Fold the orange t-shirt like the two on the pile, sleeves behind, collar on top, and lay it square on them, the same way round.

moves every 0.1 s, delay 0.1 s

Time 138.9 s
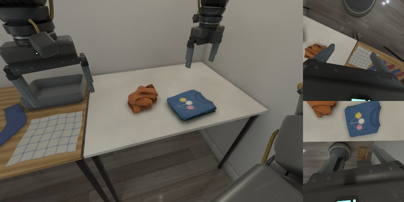C539 R546557376500600500588500547110e581487323 L446552316500600500412500453110e431472246 E471539

hold
R497502498500499500500 L497503498500497500500
R492506495500497500500e498497497 L491507495500493500500
R488509493500496500500e498496497 L487511492500489500500
R486510491500495500500 L485512491500488500500
R486510491500495500500 L485512490500487500500e478503499
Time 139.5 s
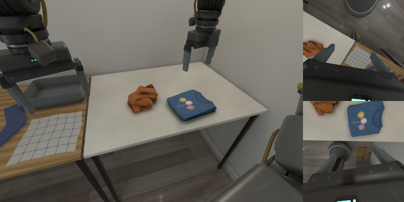C539 R543560374500600500586500551110e580486322 L443555314500600500418500443110e428472245 E471539

R486512491500494500500 L484513491500487500500e473506501
R485512491500494500500 L483514491500486500500e471508502
R483513490500494500500e501507508 L482515490500485500500e471509501
R482514489500494501500 L481516488500484500500e469510501
R482514489500493501500 L480517488500483500500e470510500
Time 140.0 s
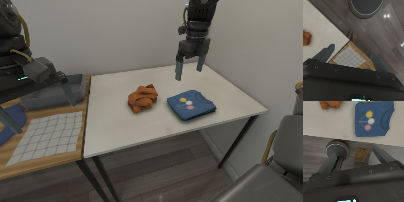C539 R535566369501600500580499560110e580488324 L434563309500600500435500424110e415475245 E471539

R481514489500493500500 L480517488500483500500e473510498
R480515488500493500500 L479518487500482500500e470513499
R480516487500493500500 L478518487500481500500e469514499
R480515488500493500500e493508510 L478518487500482500500e474512497
R480516488499492500500e492511513 L478518487500482501500
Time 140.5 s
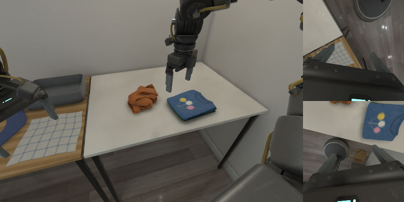C539 R525575363501600500572499570110e577491328 L423572302501600500464500407110e399481245 E471539

R481515488499493501500e493513514 L480518488500483501500
R482514489500493501500e492511512 L480517488500483500500
R483514490500493500500 L481516489500484500500
R483513490500494500500e489507509 L482515489500485500500e480512495
R484512490500494500500e491511511 L483514490500485500500e477516497
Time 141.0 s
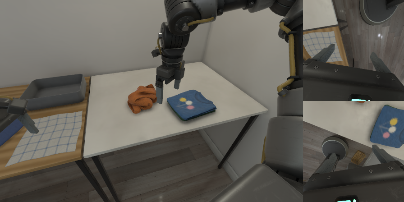C539 R515582357501600500562500578110e572496334 L412581296500600500493500400110e388486242 E471539

R486512491500494501500e491511511 L484513490500486500500e478516496
R487511492500495500500e490507508 L485513491500488500500
R487510492500496500500 L486512492500488500500
R487510491500495500500 L487511492500488500500e486512496
R491507494e494507505 L490508494500492500500e489511497
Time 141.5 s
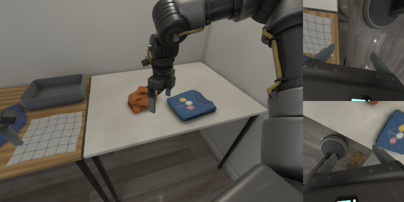C539 R507588352500600500555500584110e566500339 L404588291500600500518500402110e377494239 E471539

Le495506499
hold
hold
hold
hold
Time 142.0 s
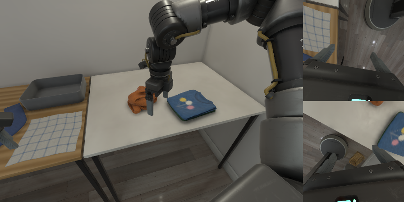C539 R506590351500600500553500585110e564501340 L402589290500600500523500403110e374496238 E471539

hold
R500496500e501496500 L500496499e500496500
R500490500e501490500 L500489499e500490500
R500483500e500483500 L500483500500499500500e500483501
R500477499e501478499 L500478500e501479501
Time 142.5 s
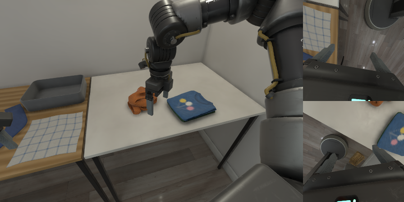C539 R506589351500600500553500585110e565502340 L402589290500600500523500403110e374497238 E471539

R500473499e501475498 L500473500e501476499
R500473500e501476498 L500473500e501476498
R500477500e500478499 L501477500e501478500
R500479500e500479500 L501479500e500479501
R500479500e500478500 L500479500e500478501
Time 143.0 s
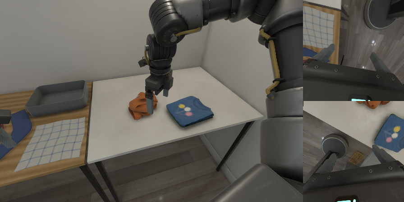C539 R506588351500600500553500585110e565502340 L402588290500600500523500403110e375496238 E471539

R500479500e501479500 L500479500e500479501
R500479500e501479500 L500479499e500479500
R500479500e500479500 L500479499e500479500
R500480500e500479500 L500480500e500480501
R500479500e500479500 L500479500e500479501
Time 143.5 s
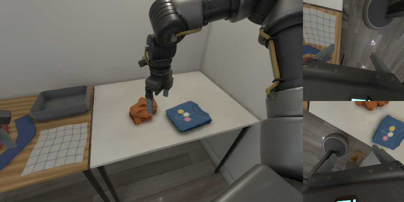C539 R506588351500600500553500585110e565502340 L402588290500600500523500403110e375496238 E471539

R500479500e501479500 L500479500e500479501
R500480500e501480501 L500479500e500479501
R500483500e500481502 L500483500e499481502
R500489500e500486502 L500490500e499486503
R500496500 L500496500e499494502
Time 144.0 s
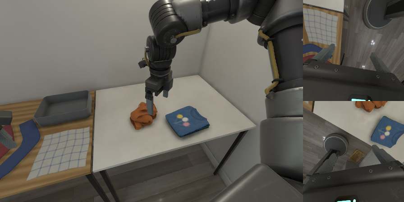C539 R506589352500600500553500585110e564502340 L402589290500600500523500403110e374497238 E471539

hold
hold
hold
hold
B500500496
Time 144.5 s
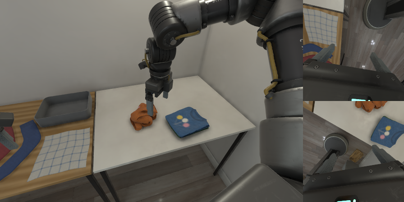C539 R506590351500600500553500585110e564502340 L402590290500600500523500403110e374496239 E471539

B501500488
B503500476
R502500501 B504500464
L502500502 B505500454
B506500445
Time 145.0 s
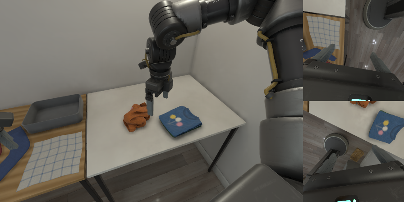C539 R506590352500600500553500585110e563502341 L403590290500600500523500403110e374496236 E471539

B507500437
R501499499 L500499500500501500500 B507500429
B508499424
L501499501 B508499420
B508499420
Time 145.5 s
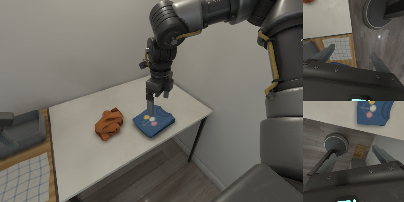C539 R506590351500600500553500585110e562501342 L403590290500600500522500403110e374496235 E471539

R501500500 L501500500 B509499418
B509499420
B508499423
B507499429
B507499434
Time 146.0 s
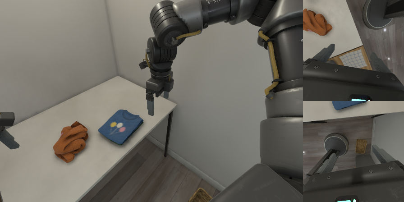C539 R506590351500600500553500585110e562502341 L403590290500600500522500403110e374496235 E471539

B506500442
B505500451
L499500499 B504500461
R498499499 B503500471
L499500498 B502500482
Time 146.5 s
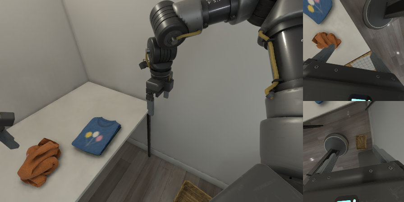C539 R506590351500600500553500585110e564502341 L403590290500600500522500403110e374496237 E471539

R498500499 L499500498500499500500 B503500494
B511500500
B525500501
B540500501
B551500501
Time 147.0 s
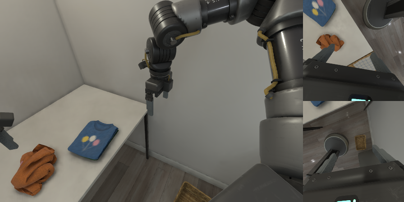C539 R505589352500600501553499585110e565502341 L402589291500600501523501403110e374497239 E471539

B558500501
B559500501
B554500501
B544500500
B530500500
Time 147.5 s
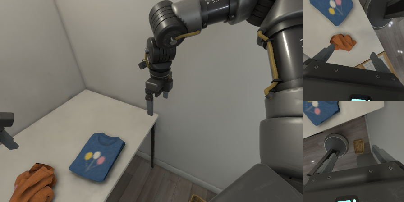C539 R506590351500600500553500585110e566501337 L403590290500600500523500403110e376496236 E471539

B515500500
B505500505
B503500516
B505500530
R497500501500499500500 L497501500 B508500543
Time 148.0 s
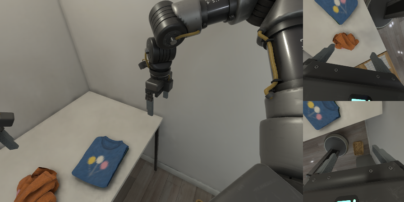C539 R505590352500600500553500585110e565502340 L402589290500600500523500403110e374497241 E471539

R495501503 L495502501 B511500554
B513501564
R498500499 B514501571
B514501576
L500499498 B515501577
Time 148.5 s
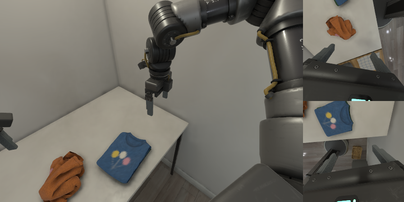C539 R505590351500600500552500585110e568501338 L402590290500600500523500403110e375496241 E471539

B515501577
B515501574
B514501569
B512501559
B510501550
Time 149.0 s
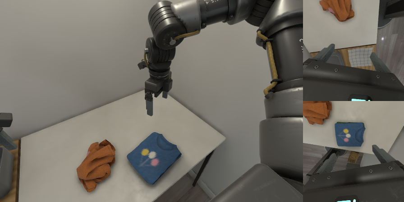C539 R505590351500600500552500585110e567501338 L402590290500600500523500403110e375496240 E471539

R502499499 L502499499 B507501538
B505500524
R503500500 L502500501 B502500511
R503500500
L502499501
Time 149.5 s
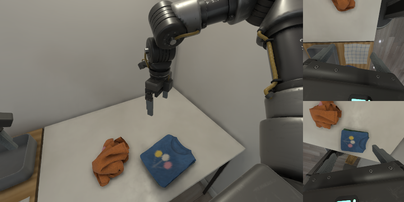C539 R506590351500600500552500585110e565501340 L402590290500600500523500403110e374496238 E471539

hold
hold
hold
R500500500
hold
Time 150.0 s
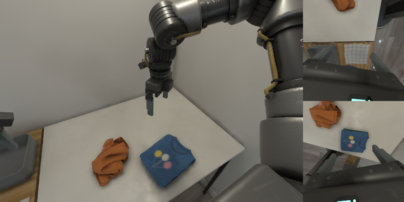C539 R506590351500600500552500585110e565501340 L402590290500600500523500403110e374496239 E471539

hold
hold
hold
E507506
E529523
E559547
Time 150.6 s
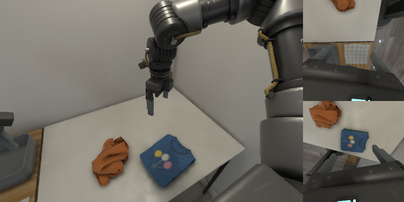C539 R506590351500600500553500585110e565501340 L403590291500600500523500403110e374496239 E472540

E582565
E585567
E564550
hold
hold
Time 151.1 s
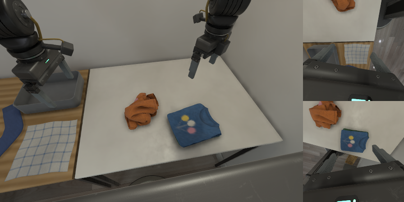C555 R548584344500600500579500562110e600496313 L430584323500600500488500401110e386491284 E492556

hold
hold
hold
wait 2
B500500507
B500500522
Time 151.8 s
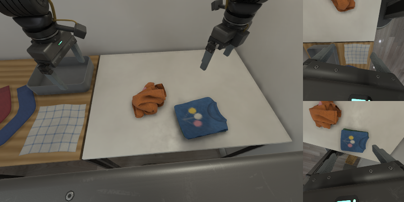C558 R554583342500600500582500557110e604495309 L435583327500600500483500402110e389490291 E495558

R499500500 B500500541
L497500499 B500500554
R496499500 B500500560
R497499500 L497500499 B500500557
B500500547
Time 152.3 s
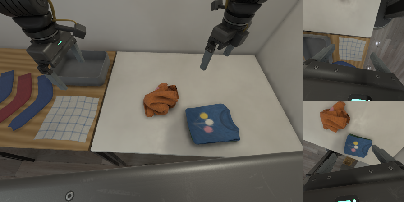C558 R554583342500600500582500557110e604495308 L435583327500600500483500402110e389490291 E495558

B500500532
L503500500
R504500499 L504500501
hold
R501500500
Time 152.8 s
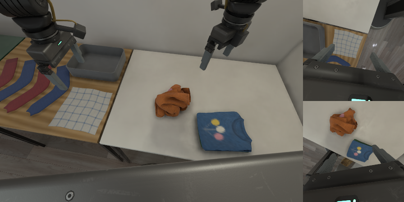C558 R554583342500600500582500557110e604495309 L435583327500600500482500402110e389490291 E495558

R499500500
hold
hold
hold
hold
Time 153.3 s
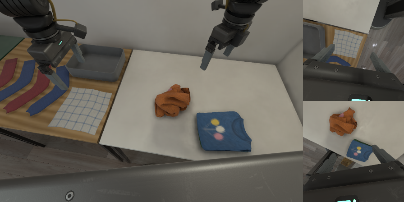C558 R554583342500600500582500557110e604495309 L435583327500600500483500402110e389490291 E495558

hold
R501499500
R505497500501501500500
R510495500501502500500
R515493499501503501500
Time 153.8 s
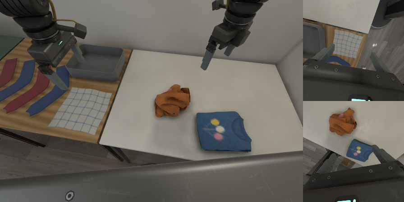C558 R555583342500600501582500557110e605495308 L435583327500600500483500402110e389490291 E495558

R520492499501504501500e515496486
R524490498502504501500e518494481
R528489497502505501500e522495478
R530488495502506502500e525498475
R532489493502506503500e528500471
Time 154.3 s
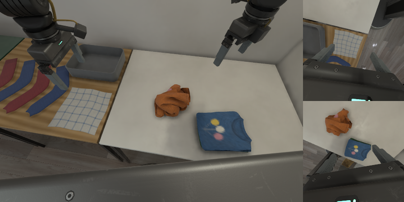C558 R566578341498600503586500551110e613493299 L435583327500600500483500402110e389490291 E495558

R535489490503506504500e531502467
R535491488502506505500e532505465
R534493485502506506500e533510464
R531496483502506507500e534515462
R528499481502506509500e534521461
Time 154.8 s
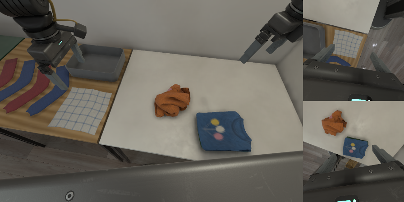C558 R584573336490599508591505541110e630495282 L435583327500600500483500402110e389490291 E495558

R524504479501504511500e533527462
R518508479501503512500e532533464
R512511480501502513500e529539468
R506515482501500513500e526544473
R499519485502498514500e522548478
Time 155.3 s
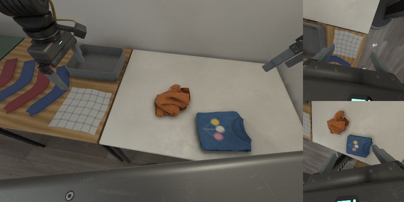C558 R595576326471595513591523535110e647511263 L435583327500600500483500402110e389490291 E495558

R494521490502497514500e518549485
R491524495503497513500e513549490
R488528501503496511500e509547498
R485530505503495509500e506544505
R483531508503495508500e502541510
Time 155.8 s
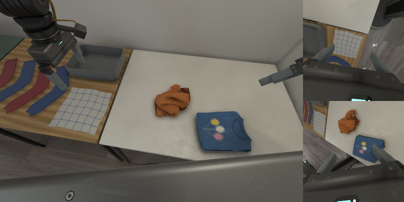C558 R592587321448584515581542541110e656537256 L435583327500600500483500402110e388490291 E495558

R480530510503495507500e499538514 Le500500500
R476530510503494505500e496535517
R472527512504492504500e493531522
R468527510504490503500e491528528
R465526510504489502500e489522530
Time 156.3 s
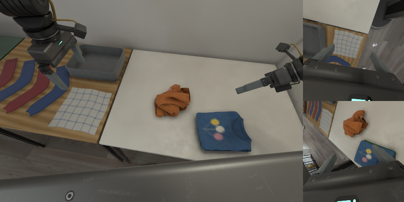C558 R581604326437577513570549553110e655557264 L435583327500600500483500402110e389490291 E495558

R465523509504489500500e487517533
R465521508505488499500e485513535
R466520507505488498500e484508535
R468518506505487497500e483503535
R470516505506487495500e482498535
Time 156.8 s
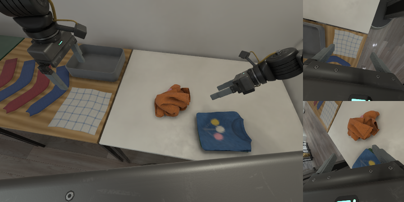C558 R562616331435576505556544570110e648566281 L435583327500600500483500402110e389490291 E495558

R474515505506487494500e481495534
R478514504506487493500e481492532
R482513504506488492500e481489530
R486512504506489492500e481486528
R490510506507489491500e482484525
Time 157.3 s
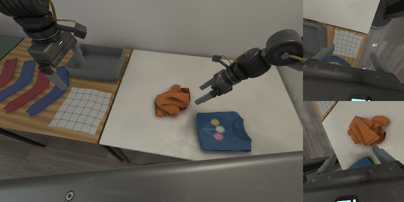C558 R549624334444583498542530586110e638563299 L435583327500600500483500402110e389490291 E495558

R495509506507489491500e482480524
R498508506506490491500e483481521
R501506507506491491500e485481517
R503505507506492491500e486481517
R504504507505493491500e486483514
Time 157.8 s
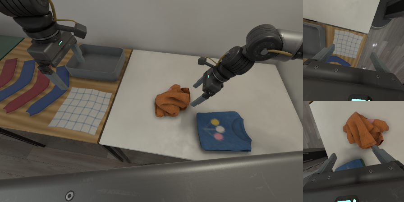C558 R547629337458591499528514595110e629554310 L435583327500600500483500402110e389490291 E495558

R505503507504494492500e489484512
R506502507504495493500e489483509
R506502506504496494500e490486507
R506502504503497495500e492491505
R504500504503498496500e494491504
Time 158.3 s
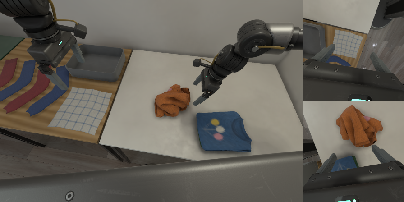C558 R549630341471596502519503598110e623545316 L435583327500600500483500402110e389490291 E495558

R503500503
R501500501501499499500
R501500500
hold
hold
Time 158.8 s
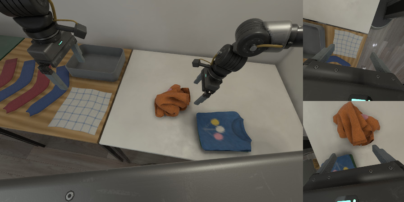C558 R551631342474597504516500599110e622543317 L435583327500600500482500402110e389490291 E495558

R500503513500500499480
R499507527499500498460
R498512535499500498460
R497516535500500498460
R497520531500500497460
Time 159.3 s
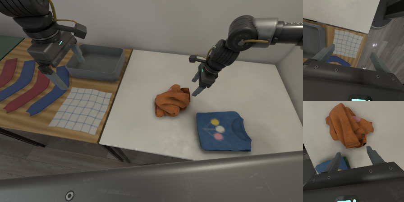C558 R550634353476597503516501599070e617544320 L435583327500600500483500402110e389490291 E495558

R496524525500500497469e476510515
R495527518e480512512
R494530511501500499497
R494530506
R496528504
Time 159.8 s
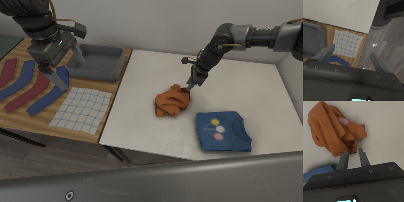C558 R548648363480598503516500599031e606551327 L435583327500600500483500402110e389490291 E495558

R498517502
R499507500
hold
hold
R500499500
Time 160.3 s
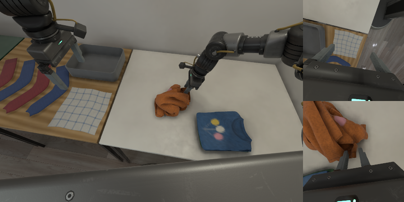C558 R547654364480598503516500599031e603556328 L435583327500600500483500402110e389490291 E495558

hold
hold
R500499500
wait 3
R500500500500500500489
hold
hold
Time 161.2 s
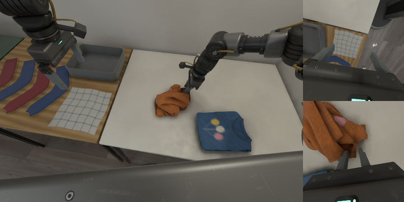C558 R547654364480598503516500599031e603556328 L435583327500600500483500402110e389490291 E495558

hold
R500500500500500500490
hold
hold
hold
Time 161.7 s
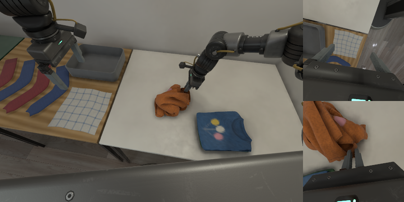C558 R547654364480598503516500599010e603556328 L435583327500600500483500402110e389490291 E495558

R500499500500500500495
R500499500500500500495
hold
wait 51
R497488499500500502500
R495475498500500503500
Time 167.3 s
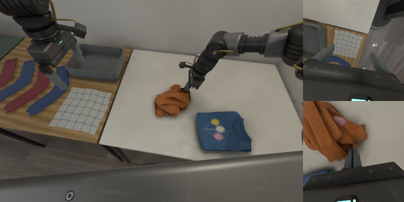C558 R547653364480598503516500599003e603556328 L435583327500600500483500402110e389490291 E495558

R494468498500500503500
R493467498500500504500
R492466498501500504500e509481496
R492465498501500504500e509479495
R492464497500500504500e508480495
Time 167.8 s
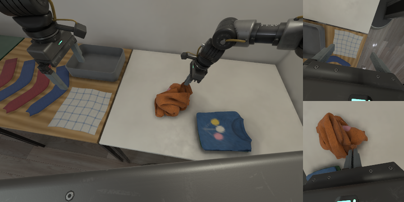C558 R544638363474596504516500599003e608548326 L435583327500600500483500402110e389490291 E495558

R491461497500500505500e509481494
R490457498501500506500
R490457497501500506500
R489456497502500507500
R488453497503499508500
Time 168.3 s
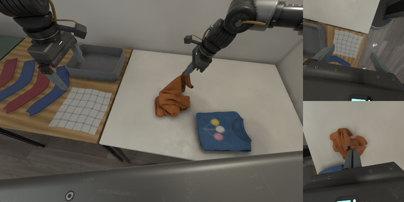C558 R539617362465593506516500599003e612538323 L435583327500600500483500402110e389490291 E495558

R487451496503499509500
R487451496503499509500e510481489
R487450497503499509500
R486449496503499509500
R486449496504499509500
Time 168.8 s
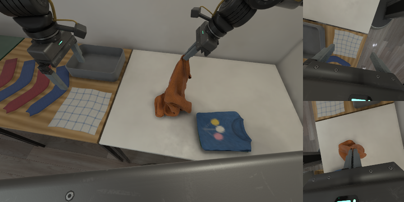C558 R532592360451587511515496599003e617529317 L435583327500600500483500402110e389490291 E495558

R487450496504499509500
R487451496503499509500
R487451496503499509500e503485492
R487453497503499508500e502483492
R488455496503499508500
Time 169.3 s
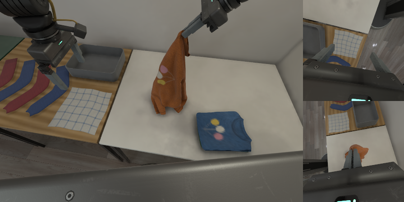C558 R525566358438577515515492599003e620522313 L435583327500600500483500402110e389490291 E495558

R488458496503499508500
R489460496503499507500
R490461496502499507500
R490463496502499507500
R490465497503500506500
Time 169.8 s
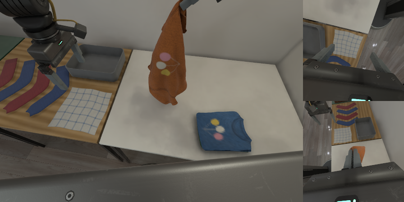C558 R519544356428567518514489598003e620516310 L435583327500600500483500402110e389490291 E495558

R490467497503500506500
R490467496502499506500e497490497
R492471496502499505500
R495481498
R498493499500500502500
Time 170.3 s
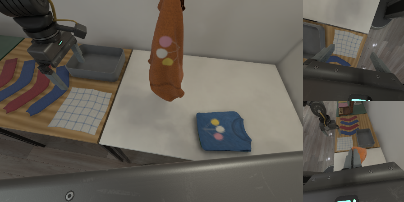C558 R515526355422559520515486598003e618511309 L435583327500600500483500402110e389490291 E495558

R500500500500500501500
hold
hold
hold
hold
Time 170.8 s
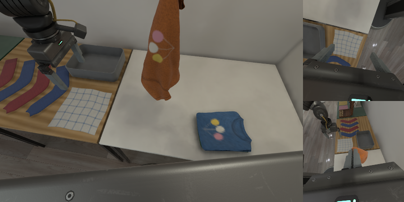C558 R514525354421557520515486598003e618511309 L435583327500600500483500402110e389490291 E495558

hold
E500498
E497482
E494454
E490427
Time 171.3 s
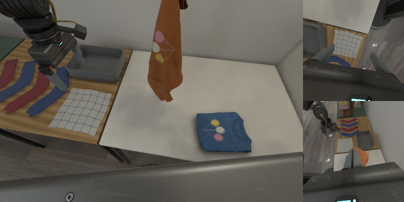C557 R514525354421557520515486598003e618511309 L435583327500600500483500402110e389490291 E495557

E489415
E491427
hold
hold
hold
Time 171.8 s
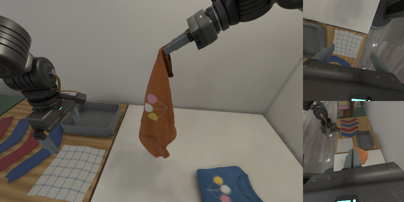C536 R508533351420557517510486598003e615519310 L431591320500600500487500401110e386498282 E492536

hold
hold
hold
hold
hold
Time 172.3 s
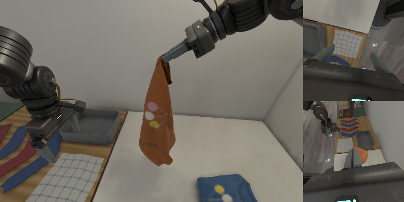C535 R508533350420557516510486598003e614519310 L430591319500600500487500401110e386498281 E492535

hold
hold
hold
hold
hold
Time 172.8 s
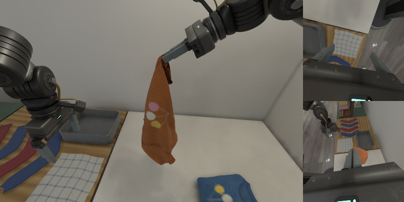C535 R508533350420557516510486598003e614519310 L430591319500600500487500401110e386498281 E492535

hold
hold
hold
hold
hold
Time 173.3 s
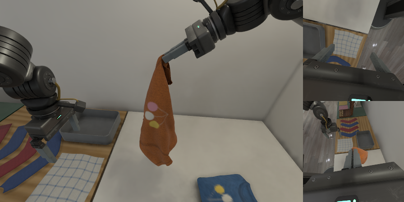C535 R508533350420557516510486598003e614519310 L430591319500600500487500401110e386498281 E492535

hold
hold
hold
hold
hold
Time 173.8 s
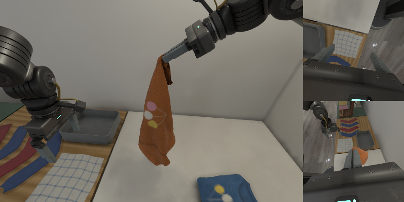C535 R508533350420557516510486598003e614519310 L430591319500600500487500401110e386498281 E492535

hold
hold
hold
hold
hold
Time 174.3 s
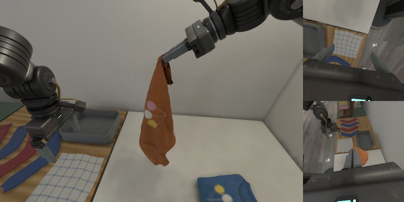C535 R508533350420557516510486598003e614519310 L430591319500600500487500401110e386498281 E492535

hold
hold
hold
hold
hold
hold
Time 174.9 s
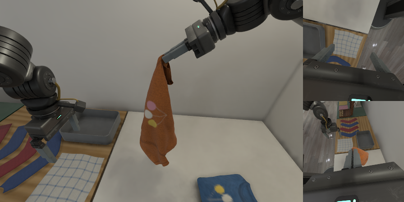C535 R508533350420557516510486598003e614519310 L430591319500600500487500401110e386498281 E492535

hold
hold
hold
hold
hold
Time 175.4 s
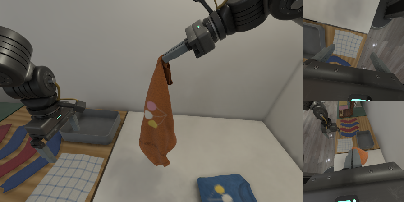C535 R508533350420557516510486598003e614519310 L430591319500600500487500401110e386498281 E492535

hold
hold
hold
hold
hold
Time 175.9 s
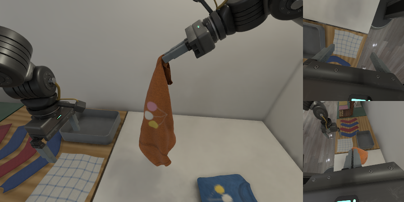C535 R508533350420557516510486598003e614519310 L430591319500600500487500401110e386498281 E492535

hold
hold
hold
hold
hold
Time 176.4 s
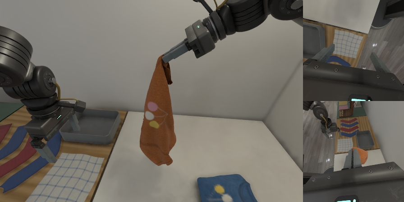C535 R508533350420557516510486598003e614519310 L430591319500600500487500401110e386498281 E492535

hold
hold
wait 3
L505503504500500495500
L509506508499500491495
L511509510498500488500
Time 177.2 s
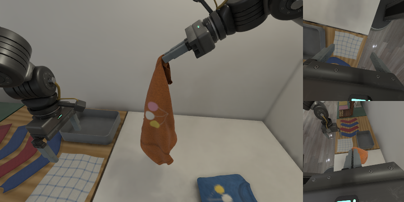C535 R508533350420557516510486598003e614519310 L432592321504600500487500401110e385499281 E492535

L512509511498500487492
L513509512499500486500
L514509512499500486489
L516510513498499485500
L517510514498499483496
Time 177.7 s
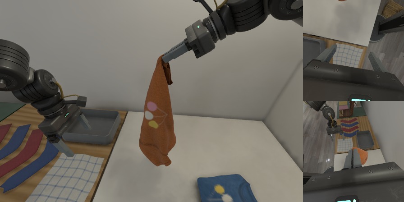C535 R508533350420557516510486598003e614519310 L439597327528596496487500401099e378509284 E492535

L517511515498500482500
L516511515498500482497
L517511515499500482500
L518511516499499481496
L518510516498500481500
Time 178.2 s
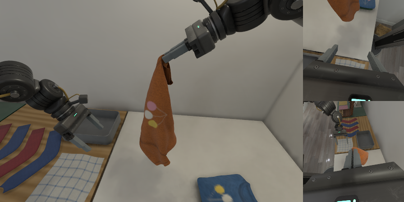C535 R508533350420558516510486598003e615519310 L448603334557582493488500401088e371525288 E492535

L517510516498500481497
L516509515498499482500
L515509514498499483497
L514507513499500484500
L513507512499500484497
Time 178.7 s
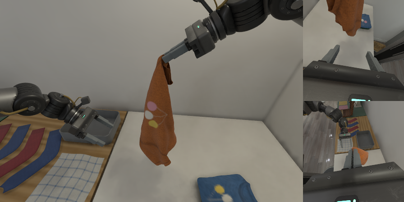C535 R508533350420558516510486598003e615519310 L457608342580560490488500401082e369543292 E492535

L512507512498499486500
L511506511498499487500
L511506511499500487500
L509506509499500489500
L506503506500499493500
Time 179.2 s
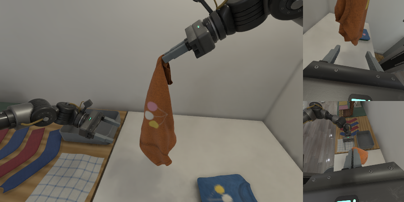C535 R508533350420557516510486598003e614519310 L463611349592538489488500401079e371559296 E492535

L502500502500499497497
R500499499
L500500499500500500497
hold
hold
hold
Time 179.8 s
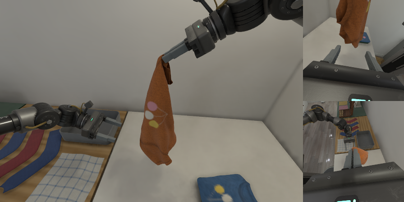C535 R508533350420557516510486598003e614519310 L464611350593534489489500401076e372563296 E492535

hold
hold
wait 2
R500500500502498499500
R499500501505495498500
R499500501506494497500
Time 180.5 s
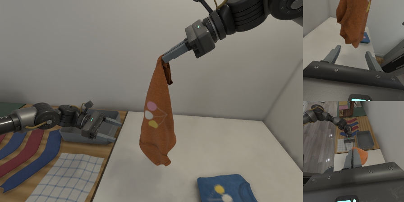C535 R508533350420558516509485598003e614519310 L464612350593534489489500401076e372563296 E492535

R499499501506494497500
R500499501507494497500
R500500501507494497500
R499500501507493497500
R499500501508493497500
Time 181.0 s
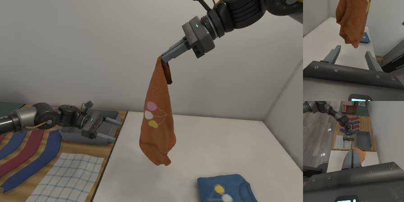C535 R508533351422560514497473596003e612517310 L464612350593534489489500401076e372563296 E492535

R499500501508492496500
R499500501508492496500
R499500501509492496500
R499500501510492496500
R499500501509491496500
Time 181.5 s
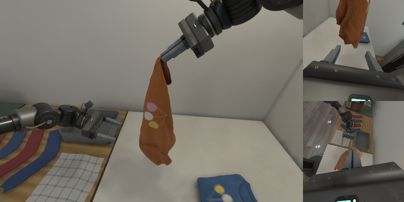C535 R507533352424564512481460590003e610514311 L464612350593534489489500401076e372563296 E492535

R499500502509491496500
R500500502509491496500
R499500502510491495500
R499500502510491495500
R499499501509491496500
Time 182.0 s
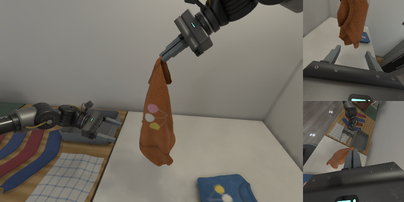C535 R507534353427568511463448577003e606510310 L464612350593534489489500401076e372563296 E492535

R499500501509492496500e496491496
R500500502509492496500
R500500502508493496500
R500500501508493497500
R499500501507493497500
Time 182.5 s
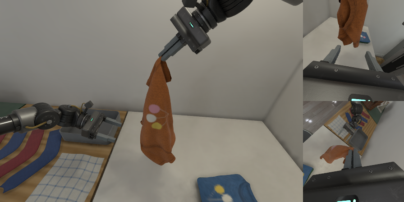C535 R506534354431571512449440561003e603506309 L464612350593534489489500401076e372563296 E492535

R499500501507493497500
R499500501507494497500
R500500501507494497500
R500499501506494497500
R500499501505495497500
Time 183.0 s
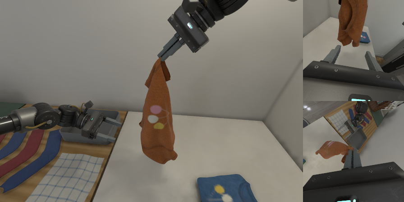C535 R506534355433573513438436546003e601503308 L464612350593534489489500401076e372563296 E492535

hold
R500500501501499500500
R500500500
hold
hold
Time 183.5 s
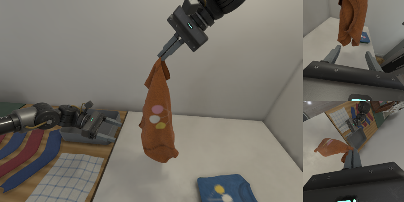C535 R506534355434574513435436540003e600502308 L464612350593534489489500401076e372563296 E492535

hold
hold
R499500499
hold
hold
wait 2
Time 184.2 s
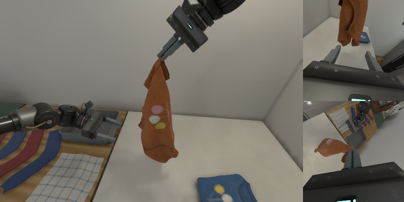C535 R506534355434574513435436540003e600502308 L464612350593534489489500401076e372563296 E492535

hold
hold
hold
hold
hold
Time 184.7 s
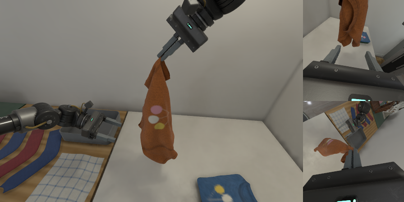C535 R506534355434574513435436540003e600502308 L464612350593534489489500401076e372563296 E492535

hold
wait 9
L501505499495501499500
L501511498491501498496
L503514498488501497500
L504514498487501496493
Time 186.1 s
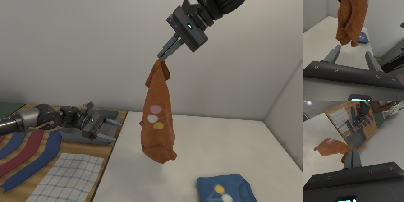C535 R506534355434574513435436540003e600502308 L464614349594532486488494401076e373566297 E492535

L506514498486501496500
L508513497486501496496
L511512497484502496500
L512512496483502496496
L514511496483501496500
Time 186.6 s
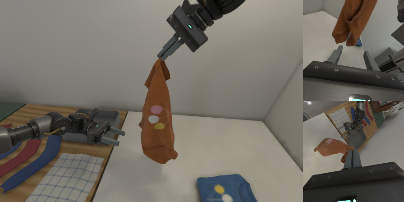C535 R506534355434574513435436540003e600502308 L467621348595521477484469406065e380576300 E492535

L516510496482501495496
L518507496482502495500
L518505495482502495496
L518503495482501495500
L518501496483501496500
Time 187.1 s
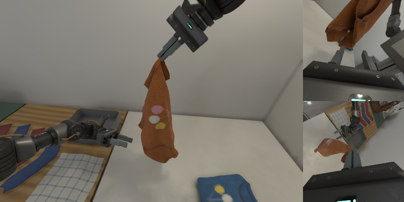C535 R506534355434574513435436540003e600502308 L476625346595504470478442421053e390588303 E492535

L519500496489501497500
L520499495
L521499493
L521498492500500500496
L521499492
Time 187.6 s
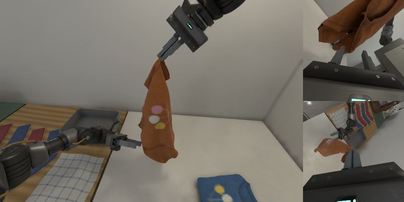C535 R506534355434574513435436540003e600502308 L486625343595495469474431432053e396595303 E492535

L520499493
L513499495
hold
hold
hold
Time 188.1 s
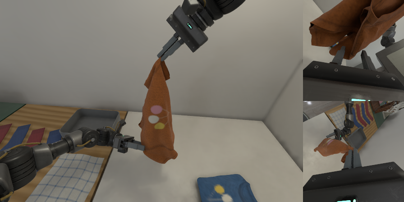C535 R506534355434574513435436540003e600502308 L494625340595495469474431432049e397597303 E492535

hold
hold
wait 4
L500499500500500500484
hold
hold
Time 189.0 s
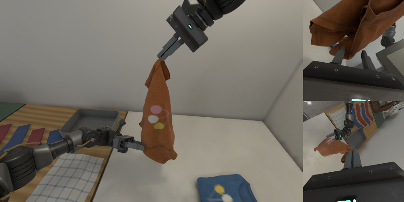C535 R506534355434574513435436540003e600502308 L493625341595495469474431432049e398597303 E492535

hold
L500500500500500500483
hold
hold
hold
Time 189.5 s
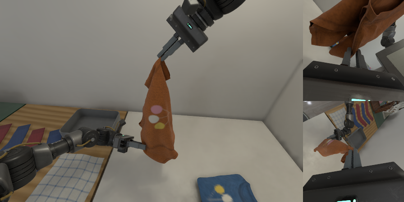C535 R506534355434574513435436540003e600502308 L493625341595495469474431432016e398597303 E492535

L500500499500500500492
L500500499500500500492
L500500500500500500495
hold
hold
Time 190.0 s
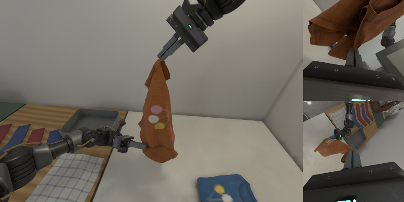C535 R506534355434574513435436540003e600502308 L493625341595495469474431432003e397597303 E492535

hold
hold
hold
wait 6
R511500498498502501500 L494494500504500502500
R521500496496504502500 L489488501508500505500
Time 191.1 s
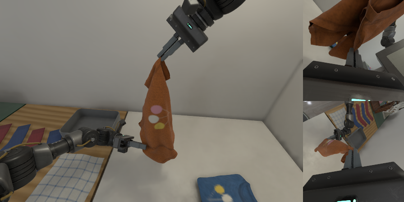C535 R506534355434574513435436540003e600502308 L493625341595495469474431432003e398597303 E492535

R527500495496505503500 L487484501511499506500
R527500494495505503500 L489483501511500506500
R526501495495505503500 L488482501511500506500
R525503495494505502500e522508489 L488482502511500506500
R525504495494506502500e522508488 L488481502512500507500
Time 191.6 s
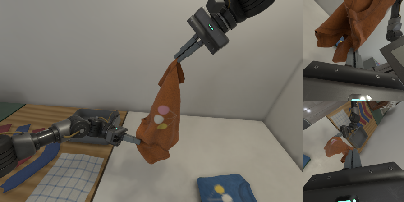C535 R519534353432572513443436552003e611507304 L487616341595511470481443420003e389585303 E492535

R526504495494506503500 L489480502513500507500
R527505494494507504500 L491478501513500507500
R527507494493507504500 L492477501514500508500
R525508495493507503500 L492475502515501509500
R522508495493507503500 L492474502515501509500
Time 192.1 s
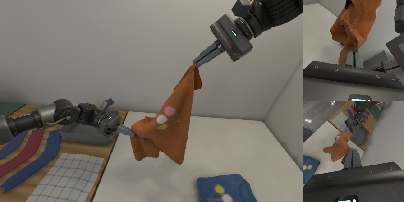C535 R533538350429569513454440565003e624514298 L482605342592531475488462408003e381569303 E492535

R520510495492507504500 L493473502515500508500
R518511495492508504500 L495472502516500509500
R515512496492508504500 L496470502516500509500
R511512496492508504500 L497470502516500509500
R506514496492508505500 L498469502514500510500
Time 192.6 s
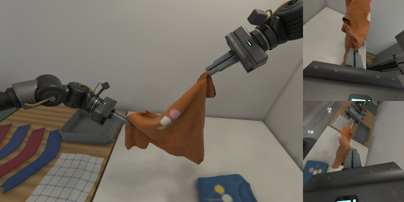C535 R543543348426566514468447579003e633522293 L479591344585550487492488401003e378549301 E492535

R502515497493507505500 L499469501510500511500
R500519497493506506500 L501469501506500511500
R499523497493506507500 L504469500503499511500
R499528497493505508500e512522492 L507469500501499512500e522458498
R499532497493505507500e512521491 L509469500500499512500e526457498
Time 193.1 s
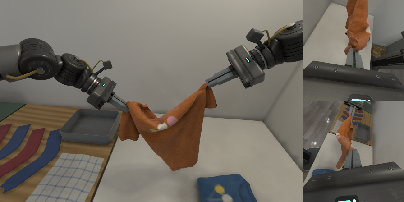C535 R543553346421560515483456588003e639532291 L480574344574567495493500400003e382529299 E492535

R499534497493505507500 L510470500500499511500
R498536497494504507500 L512471499501499510500
R497537497495504506500 L513472499501499510500
R496538497495504506500 L513472499501499510500
R496538498494504506500 L514473499500499509500
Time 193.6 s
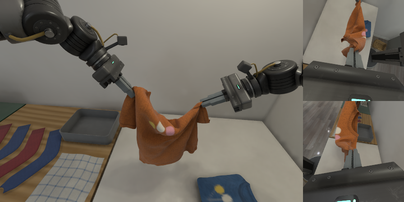C535 R542572345416552516496465593003e644544287 L485559344560580497495500400003e397510297 E492535

R497536498495504505500 L515475499500499508500
R496536498495504505500 L515476499501499508500
R495536498495504505500 L514476499501499508500
R495536498496504505500e500512500 L515476499501499508500
R495533498496503504500 L514478499501499507500
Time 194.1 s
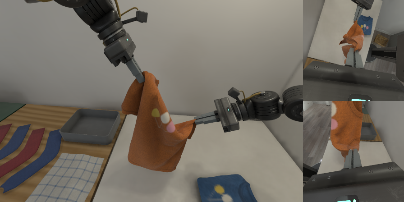C535 R540592344412545517505474596003e645554286 L493546343547588498497500400003e415495293 E492535

R497520499497502503500 L509487499
L503496500500500502500
R499500500
hold
hold
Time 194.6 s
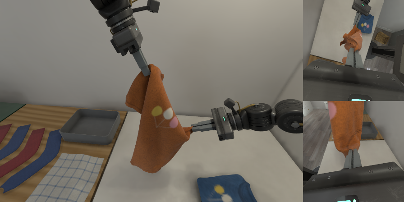C535 R539599343411542518508477597003e645557286 L496542343542591499497500400003e426490290 E492535

R500500500
hold
hold
hold
hold
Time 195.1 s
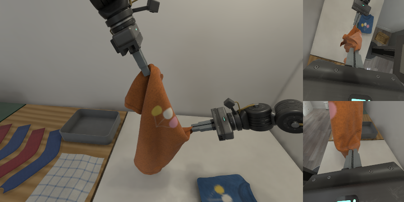C535 R538599343411542518508477597003e645557287 L496542343542591499497500400003e426490290 E492535

hold
hold
hold
hold
hold
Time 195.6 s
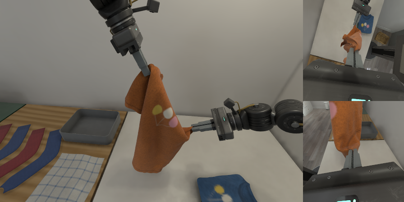C535 R538599343411542518508477597003e645557287 L496542343542591499497500400003e426490290 E492535

hold
hold
hold
hold
hold
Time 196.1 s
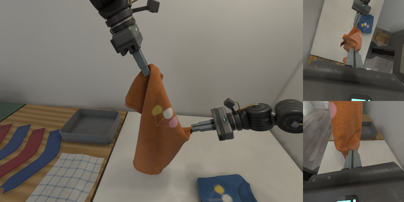C535 R538599343411542518508477597003e645557287 L496542343542591499497500400003e426490290 E492535

hold
hold
hold
hold
hold
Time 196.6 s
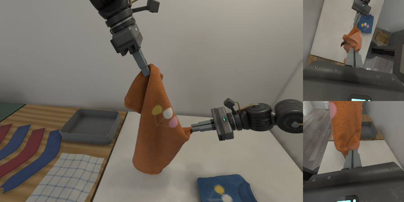C535 R538599343411542518508477597003e645557287 L496542343542591499497500400003e426490290 E492535

hold
hold
hold
hold
hold
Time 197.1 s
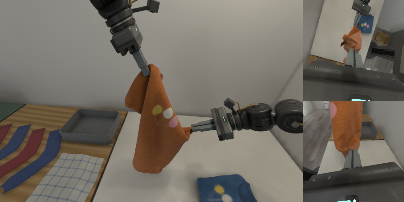C535 R538599343411542518508477597003e645557287 L496542343542591499497500400003e426490290 E492535

hold
hold
hold
hold
hold
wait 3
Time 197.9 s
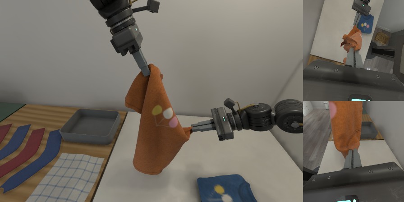C535 R538599343411542518508477597003e645557287 L496542343542591499497500400003e426490290 E492535

hold
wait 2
R500500500500500500540
R500500500500500500540
R500500500500500500540
R500499499500500500540
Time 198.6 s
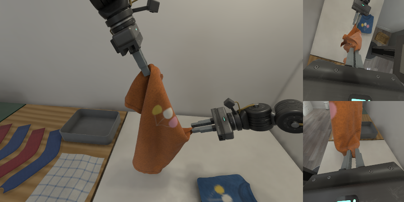C535 R539599344411542518508477597020e645557287 L496542343542591499497500400003e426490290 E492535

R500499499500500500528
hold
R499500500
hold
hold
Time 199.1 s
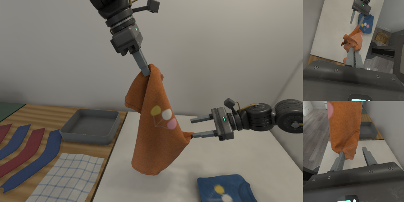C535 R538599343411542518508477597055e645557287 L496542343542591499497500400003e426490290 E492535

hold
hold
hold
L500499500501501499500
L500499500502503500500
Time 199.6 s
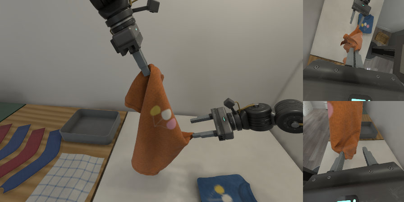C535 R538599343411542518508477597055e645557287 L496542343542591499497500400003e426490290 E492535

L499500500503505500500
R500499500501501500500 L499500500504508500500
L499500500505510500500
R501499500500501500500 L499499499506511500500
L499500499506511501500
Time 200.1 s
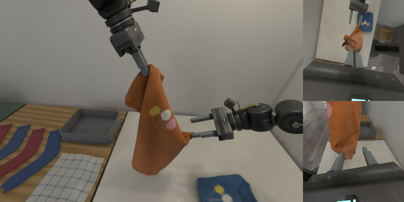C535 R538599344411542519509476597055e645557286 L496542343542591500484507401003e426489290 E492535

R501499500500501500500 L498500500507512501500
R501498501500501500503 L498499500507513500500
R501497501500502500500 L497499499507514500500
R501497501 L496500499507515500500
R501497501500501500500 L495500499508515501500
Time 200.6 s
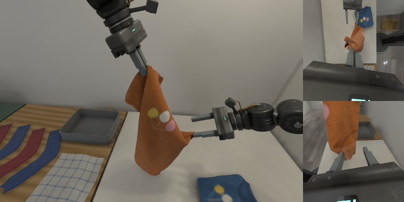C535 R539598344412542521512477597058e646557286 L495542343541591501462518409003e425488288 E492535

R502497502500501500500 L495499499508515501500
R503496501500502500500 L494499499508515500500
R504495501 L494499499508515500500
R503495502500501500500 L493500499508515500500
R502495502500501500500 L494500499507514501500
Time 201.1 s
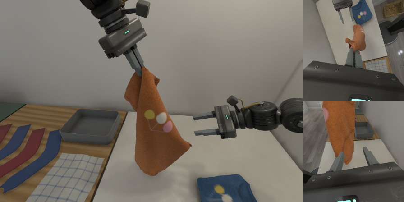C535 R541596345412542523514477596058e646556284 L492542343541591503439530427003e422486285 E492535

R503496502 L493499499507513501500
R504496502500501500503 L494499499507513500500
R504495501 L494500498507512500500
R502495501500501500500 L493500498506512500500
R502495502500501500500 L493499499505511500500
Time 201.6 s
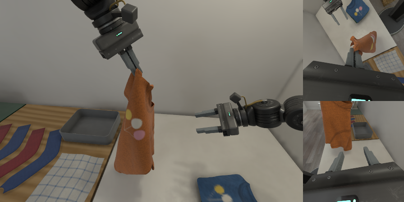C535 R542594346413542524515477596061e647556283 L489542342541591505424538448003e419484282 E492535

R503495502500501500500 L494499499505510500500
R503495502 L494500499505509501500
R503496501500501500500 L495500499505508501500
hold
hold
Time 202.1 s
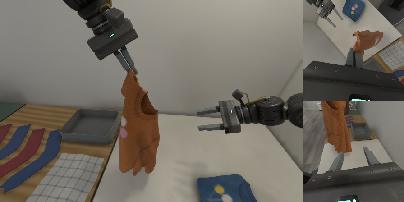C535 R544592347413542526517477596061e647555282 L486542342541591506416541464003e416483280 E492535

hold
hold
hold
hold
hold
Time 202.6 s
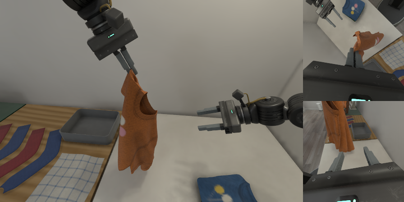C535 R544592347413542526517477596061e648555282 L486542342541591506416541464003e416483280 E492535

hold
hold
hold
hold
hold
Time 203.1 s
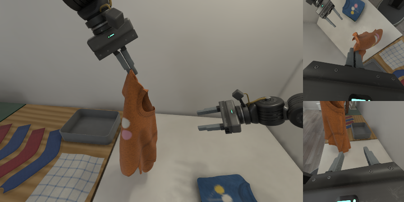C535 R544592347413542526517477596061e648555282 L486542342541591506416541464003e416483280 E492535

hold
hold
hold
hold
hold
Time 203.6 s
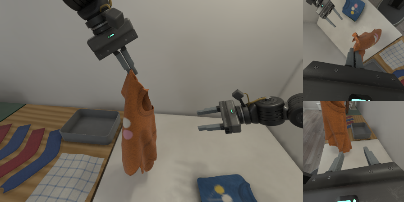C535 R544592347413542526517477596061e648555282 L486542342541591506416541464003e416483280 E492535

hold
hold
hold
hold
hold
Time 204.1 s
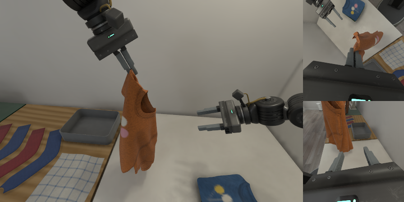C535 R544592347413542526517477596061e648555282 L486542342541591506416541464003e416483280 E492535

hold
hold
hold
hold
hold
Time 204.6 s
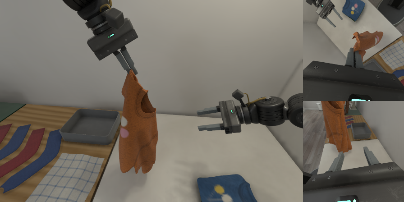C535 R544592347413542526517477596061e648555282 L486542342541591506416541464003e416483280 E492535

hold
hold
hold
hold
hold
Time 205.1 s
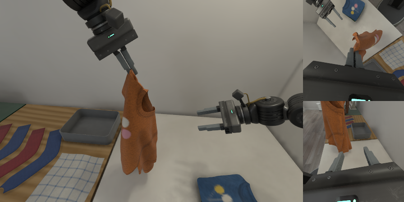C535 R544592347413542526517477596061e648555282 L486542342541591506416541464003e416483280 E492535

hold
hold
hold
hold
hold
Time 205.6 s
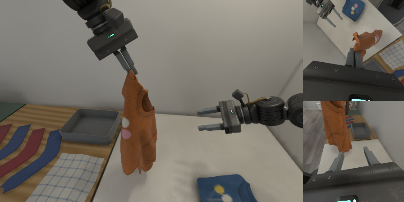C535 R544592347413542526517477596061e648555282 L486542342541591506416541464003e416483280 E492535

hold
hold
hold
hold
hold
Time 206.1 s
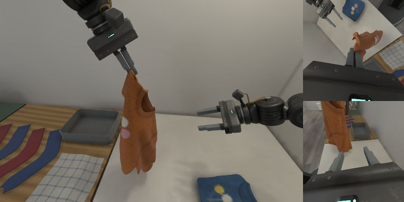C535 R544592347413542526517477596061e648555282 L486542342541591506416541464003e416483280 E492535

hold
hold
hold
hold
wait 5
R494501500499495501500
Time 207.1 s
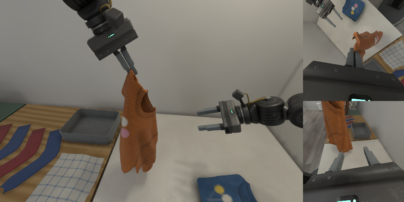C535 R544592347413542526517477596061e648555282 L486542342541591506416541464003e416483280 E492535

R488503500497491503497
R485505501496488503500
R484505502495487504500
R483505501495486504500
R482505501495485504500
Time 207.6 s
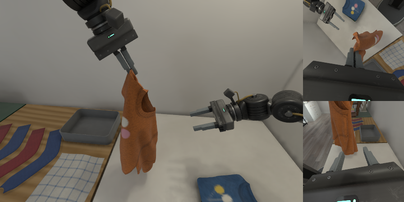C535 R537594347408539507500484599058e643556290 L486542342541591506416541464003e416483280 E492535

R481505501494484505500
R480506501494484505496
R479506501494483505500e471505533
R480506502494482506500e467504534
R480506502493482506500
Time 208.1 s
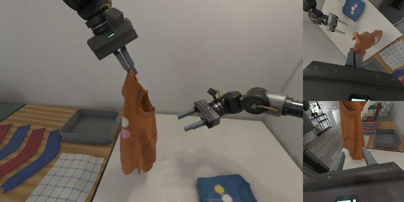C535 R527596348408529475472493596054e631558306 L486542342541591506416541464003e416483280 E492535

R481506501494483505500
R482505501494484505500
R483504501495485504497
R484505501495486504500
R486504501495487504496
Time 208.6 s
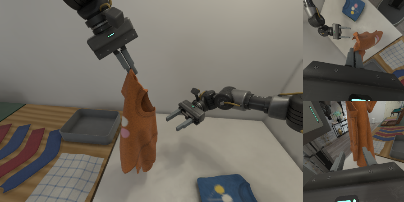C535 R518599349418517446445499583051e611562322 L486542342541591506416541464003e416483280 E492535

R487504501495488504500
R489503501496489503500
R493502500498493502500 L500499499
hold
R500500499
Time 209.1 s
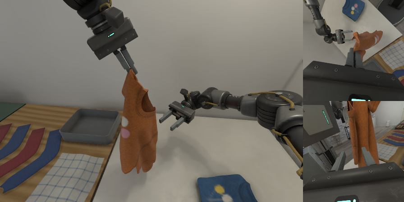C535 R513601349428509431431500572050e595566330 L486542342542591506416541464003e417483280 E492535

L501499499500501500500
hold
hold
hold
hold
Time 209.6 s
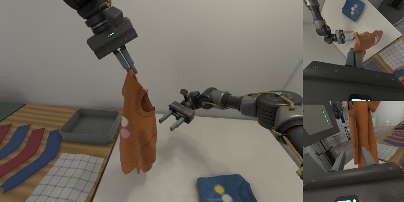C535 R513601349428509431431500572050e595566330 L486541342542591506416541465003e416483280 E492535

hold
hold
R500500500
hold
hold
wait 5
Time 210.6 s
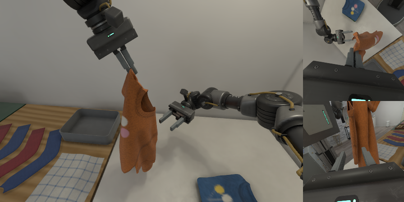C535 R513601349428509431431500573050e595566330 L486541342542591506416541465003e416483280 E492535

R493500494500500500497
R486501487
R481501482
R479501480500500500495
R480501481
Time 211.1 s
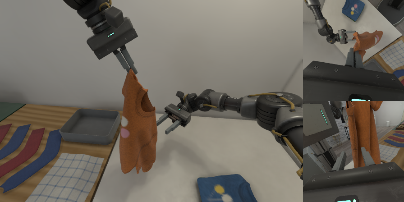C535 R507601344428509431431500572042e595567330 L486541342542591506416541465003e416483280 E492535

R484501485
R491501491
L500500500
hold
R500500500
hold
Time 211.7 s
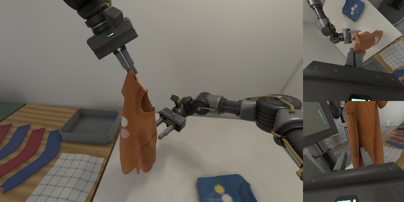C535 R501602339428509431431500572042e595569329 L486541342542591506416541465003e416483280 E492535

hold
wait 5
R500499500500500500486
hold
R500500500
hold
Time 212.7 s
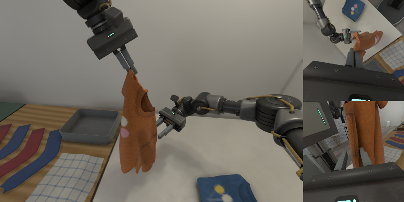C535 R501602339428509431431500572031e595569329 L486541342542591506416541465003e416483280 E492535

R500500500500500500486
hold
hold
hold
R500500499500500500493
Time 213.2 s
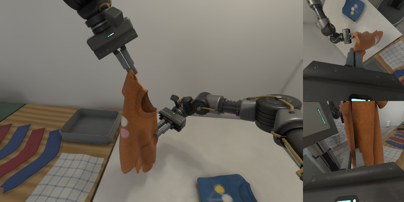C535 R501602339428509431431500572014e595569329 L486541342542591506416541465003e416483280 E492535

R500500499500500500493
R500500500500500500495
hold
hold
hold
hold
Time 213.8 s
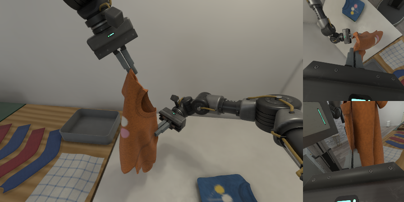C535 R501602339428509431431500572003e595569329 L486541342542591506416541465003e416483280 E492535

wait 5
R504496499502504497500 L496500500499497500500
R509492499504507495500 L491500501498494499500
R512489499506509494500 L489499501497492499500
R512489499506508493500 L489499500497492500500
R512488500506509493500 L489500501497491500500
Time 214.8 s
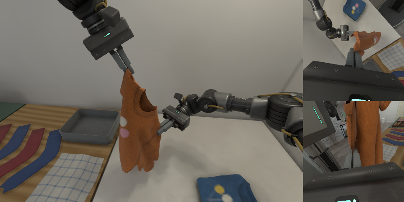C535 R504599339423516438437500578003e602564327 L483542343542591507419541458003e414483280 E492535

R512488501505510492500 L489500502497491499500
R513487501506510492500 L489500502496490499500
R513486501507510492500 L489500502496490499500
R513484500507511491500 L489500502496490499500
R513483500507512491500e522476482 L489501502496489500500
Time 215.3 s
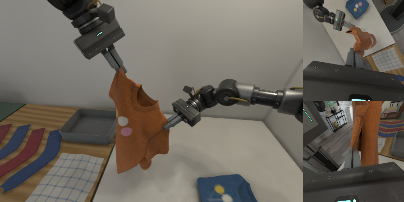C535 R511593339417533455452499588003e615554319 L477542344542591508428538442003e410484279 E492535

R512482501508512491500e519475482 L489501502496488500500
R512481502508512490500e518474482 L490501502496488499500
R511480503508513489500 L491501502495488499500
R510479503508513489500 L492501503495488499500
R509479502506512487500 L493502503496488500500
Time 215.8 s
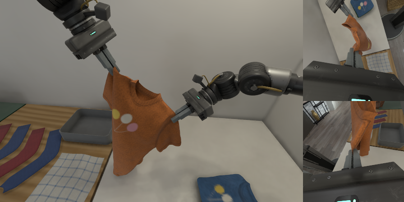C535 R517583340417553480472493596003e625541310 L472542345541591509442534426003e407485279 E492535

R509479502504511485500 L493502503496488501500
R509478502503510484500 L493503503496488501500
R508478502502510485500 L494505503497488501500
R508478502502510486500 L495506503497488501500
R508479501502509486500 L496506503497489501500
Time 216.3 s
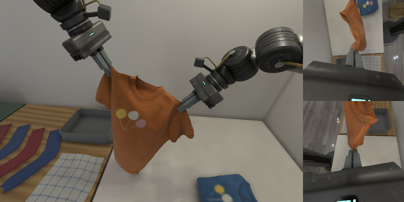C535 R522572341431573500490491599003e624526306 L469544347538592511460527413003e407486280 E492535

R508479501502509486500 L496506503497490501500
R507479502502509486500 L497507503497490501500
R505480502502508487500e479466494 L497507502497491500500
R504481501502508488500e479468493 L497507502497491500500
R504482501502507489500e479471493 L497506503498492500500
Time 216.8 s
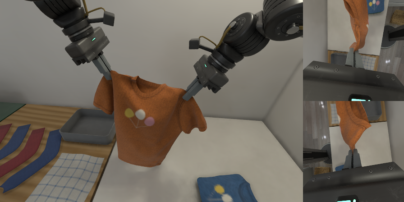C535 R526561342452587512503488599003e615509303 L467548348534593513477522405003e407487282 E492535

R504482501502507490500 L499506502498492501500
R504483501501507490500 L500506502498492501500
R503484501501506491500 L500506502498493501500
R502490501501504494500 L500504501498496500500
hold
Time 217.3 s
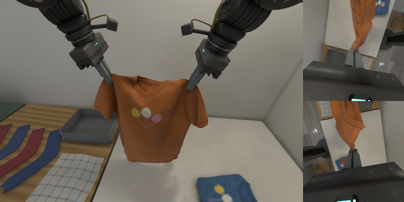C535 R528552343470593519513484598003e604496300 L466551350531594514490518402003e407488284 E492535

hold
L501499500
hold
hold
hold
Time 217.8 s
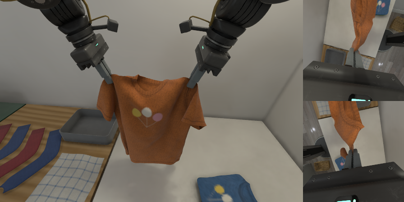C535 R528551343473594520514483598003e602495299 L466551350531594513491517402003e408488284 E492535

hold
hold
hold
hold
hold
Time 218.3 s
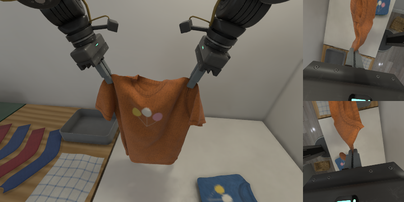C535 R528551343473594520514483598003e602495299 L466551350531594513491517402003e408488284 E492535

hold
hold
hold
hold
hold
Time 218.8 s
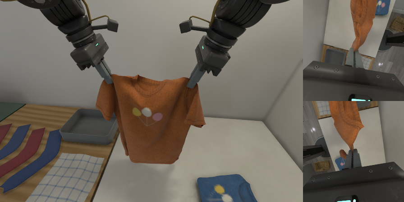C535 R528551343473594520514483598003e602495299 L466551350531594513491517402003e408488284 E492535

hold
hold
hold
hold
hold
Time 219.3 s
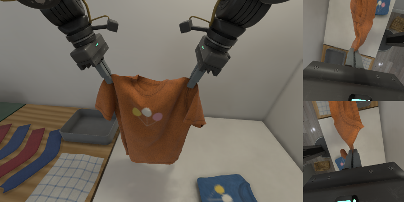C535 R528551343473594520514483598003e602495299 L466551350531594513491517402003e408488284 E492535

hold
hold
hold
hold
hold
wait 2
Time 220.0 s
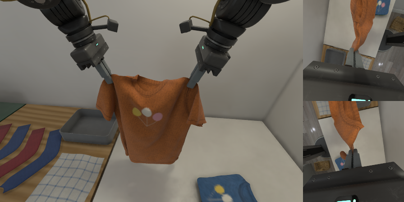C535 R528551343473594520514483598003e602495299 L466551350531594513491517402003e408488284 E492535

hold
hold
hold
hold
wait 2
R501501511503500499500 L501501511503500500500
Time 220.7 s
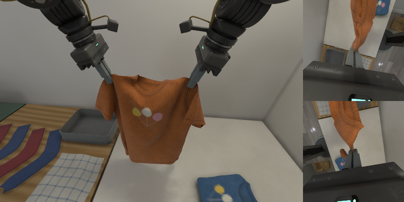C535 R528551343473594520514483598003e602495299 L466551350531594513491517402003e408488284 E492535

R503502523506500499500 L502502523507500500500
R504503530508500499500 L502503531509500500500
R505503533509500498500 L502503533509500500500
R505503534510500498500e495501504 L503503534509500499500
R505502536511500498500 L503502536511500499500
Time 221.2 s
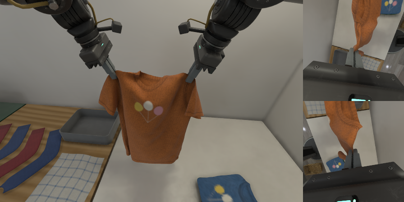C535 R530553356475592531513472595003e601496302 L467553363532592524491529405003e411491287 E492535

R505502538512500498500 L503502539512499499500
R506503541512500498500 L503502542513499500500
R507503544513500498500 L504503544513500500500
R507503545513500498500 L504503545513500499500
R506503544513500498500e495508509 L504503545513500499500
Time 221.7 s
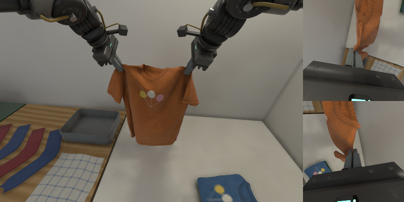C535 R534554377478584549511452587003e598499306 L469554384532584543491548413003e416497295 E492535

R505502543513500498500e495507509 L503503543513500499500
R505501540513500498500 L503502541513500500500
R505501538512500498500 L503501539512500499500
R506502535511500499500 L503501535511500499500
R505501533510500499500 L503501533510500500500
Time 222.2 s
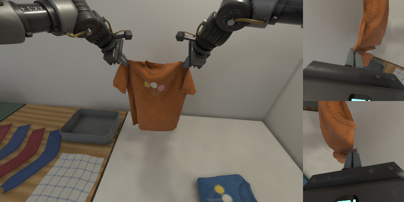C535 R537556398481573566509435575003e596504312 L471556406534573559492565424003e423507303 E492535

R504501530509500499500 L502501530509500500500
R503501525508500499500 L502501526508500500500
R502500515505500499500 L501500516506499499500
hold
L499498499501500500500
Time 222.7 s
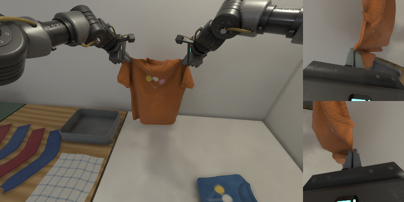C535 R538557411483565574507426567003e594509315 L472556418534565568493574433003e429515308 E492535

hold
hold
R500500501
hold
hold
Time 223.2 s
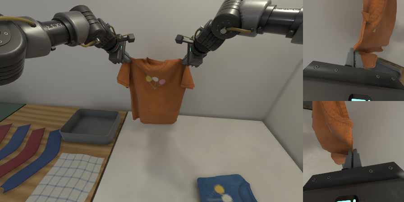C535 R538556411483565574507426567003e594509316 L472556418534565568492574434003e429515309 E492535

hold
hold
hold
hold
hold
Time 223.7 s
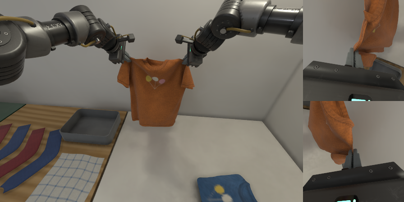C535 R538556411483565574507426567003e594509316 L472556418534565568492574434003e429515309 E492535

hold
hold
hold
hold
hold
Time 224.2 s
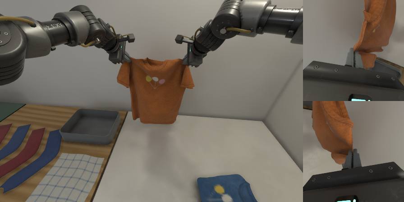C535 R538556411483565574507426567003e594509316 L472556418534565568492574434003e429515309 E492535

hold
hold
hold
hold
hold
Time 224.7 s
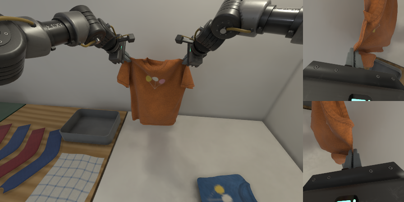C535 R538556411483565574507426567003e594509316 L472556418534565568492574434003e429515309 E492535

hold
hold
hold
hold
hold
hold
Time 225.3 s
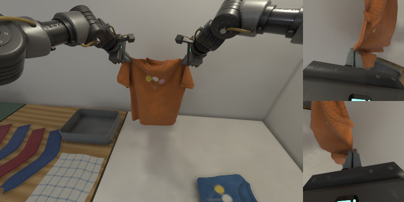C535 R538556411483565574507426567003e594509316 L472556418534565568492574434003e429515309 E492535

hold
hold
hold
hold
hold
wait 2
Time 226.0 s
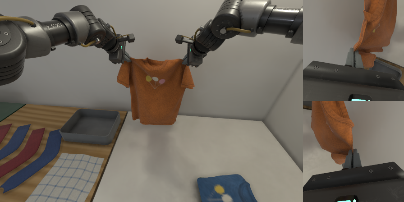C535 R538556411483565574507426567003e594509316 L472556418534565568492574434003e429515309 E492535

hold
hold
hold
R501500500 L500501500
R501501500 L499501501
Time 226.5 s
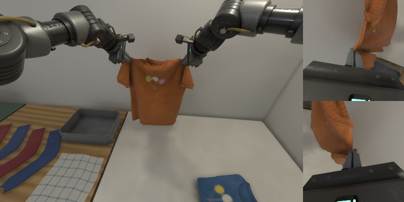C535 R538556411483565574507426567003e594509316 L472556418534565568492574434003e429515309 E492535

R502502500500501499500 L498502501499499501500
R502502500 L498502501
R502502500499501499500 L498503501
R502503501499501499500e496497499 L498503501500499501500
R502503501499501499500 L497502501
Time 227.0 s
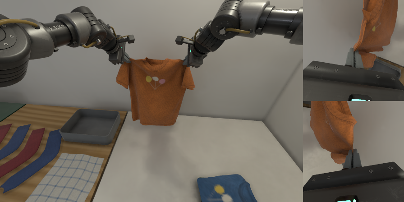C535 R539558411484566573507427568003e594509316 L471558419532566568492573433003e430516309 E492535

R502502500499501499500 L498502501499499501500
R503502500499501499500 L498502501499499501500e505506503
R503503501499501499500 L499503501499499501500e504507503
L498502501500499501500e502504502
R501502500500501500500 L498502500500499501500
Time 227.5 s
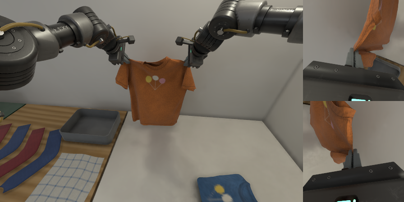C535 R541559412487568572508428569003e592508316 L470559420530568568492572431003e432518310 E492535

L498501500
hold
hold
hold
hold
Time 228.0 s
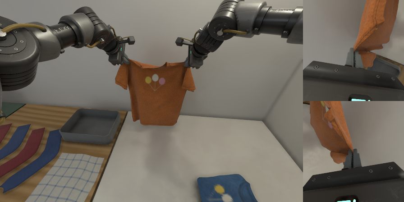C535 R541559412487568572508428569003e592508316 L470559420529568568492572431003e432519310 E492535

R500499500
hold
hold
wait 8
R499511495498500500500 L500511495498500500500
R498523490496500500500 L499523490496500501500
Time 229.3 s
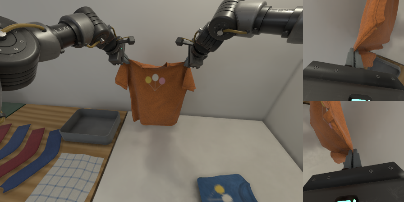C535 R541559412487568572508428569003e592508316 L470559420529568568492572431003e432519310 E492535

R498529487495500500500 L499529487495500501500
R498529486495500500500 L499529485495500500500
R498528483495500501500 L498527483495500500500
R498526481495500501500 L497526481495500501500
R498527478494500500500e505505501 L497527478494500501500
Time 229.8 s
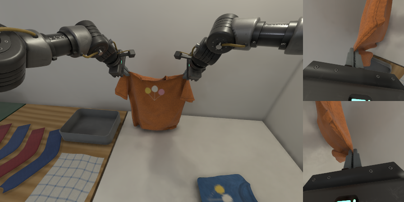C535 R540574404487574566509434575003e595513318 L469574412528574562492566425003e426519310 E492535

R498527477494500500500e505504501 L498527476494500501500
R498528474494500501500e506506501 L497528474493500500500
R497529471493500501500e506507501 L497529472493500500500
R497530468492500501500e505508501 L496530469493500501500
R496529467492500501500e505508502 L496530466493501501500
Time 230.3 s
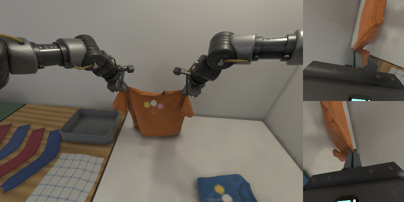C535 R539589391486580558510443582003e598516319 L468589399527580553491557418003e417520310 E492535

R496530464492500501500e505508502 L496530463492501501500
R496530462492499501500 L496530462492500501500
R496531460492499500500 L496531460491500501500
R496530460492500500500 L496530460491500501500
R495531459492500501500 L495531460491500501500
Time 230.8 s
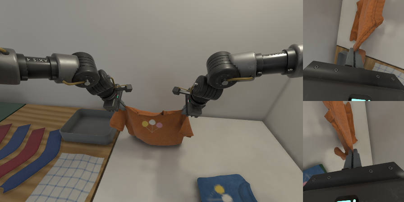C535 R536605372485587546510455589003e600521320 L465605380526587541490545411003e408522308 E492535

R495532458491500501500e499510505 L495532458492500501500
R496531460491500501500e497510505 L495532460492500501500
R496531461492500501500e496512506 L495531461492500501500
R496531462493500501500 L495531463493500500500
R496531464494500501500 L496531464494500500500
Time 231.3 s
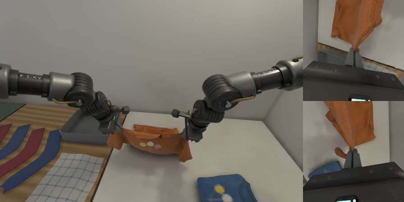C535 R534622350483593533511468594003e600527323 L463622359524593529489532406003e402526308 E492535

R496530465495500500500 L497531465495500501500
R496529466496500500500 L496529466495500501500
R497528468496500500500 L496527467495500500500
R497527469496500501500 L496527469496500500500
R497525470496500501500 L497526470496500501500e492523502
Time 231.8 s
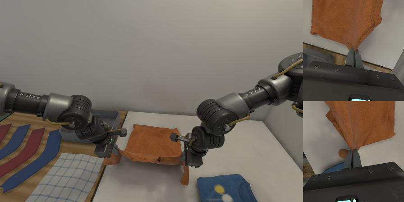C535 R532637333483595526511476596003e595537328 L461637341523595521489524403003e397535309 E492535

R497524471496500501500 L497525471496500501500e490524501
R497523472496499500500 L497523473496500500500
R497522473496499500500 L497522474497500500500
R497521475497500500500e485519506 L497520475497500500500
R498521475497500500500 L497520475497500501500
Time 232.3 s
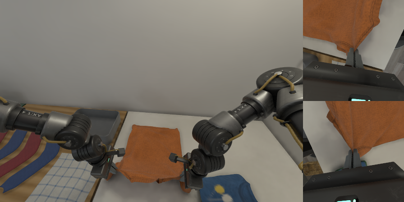C535 R530650318481596519511482598003e590549331 L459650326523596515489518402003e394546309 E492535

R498519476497500500500 L498520476497500501500
R498517479497500501500 L498518479497500500500
R498511487 L499511486
hold
R500500499 L500500499
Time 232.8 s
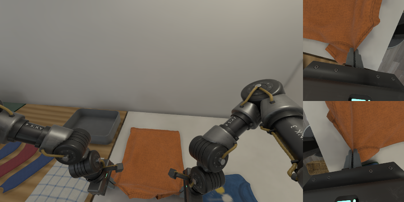C535 R529658308481597516511486598003e584559333 L458658316522597511489514402003e392554310 E492535

hold
hold
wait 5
E500508
E502531
L500500500 E505561
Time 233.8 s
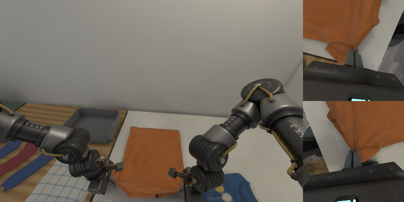C536 R529657308481597516511486598003e584559334 L458658317522597511489514402003e392553310 E492536

E507582
E507582
E505559
hold
hold
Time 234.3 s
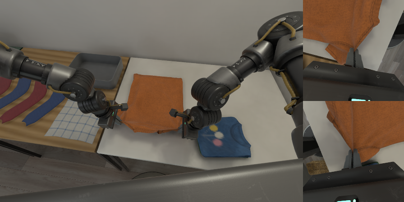C556 R532650312481597516514486598003e587551335 L461650322523597510486514402003e395546317 E494556

hold
hold
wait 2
R499501492 L499501493e496507499
R498502485 L498501486e492511498
R497503481 L497503481e493512497
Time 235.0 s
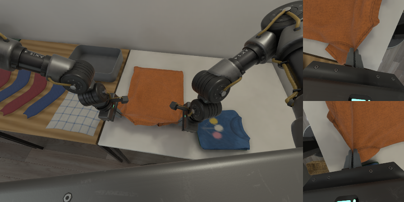C558 R532650311481597516514486598003e586551336 L461650321523597510486514402003e394547317 E494558

R497504481 L496504481
R497506481 L497507481
R498508482 L498509481
R498510483 L498510483
R498512485 L498511485
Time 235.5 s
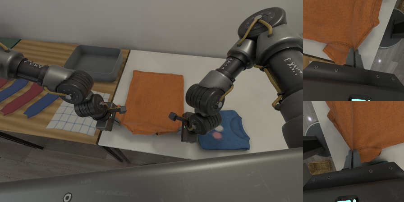C558 R530653301481597516514486598003e574557338 L459653312523597510486514402003e392553316 E494558

R498513488500500499500e479519498 L498513488501500501500
R499514491501500498500e479522497 L498515491
R500516493502501498500e481523497 L499516493502500502500e501521498
R500517495502501498500e485521496 L499516495e498526495
R499517496501500498500e495523495 L500517496502500501500
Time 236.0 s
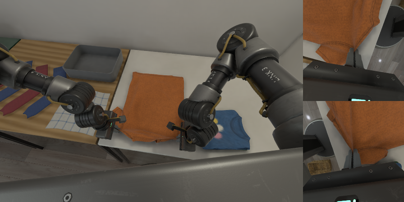C558 R530660295483597518514485598003e564567337 L458660306521597512486515402003e392561315 E494558

R499515497501500498500e503525495 L500516498502500501500
R500509499e504516496 L500509499
R501504500e502506498
Re501500500
hold
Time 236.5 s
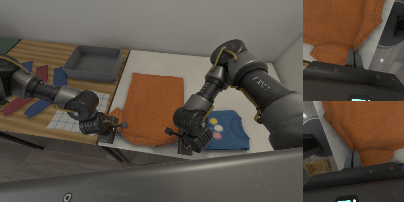C558 R529666294486597519514483597003e563576335 L458666305520597514486517403003e392569314 E494558

hold
hold
L500500500
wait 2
R500500500500500500522 L500500500500500500522
hold
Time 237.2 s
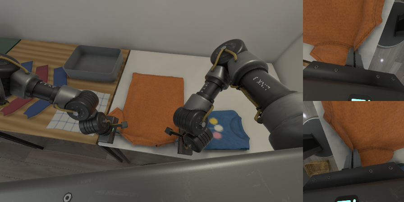C558 R529666294486597519514483597003e563576335 L458666305520597514485517403003e392569314 E494558

hold
hold
R500499499 L500499500
R500498499499500500500 L500498500
R500492499496500500500 L500491498
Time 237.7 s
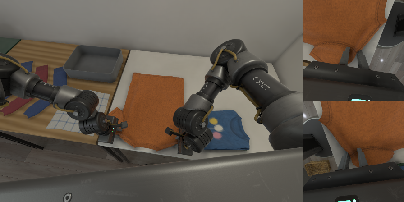C558 R529666294486597519514483597025e563576335 L458666305520597514486517403025e392569314 E494558

R501486499492500500500 L500484497
R502481498489500500503 L499479498500500500503
R502480498488500500504 L498479499499499500504
R501480499490499500500 L498479499498497500500
R502481501492498500500 L497480500497495500503
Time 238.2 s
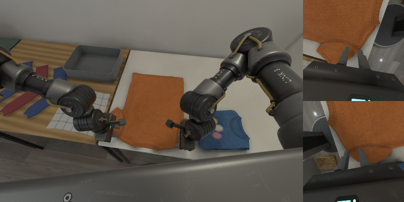C558 R530658294486599504514499599029e575568336 L457657304520597514487517402029e392562315 E494558

R505481503495496499500 L495480501494491500500
R508481506497495499505 L494480503492488500500
R512481509498495499500 L492479507491487500500
R515481513498495499503 L490479510491486500505
R519482515499494499500 L489481513491486500500
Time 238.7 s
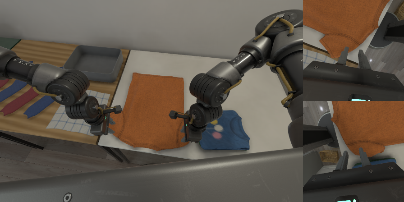C558 R534648297487599495507506600037e585556336 L454646306518598506505505400036e390550315 E494558

R522483518499494499500 L487482515490486500500e487477491
R525484520499494499500 L485483518490486500500
R526486521498495499504 L485484519491487500505
R528488522499495499500e537482481 L485486521492487500500
R527491521499495499500 L485489520493488500500
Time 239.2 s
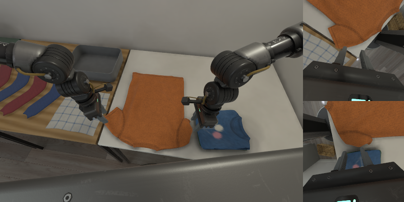C558 R546639307489599491496508600041e605544329 L447637315518598493530488405041e382539310 E494558

R526493521499496499500 L485491521493489500500
R526494522499497499504 L484493521493490501503
R526495521499497499500 L486495521494491501500
R524496520499497499500 L487496520495492500500
R515498512500498500500 L492498513497495500500
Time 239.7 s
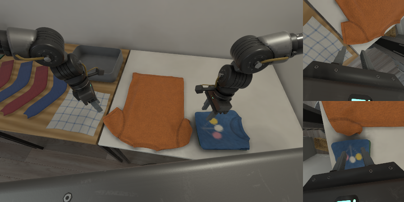C558 R560636318491599489490510599045e619540319 L439633326520597485547477415044e379536308 E494558

R506499505
L499500500
hold
L501501500501499500500
L505509504502496503500
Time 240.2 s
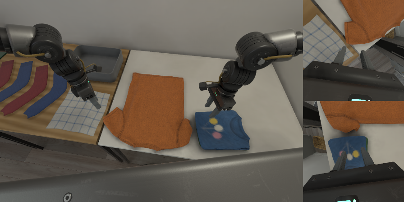C558 R563635320491599489488510599045e623539317 L438633328520597484550476417044e379536308 E494558

L509518508503494506497
L512526511505491509500
L513530512506490510500
L511533511507489510500
L509534509507489510500e532521516
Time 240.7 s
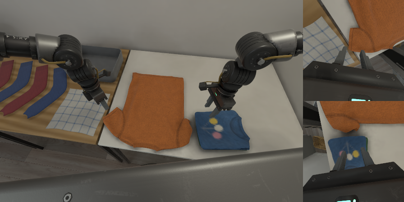C558 R563635320491599489488510599045e622539316 L443645333509599493563489423041e388542314 E494558

L506534506505492508500e527521513
L505532504503496504500e519522508
L503530503
L502526502
L501516500
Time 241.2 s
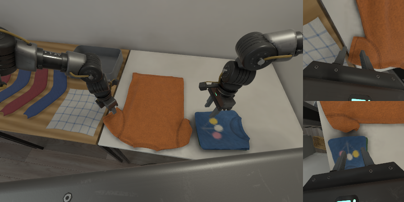C558 R563636320491599489488510599045e622539317 L446662336500600500571500430041e400553319 E494558

hold
hold
hold
L499500500
L499502500
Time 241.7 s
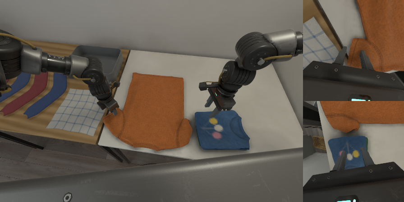C558 R563635320491599489488510599045e622539317 L446664336500600500571500430041e401557320 E494558

L500504500
L500505500
L500505500
L500505500
L500505500
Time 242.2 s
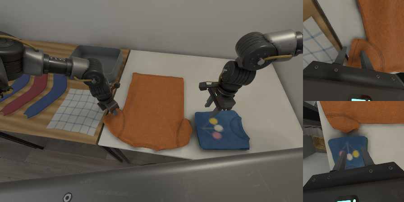C558 R563635320491599489488510599045e622539317 L446667336500600500571500430041e401558320 E494558

L500505500
L500505500
L500504500
L500500500
hold
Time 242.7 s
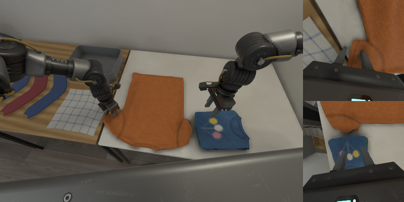C558 R563635320491599489488510599045e622540317 L446668336500600500571500430041e401560320 E494558

hold
hold
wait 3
L499501500
L499502500500499500494
hold
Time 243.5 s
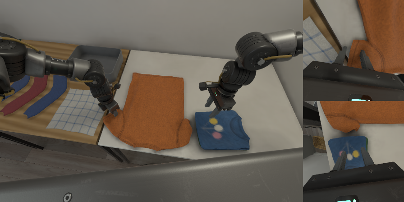C558 R563635320491599489488510599045e622539317 L446668336500600500571500430041e401559320 E494558

L500501500500500501500
L499502500
L499502500500500500495
hold
L499502500501500500493
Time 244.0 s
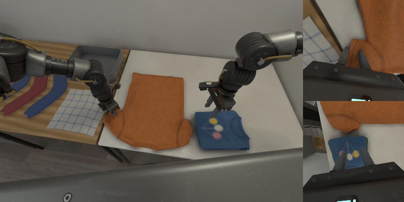C558 R563636320491599489488510599045e622540317 L446668336500600499572499430030e401560320 E494558

hold
hold
L499503500500500501500
L499502500500500501495
hold
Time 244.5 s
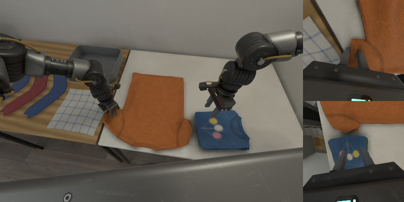C558 R563635320491599489488510599045e622540317 L446668336500600500572500430024e401560320 E494558

hold
hold
L499503501500500500495
L499502501
hold
hold
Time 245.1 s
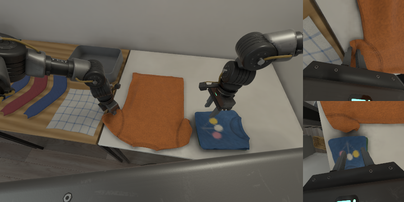C558 R563635320491599489488510599045e622540317 L446668336500600500572499430014e401560320 E494558

L499502500500500501495
hold
hold
hold
L499502500500500500497
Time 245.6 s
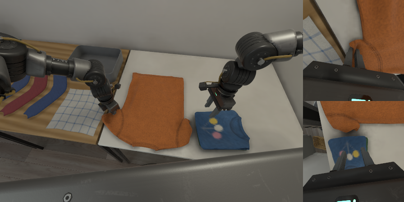C558 R563635320491599489488510599045e622540317 L446668336500600500572500430009e402560320 E494558

hold
L499502500500500500503
hold
L499503500501500500495
L499502500
L499502500500500500500
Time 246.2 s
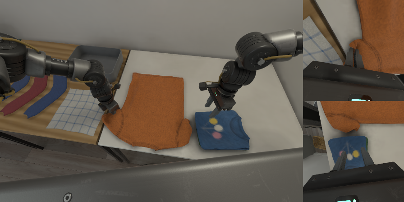C558 R563635320491599489488510599045e622540317 L446668336500600500572500430005e401560320 E494558

hold
hold
hold
hold
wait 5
L500495500500497501500
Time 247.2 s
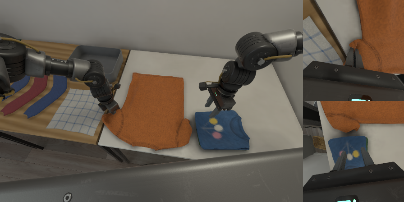C558 R563635320491599489488510599045e622540317 L446668336500600500572500430003e401560320 E494558

L502487499500495501500
L505482499500494500500
L506481499500493500500
L507481499500493500500
L508482498500493500500
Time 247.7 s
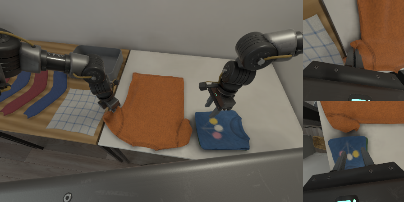C558 R563635320491599489488510599045e622539317 L448660335500600500578500438003e401556320 E494558

L510483498500492500500
L511484498500490500500
L514484497500488500500
L517484497500487500500
L521484496500486500500
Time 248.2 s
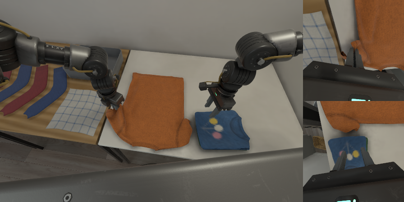C558 R563635320491599489488510599045e622539317 L454652334500600500588500453003e404551321 E494558

L523485496500485500500
L526486496500484500500
L527489495500484500500
L529493495500484500500
L527498495499484500500e524502505
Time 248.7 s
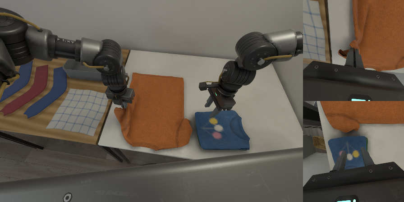C558 R563635320491599489488510599045e622539317 L467645332500600500598500479003e413548323 E494558

L527502495500484500500e525505504
L527506495500484500500e526508504
L527509495500485500500
L526510496500485500500
L525511495501486500500
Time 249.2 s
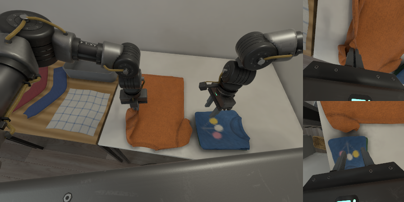C558 R563635320491599489488510599045e622539317 L481647329499600500600501507003e426551325 E494558

L523512495501487500500
L519512496500488499500
L516513497500489499500
L513513498500491500500
L513514497500492500500
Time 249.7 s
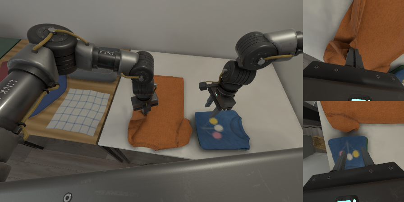C558 R563635320491599489488510599045e622539317 L492653327500600500596500529003e436558325 E494558

L512515497501493500500
L511516497501493500500
L509516498500493500500
L508516498500494500500
L505510499500496500500
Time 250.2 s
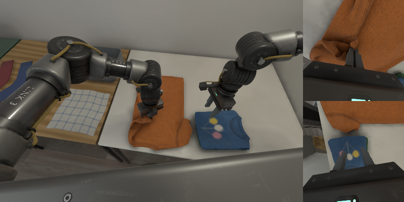C558 R563635320491599489488510599045e622539317 L498662326499600500591501541003e443566324 E494558

hold
hold
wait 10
L500500500500500500510
hold
hold
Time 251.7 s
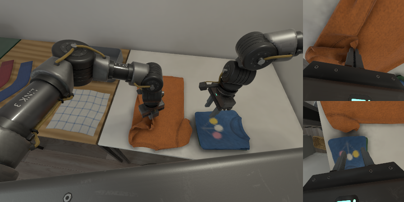C558 R563635320491599489488510599045e622539317 L499663326499600500590501543003e445568323 E494558

hold
L500500500500500500513
L501499500
L502497500
L502489500
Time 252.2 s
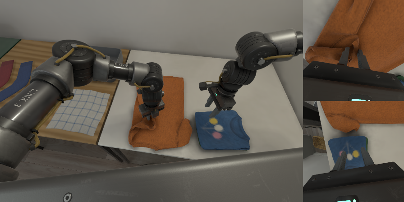C558 R563635320491599489488510599045e622539317 L499663326499600500590501543026e445568323 E494558

L502481500
L502478500
L502479500500501500503
L502481501500505498500
L500484500500511497504
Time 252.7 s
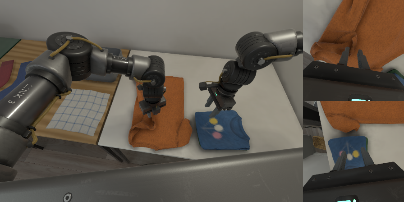C558 R563635320491599489488510599045e622539317 L500655326500600500590500543026e445562324 E494558

L497486500500515497500e488485502
L495486499500517496500e488484503
L493486499501518496500e481486502
L490487499501519496503e479491502
L487486499501519496500e476489501
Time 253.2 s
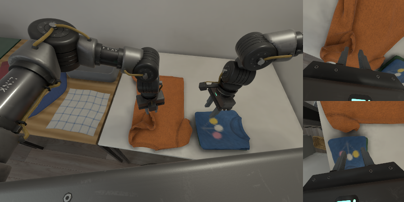C558 R563635320491599489488510599045e622539317 L498647326506600500598494518030e438555325 E494558

L484489498500519496500e474491500
L482489498500518495500e471490500
L480492497500518495503
L478494497500517496500
L478495498500516497500
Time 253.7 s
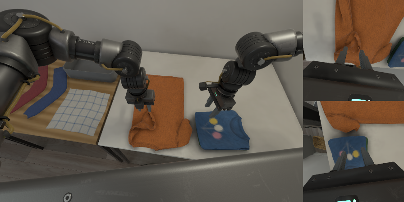C558 R563636320491599489488510599045e622540317 L490641325514599498598486484036e424550325 E494558

L478496498500514497500
L477497498500513497500
L477498497500512497500
L478498497500511497503
L485499498500508498500
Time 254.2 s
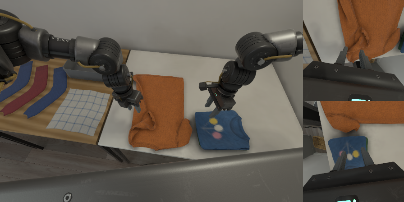C558 R563635320491599489488510599045e622540317 L478639324518598494589481459036e409548322 E494558

hold
hold
hold
hold
hold
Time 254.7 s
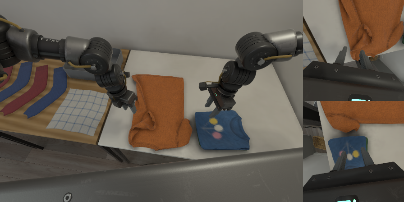C558 R563636320491599489488510599045e622539317 L474639324520598493586479453039e405548321 E494558

L500500496501505501500
L501501493502510502500
L502501491502512502500
L502501491502513502500
L502502492502514502500
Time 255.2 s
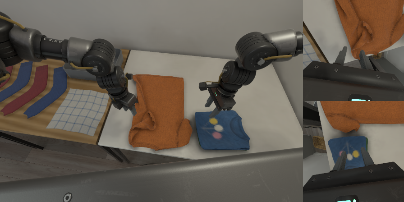C558 R563635320491599489488510599045e622539317 L475639321517598493580482443039e407547322 E494558

L501503492502515502497
L501504491503516502500
L502505490503517502500e514495503
L503506491503518503500e516496504
L503507492503518503500
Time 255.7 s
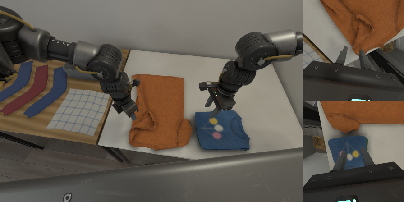C558 R563635320491599489488510599045e622539317 L476641317511599494562488422036e413546323 E494558

L503509492502519503500
L503510492502520503500
L502510494503519503500
L503511495503519502500
L503512496503518502500
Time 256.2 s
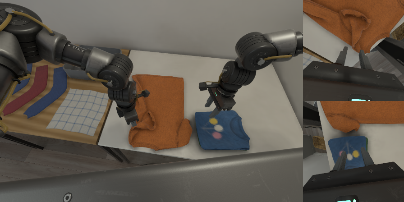C558 R563636320491599489488510599045e622540317 L477646313504600496532495405036e422548325 E494558

L502512497503517502500
L503512498502514502500
L503514498502510502497
L503518499501505501500
L503522499
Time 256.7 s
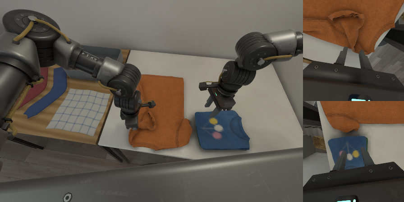C558 R563636320491599489488510599045e622540317 L479653311500600500505500400036e429552325 E494558

L502525499
L502525499
L501515499
L500505500
L500500500
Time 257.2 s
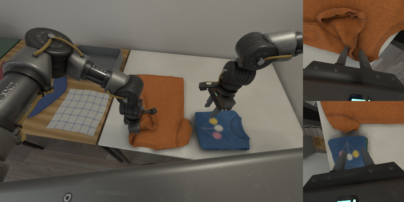C558 R563636320491599489488510599045e622540316 L480664311500600500503500400033e431561325 E494558

hold
hold
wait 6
L500500500500501500490
L500500500500501500490
L500500500500500500490
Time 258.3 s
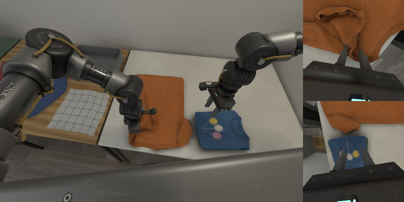C558 R563636320491599489488510599045e622540317 L480664311500600500503500400033e431561325 E494558

L500500500500500500490
L500500500500500500490
L500500499500500500494
L500500499500500500503
hold
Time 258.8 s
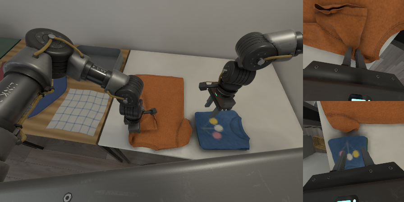C558 R563636320491599489488510599045e622540317 L480664311500600500503500400014e431561325 E494558

L500500500500500500492
L500500500500500500492
L500500500500500500492
L500500500500500500494
hold
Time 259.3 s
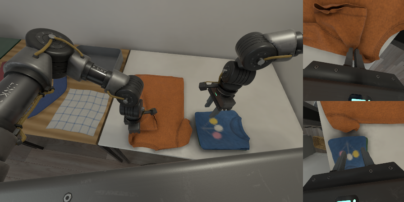C558 R563636320491599489488510599045e622540317 L480664311500600500503500400003e431561325 E494558

L500499500500500500495
hold
hold
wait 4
L501497498502497500500
L503494497503494501500
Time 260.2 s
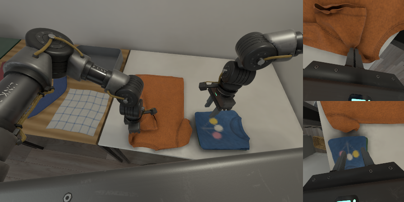C558 R563636320491599489488510599045e622540317 L480664311500600500503500400002e431561325 E494558

L504492496503492501500e512491501
L505492496503491501500e512492501
L505493495504490501500
L506495494505489501500
L506498494506489501500
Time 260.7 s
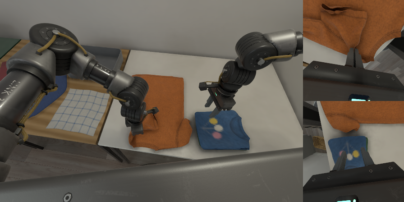C558 R563635320491599489488510599045e622539317 L482660309498600505517506402002e436558325 E494558

L506500494506489501500
L507502493506490501500
L507503493506490501500
L506505493506490501500
L505506494506491501500
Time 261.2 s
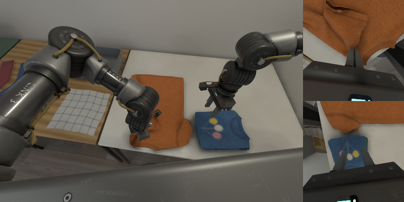C558 R563635320491599489488510599045e622539317 L486660306494599515536516408002e447560324 E494558

L505507494505492501500
L504506495505494501500
L503504497503496500500
hold
hold
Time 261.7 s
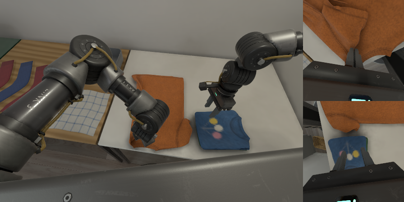C558 R563635320491599489488510599045e622539317 L488663303491597523547524415002e456564321 E494558

hold
hold
L501501498
L501503496500500500510
L501504496500500500507
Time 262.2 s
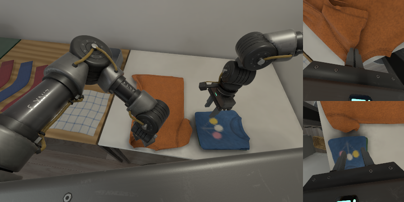C558 R563635320491599489488510599045e622539317 L488664303491597522547524415002e457564321 E494558

L501504497500500500517
L501502498
L501501498500500500511
L500499497
L500495497
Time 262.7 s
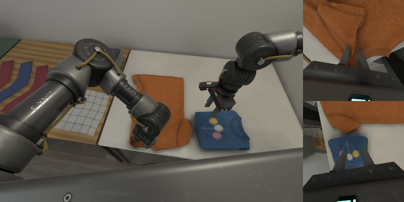C558 R563635320491599489488510599045e622539317 L489665301491597522547524415024e458566321 E494558

L500485497496498498500
L499474497492497496500
L498468498490496495500e473470509
L497468499491496495504e478460507
L496475501495496496500e482467506
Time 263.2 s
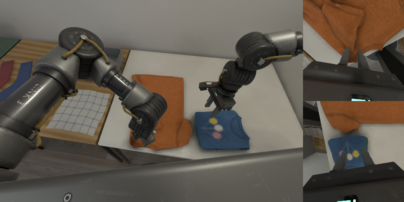C558 R563635320491599489488510599045e622539317 L488656300495599513551514415024e451558323 E494558

L494482505499496496505
L492485510502495495500
L490486516502494495500
L487487522502494495500
L485488527502494495504
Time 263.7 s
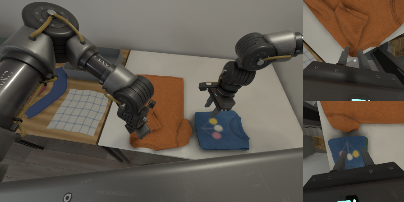C558 R563636320491599489488510599045e622540317 L485646304502599511559508419029e440547325 E494558

L484489532503494495500
L482489537503494495500
L480491542502494495500
L479492545502495496503
L478493548503495496500e464495492
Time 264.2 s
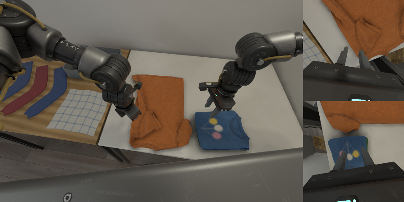C558 R563636320491599489488510599045e622540317 L476640321509598516568505427033e418543324 E494558

L478494549503495495500e467496491
L478496548502495496500
L478496549502495496500
L479496548502496496500
L479498548502496496503
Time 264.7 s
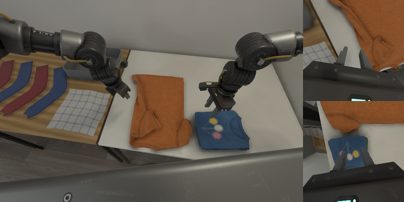C558 R563636320491599489488510599045e622540317 L465637347515597520574503433036e402542320 E494558

L480499547502496497500
L481499543502496497500
L488499528
hold
hold
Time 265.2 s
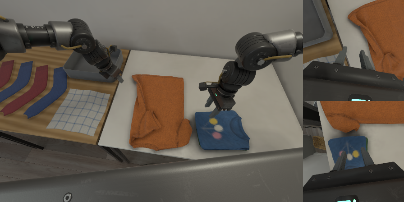C558 R563636320491599489488510599045e622540316 L456636369519595524578500438039e398544318 E494558

hold
hold
L499500500
hold
hold
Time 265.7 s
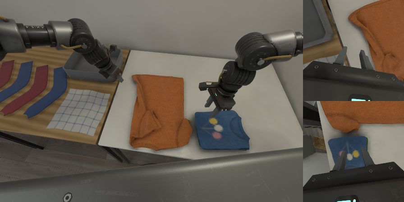C558 R563636320491599489488510599045e622540317 L456636369519595524578500438039e398544319 E494558

hold
B500500495
B500500482
L501500500 B500500463
R502500499 L503500500 B500500448
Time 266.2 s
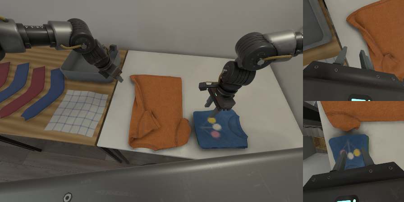C558 R563636320491599489488510599045e622540318 L456637369519595524578500438039e397544317 E494558

L504499500 B500500439
L503499500 B500500438
B500500445
B500500460
L497500499 B500500480
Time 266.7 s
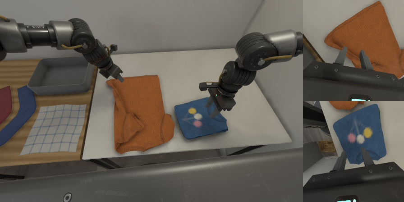C558 R563636320491599489488510599045e620540318 L456636369519595524578500438039e396544317 E494558

hold
R498500501 L497500500
hold
R500500500 L500500500
hold
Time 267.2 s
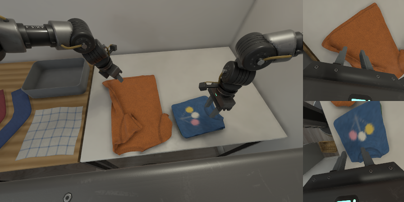C558 R563636320491599489488510599045e623540317 L456636369519595524578500438039e398544319 E494558

hold
hold
R496500507501496499500 L503500492499499500500
R493500513503491497500 L508500483498498501500
R491500517504489497500 L511500480498497502500
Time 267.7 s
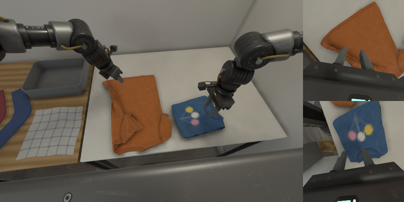C558 R562636322493599490485509598045e621540317 L457636367519595523579500439039e398544319 E494558

R490500518504489497500 L511500479498497502500
R490501519504488497500 L512500478497497502500
R489501519504487496500 L513500478497497501500
R488501521504487496500 L514501477497497501500
R486500522505487496500 L515501476497497502500
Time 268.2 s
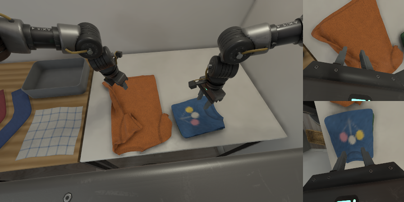C558 R557636332501600496464504593045e610538325 L463636356515597520582500443039e401544320 E494558

R485501523505486496500 L516501475497497502500
R485501525505485496500e471495512 L518500475497497502500
R483502527505484495500 L520500473496496502500
R481501528506483495500 L521500473496496502500
R480502529506483495500 L521501473496496502500e528497506
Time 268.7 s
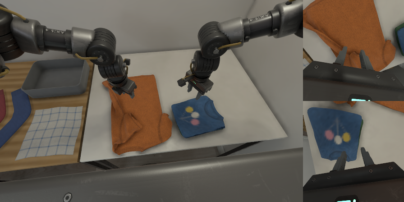C558 R548637345508599506440501580045e595536332 L472636342510598515586499449039e409543322 E494558

R479502530506483495500 L523501473496496503500
R478503531506483495500 L524501473496496503500
R478504530506483495500 L524502473496496502500
R476503532506482496500 L525501474496496502500
R474504532506482498500 L525502475497497502500
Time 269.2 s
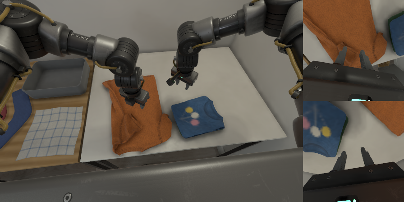C558 R537639361513597519418500557045e578538336 L484638328505599509590500455039e424544325 E494558

R474507531506483499500 L525505476497498501500
R475510530507483500500e480507502 L527508477498499501503
R474513529506483501500 L527510479498500501500
R473514529506484501500 L526512480498500501500
R472516528506485501500e486524502 L525513482498499501500
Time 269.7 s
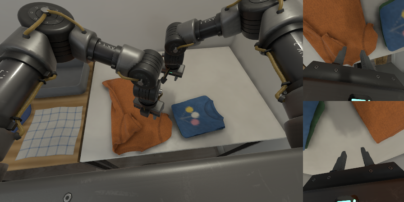C558 R524643377507595532404497529045e566540338 L498641316502600505591500458042e441547325 E494558

R473518527505485500500 L524515483
R475518525505486500500 L524515485498499500500
R476518524505487501500 L524515485
R476518523505488501500e487526498 L522514486499499500500
R477518522504488501500e486527497 L522514486499500501500
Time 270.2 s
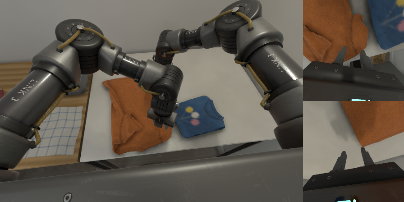C558 R510652391497591540400496503045e557552338 L511649308501600502591500459042e456555323 E494558

R477517521504488501500e484525496 L522514487499500501500
R479515519504490501500e485525495 L520513489499499500500
R486510511503494501500e491518497 L512508493499499500500
R495504505e498508499 L504503497
L500500500
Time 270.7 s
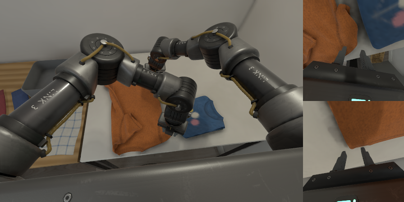C558 R501660400490589544401495487045e549564336 L520655302500600500592500460042e467561318 E494558

R501500499500500500500
hold
R500501500 L500502500
R500503500 L500505500
R500504500 L500506500
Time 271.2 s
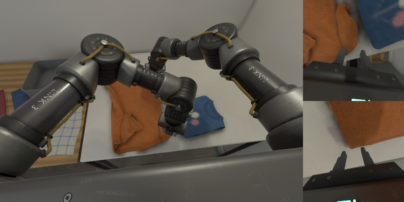C558 R501660400490589544401495486045e549565336 L520655303500600500592500460042e467561318 E494558

R500504500 L500506500
R500503500 L500506500
R499503500 L500506499
R499503500 L500506499
R500503500 L500505500
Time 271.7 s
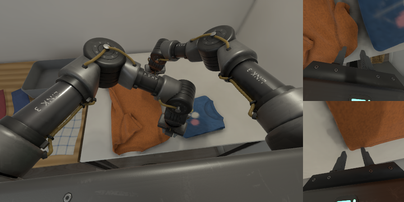C558 R501662400490589544401495487045e548566336 L520659303500600500592500460042e467563318 E494558

R500503500 L500505500
R500503500 L500506500
R500503500 L500506500
R500503501 L500506500
R500503500 L500506500
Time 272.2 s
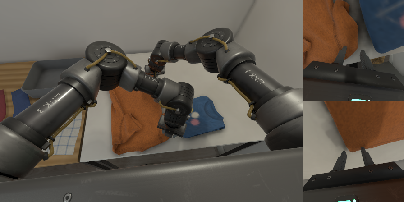C558 R501664400490589544401495486045e548568336 L520662303500600500592500460042e468566317 E494558

R500503500 L500506500
R500503500 L500505500
R499504500 L500505500
R499503500 L500506500
R500503500 L500506499
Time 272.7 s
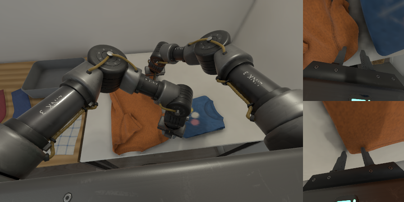C558 R501666400490589544401495487045e547569335 L520665303500600500592500460042e468568317 E494558

R500502500 L501504499
hold
L500500500
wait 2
L500500500
R500501500 L500501500
R500501501 L500502500
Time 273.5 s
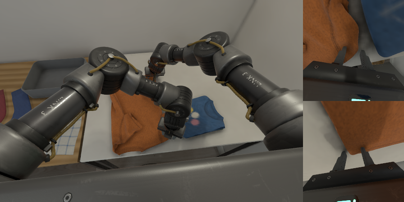C558 R501666400490589544401495487045e547570335 L520666303500600500592500460042e468569317 E494558

R499501501 L500502500
R499501501 L500502500
R500502500 L500502500
R500502500 L500502500
R500502501
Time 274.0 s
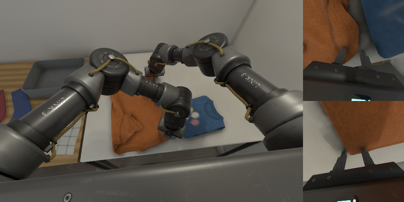C558 R500667401490589544401495486045e546571335 L520667303500600500592500460042e468570316 E494558

L500501500
hold
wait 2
L500501500
R500502500500500500494 L500501500500500500496
L499502500
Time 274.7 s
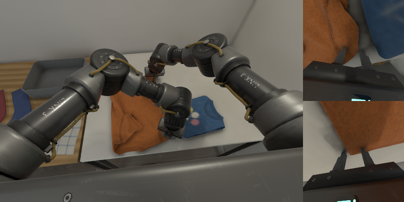C558 R500667401490589544401495487045e545571335 L520668303500600500592500460042e468570316 E494558

R499502500500500500488 L498502500500500500491
R499501500 L498501501
R499502500500500500495 L499502501500500500492
R498502500 L498502501
R498502500500500500494 L498501501500500499496
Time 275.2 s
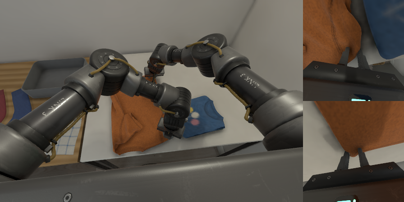C558 R500667401490589545401495486028e545571335 L519668303499600500592501460026e468570317 E494558

hold
R499502500500500499495 L498502501499500500495
R498502500 L498502501
R499502500500500500493 L498502501500500500493
R498502500
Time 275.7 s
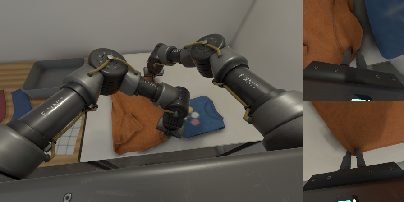C558 R499667401490589545401495486011e544571335 L518668303500600500592500460011e467570317 E494558

L498502501
R499503500499500500497 L498501502499500500497
R498502500499500500495 L497502502499500500495
R498502500
R497502500 L498501501
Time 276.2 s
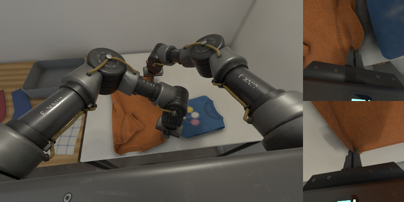C558 R498667401489589544401495486004e544572334 L518668304500600500591500460004e466570317 E494558

L498502501
hold
R499503500500500500490 L498501501500500500490
hold
L499502501
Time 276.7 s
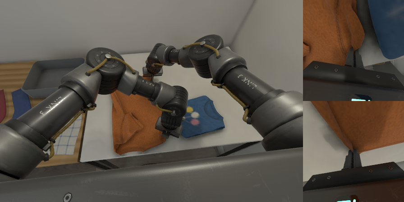C558 R497667401490589545401495486003e543572334 L517668304500600500591500459003e466570318 E494558

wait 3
R500502500 L499501501500499500500
R499499500 L498496501500497500500
R499496500500500499500 L497490501500496500500
R498494499 L497486500500495500500
R498493499 L496485499500494500500
R498492499500501499500 L494486499500494500500
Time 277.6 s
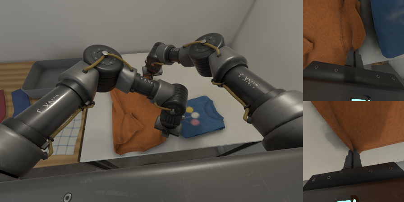C558 R497666400490589545401496486003e543570334 L516664304500600500593500464003e464568318 E494558

R497492500 L494486500500494500500
R496493500 L493487500500493500500
R496494500 L491488499500493500500
R495494499500500499500 L489489498500491500500
R493494499 L488489498500488500500
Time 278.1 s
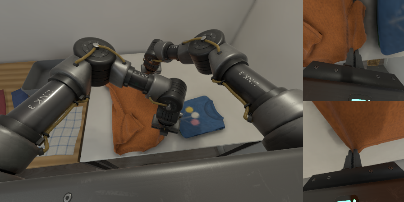C558 R496662400491589545401497487003e542568334 L513657303500600500597500476003e460564320 E494558

R491494499501501499500 L485489498500487500500e488487505
R489494499501501498500 L482490497500487500500e489482505
R488495498501501498500 L480492497500486500500e485486505
R488496498 L479493497499485500500
R489498499501501499500 L479496497499486500500
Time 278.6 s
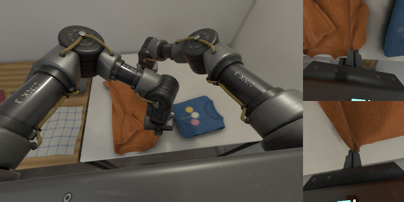C558 R491659400494589546401499488003e536567333 L504652302500600501600500498003e453558323 E494558

R489500499 L480500497500486500500e485495503
R489502499501500500500 L480503497500486500500e489492502
R489503498501500500500e493509494 L481505497500486501500e487495501
R491504498501500500500 L482507497500487501500e486503502
R492504499501500500500 L483508497500488500500
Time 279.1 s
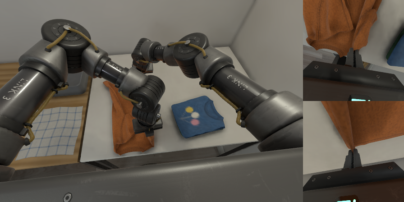C558 R485659399495588547401500489003e530569331 L494652301500600500597500524003e445556325 E494558

R491505499 L485509498500488500500
R492505499501500500500 L486509498500488500500
R494505499 L488510498500490500500
R496505499501500500500 L491510498500492500500
R496506500501500500500 L492511498500492500500
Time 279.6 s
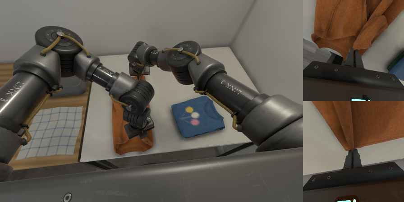C558 R481662399495588548401500489003e525573328 L486657300500600501590500544003e438560325 E494558

R496506500 L492512499500492500500
R496506499501500500500 L493512499500492500500
R498506499 L494512498500493500500
R499504500501500500500
R500501500 L499503500
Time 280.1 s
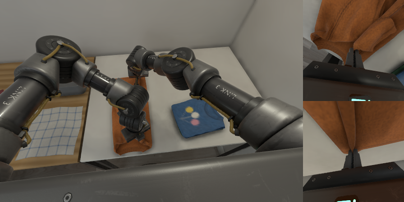C558 R479665398495587549401500489003e522576325 L482663299500600500583500556003e435566324 E494558

L500500500
hold
hold
hold
hold
R500501501
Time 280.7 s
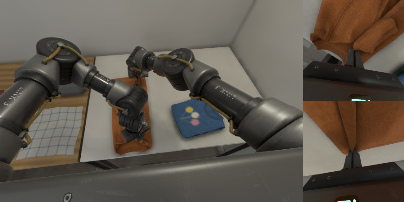C558 R479665398495587550401500489003e522577325 L482664299500600500583500556003e434567324 E494558

hold
R500501500
hold
hold
hold
R498500500500499502500 L498501500
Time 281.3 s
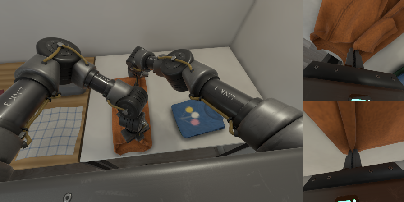C558 R479665399495587550401500489003e521577325 L482664299500600500583500556003e434567324 E494558

R495501499499498503500 L496501500
R494501499499498504500 L495501499
R494501499499498504510 L496501499500500500510
R496500500500498504508 L497501499
R497500500500498503510 L498500500500500500512
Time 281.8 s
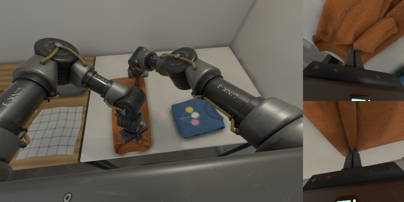C558 R477666398488587548401494486003e524577326 L480664299500600500583500556005e433567324 E494558

R499500500500498502500
R499500500500498502500 L498500500
R497499499500498503500 L495499499
R493498498499498504500 L491498498
R491496498499498504500 L488496498
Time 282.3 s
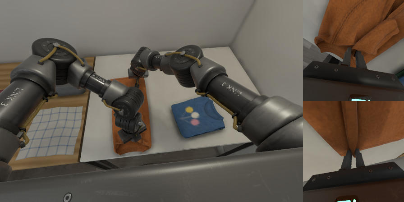C558 R475665398483586548402490483013e528576328 L478664299500600500583500556015e431567324 E494558

R491495498499498504500 L487495497500500500503
R492493497500498503503 L486493497
R493491496500499503511 L486491497500500500506
R497486495e513493507 L488487498
R503482494500500501504e518488510 L489482500500500500503
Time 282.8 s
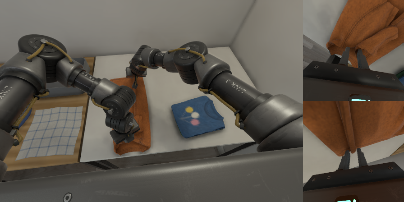C558 R471662396476585547403484480024e530574330 L471660297500600501583500556024e425565324 E494558

R513480491498499499500e525482512 L487478503501503501500
R522480488496500499504 L483476505502506502503
R527479485494500499500 L480475506502508502500e485470501
R528479482494500499503 L478475508503509502504
R529479479493500498500 L476477512503510502500
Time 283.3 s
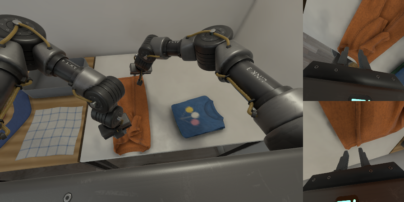C558 R480651390477588542403484481034e544565335 L463648299498600503587500549034e418553324 E494558

R530481475493501498503 L475480515504511502500
R530483472492501499500 L474487518504511502500
R531485468491502499500 L472492523505512502504
R531486464490502499500 L471495529506512501500
R531487460490502499503 L470496533507512501500
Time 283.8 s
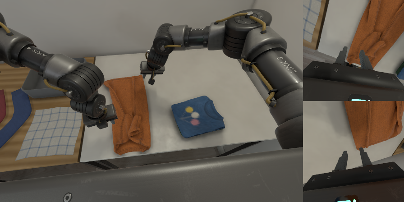C558 R495642376479593531403483485037e563556338 L449641309497599512595499530038e404543321 E494558

R530488458490502499500 L470497537506512501500
R529489457490503498500e527488497 L471497541506512501503e462497480
R526491457490502498500e524489497 L472498543506511501500e467499481
R523493458491502499503e522492496 L474498544506510501500e473500483
R521496459491502499500 L476499543506509501500e479502486
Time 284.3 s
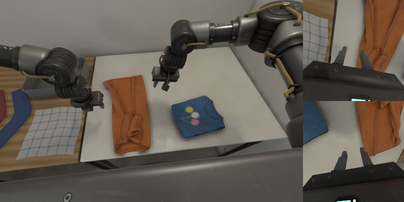C558 R510636354481597516402483491043e579551337 L434640330499597523600499509041e383542311 E494558

R519497460492502499500 L478499542506509501503
R516498462492502499500 L480499541505509501500
R513499466493502499500 L483499537504508500500
R508500478 L490499523
R503500491498500500500
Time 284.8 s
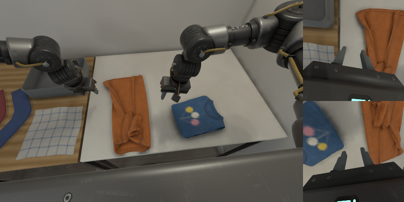C558 R518634336483598506402483497043e588549335 L423639351502595530600500494044e375543305 E494558

L500500501501500500500
hold
R499501499 L501500501
R491502492500501502500 L502501512501495500500
R482504484499502505497 L504502524501490500500
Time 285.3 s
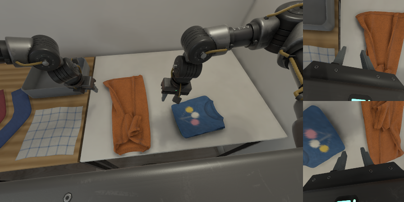C558 R518634334482598505402483497043e588550335 L423639352502595531600500495044e374544305 E494558

R477506480499502506500 L505504532501488499500
R476508480499502507500 L505506533502487499500
R474510479499503508500 L504508533502485499500e525508517
R473512479499503509496 L504511533503483499500e528508517
R473515479499503509500 L504514532503482499500e528513516
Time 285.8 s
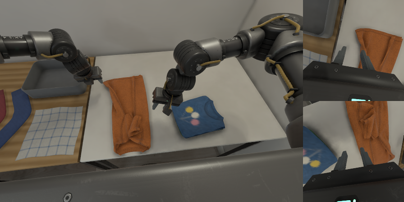C558 R505638324471596504404471502036e583557336 L426642369495594533598498519044e385547312 E494558

R474518482499504510497 L503517530503481499500
R475520485499504510500 L502519526503481499500
R477521488499503510500 L501520522503482499497
R480521491499503509500e503533490 L500521516503483499500
R483521495500503507500e503528491 L500521511502486500500
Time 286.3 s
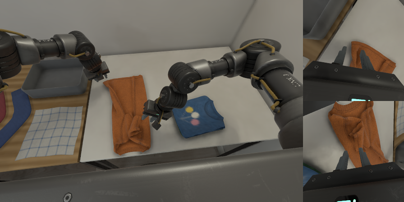C558 R492648316455589504411455508033e580573334 L427652383486593534586495550041e399556319 E494558

R486522497500502505500 L499522508502492500500
R489523498500500502497 L499523506501497500500
R491524499500500500497 L499524504
R493522500500500500497 L500522502
R496514500 L500514501
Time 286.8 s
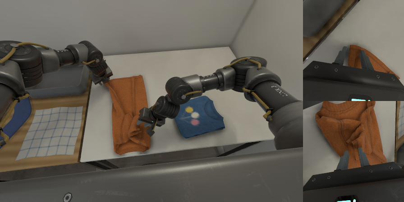C558 R486660315451587505414451510030e579586330 L426664386483593534581493559041e408566320 E494558

L500505500
hold
hold
hold
hold
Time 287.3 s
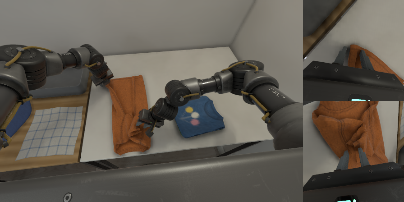C558 R485663315451587505414450510030e579589328 L426667386483592534581493559041e409569320 E494558

R499501500
R497503499
R495503499
R493502500500500500493
R493501501
R494501500500500500490
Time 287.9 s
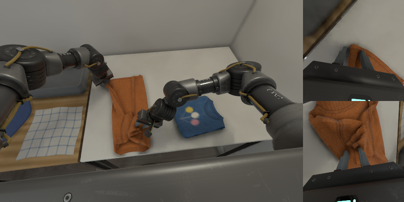C558 R483664315451587505414450510030e577590328 L426666386483592534581493559041e409569320 E494558

R495501500500500500493
R495501501500500500490
R495501501
R496501501500500500495
R498501500501500500495
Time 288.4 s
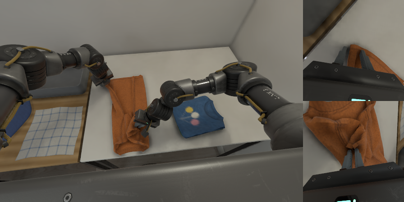C558 R480664315451587505414450510010e574591328 L426666386483592534581493559041e409569320 E494558

R499501500
R499501499500500500500
hold
hold
hold
hold
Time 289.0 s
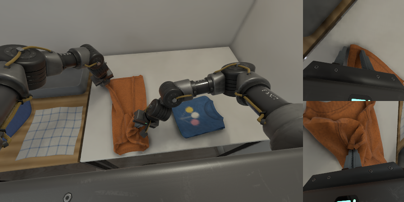C558 R479665315451587506414450510003e573591328 L426666386483592534581493559041e409569320 E494558

L500500500
L500501500
L500502501
hold
L500501500
L500502500
hold
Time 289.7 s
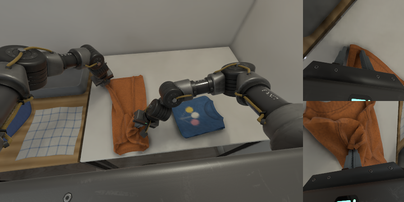C558 R479665315451587506414450510003e573591328 L426667387483592534581493559041e409569320 E494558

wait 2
L499501501
L499502501500500500496
hold
L500501501
hold
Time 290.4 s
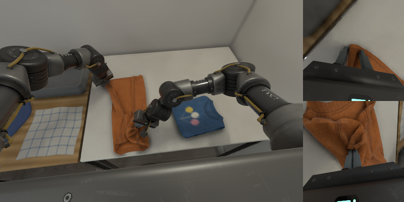C558 R479665315451587506414450510003e573591329 L426668387482592534581494559037e409570321 E494558

L501502501500500500494
L501502501
L501502501500500500493
hold
hold
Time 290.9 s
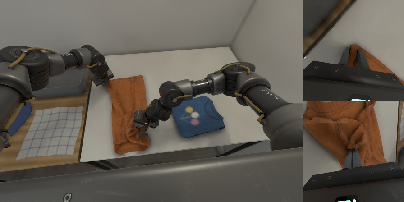C558 R479665315451587506414450510003e573591329 L426668388482592534581494559025e410570321 E494558

L500502500
L500502500500500500495
hold
L500502500500500500495
hold
L500503500500500500495
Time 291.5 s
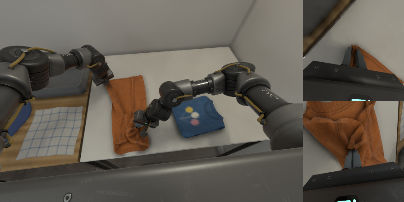C558 R479665315451587506414450510003e573591329 L427668388483592534580493559015e410570321 E494558

hold
L500502500499501500497
hold
L500503501499500500495
hold
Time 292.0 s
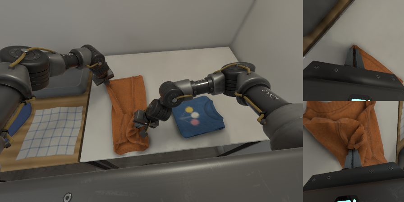C558 R479665315451587506414450510003e573591328 L427667388483592534581493558006e410570321 E494558

L501502500
hold
hold
hold
hold
R500494500500501499500 L501498501500503501500
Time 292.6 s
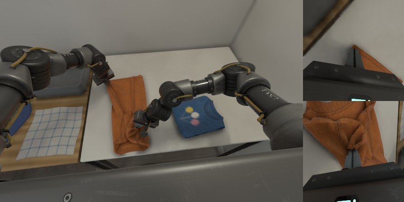C558 R479665315451587506414450510003e573591329 L427667388483592534581493559003e411570321 E494558

R500489500500501498500 L503493503501506501500
R499486500499501497500 L504489504501507502500
R500487499499502496500 L505487503501507502500
R500488499500502496500 L507488504501508502500
R499489500500502496500 L508490504501509501500
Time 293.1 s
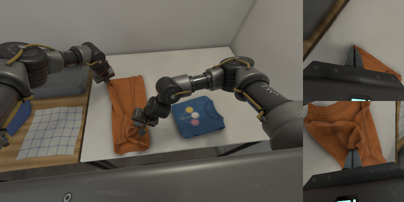C558 R480660315454589506412454512003e570586331 L429664389484592537586495551003e410567321 E494558

R495488501499504495500 L510492505501510501500
R491488501498505494500 L511493505501511502500
R486490500499506493500 L514494505501512502500
R484491500499506492500 L515494505502512501500
R483494500498507492500 L514496504502511501500
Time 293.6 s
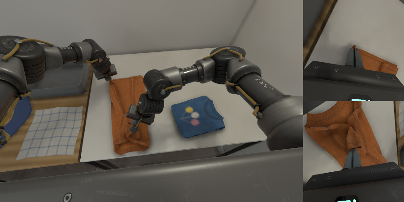C558 R476654315463593507409462520003e557579334 L435659392488591541594497534003e411564322 E494558

R485498501498507493500e466486499 L513499504501510500500
R487503501498506493500e468488497 L512502504501508500500
R489505502498506494500e471489496 L511503504501506500500
R490508501498506494500e473491495 L510505502501505500500
R491510501498506495500e476495494 L508507502501505499500
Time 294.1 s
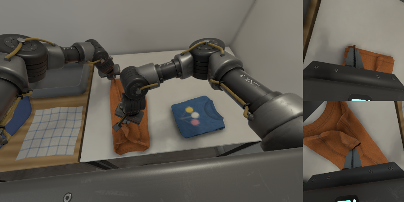C558 R468654316476597507408475532003e539572333 L441659394495590544598497519003e413563322 E494558

R492512500498505495500 L507508501501505499500
R492513501499505496500 L506509501501505500500
R493514501499504496500 L506510501500504500500
R495513501499504496500 L505509501500503500500
R497509501 L503505501
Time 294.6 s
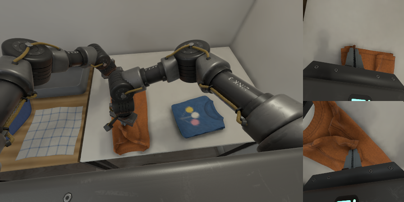C558 R464660316485599506410484541003e529573329 L445664395499589545599496510003e415567322 E494558

L501502500
R500500499500500500500
hold
hold
R500502500 L505500501
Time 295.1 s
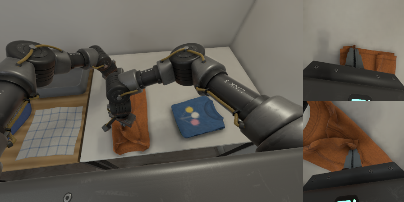C558 R463662316488599506411486543003e527574328 L446665395500589546600496509003e415568322 E494558

R500504500 L510501503500501499500
L513501503
R500502500500500500509 L511501503500501498510
L509501502501501498508
R500500500500500500511 L505500501501501498510
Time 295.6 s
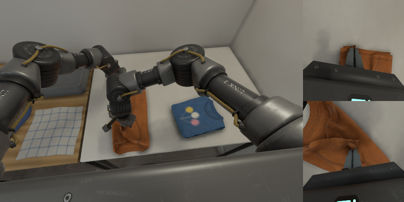C558 R463663316488599506411486543003e526575328 L450665396502589545600494508003e418569322 E494558

R500499501 L502500500
R499499502 L502499500
R497500502 L505499500500501499500
R495499502 L507498500500501498500
R493498502 L508497500
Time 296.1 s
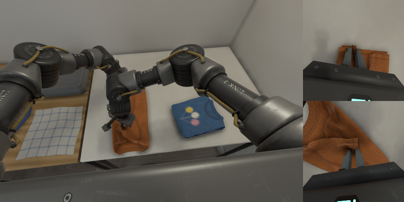C558 R463663317488599506411486543014e526575328 L452665396504589546599492506013e418569322 E494558

R492496503500500500504 L509495500
R494493504 L509493499500500500503
R497490504500500500513 L508490498500500500511
R500485504 L504486496
R504482504500501500500 L500483494500501500513
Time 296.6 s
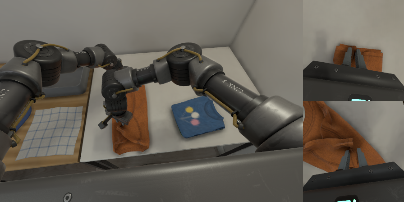C558 R460661319488599506411486543027e524572327 L457662396505589546599491506013e420567323 E494558

R509482507500504500500 L495483493499504500500
R514486509500506500504e513484509 L492487493497508500503
R516487511500508500500e512479509 L490489493496511500500
R517488512500509500500e513476509 L491489493496512500500
R517487512500509500500 L491488492496513500500
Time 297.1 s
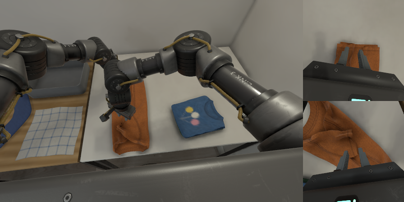C558 R465652323488599507414486550031e529565331 L454655392510590543600491496029e412560323 E494558

R518487513500510500504 L490488491496513500505
R519487514500510500500 L490488490496514499500e486484498
R520488515500511499503e516488506 L489488491495515499503
R520490516500511499500e517485506 L489489490495515500500
R519491517499512500500 L488491489495516500500
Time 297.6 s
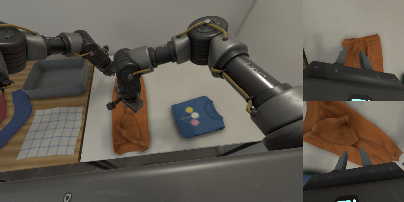C558 R474646330490599509425486565038e537558335 L449649388520593532596489472037e405553321 E494558

R519493518498512501500 L489491489497517500500
R518494518497511502503 L490492489498517500503
R519496519496511504500 L490493488500518501500
R518496519496511505500 L490494488502519501500e485494494
R517497520495511505500 L489494488502519501500e484498493
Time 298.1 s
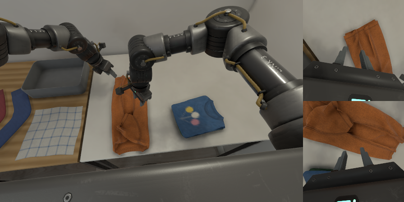C558 R484642339488599507440487579041e549554338 L443644382527594521583488445040e399546319 E494558

R516497520495511505500 L489494488502518501500e485496494
R516497520495511505500 L489495488502518501500e487495494
R515496520495510505503 L491495488502518501503e488496494
R515499519495510504500 L492497487502518501500
R514497520496510504500 L492495489502517501504
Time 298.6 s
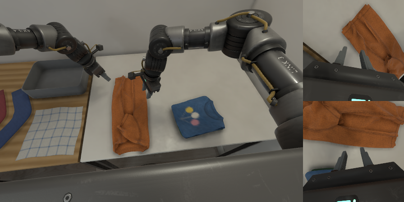C558 R493640350480598501458490590041e564556339 L438641376531594515560493420040e391544316 E494558

R512498519496509504500 L492496489502516501500
R511499518496509504500 L493497489502515501500e492498496
R510498517496508504500 L494498490502514501500e492501496
R510499517496508504500 L494499490501514501500e494502497
R508499516497508504503 L495500490501513500500
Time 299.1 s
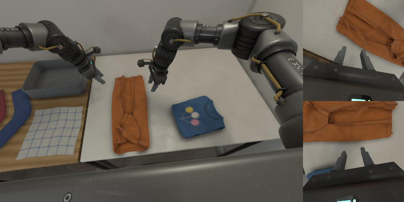C558 R499640359473596498475495597044e572557338 L434640370533594510535497406044e387543313 E494558

R507499515497507504500 L495498492501512500503
R507499515497507503500 L495499491501512501500
R506499513497506503500 L496499492501511501500
R504500508498504502500 L498500494501507500500e497502498
hold
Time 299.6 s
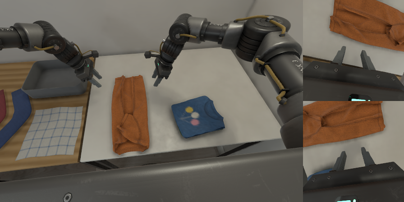C558 R503639367467594496487500599047e575559337 L431639365534594504513500401047e385542312 E494558

R500500501
hold
hold
hold
L500500500 B504500500
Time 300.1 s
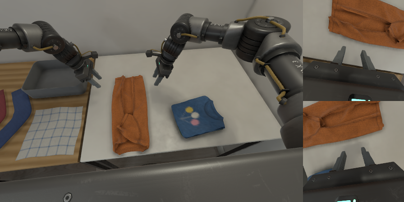C558 R504640368466594496489501599047e576559337 L431639365534594504511500401047e384542312 E494558

B516500500
B532500500
B543500500
B546500500
B541500500
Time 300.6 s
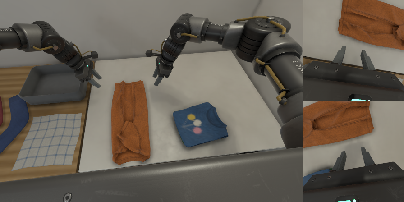C558 R503639368466594496489500599047e576559335 L431639365534594504511500401047e384542309 E494558

R500498497 B529500500
B513500500
hold
hold
hold
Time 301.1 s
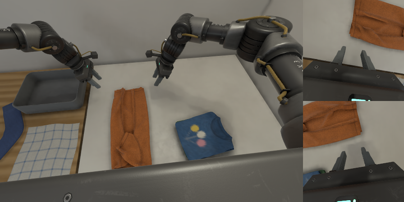C558 R504640366466594495489501599047e577559334 L431640363534594503511500401047e384542308 E494558

hold
hold
hold
hold
R500497496501500500500
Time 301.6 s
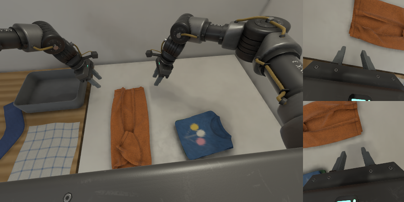C558 R504640368466594495489501599047e576559336 L431640364534594503511500401047e384542310 E494558

R500497497
R500500500
R495504504499500499500 L504504504499500501500
R487506507 L511506506499500502500
R480508508499500498500 L516508506498500503500
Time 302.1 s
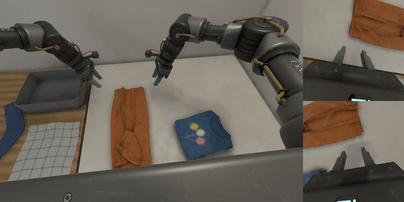C558 R502640369467594495489501599047e575559337 L432640365533594503511499401047e385543312 E494558

R478510508499500497500 L517509507498500503497
R477513509499500496500 L518513508498500503500
R478515509498500496500 L518516508498500504500
R479518508498500496500 L518519507497500505500
R480521507499500496497 L516520506497500505500
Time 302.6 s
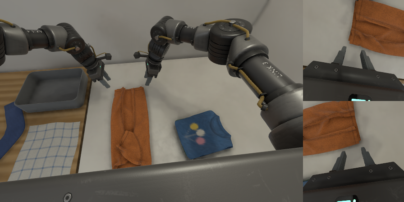C558 R491647373472596492489505599047e554561337 L441647369527596499511496401044e398547319 E494558

R483522504499500497500 L514522504498500504500
R486522502499500497500 L511522503499500503500e522521506
R489523501 L509523502499500502500e519522503
R490523500 L507522501e515521503
R493522501501501500500 L506522501
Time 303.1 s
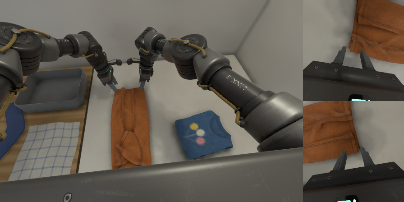C558 R483659375477597490489508599044e528569330 L448659371522597495511493401044e412557323 E494558

R495521501e489516490 L505521501
R497516500e496511495 L503516500
hold
hold
R500500500 L500499500
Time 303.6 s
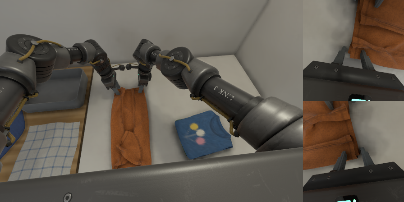C558 R481666375477597491489507599044e521576325 L449666371522597496511493401044e417564323 E494558

hold
hold
hold
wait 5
R500501500 L500501500
L500502500
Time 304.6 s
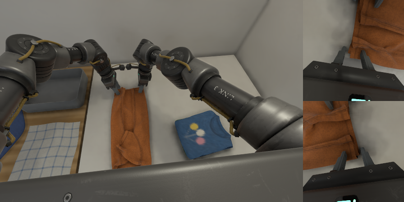C558 R481666375477597491490507599044e522576325 L449666372522597496511493401044e417564323 E494558

R499502499 L501502499
R499503500 L501502500
L501503500
R500502500
L501503499
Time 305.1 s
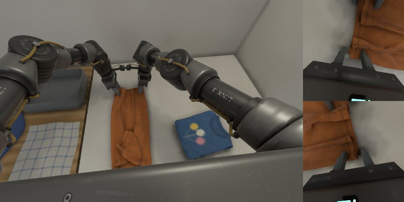C558 R481667375477597491489507599044e521577325 L449667372522597496511493401044e418565323 E494558

L501503500
R500501500
hold
hold
hold
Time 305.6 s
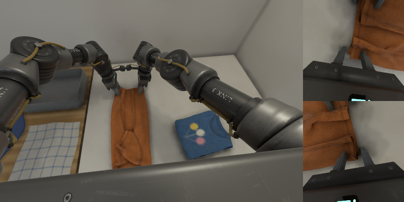C558 R481668375477597491490507599044e521577325 L450668372522597496511493401044e418566323 E494558

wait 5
R500502500500500500495 L501503500500500500494
L501503499
R500502499500500500490 L501502498500500500489
R500502499
R500503499500500500492 L500503499500500500493
R500503499
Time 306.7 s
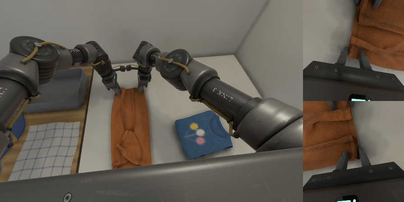C558 R480668374476597490489507599027e521577325 L450668371522598495511493401027e418566323 E494558

R500502499500500500495 L500503499500500500495
R500503499 L500503498
R500503499500500500494 L500503498500500500494
hold
R500503499501500500494 L500503499500500500494
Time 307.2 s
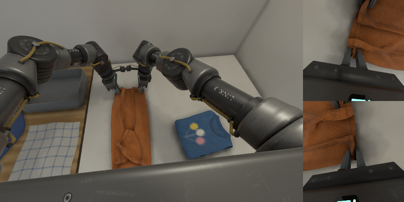C558 R481668374476597490490507599016e522576326 L450668371522598495511493401016e417565323 E494558

R500503498 L500503498
R500503498500500500497 L500503498500500500497
hold
R500503498 L499503498
hold
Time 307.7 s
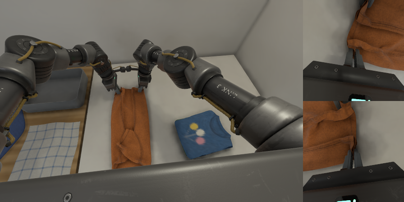C558 R481667373476597491490507599007e523576326 L450668370522598496511493401007e416565323 E494558

R500503497 L500503497
hold
hold
hold
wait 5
R501496498500500499500 L499495498501500500500
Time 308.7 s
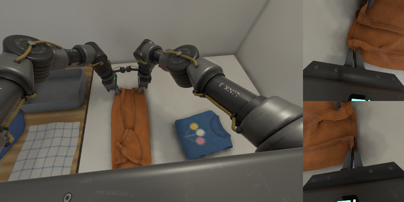C558 R481667373476597491490507599006e525575327 L450668369522598496511493401006e415564323 E494558

R502488496501499499500 L499487496
R502481496502499499495 L499481496502500499495
R503478495 L499479495
R503477493502500499500 L500476493502500499500
R502476492503500500500 L500476492503500500500
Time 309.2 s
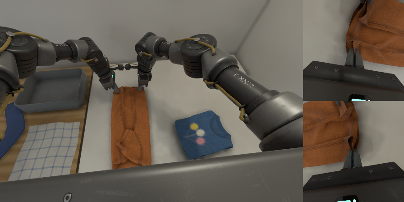C558 R482660370478597493489505599004e534570332 L449660367522597498511496401004e409558322 E494558

R501476491504500500500 L500475491504500500500
R502475490504500501500 L501475489504500500500
R502474487504500501500 L501475487505500500500
R502474486505500501500 L502475486505500501500
R502476485505499500500 L502476485505500501500
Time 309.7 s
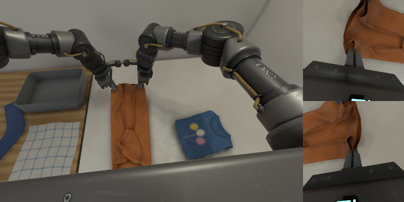C558 R482646365477597501489497599004e549562337 L450647361522597506511504401004e398548319 E494558

R502479485504499500500 L501479485504500500500
R502481486504500501500 L501480486504500500500
R502483486503500501500 L501483486503500501500
R502484486503500500500 L502484486503500501500
R501486488503500500500 L502487487503500500500
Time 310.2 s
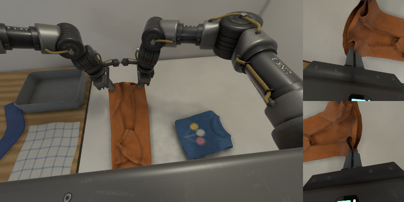C558 R484636357476597508489489599004e557557338 L451636353521597513511511401004e391540315 E494558

R501492492 L501492492
hold
hold
hold
hold
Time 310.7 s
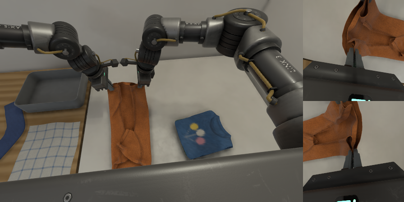C558 R484633355477597510489487599004e559555338 L451633351521597515511513401004e389538313 E494558

hold
hold
R499500499
hold
hold
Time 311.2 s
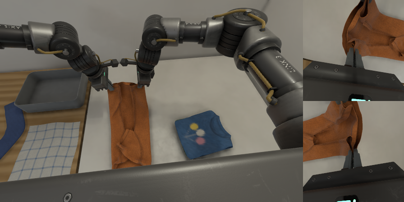C558 R484633354476597510489487599004e559555338 L451633351521597515511513401004e389538314 E494558

hold
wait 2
B497500500
B488500500
B474500500
B461500500
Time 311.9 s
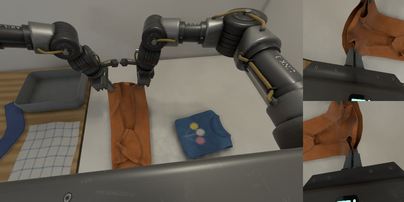C558 R484634354477597510489487599004e559555337 L451634350521597515511513401004e389538312 E494558

B450500500
B441500500
R501497497501500500500 B436500500
B436500500
L500500501 B440500500
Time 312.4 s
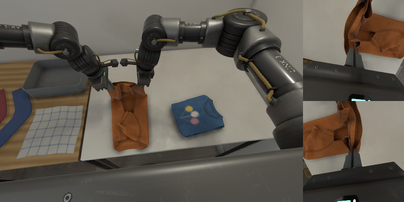C558 R484633354477597510489487598004e558555339 L451633351521597515511513401004e388538314 E494558

B445500500
R500501501 B453500500
B465500500
B478500500
hold
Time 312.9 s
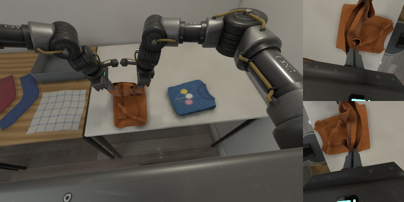C558 R484633355477597511489486598004e558555340 L451633351521596516511514402004e388538315 E494558

hold
hold
hold
hold
hold
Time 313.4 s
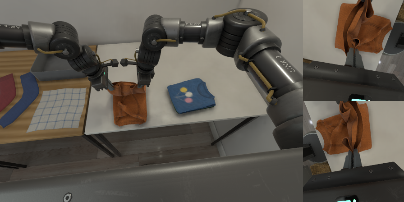C558 R484633354477597510489487599004e559555338 L451634351521597515511513401004e389538313 E494558

hold
hold
hold
hold
hold
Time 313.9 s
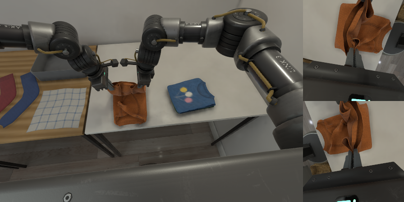C558 R484633354477597510489487598004e559555338 L451633351521597515511513401004e389538313 E494558

R501503494502500500500 L501503494502500500500
R503507489504500501500 L502507489504500500500
R504509486505500501500 L502509485505500501500
R503510484505500501500 L502509484505500501500
R503511484506500500500 L503511483506500500500
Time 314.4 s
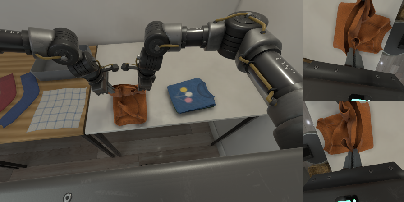C558 R485635351476596515489482598004e561557338 L451636347521596520511518402004e387539313 E494558

R504513483506500500500 L502513483506500500500
R503514483506500501500 L501514483506500501500
R504516483507501501500 L502516482507500501500
R504516483507501501500 L503516482508500501500
R503517482508500501500 L502517483508500501500
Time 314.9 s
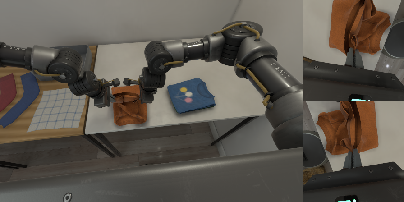C558 R486643342475593525490471595004e561563338 L453643338519593530510529405004e386546313 E494558

R502518483507500501500 L501518484507500501500
R502518484507500501500 L501518484507500501500
R502518486507500501500 L502518486506500500500
R502518488506500500500 L502518487506500500500e502522498
R501517489506500500500 L501517488506500501500e501523498
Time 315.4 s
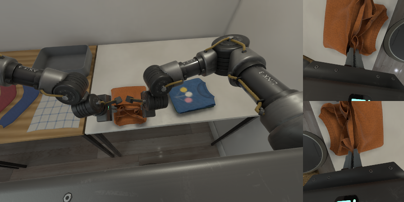C558 R488652334473589537491459591004e558573336 L453652330518589542510541409004e386558313 E494558

R501516490506500501500 L501515490506500501500e499524496
R502515491505500501500 L500515491505500500500e497522493
R501513492504500500500 L500514492504500501500e496521494
R501509495 L500509495e497515495
R500504498501500500500 L500503498501500500500e498506497
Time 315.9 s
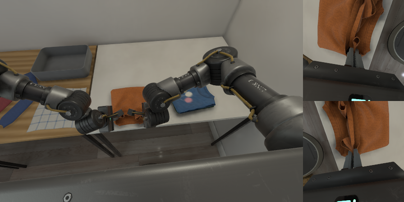C558 R488660329473585545491451587004e555581333 L454660325517585550509549413004e386569311 E494558

R500500500
hold
hold
hold
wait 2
R500502499501500500500 L500502499501500500500
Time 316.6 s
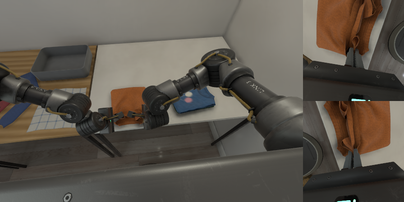C558 R488661328473585546491450586004e554582333 L454661324517585550509550414004e385570310 E494558

R501504497502500500500 L501504497502500500500
R501504496503500501500 L501504497503500500500
R500503497502500501510 L500503497503500500510
R500502498501500500507 L500501498501500500507
R500500499501500500510 L501500498500500500506
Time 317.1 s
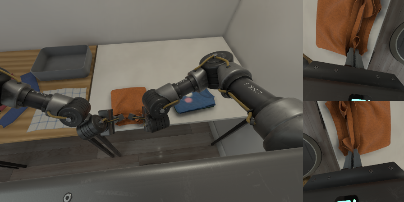C558 R488662327472583548491448585004e554584332 L454662323517583553509552415008e384574308 E494558

R500499499 L501499499
R501499498e496496501 L501499498
R501499496e492493501 L500498496
R500498493e488493501 L501498493
R500497491e485493500 L501498490
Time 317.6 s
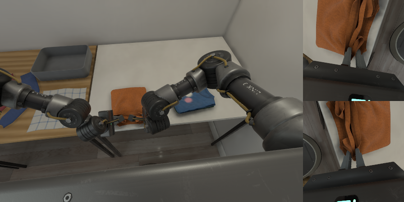C558 R489662326472583549491447584014e552583332 L454662322517583553509552415014e384574308 E494558

R502496490500500500504e483491500 L501497489501500500503
R503495489e478487500 L500495488e503503500
R503493487500500499509e474483500 L500493487500500500512e506503503
R504489487499500499500e472477500 L499490486499500500500e517492512
R506486487498500499511e472471500 L498486486498500500511e531478523
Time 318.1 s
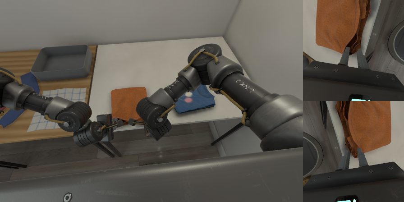C558 R489660320472583549491447584027e542577332 L454660316517583554509553416026e386575309 E494558

R508481487497500500500e469462499 L496481486497500500500e548460531
R510477487497500500508e467453497 L494477487497500500509e559450533
R510475490e470454495 L493475490e560446528
R507477492498501499500e478461494 L493477493498499501500e550442517
R503485495e489474496 L494486497e531457507
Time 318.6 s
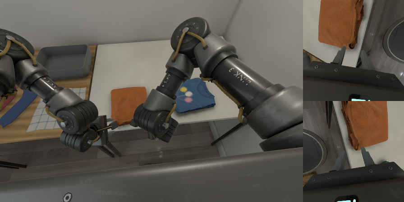C558 R493649314472584546491450586046e526557331 L452649309519584550509550414046e407556322 E494558

R502495498499500499500 L497495499e513480501
Le503495500
R499500501 Le501498499
Le500501499
Le500500500
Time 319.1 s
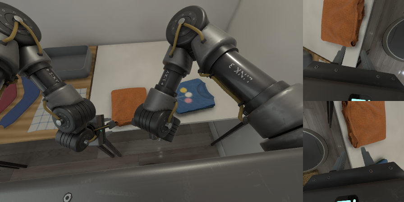C558 R495647313473585544491452587046e524552330 L451647308518585549510549413046e415547324 E494558

Le500500499
Le500500499
hold
R500500501 L500500501 B499500500
R500500503 L500500503 B497500500
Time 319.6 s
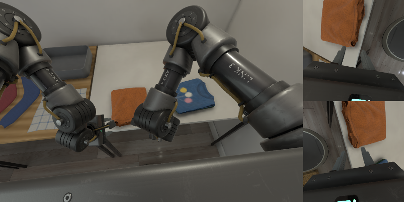C558 R494647313473585544491452587046e524552330 L451647308517585549510548413046e415547324 E494558

R500499505 L500500504 B495500500
R499499506 L499499506 B493500500
R499500508 L499499508 B492500500
R499500510 L499500510 B490500500
R499500512 L499500512 B488500500
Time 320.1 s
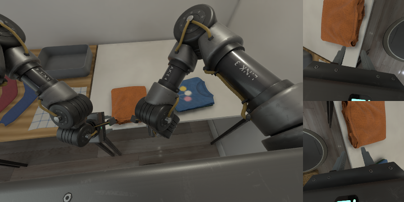C558 R494647316473585545491452587046e529552333 L451647312517585549510549413046e406548322 E494558

R499500513 L499499513 B487500500
R499499513 L499499513 B486500500
R499499515 L498499515 B484500500
R498500516 L498500515 B484500500
R498500516 L498500516 B484500500
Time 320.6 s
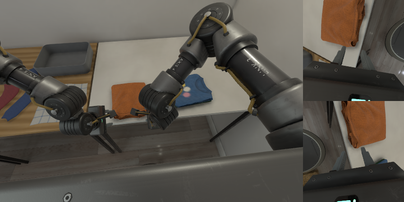C558 R493647324473585545491452587046e539552336 L450647319517585549510548413046e392551317 E494558

R498500516 L499500517e489497495 B483500500
R499500516 L499499516e492496495 B483500500
R499499516 L499499516 B484500500
R499499516 L498499515 B484500500
R498500515 L498500515 B485500500
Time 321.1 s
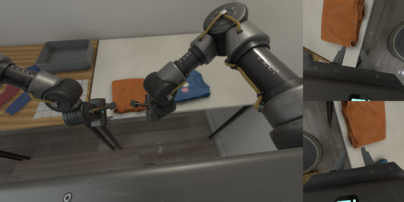C558 R492647332473585545491452587046e548553339 L449647328517585550510549413046e386550314 E494558

R498500514e509498501 L498500514 B486500500
R499500512e507497501 L499500512 B488500500
R499500511 L499499511 B489500500
R499500510 L499500510 B490500500
R500500508 L499500509 B491500500
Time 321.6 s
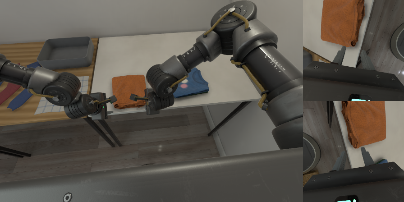C558 R492647339473585544491452587046e553552339 L448647334517585549510549413046e384550312 E494558

R500500506 L500500506 B493500500
R499500504 L500499504 B496500500
hold
hold
hold
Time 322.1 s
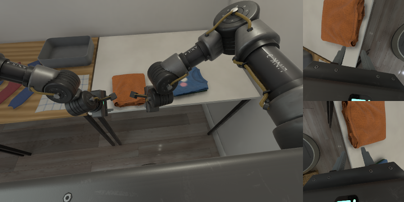C558 R491647341473585544491452587046e555552338 L448647337518585550510549413046e383549312 E494558

hold
L500500499
hold
hold
hold
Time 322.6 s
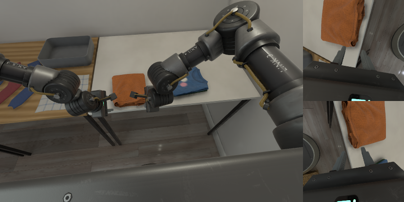C558 R491647341473585545491452587046e555552338 L448647337518585550510549413046e383549312 E494558

R494504500503499501503 L505504501503499502500e507511505
R489508500506499502504 L509508503505498504504e517520509
R486512501507499503500 L512511504507497505500e524526513
R486513503508498504503 L511513506508497505500e527527511
R487515504510497505500 L510516507509497506500e532527512
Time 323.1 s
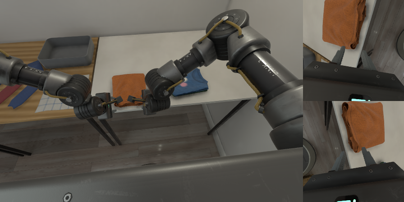C558 R487651342470581551491445583053e552557338 L452650338512582556509555417050e389556314 E494558

R490517504510497505500 L507518507510496507504
R494517506509498504500e507523497 L504517507510497505500
R497517507509499503500e508523497 L501517508509498504500
R498516509508500502500e506519497 L498517509507499502500
R498514509506500501500e502514497 L498516508506500501500
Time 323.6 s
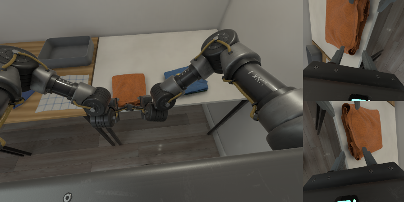C558 R483660345463569562492431572053e553569336 L454659342502572569508569428054e403569319 E494558

R500508506e501506499 L499508506
Re501503499 L500503502
hold
hold
hold
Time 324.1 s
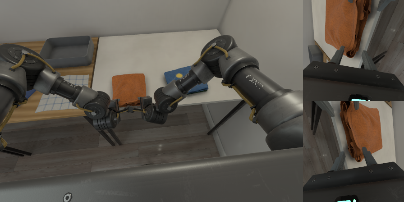C558 R483662347462566565493428569053e554573335 L454663344501569572507572431054e406569320 E494558

hold
hold
hold
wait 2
R499500501 L500500501e497502498
R499501503e502502500 L500501503e496501499
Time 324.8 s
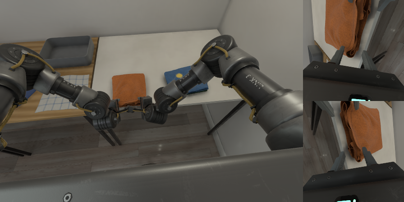C558 R483662347462566565493428569053e554573335 L454663344501569572507572431054e406569320 E494558

R499502505e504504500 L499502505e498499498
R500502506e506504499 L499501506e498499500
R500501506e505503500 L500501505e498499499
R500501507e505502500 L500501506e498500499
R500501509501500500500e504502500 L500501508e498499499
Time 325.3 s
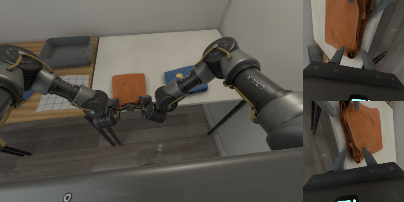C558 R482663349462567564493429570054e556574336 L453663347501570572507571430055e404569320 E494558

R500501511e503502500 L499501510e499498499
R499501513e502501500 L499501511e500498500
R500501502501501500500e497499500 L500501502e502501501
Re495499500
hold
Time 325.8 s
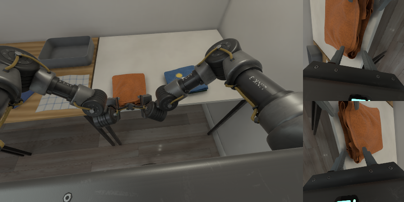C558 R482663349462567563492430571053e558576335 L453663347501570571507571430054e402569319 E494558

L501502502501500500500
L501502503
hold
R500500505502500500500 L501501504502500500500
R499500507e501501500 L501500506
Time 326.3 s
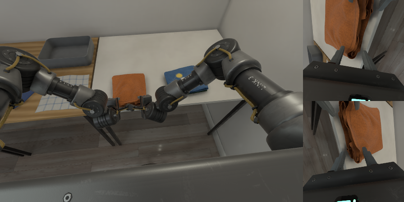C558 R482663349462567564492429570053e557575335 L453663347501570571507571430054e403570319 E494558

R499500509503500501500e503502500 L501500508502500500500e500500500
R499500512e503502500 L501500509e498501499
R499500514e502501500 L501500511e499499500
R500502503500500500500e499500500 L500502503500500500500e501500500
R500501502501501500500 L500501503501500500500
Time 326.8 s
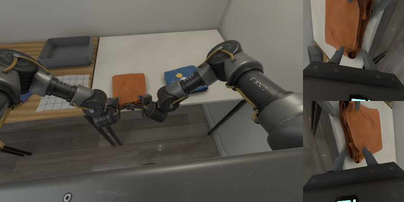C558 R482662351461567564492429570055e560577336 L453663348501570571507571430056e401571319 E494558

R499502501
L501501502
hold
hold
R499501502501500501500 L502501501501500499500
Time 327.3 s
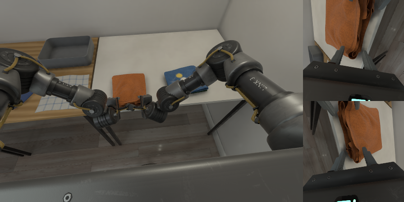C558 R483662350462566565492428569053e559577335 L453663347501570572506572430054e402570318 E494558

R498499502 L502500501502499499500
R498498502 L503498501501499498500
R498498503500501500500 L502499502
R499499503 L501499502
R500500504 L500499503
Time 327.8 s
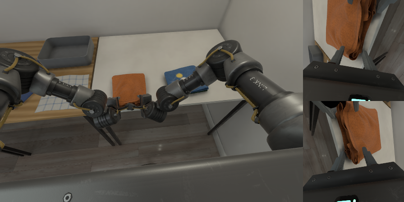C558 R482662350462566565493428569053e559577334 L454662347501569572508572431054e402570318 E494558

R499500504 L500499505e496500499
R499500505 L500499506e494502497
R499500506 L499500505e494503497
R499499507 L499500505e495501498
R500499506 L500500504e495502498
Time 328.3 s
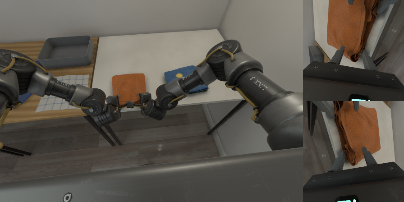C558 R482662353462566565493428569053e559576335 L454662350502569573508572431054e400570317 E494558

R500499506 L500499504e495502497
R500500505 L500500504e495503497
R499500505 L499500505e496502498
R499500505 L499499504
R499499505 L500499504
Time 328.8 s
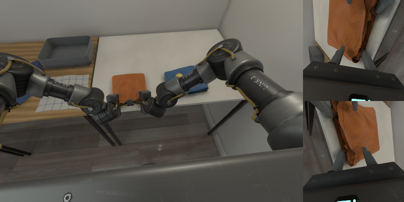C558 R481662356462566565493428569053e559575335 L453662352502569572508572431054e398572316 E494558

R500499505 L500499504
R500500503
R500500502 L500500501
hold
hold
hold
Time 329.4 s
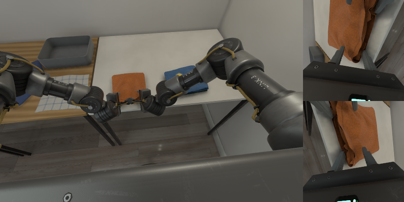C558 R481661358462566565493428569053e559575335 L453662354502569573508572431054e398571316 E494558

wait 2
R501500493 L501500494
R502500486 L502499488
R502500484 L502499486
R501498486e499500500 L501498487
R501493488498500500500 L501494489498500500500
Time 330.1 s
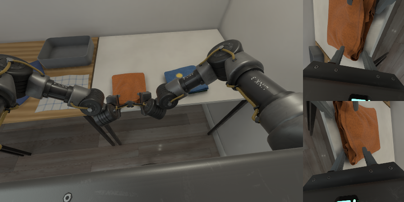C558 R482661353462566565493428569053e560576335 L454662349502569573508572431054e397573315 E494558

R501487491497500500500 L501488491497500500500
R501484494497500500500 L500483495497500499500
R500482498497500499500 L500481498497500499500
R500483502497500499500 L499482502497500500500
R500485505497500500500e503492502 L499485505497499500500e502498502
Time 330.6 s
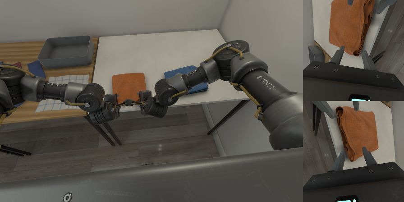C558 R482654350463569562493431572053e563576335 L454654346503572569509569428054e392577312 E494558

R499486506497500500500 L499487508497499500500
R499488507 L499489508
R499493505499500500500 L499493505
R500497502499500500500
hold
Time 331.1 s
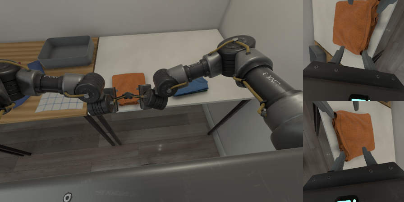C558 R482649352462571559493434575053e565573336 L454649349502575567509566426054e393574313 E494558

hold
R499500508 L499500508499500500500
R498500516498500500500 L498500516498500500500
R498500522497500499500 L498500521497500500500
R498500523497500499500 L498500521497500499500
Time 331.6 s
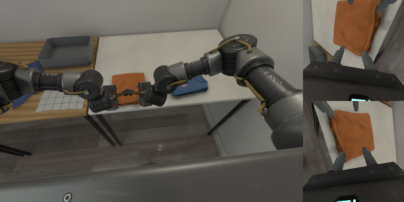C558 R481648357463573558493436576053e565572336 L453649353502576565509565424054e392573313 E494558

R498500522497500500500 L497499521497500499500
R498500522497500500500e499493502 L497500520497501500500
R498502521497500500500 L498502520497501500500
R498505519 L498505518497500499500
R498512516498500500500 L498511516498500499500
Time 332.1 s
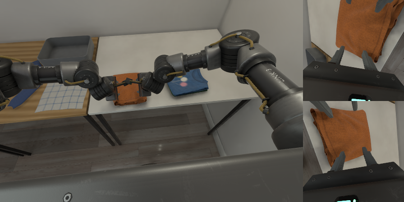C558 R480649368463576554492440580053e565569337 L452649364503580561509560421054e391570313 E494558

R498517514498500500500 L499517513498500500500
R499519511498500500500 L499519511
R499518509 L500518509499500500500
R500512504 L499512504
R500504501500500500500
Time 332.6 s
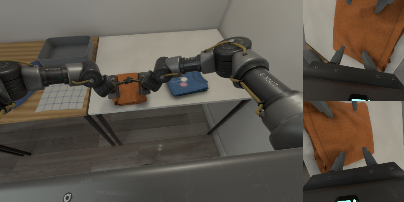C558 R479658374463578551492442581053e562574335 L451658370503581558509557419054e393574313 E494558

hold
hold
hold
hold
hold
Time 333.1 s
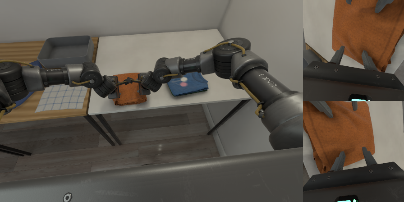C558 R479658375463578551492442581053e562574335 L451658370503581558509558419054e393575313 E494558

hold
L501500500
R500501500 L501501500
hold
L500501500
R500501499 L500501500
hold
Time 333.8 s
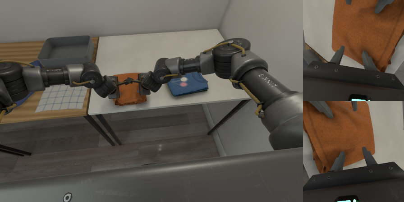C558 R479658375463578551492442581053e562575335 L451659370503581558509558419054e393575313 E494558

R500502500 L500501500
hold
L501501500
R500501499 L501501499
R500501497 L500501497
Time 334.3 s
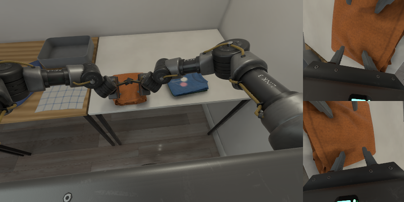C558 R479659375463578551492442581053e562575335 L452659370503581558509558419054e393575313 E494558

R500501495 L500501496
R500501495 L501501495
R501501494 L501501494
R501501493 L501501493
R501501493 L501501493
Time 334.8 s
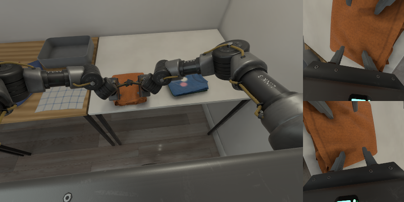C558 R479660373463578551492442581053e562576335 L452660368503581558509558419054e393576312 E494558

R500501493 L501502492
R500501494 L501501494
hold
L500500500
hold
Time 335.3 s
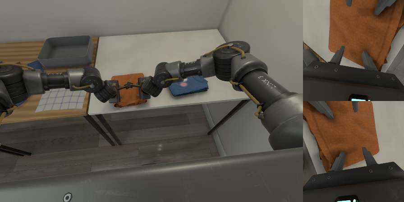C558 R480660370463578551492442581053e563577335 L452660366503581558509558419054e393576312 E494558

hold
R500501500
R500502500 L500501499
R500502500 L500502500
R500502500 L500503500
L500502500
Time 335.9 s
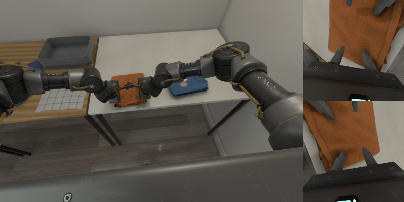C558 R480661370463578551492442581053e563577335 L452661366503581558509558419054e393577312 E494558

L500502499
R500501500
hold
R500501499
R500500498 L500500499
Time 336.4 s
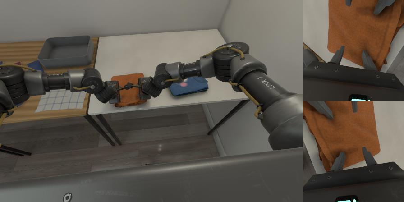C558 R480661370463578551492442581053e563577335 L452661365503581558509558419054e393577312 E494558

R500501496 L500501497
R501501494 L501501495
R501501492 L501501493
R501500491 L501500492
R501500491 L501500492
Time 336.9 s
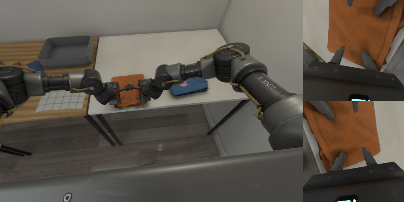C558 R480661367463578551492442581053e563578334 L453661363503581558510558419054e392578312 E494558

R501501490 L501501492
R501501490 L501501491
R501500490 L501501491
R501500490 L501501492
R501501490 L501501492
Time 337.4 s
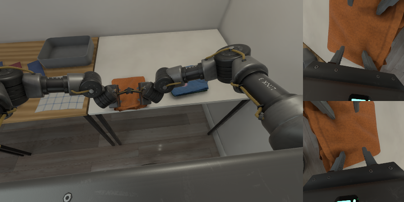C558 R480661362463578551492442581053e565579334 L453661359503581558509558419054e392578311 E494558

R501501492 L501500492
R501500492 L501500493
R501500493 L501501495
R500501495 L500501496
R500501497
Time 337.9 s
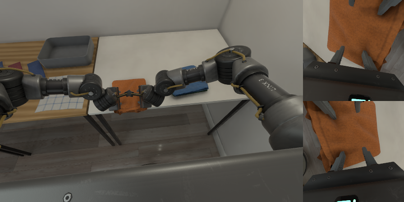C558 R481661358463578552492442581053e565580334 L453662356503581558510558419054e391579311 E494558

hold
hold
hold
R500490500500500500503 L500490499
R501480500499500500505 L500480498500500500503
R501475499 L501475498500500500500
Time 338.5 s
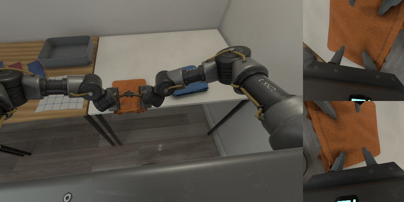C558 R481660357463578551492442581053e566579334 L453660355503581558509558419054e391578311 E494558

R501477497500500500506 L501477497499500501509
R501481494e499486504 L501481493
R502485490500500499510 L502485488500500500510
R502489479501499499500 L503489477501500500500e508490507
R502491469501499500510 L503491469501500500510e517482512
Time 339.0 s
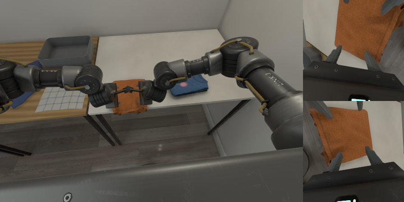C558 R482650354463578551492443582074e566573335 L454650352503582558509557419074e392572313 E494558

R503494467502500501500 L504493467502500501500e529477518
R504499469503501500509 L504499468503500501509e541477519
R504510473505500500500 L504510472505500501500e553487519
R502520477507500501508 L502520477507500501508e566500516
R501526483507500501500 L501526484507500502500e575507511
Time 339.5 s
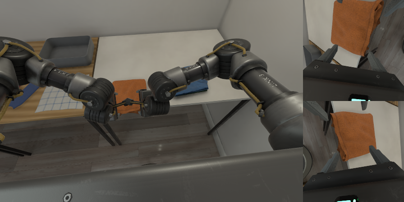C558 R483648339463575555491439578093e561576335 L455648336503578562509562422093e408563321 E494558

R501526490507500500500 L502525492507500502500e581506506
R501524499507500500500 L501522501507499501500e565509499
R500521505507500501503 L499520508507499501503e533517496
R498518512507500501500 L497520511507500501500e506523495
R497516514506500500500 L497518512506500501500e494520496
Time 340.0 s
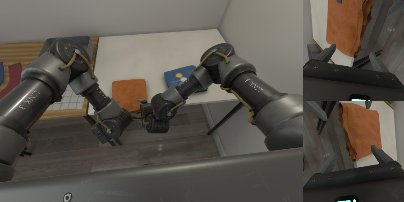C558 R483661335462567564493429570104e552577334 L455660333501570572508571430104e438568323 E494558

R499510510 L498511509e491508498
Le495501499
R502500500500500501500
hold
hold
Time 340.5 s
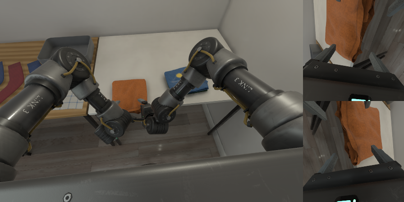C558 R483665339462563568493425566104e544573334 L455665336501566575507575434104e436573322 E494558

R499500499
hold
R500500500 L501501500
R500501502 L500503501e494500499
R499502503 L499505502e490500499
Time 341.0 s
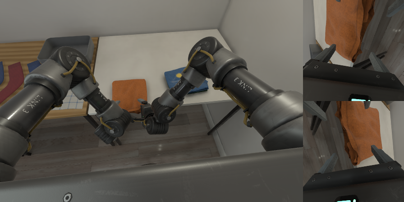C558 R483665339462563568493425566104e544573334 L455665336501566575507575434104e437573322 E494558

R499503503 L498506502e489500500
R499502504 L498505502e489498500
R499501505 L499503503e488496500
R499501505 L500502504e487495501
R499502505 L500502505e487494501
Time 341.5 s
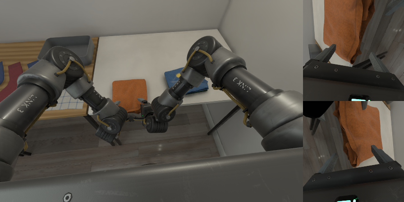C558 R483666341462563568493425566104e543572334 L455668337501566575507575434104e431573323 E494558

R499501506e502499501 L499501505e488494501
R499500506e505500501 L499500505e489494501
R500499506e505501501 L500499506e490494500
R500499505e504500501 L500499506e491494500
R500500505e504500501 L499500505e491495500
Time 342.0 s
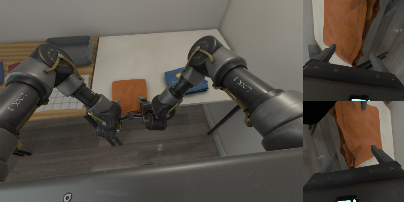C558 R482667344462563568493425566104e544572334 L454669341501566575507575434104e424570323 E494558

R499500505e504500501 L499500505e491496500
R499500506e504501501 L500499505e491496500
R500499506e505501501 L500499505e493496500
R500499505e505501501 L499500506e494496500
R499499505e505501501 L500500506e495498500
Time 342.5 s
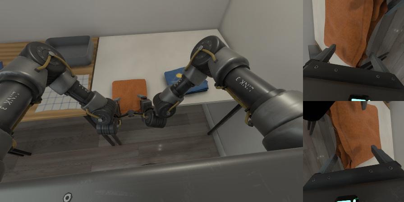C558 R482667347462563568493425566104e546572334 L454669343501566575507575434104e419569322 E494558

R499500505e505502500 L500499506e496498500
R500499504500500500489e506502500 L500498504501500500489e495499500
R500497501e506501501 L500496501e492500499
R500495499e506501501 L500495498e491501498
R500495498500500500487e506501501 L500494497e490501498
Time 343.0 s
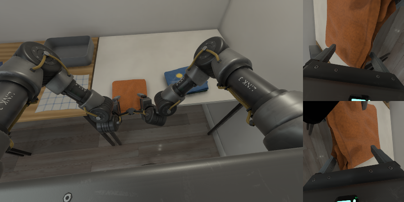C558 R482666349462563568493425566094e549574334 L454668346501565576507575435104e416569322 E494558

R500496498e505501500 L500495497500500500489e492502498
R500496497e504502500 L501495497e493502498
R500497497e504502500 L501495497e492502498
R501497497e504502500 L500495497
R500497497500500500473e503501500 L500496496500500500472
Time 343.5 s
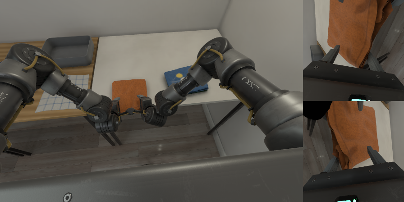C558 R482664348462563568493425566081e552574335 L454665344501565576507575435082e411570321 E494558

R500499496e502501500 L501497496
R501500494e500501500 L500498495
R501501495e500502500 L500499495
R500500497
hold
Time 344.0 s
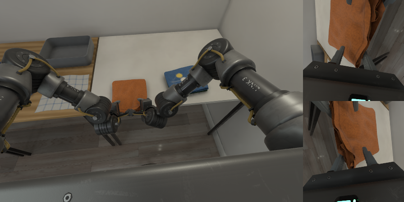C558 R482664346462563568493425566054e552575335 L454664342501566576507575435054e408572319 E494558

hold
hold
R501501499500500500491 L501501499500500500491
R501502498500500500482 L501502498500500500482
R500502498 L500502498
R500502498500500500478 L500501498500500500476
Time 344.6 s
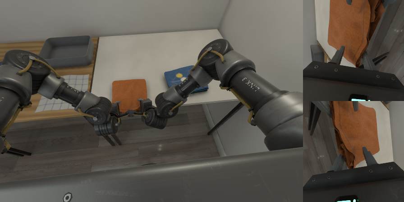C558 R482664345462563568493425566049e552576334 L454664342501566576507575435051e408573319 E494558

R500502498 L500502498
R500502498500500500490 L500502498500500500490
R500502498 L501502498
R500502498500500500492 L501502497500500500491
R500502498 L500502497
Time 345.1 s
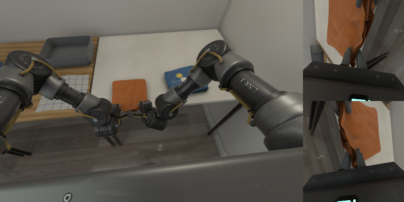C558 R482665344462563568493425566017e551576334 L454665341501565576507575435017e408574319 E494558

R501502498500500500495 L500502498
R501502498500500500495 L500503498
R500502498 L500503498
R500502498
hold
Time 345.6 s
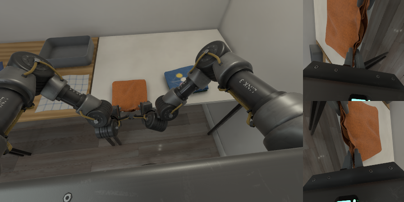C558 R482666343462563568493425566008e551577334 L454667340501565576507575435008e409574319 E494558

hold
hold
hold
R500495500 L500493500499500500500
R500488500 L500486500
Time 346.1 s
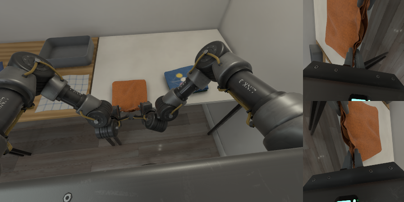C558 R482666343462562568493425565008e550577334 L455667340501566576507575435008e409575319 E494558

R500483500498500500500 L500482501499500500500
R500481501498500500500 L501481502498500500500
R500480502496500499500e524505500 L500479503496500499500e474524479
R499479503495500499500e524509498 L498478505495500499500e488519486
R500478506494500499500 L499477507494500499500e500504498
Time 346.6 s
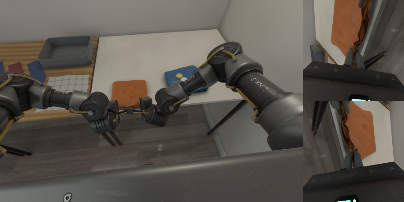C558 R483657344462566565493428569008e560578334 L455657341502569572508572431008e395584310 E494558

R501478508493500500500 L499479508494500500495e504488509
R500479509494500500500 L499480510494500500500e505470515
R499482510495500499500 L499482510494500500500e503464514
R499484510495500499500 L498484509495500500500e501465511
R499486509495500499500 L498486507496500500500e500471508
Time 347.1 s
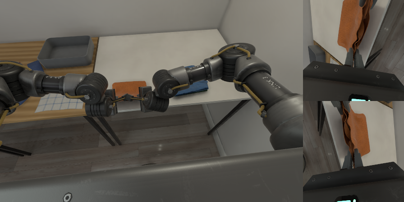C558 R482646348462573557492436576008e566578334 L454646345502577564508564423006e395576313 E494558

R499491505 L499491505e500481505
Le501492502
R500500500
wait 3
L500500500499500500500
R500499500 L500499500
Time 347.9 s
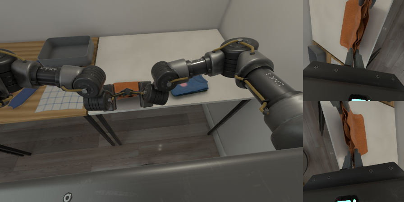C558 R482643350463575555491439578008e566574335 L453643347502578562508562422006e395568316 E494558

R499494503498500500500 L500494503498500499500e500487501
R499489507496500500500 L500489506496500499500e499475504
R500486509494500499500 L499486509495500499500e499468504
R500486509494500499500 L499486509494500500500e500470504
R499486508494500499500 L499485508494500500500e500476501
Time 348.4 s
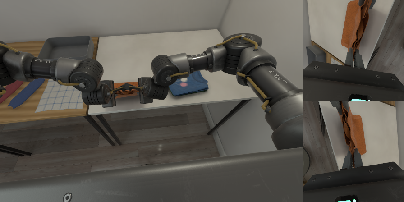C558 R482640352463578551491443581008e566570336 L453640349503581558509558419006e395559317 E494558

R499485508494500499500 L499484508494500499500e496479500
R499485508494500499500 L499485508494500499500e496483499
R499484509494500499500 L499484509493500499500
R499483510493500499500 L499483509493500499500
R499483509493500499500 L499483509493500499500
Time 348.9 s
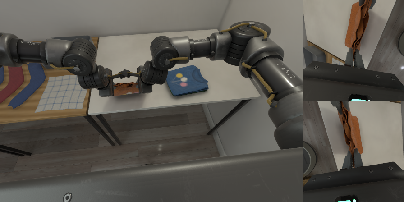C558 R482632357464583542490452587008e566562338 L453632354504587549509548413006e393549317 E494558

R499482508493500499500 L499483508493500500500
R499482508492500499500 L499482509492500500500
R499482509491500499500 L499481509491500499500
R500481509490500499500 L500480509490500499500
R500480509489500499500 L499481508489500499500e508479501
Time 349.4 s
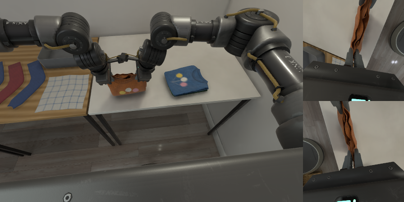C558 R481623362466589530490464593008e565554339 L452623358505593536510536407006e393541316 E494558

R499480509488500499500 L499481507488500499500e511474501
R499481507488500498500e488479500 L499480506488500499500e512472500
R499481504488501498500e488475499 L500480505488501499500e514474500
R500481500489502499500e490474498 L500481503489502499500e513479500
R501481497489503499500e492475497 L500482500489503499500e515482501
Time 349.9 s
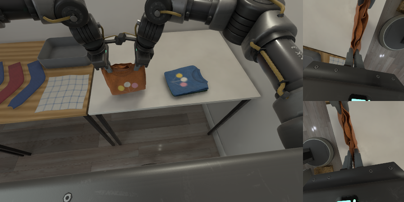C558 R481613365468594511490485598008e560544338 L452613362507598516510515402006e399529317 E494558

R502482495490504499500e494477497 L501483499489504499500e517480500
R502483494490505499500e495480497 L502482499490505500500
R503485493490505499500e497484497 L502484498490505500500
R502487493490505500500e497487497 L502488498491505500500e520490502
R502490494492506500500e499490498 L502491499492506500500e523489502
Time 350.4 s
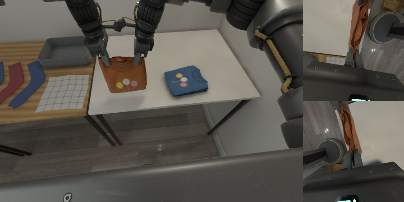C558 R481604363469595496497503600008e557533337 L452604362509600497503497400006e408520317 E494558

R501492494493507500500e501493499 L502492501493507500500e523489501
R502494494494507500500 L501494500494507501500
R502494494495507500500 L502494500495507501500
R501495494495507501500 L502494501496507501500
R501496494495507501500 L502496501496507501500
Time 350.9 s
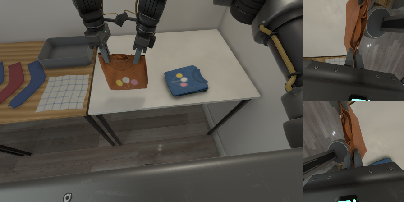C558 R482600360468594489509515598008e558530336 L453600362507598484491485402006e419515318 E494558

R502497494495507500500 L502497500495507500500
R501497494496506500500e506496499 L502497500495507500500
R501497493496506501500e507496499 L502498501496506501500e522498500
R501498493496506501500e506498500 L502498501497506501500
R501499496
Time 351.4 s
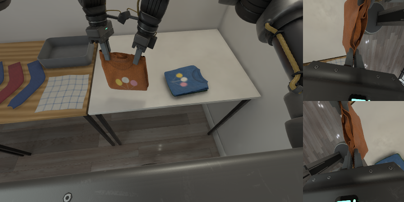C558 R483598357465593485520523595008e561529336 L454598362504597476480477405006e431515319 E494558

hold
hold
hold
hold
hold
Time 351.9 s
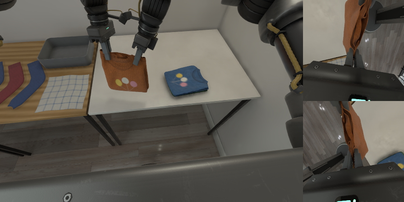C558 R483598356464592484523525594008e562530336 L455598363503597475477476406006e434515319 E494558

L501500499
hold
L500500499
hold
L500499499
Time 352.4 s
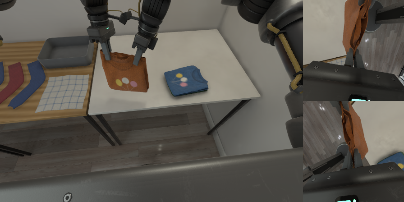C558 R483598356464592484523525594008e562530337 L455598362503597475477476406006e434515319 E494558

hold
hold
hold
hold
hold
hold
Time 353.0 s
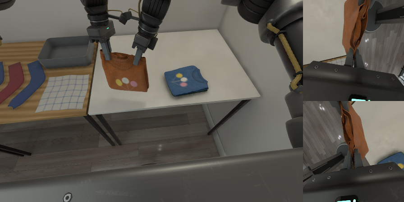C558 R483598356464592484523525594008e562530337 L455598362503597475477476406006e433515319 E494558

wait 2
R500500498 L500500499
R500500497 L500500497 B502500500
R501500495 L500500495 B504500500
R501500493 L501500493 B507500500
R501500491 L501500491499501500500 B509500500
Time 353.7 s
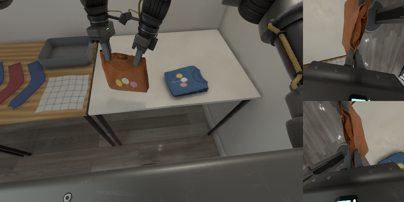C558 R483598355464592485523525594008e563530337 L455598361503597475477476406006e432514319 E494558

R501500490 L501500489 B511500500
R501500488 L501500488 B513500500
R501500486 L501500486 B514500500
R502500485 L501499485 B515500500
R502499484 L502499483 B516500500
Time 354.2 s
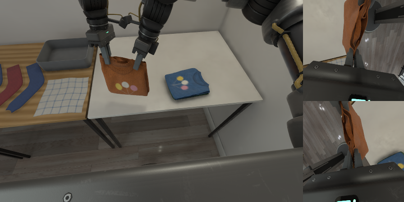C558 R483598349464592485523525594008e566531337 L455598356503597474476476406006e426512318 E494558

R502499483 L502499483 B516500500
R502500483 L502500484 B516500500
R502500484 L502500484 B516500500
R502500484 L502499484 B516500500
R501500486 L501500486 B515500500
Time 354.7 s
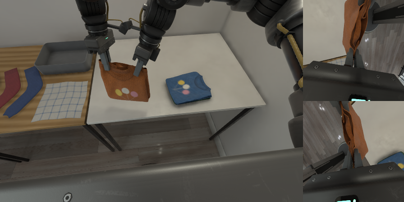C558 R484598340464592485523524594008e569532337 L456598347503597474476476406006e418510316 E494558

R501500487 L501500487 B513500500
R501499488 L501500488 B511500500
R502499489e502497499 L501499489 B510500500
R501499491 L501499491 B508500500
R501500494 L501499494 B506500500
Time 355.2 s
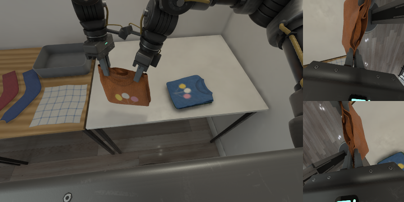C558 R485598334464592485523525594008e571532337 L457598340503597474476476406006e413510315 E494558

L501500497
R500499498 L500500498
R498499498 L499500497 B501500499
R498499497 L498499496500499500500 B502500497
R498500498 L498499497 B502500494
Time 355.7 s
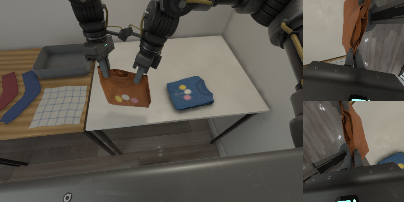C558 R485598332464592485523525594008e571532337 L457598339503597474476475406006e412510314 E494558

R498501497 L498500497 B503500491
R498500495500499500500 L497500495 B504500489
R496499494500498500500 L495500492500499500500 B505500488
R493499493 L493500490500498500500 B506500486
R491500491499498500500 L490500489500497500500 B507500484
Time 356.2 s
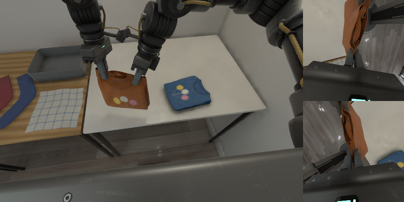C558 R483598330464592484521524595008e569532337 L455598336503597474478476406006e408510313 E494558

R490500490499497500500 L489500489499497500500 B507500482
R490500490500497500500 L489499488499497500500 B508500481
R489500489500497500500 L489499485499497500500 B509500480
R488500488500497500500 L487500484500497500500 B509500479
R486500488500496500500 L486500483500497500500 B509500477
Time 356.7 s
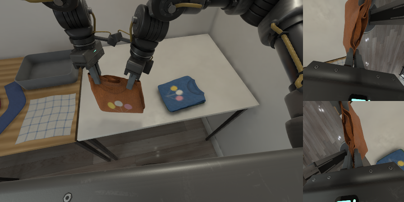C558 R478598325465592482517525595008e564532337 L450597330505597474483475405006e400510310 E494558

R485499486500496500500 L485499482500496500500 B510500476
R486499486500496500500 L485499482500496500500 B510500476
R486500486500496500500 L485500481499496500500e478499487 B510500476
R485500485499495500500 L485500480499496500500e479499486 B510500475
R485499484499495500500 L485500480499495500500e478500485 B510500475
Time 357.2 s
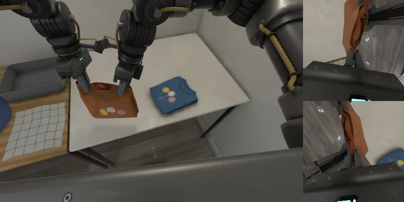C558 R471598318467592480510524597008e555532337 L442598321507597475490476403006e388510304 E494558

R485500484500495500500 L485500480500495500500 B510500475
R485500484500496500500 L485499479500496500500 B510500476
R485500484500496500500 L485499479500496500500 B510500476
R486500484500496500500 L486500479499495500500 B510500477
R487500484500495500500 L486500479499495500500 B510500478
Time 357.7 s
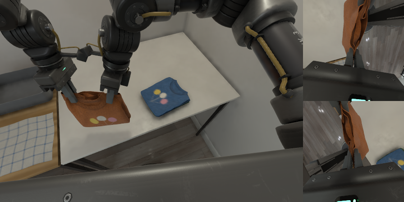C558 R463597310469592477501525597008e545531335 L434597310509597476498476403006e376511296 E494558

R488500485500495500500 L487500480499496500500 B509500479
R488499486500496500500 L488500482500496500500 B508500480
R489499486500497500500 L489499482500496500500 B507500482
R490499486500497500500e486496495 L490499482500496500500 B507500484
R490500488500496500500e487495495 L491500484499497500500 B506500486
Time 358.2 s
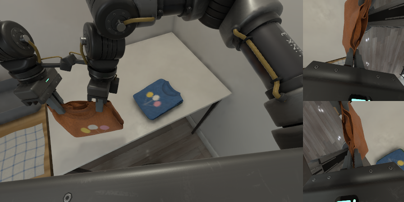C558 R456597302471592475493524597008e536531333 L427597300511597477507476403006e367513287 E494558

R491500490499497500500 L492500486499497500500 B505500487
R492500491499497500500 L493500488 B504500489
R494499492 L494499489500498500500 B504500491
R495499493500498500500 L495499491500498500500 B503500494
R496500494500498500500 L496500493500498500500 B502500496
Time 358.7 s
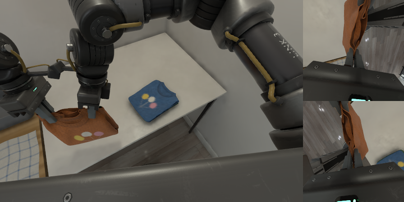C558 R451598297473592473488525596008e530530331 L423598293512597477512475404006e361514281 E494558

R496500496 L497500495
R497500498500499500500 L497500496500499500500
R498500499 L498499497
R499500499 L499499498
hold
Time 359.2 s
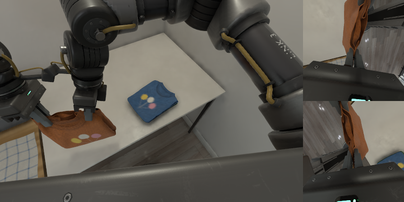C558 R450598295473592472485525596008e528529330 L421598290513597478515476404006e358515278 E494558

hold
hold
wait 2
B502500495
B506500485
B512500470
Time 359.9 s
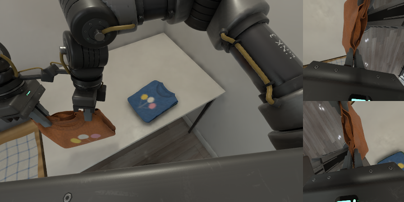C558 R449598295473592472485525596008e528530330 L421597290513597478515476404006e358515278 E494558

B517499457
L502500504 B522499444
R503500503 B525498435
L502500501 B528498428
B530498425
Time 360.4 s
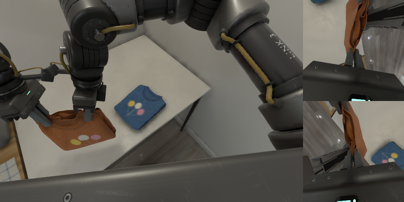C558 R450598295473592472485525596008e528529330 L421597290513597478515476404006e359515278 E494558

B532498423
B531498423
B529498427
B527498432
B524498441
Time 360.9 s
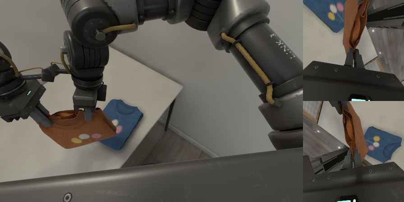C558 R450598295473592472485525596008e528529329 L421598290513597477515475404006e359515278 E494558

B519499454
B514499467
R498500497 B509499480
L498499497
L499499497
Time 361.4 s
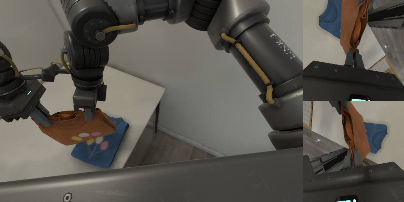C558 R449598295473592472485525596008e528530329 L421597290513597477515475404006e358515278 E494558

hold
R500499499
hold
hold
hold
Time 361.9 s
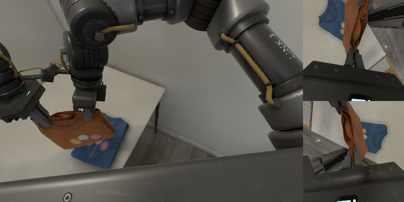C558 R449598295473592472485525596008e528530330 L421597290513597478515476404006e358515278 E494558

hold
B500500500
hold
hold
hold
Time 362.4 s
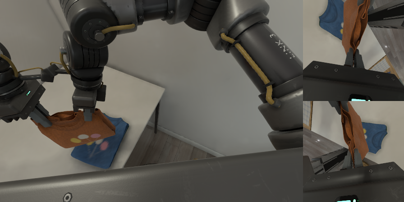C558 R449598295473592472485525596008e528530330 L421597290513597477515476404006e358515278 E494558

hold
E511502
E536505
E568509
E593512
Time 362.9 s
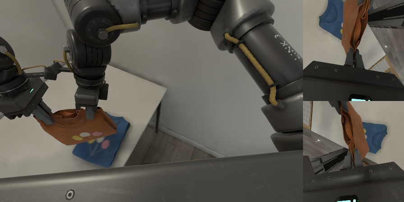C558 R452598297472592473489525596008e532529329 L424597293512597477511476404006e360515284 E496558

E600513
E585512
E554508
hold
hold
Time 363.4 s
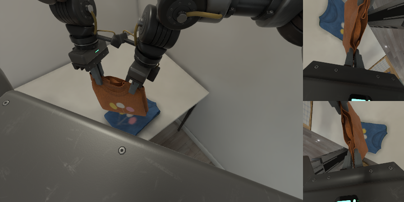C562 R485597312463592488532525592008e570528306 L457596321501597474468476408006e396514339 E522562

hold
hold
hold
hold
hold
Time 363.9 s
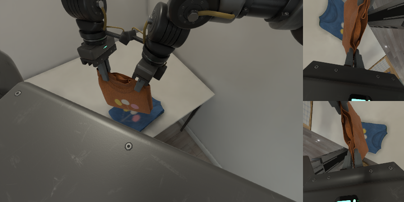C562 R487596312463592489535525590008e572528303 L460596322500597474465476410006e400514343 E524562

hold
R498500497499502500500 L499500499499502500500
R496500494498504501500 L498500498498504501500
R495500493498505501500 L497500497498505502500
R495500493498505502500 L497500497498505502500
R494500492498505502500 L496500497498505501500
R494500491497506502500 L496501497497506501500
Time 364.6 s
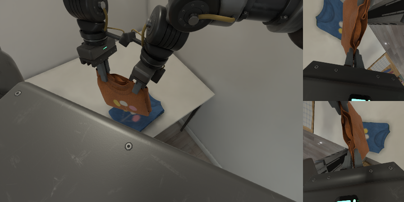C562 R485597310461591489540528588008e573530304 L459596321496596472460473413006e401514343 E524562

R493501491497506501500 L495502497497506502500
R493502491497506501500 L496502497497506502500
R492502491497507502500 L496502497497507502500
R492502490497507502500 L495502496497507502500
R492502490497507502500 L495502496497507502500e508497502
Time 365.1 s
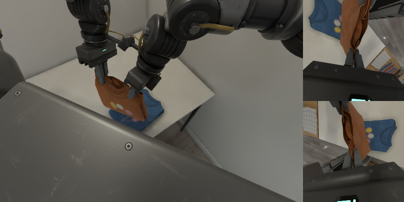C562 R482597305457590489548533581008e572534304 L457597320490594467451467419006e403514345 E524562

R491502490496507502500 L495503496497507502500e509493501
R491503489496508502500 L495503497496508502500e511492501
R491503490497508502500 L496504497496508502500e510496503
R491504490497507502500 L496504497497507502500e510498503
R491505490497507502500 L495505496498507502500e509500504
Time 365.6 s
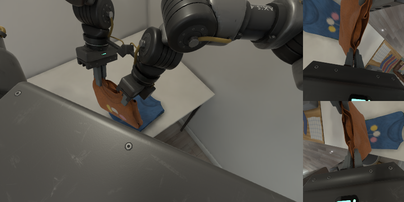C562 R477599300452587490557539572008e571539305 L454599318482591463443460428006e408512346 E524562

R492506491498507502500 L495505496499507502500
R492507492499507502500 L496507496499507502500
R493508493499506502500 L497508497498506502500
R493507493498505501500 L497507497498505501500
R493507493498505501500 L497507497499505501500
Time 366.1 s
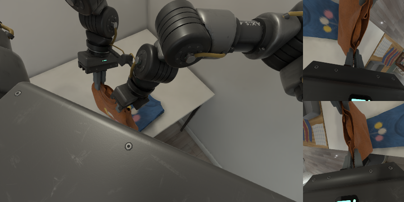C562 R472602296448585493564544563008e569544306 L452603316475590463436456437006e413513348 E524562

R493507493499505501500 L497508497499505501500
R494508493499505502500 L497508497499505501500
R495507494499505501500 L498507497499505501500
R497504497
L500501499
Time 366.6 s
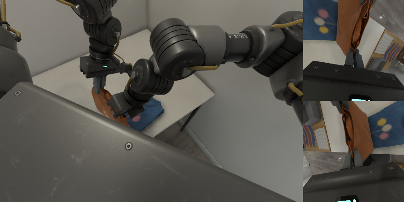C562 R469606292446584495568547557008e566549306 L450607315470588464432454443006e417516350 E524562

R500500500
hold
hold
hold
R501500500 L501500501
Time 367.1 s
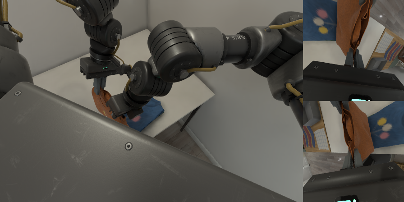C562 R469607292446584496569546556008e566549306 L450607315470588464431454444006e417516351 E524562

R501500500
hold
hold
hold
hold
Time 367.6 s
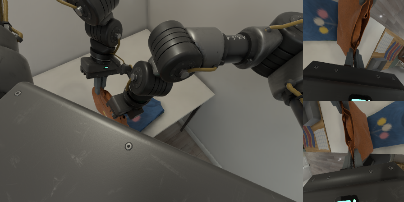C562 R469607292446584496569546556008e566549306 L450607315470588464431454444006e418516351 E524562

hold
L500500500499500501500
R498502498498500502500 L498502498498500502500
R496505496497500503500 L496504496498500503500
R497507496497501503500 L496506496498501503500
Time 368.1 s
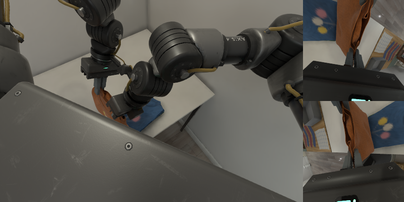C562 R468608292445583494568548555008e566550306 L450608314468587462432451445006e418517351 E524562

R498508498498501502500 L498507498498501502500
R500508499499500502500 L500508499
R501508501 L501509500
R503507502 L502507502500499501500
R504505504 L504505504
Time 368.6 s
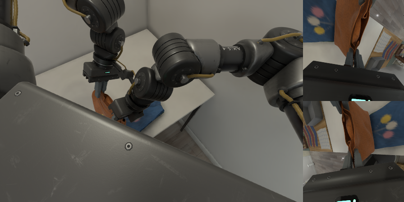C562 R468612291442581493566552554008e568556306 L449612314466585461433449446006e421520353 E524562

R507503506499499500500 L506503506
R509503508499499501500 L508503508499500500500
R510503509 L509503508499499501500
R510504509 L510504508
R510505508499500501500 L509504508
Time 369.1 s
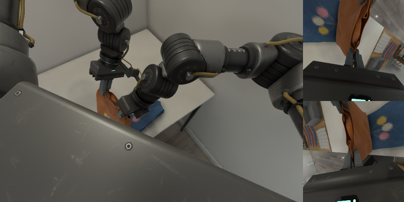C562 R472614295442581492565553555008e573558305 L453614317465585459435447445006e424522354 E524562

R509505508 L509505508
R509506508 L509506508
R509507508 L509507508499500501500e514501502
R509507508499500500500e509502498 L508507508e513502502
R509507508e509501498 L508507508
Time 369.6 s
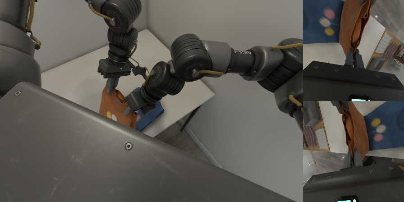C562 R477617299441580491564554554008e578561303 L458617322465584459436446445006e430524356 E524562

R508507508499500501500 L508507507
R507507507 L508507507
R508507507 L508507507499501501500
R508507506 L507507507
R507507506499500501500 L507507507
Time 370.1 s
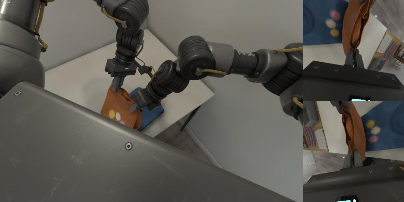C562 R481621303440580490564555554008e583563302 L462621326464583458436445446006e436526357 E524562

R506507506 L507507506
R506507506 L506507505500500501500
R506507505 L506507505499500501500
R506506505499500501500 L505506505
R505506505 L505506505
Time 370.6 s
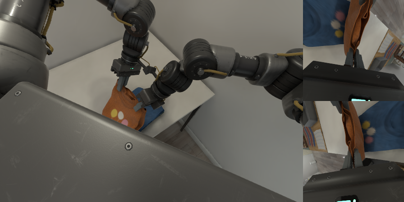C562 R484624306440579489563556554008e586566301 L465624329463582457437444447006e441529358 E524562

R505506505 L505506505
R505506504 L505506504500500501500
R505506504500501501500 L505506504
R504506503 L504505503
R503504502 L503503502499500500500
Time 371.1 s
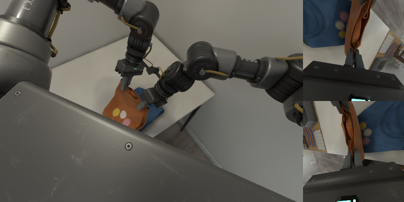C562 R487628309438578489563557553008e588568300 L468628331462582457437443447006e445532358 E524562

R501501501499500500500
hold
hold
hold
hold
R502501502 L502501502
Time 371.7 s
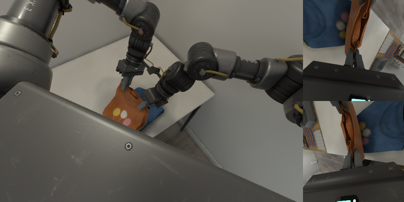C562 R487628309438578488563557553008e589569299 L468628331462582456437443447006e446533358 E524562

R504502504 L504502504
R506502505 L506502505
R506502505 L506502506
R506503505 L506503506500501501500
R506504505499500501500 L506504505
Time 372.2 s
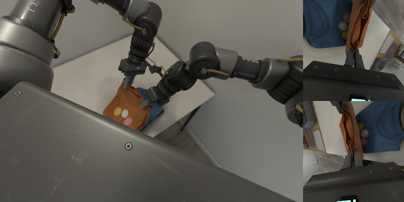C562 R489629311438578488563557553008e590569299 L470629334462582456437443447006e448533358 E524562

R506504506 L506504505499500501500
R506504506 L506504506
R506504506 L506504506
R507505506 L506505506
R507506506499500501500 L506506506
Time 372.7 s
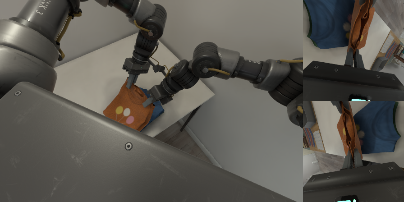C562 R492631314438577488562558553008e591570298 L473631337461581456438442448006e453535358 E524562

R507507506 L507507506500500501500
R506507506 L507507506499500501500
R506508505 L506508506
R506509505499501501500 L505509505
R506510505 L506510505500500501500
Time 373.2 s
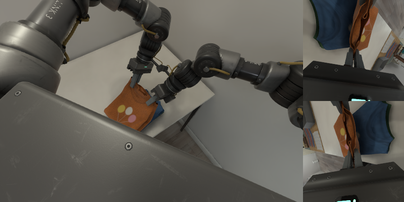C562 R496635317437577487561559552008e593572297 L477635340461580455439440448006e459538357 E524562

R506510505499500501500 L506510505
R506510506e501501499 L506510505499501501500
R505510505499500501500 L505510505499501501500
R505509505 L505509505
R505509504 L505509504500500501500
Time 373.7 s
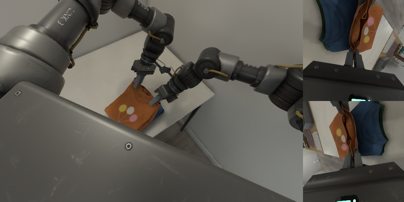C562 R499640320436575486560561551008e593574296 L480640342459579454439439449006e465543356 E524562

R505509504499500501500 L504509504499500501500
R504509503 L504508504499500501500
R504508503 L504508504
R503508503499501501500 L503508503499500501500
R503507503 L503507502
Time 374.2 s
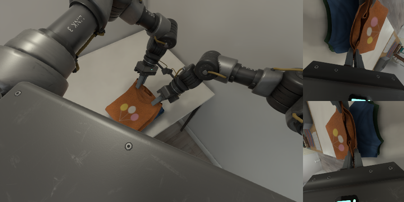C562 R501645322435574485560562551008e593576295 L482645345458578453440438449006e471548355 E524562

R503507503500500501500 L503507503
R503507503500500501500 L503507502500500501500
R502507502499500501500 L503507502
R502506502 L502506502499500501500
R502504501 L501504502
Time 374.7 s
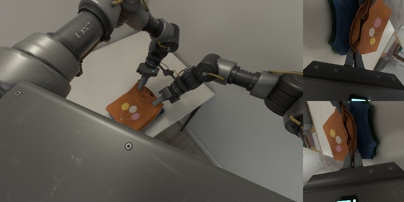C562 R502649324434573485559564550008e593578295 L484649346457577452441436450006e476552353 E524562

hold
R500500500
hold
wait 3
L499500499
hold
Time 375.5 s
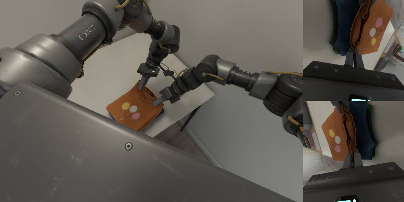C562 R503650324434573484559564550008e593579295 L484650347457576452442436450006e477553352 E524562

hold
hold
R500502500 L501502500
R501505500 L501505500
R501507500 L500507500
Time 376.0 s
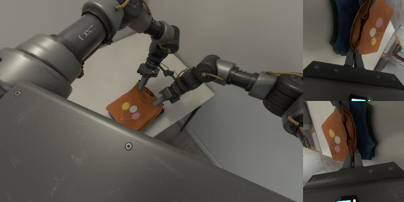C562 R503650324434573484559564550008e593579295 L484651346457576452442436450006e477553352 E524562

R501508500 L500507501
R500508500 L500508501
R500508500 L500508500
R500508500 L500507500
R500507500 L501506500500500500510
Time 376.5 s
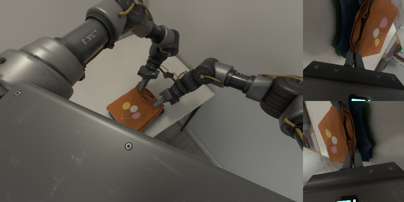C562 R503654325433573484559564550008e592581294 L484655347457576452442436450006e478557351 E524562

R499504499500500500507
R499503499500500499510 L499502500500500500505
hold
R500502500500500499493 L500500501
R499501500500500500500
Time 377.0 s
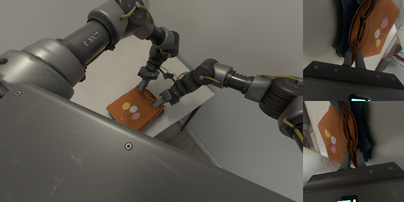C562 R503655325434573484559564550017e591582294 L484656347457576452442436450011e479558351 E524562

R499501500500500500492 L500499500
R499500500500500500494
R500500500500500500506 L500500500500500500506
L500500500
R501501501 L500499500
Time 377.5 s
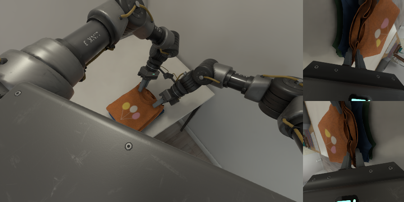C562 R503655325433573484558564550016e591582294 L484656347457576452442436450011e479558351 E524562

hold
R500501500500500500506 L500500501500500500505
L500500500
R501501501 L500499500
hold
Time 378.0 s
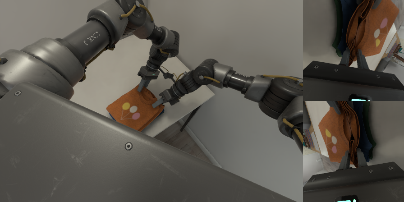C562 R503655324433572484558565550022e591582294 L484655347457576452442436450022e479558351 E524562

hold
hold
R500499500500500499506 L499499499500500500506
R500498500500500499512 L499497499500501500512
R500497499 L499496499
R499498498500500500507 L499496498500500500516
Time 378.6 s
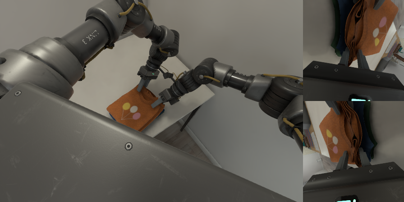C562 R503654324433573484558564550033e591581295 L484654347457576452441436451031e479557351 E524562

R499497498 L498496498
R500497499 L499496499
R503498502501500498500 L502498503501500499500
R506499506503500497500 L506499506502500497500
R508500508503500497500 L508500508503500496500
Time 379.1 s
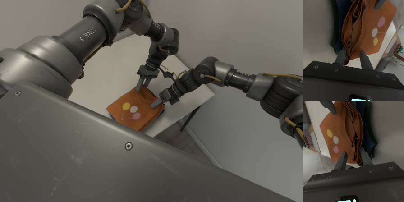C562 R503653324435574484559563550040e592581295 L484653347457577453441437450040e477555352 E524562

R509500508503500497500 L509501508503500496500
R509500508504500496500e501490504 L509501508504500496500
R509500508504500495500 L509500508504500496500
R508500509505500494500 L508500508505500495500
R508500508505500494500 L508501508505500494500
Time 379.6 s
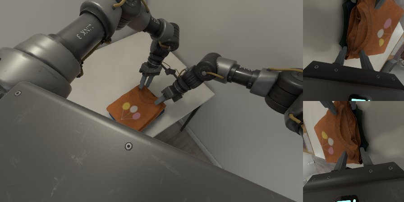C562 R508653329440579490564555554040e592576296 L489653351463583458436445446040e475553353 E524562

R507499507506500494500 L507500507506500493500
R506497506506500493500 L507497506506500492500
R506493505506500492500 L506492505506500492500
R504488503506500493500 L505487504506500493500
R503485503506500493500 L503484503506500493500
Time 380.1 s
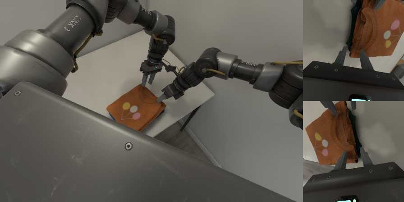C562 R511651332451587498570541559040e592571297 L492651354475591467430459441040e467548356 E524562

R502484502505500494500 L502484502506500493500
R501483502505500494500 L501484501505500494500
R501484501505500495500 L501484501504500495500
R501485500504500495500 L501485501504500495500
R502486500503500495500 L501485500503500496500
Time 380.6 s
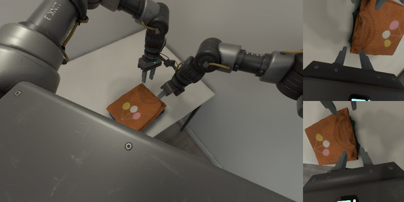C562 R512643333460591507573527562040e592563299 L493643355485596476426473438040e456540358 E524562

R500485500503500496500e497482503 L500485500503500496500
R500486500504500496500 L500486500503500496500
R500487500504500496500 L500487499503500496500
R499487499503500496500 L500488499503500496500
R499488499503500497500 L499488499503500497500
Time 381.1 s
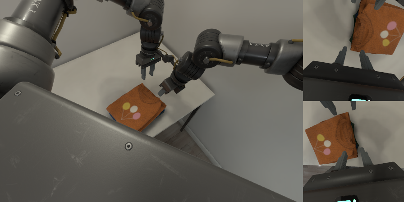C562 R512635333467594513575518564040e590555301 L493635355492598482425482437040e448534358 E524562

R499488499502500497500 L499488499503500497500
R499489499502500497500 L499488499502499497500
R498489499502500497500 L499489499502500497500
R499493499502500498500 L498493499
L499498499
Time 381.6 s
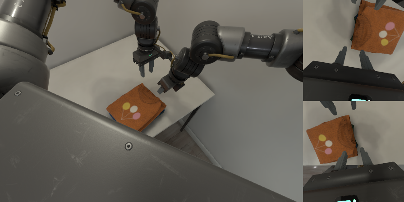C562 R512629333472595517576511564040e587549302 L493629355498599487424490436040e442530358 E524562

hold
hold
hold
R499500499
hold
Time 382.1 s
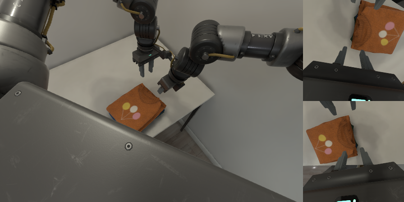C562 R512629333472595517576510564040e587549302 L493629355498599486424489436040e441529357 E524562

R499500499
hold
hold
R501493499500499500511 L498493500500499500511
R501486498500499500522 L497486501501498499522
R502481498500499499500 L496481502501498499500
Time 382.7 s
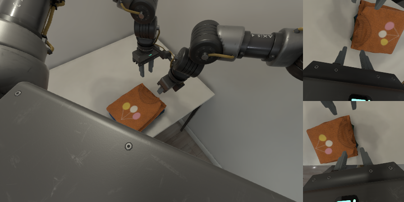C562 R512629332472595517575510565040e587548302 L492629355498599486424489436041e441529357 E524562

R502480497501498499532 L495479502501498499520
R502477497 L494477502
R503475497501498499517 L494475502500498500514
R503475497500497499500e502478497 L494475502500497500500e489481494
R503475496500497499512e504477496 L494475502501497499512
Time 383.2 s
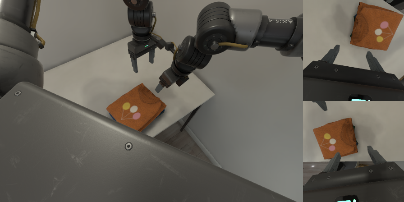C562 R513617331473595518574508567089e589540301 L490617356500599488426491433089e435522355 E524562

R503477496501498499500 L494477502501498499500
R503479497501498499509 L494478502500498500509
R502481498500498500500 L495481502500498500500
R502484498500498500500 L496484502
R501490498 L498490501
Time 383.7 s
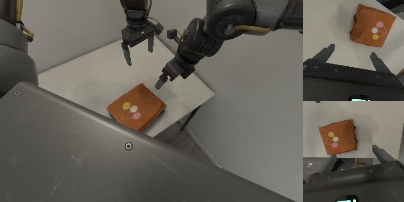C562 R514605329473595518571507570110e590530299 L487605357501599489429493430110e429514352 E524562

hold
hold
hold
hold
hold
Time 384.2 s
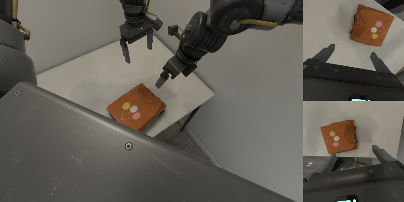C562 R515603329473595517570507571110e590528299 L486603357501599489429493429110e428513352 E524562

hold
hold
hold
hold
hold
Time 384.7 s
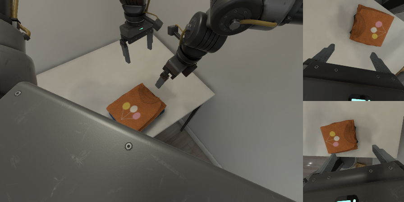C562 R515603329473595517570507571110e590528299 L486603357501599489429493429110e429513352 E524562

hold
hold
hold
hold
hold
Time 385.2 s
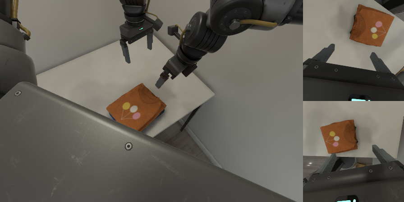C562 R515603329473595517570507571110e590528299 L486603357501599489429493429110e428513352 E524562

done
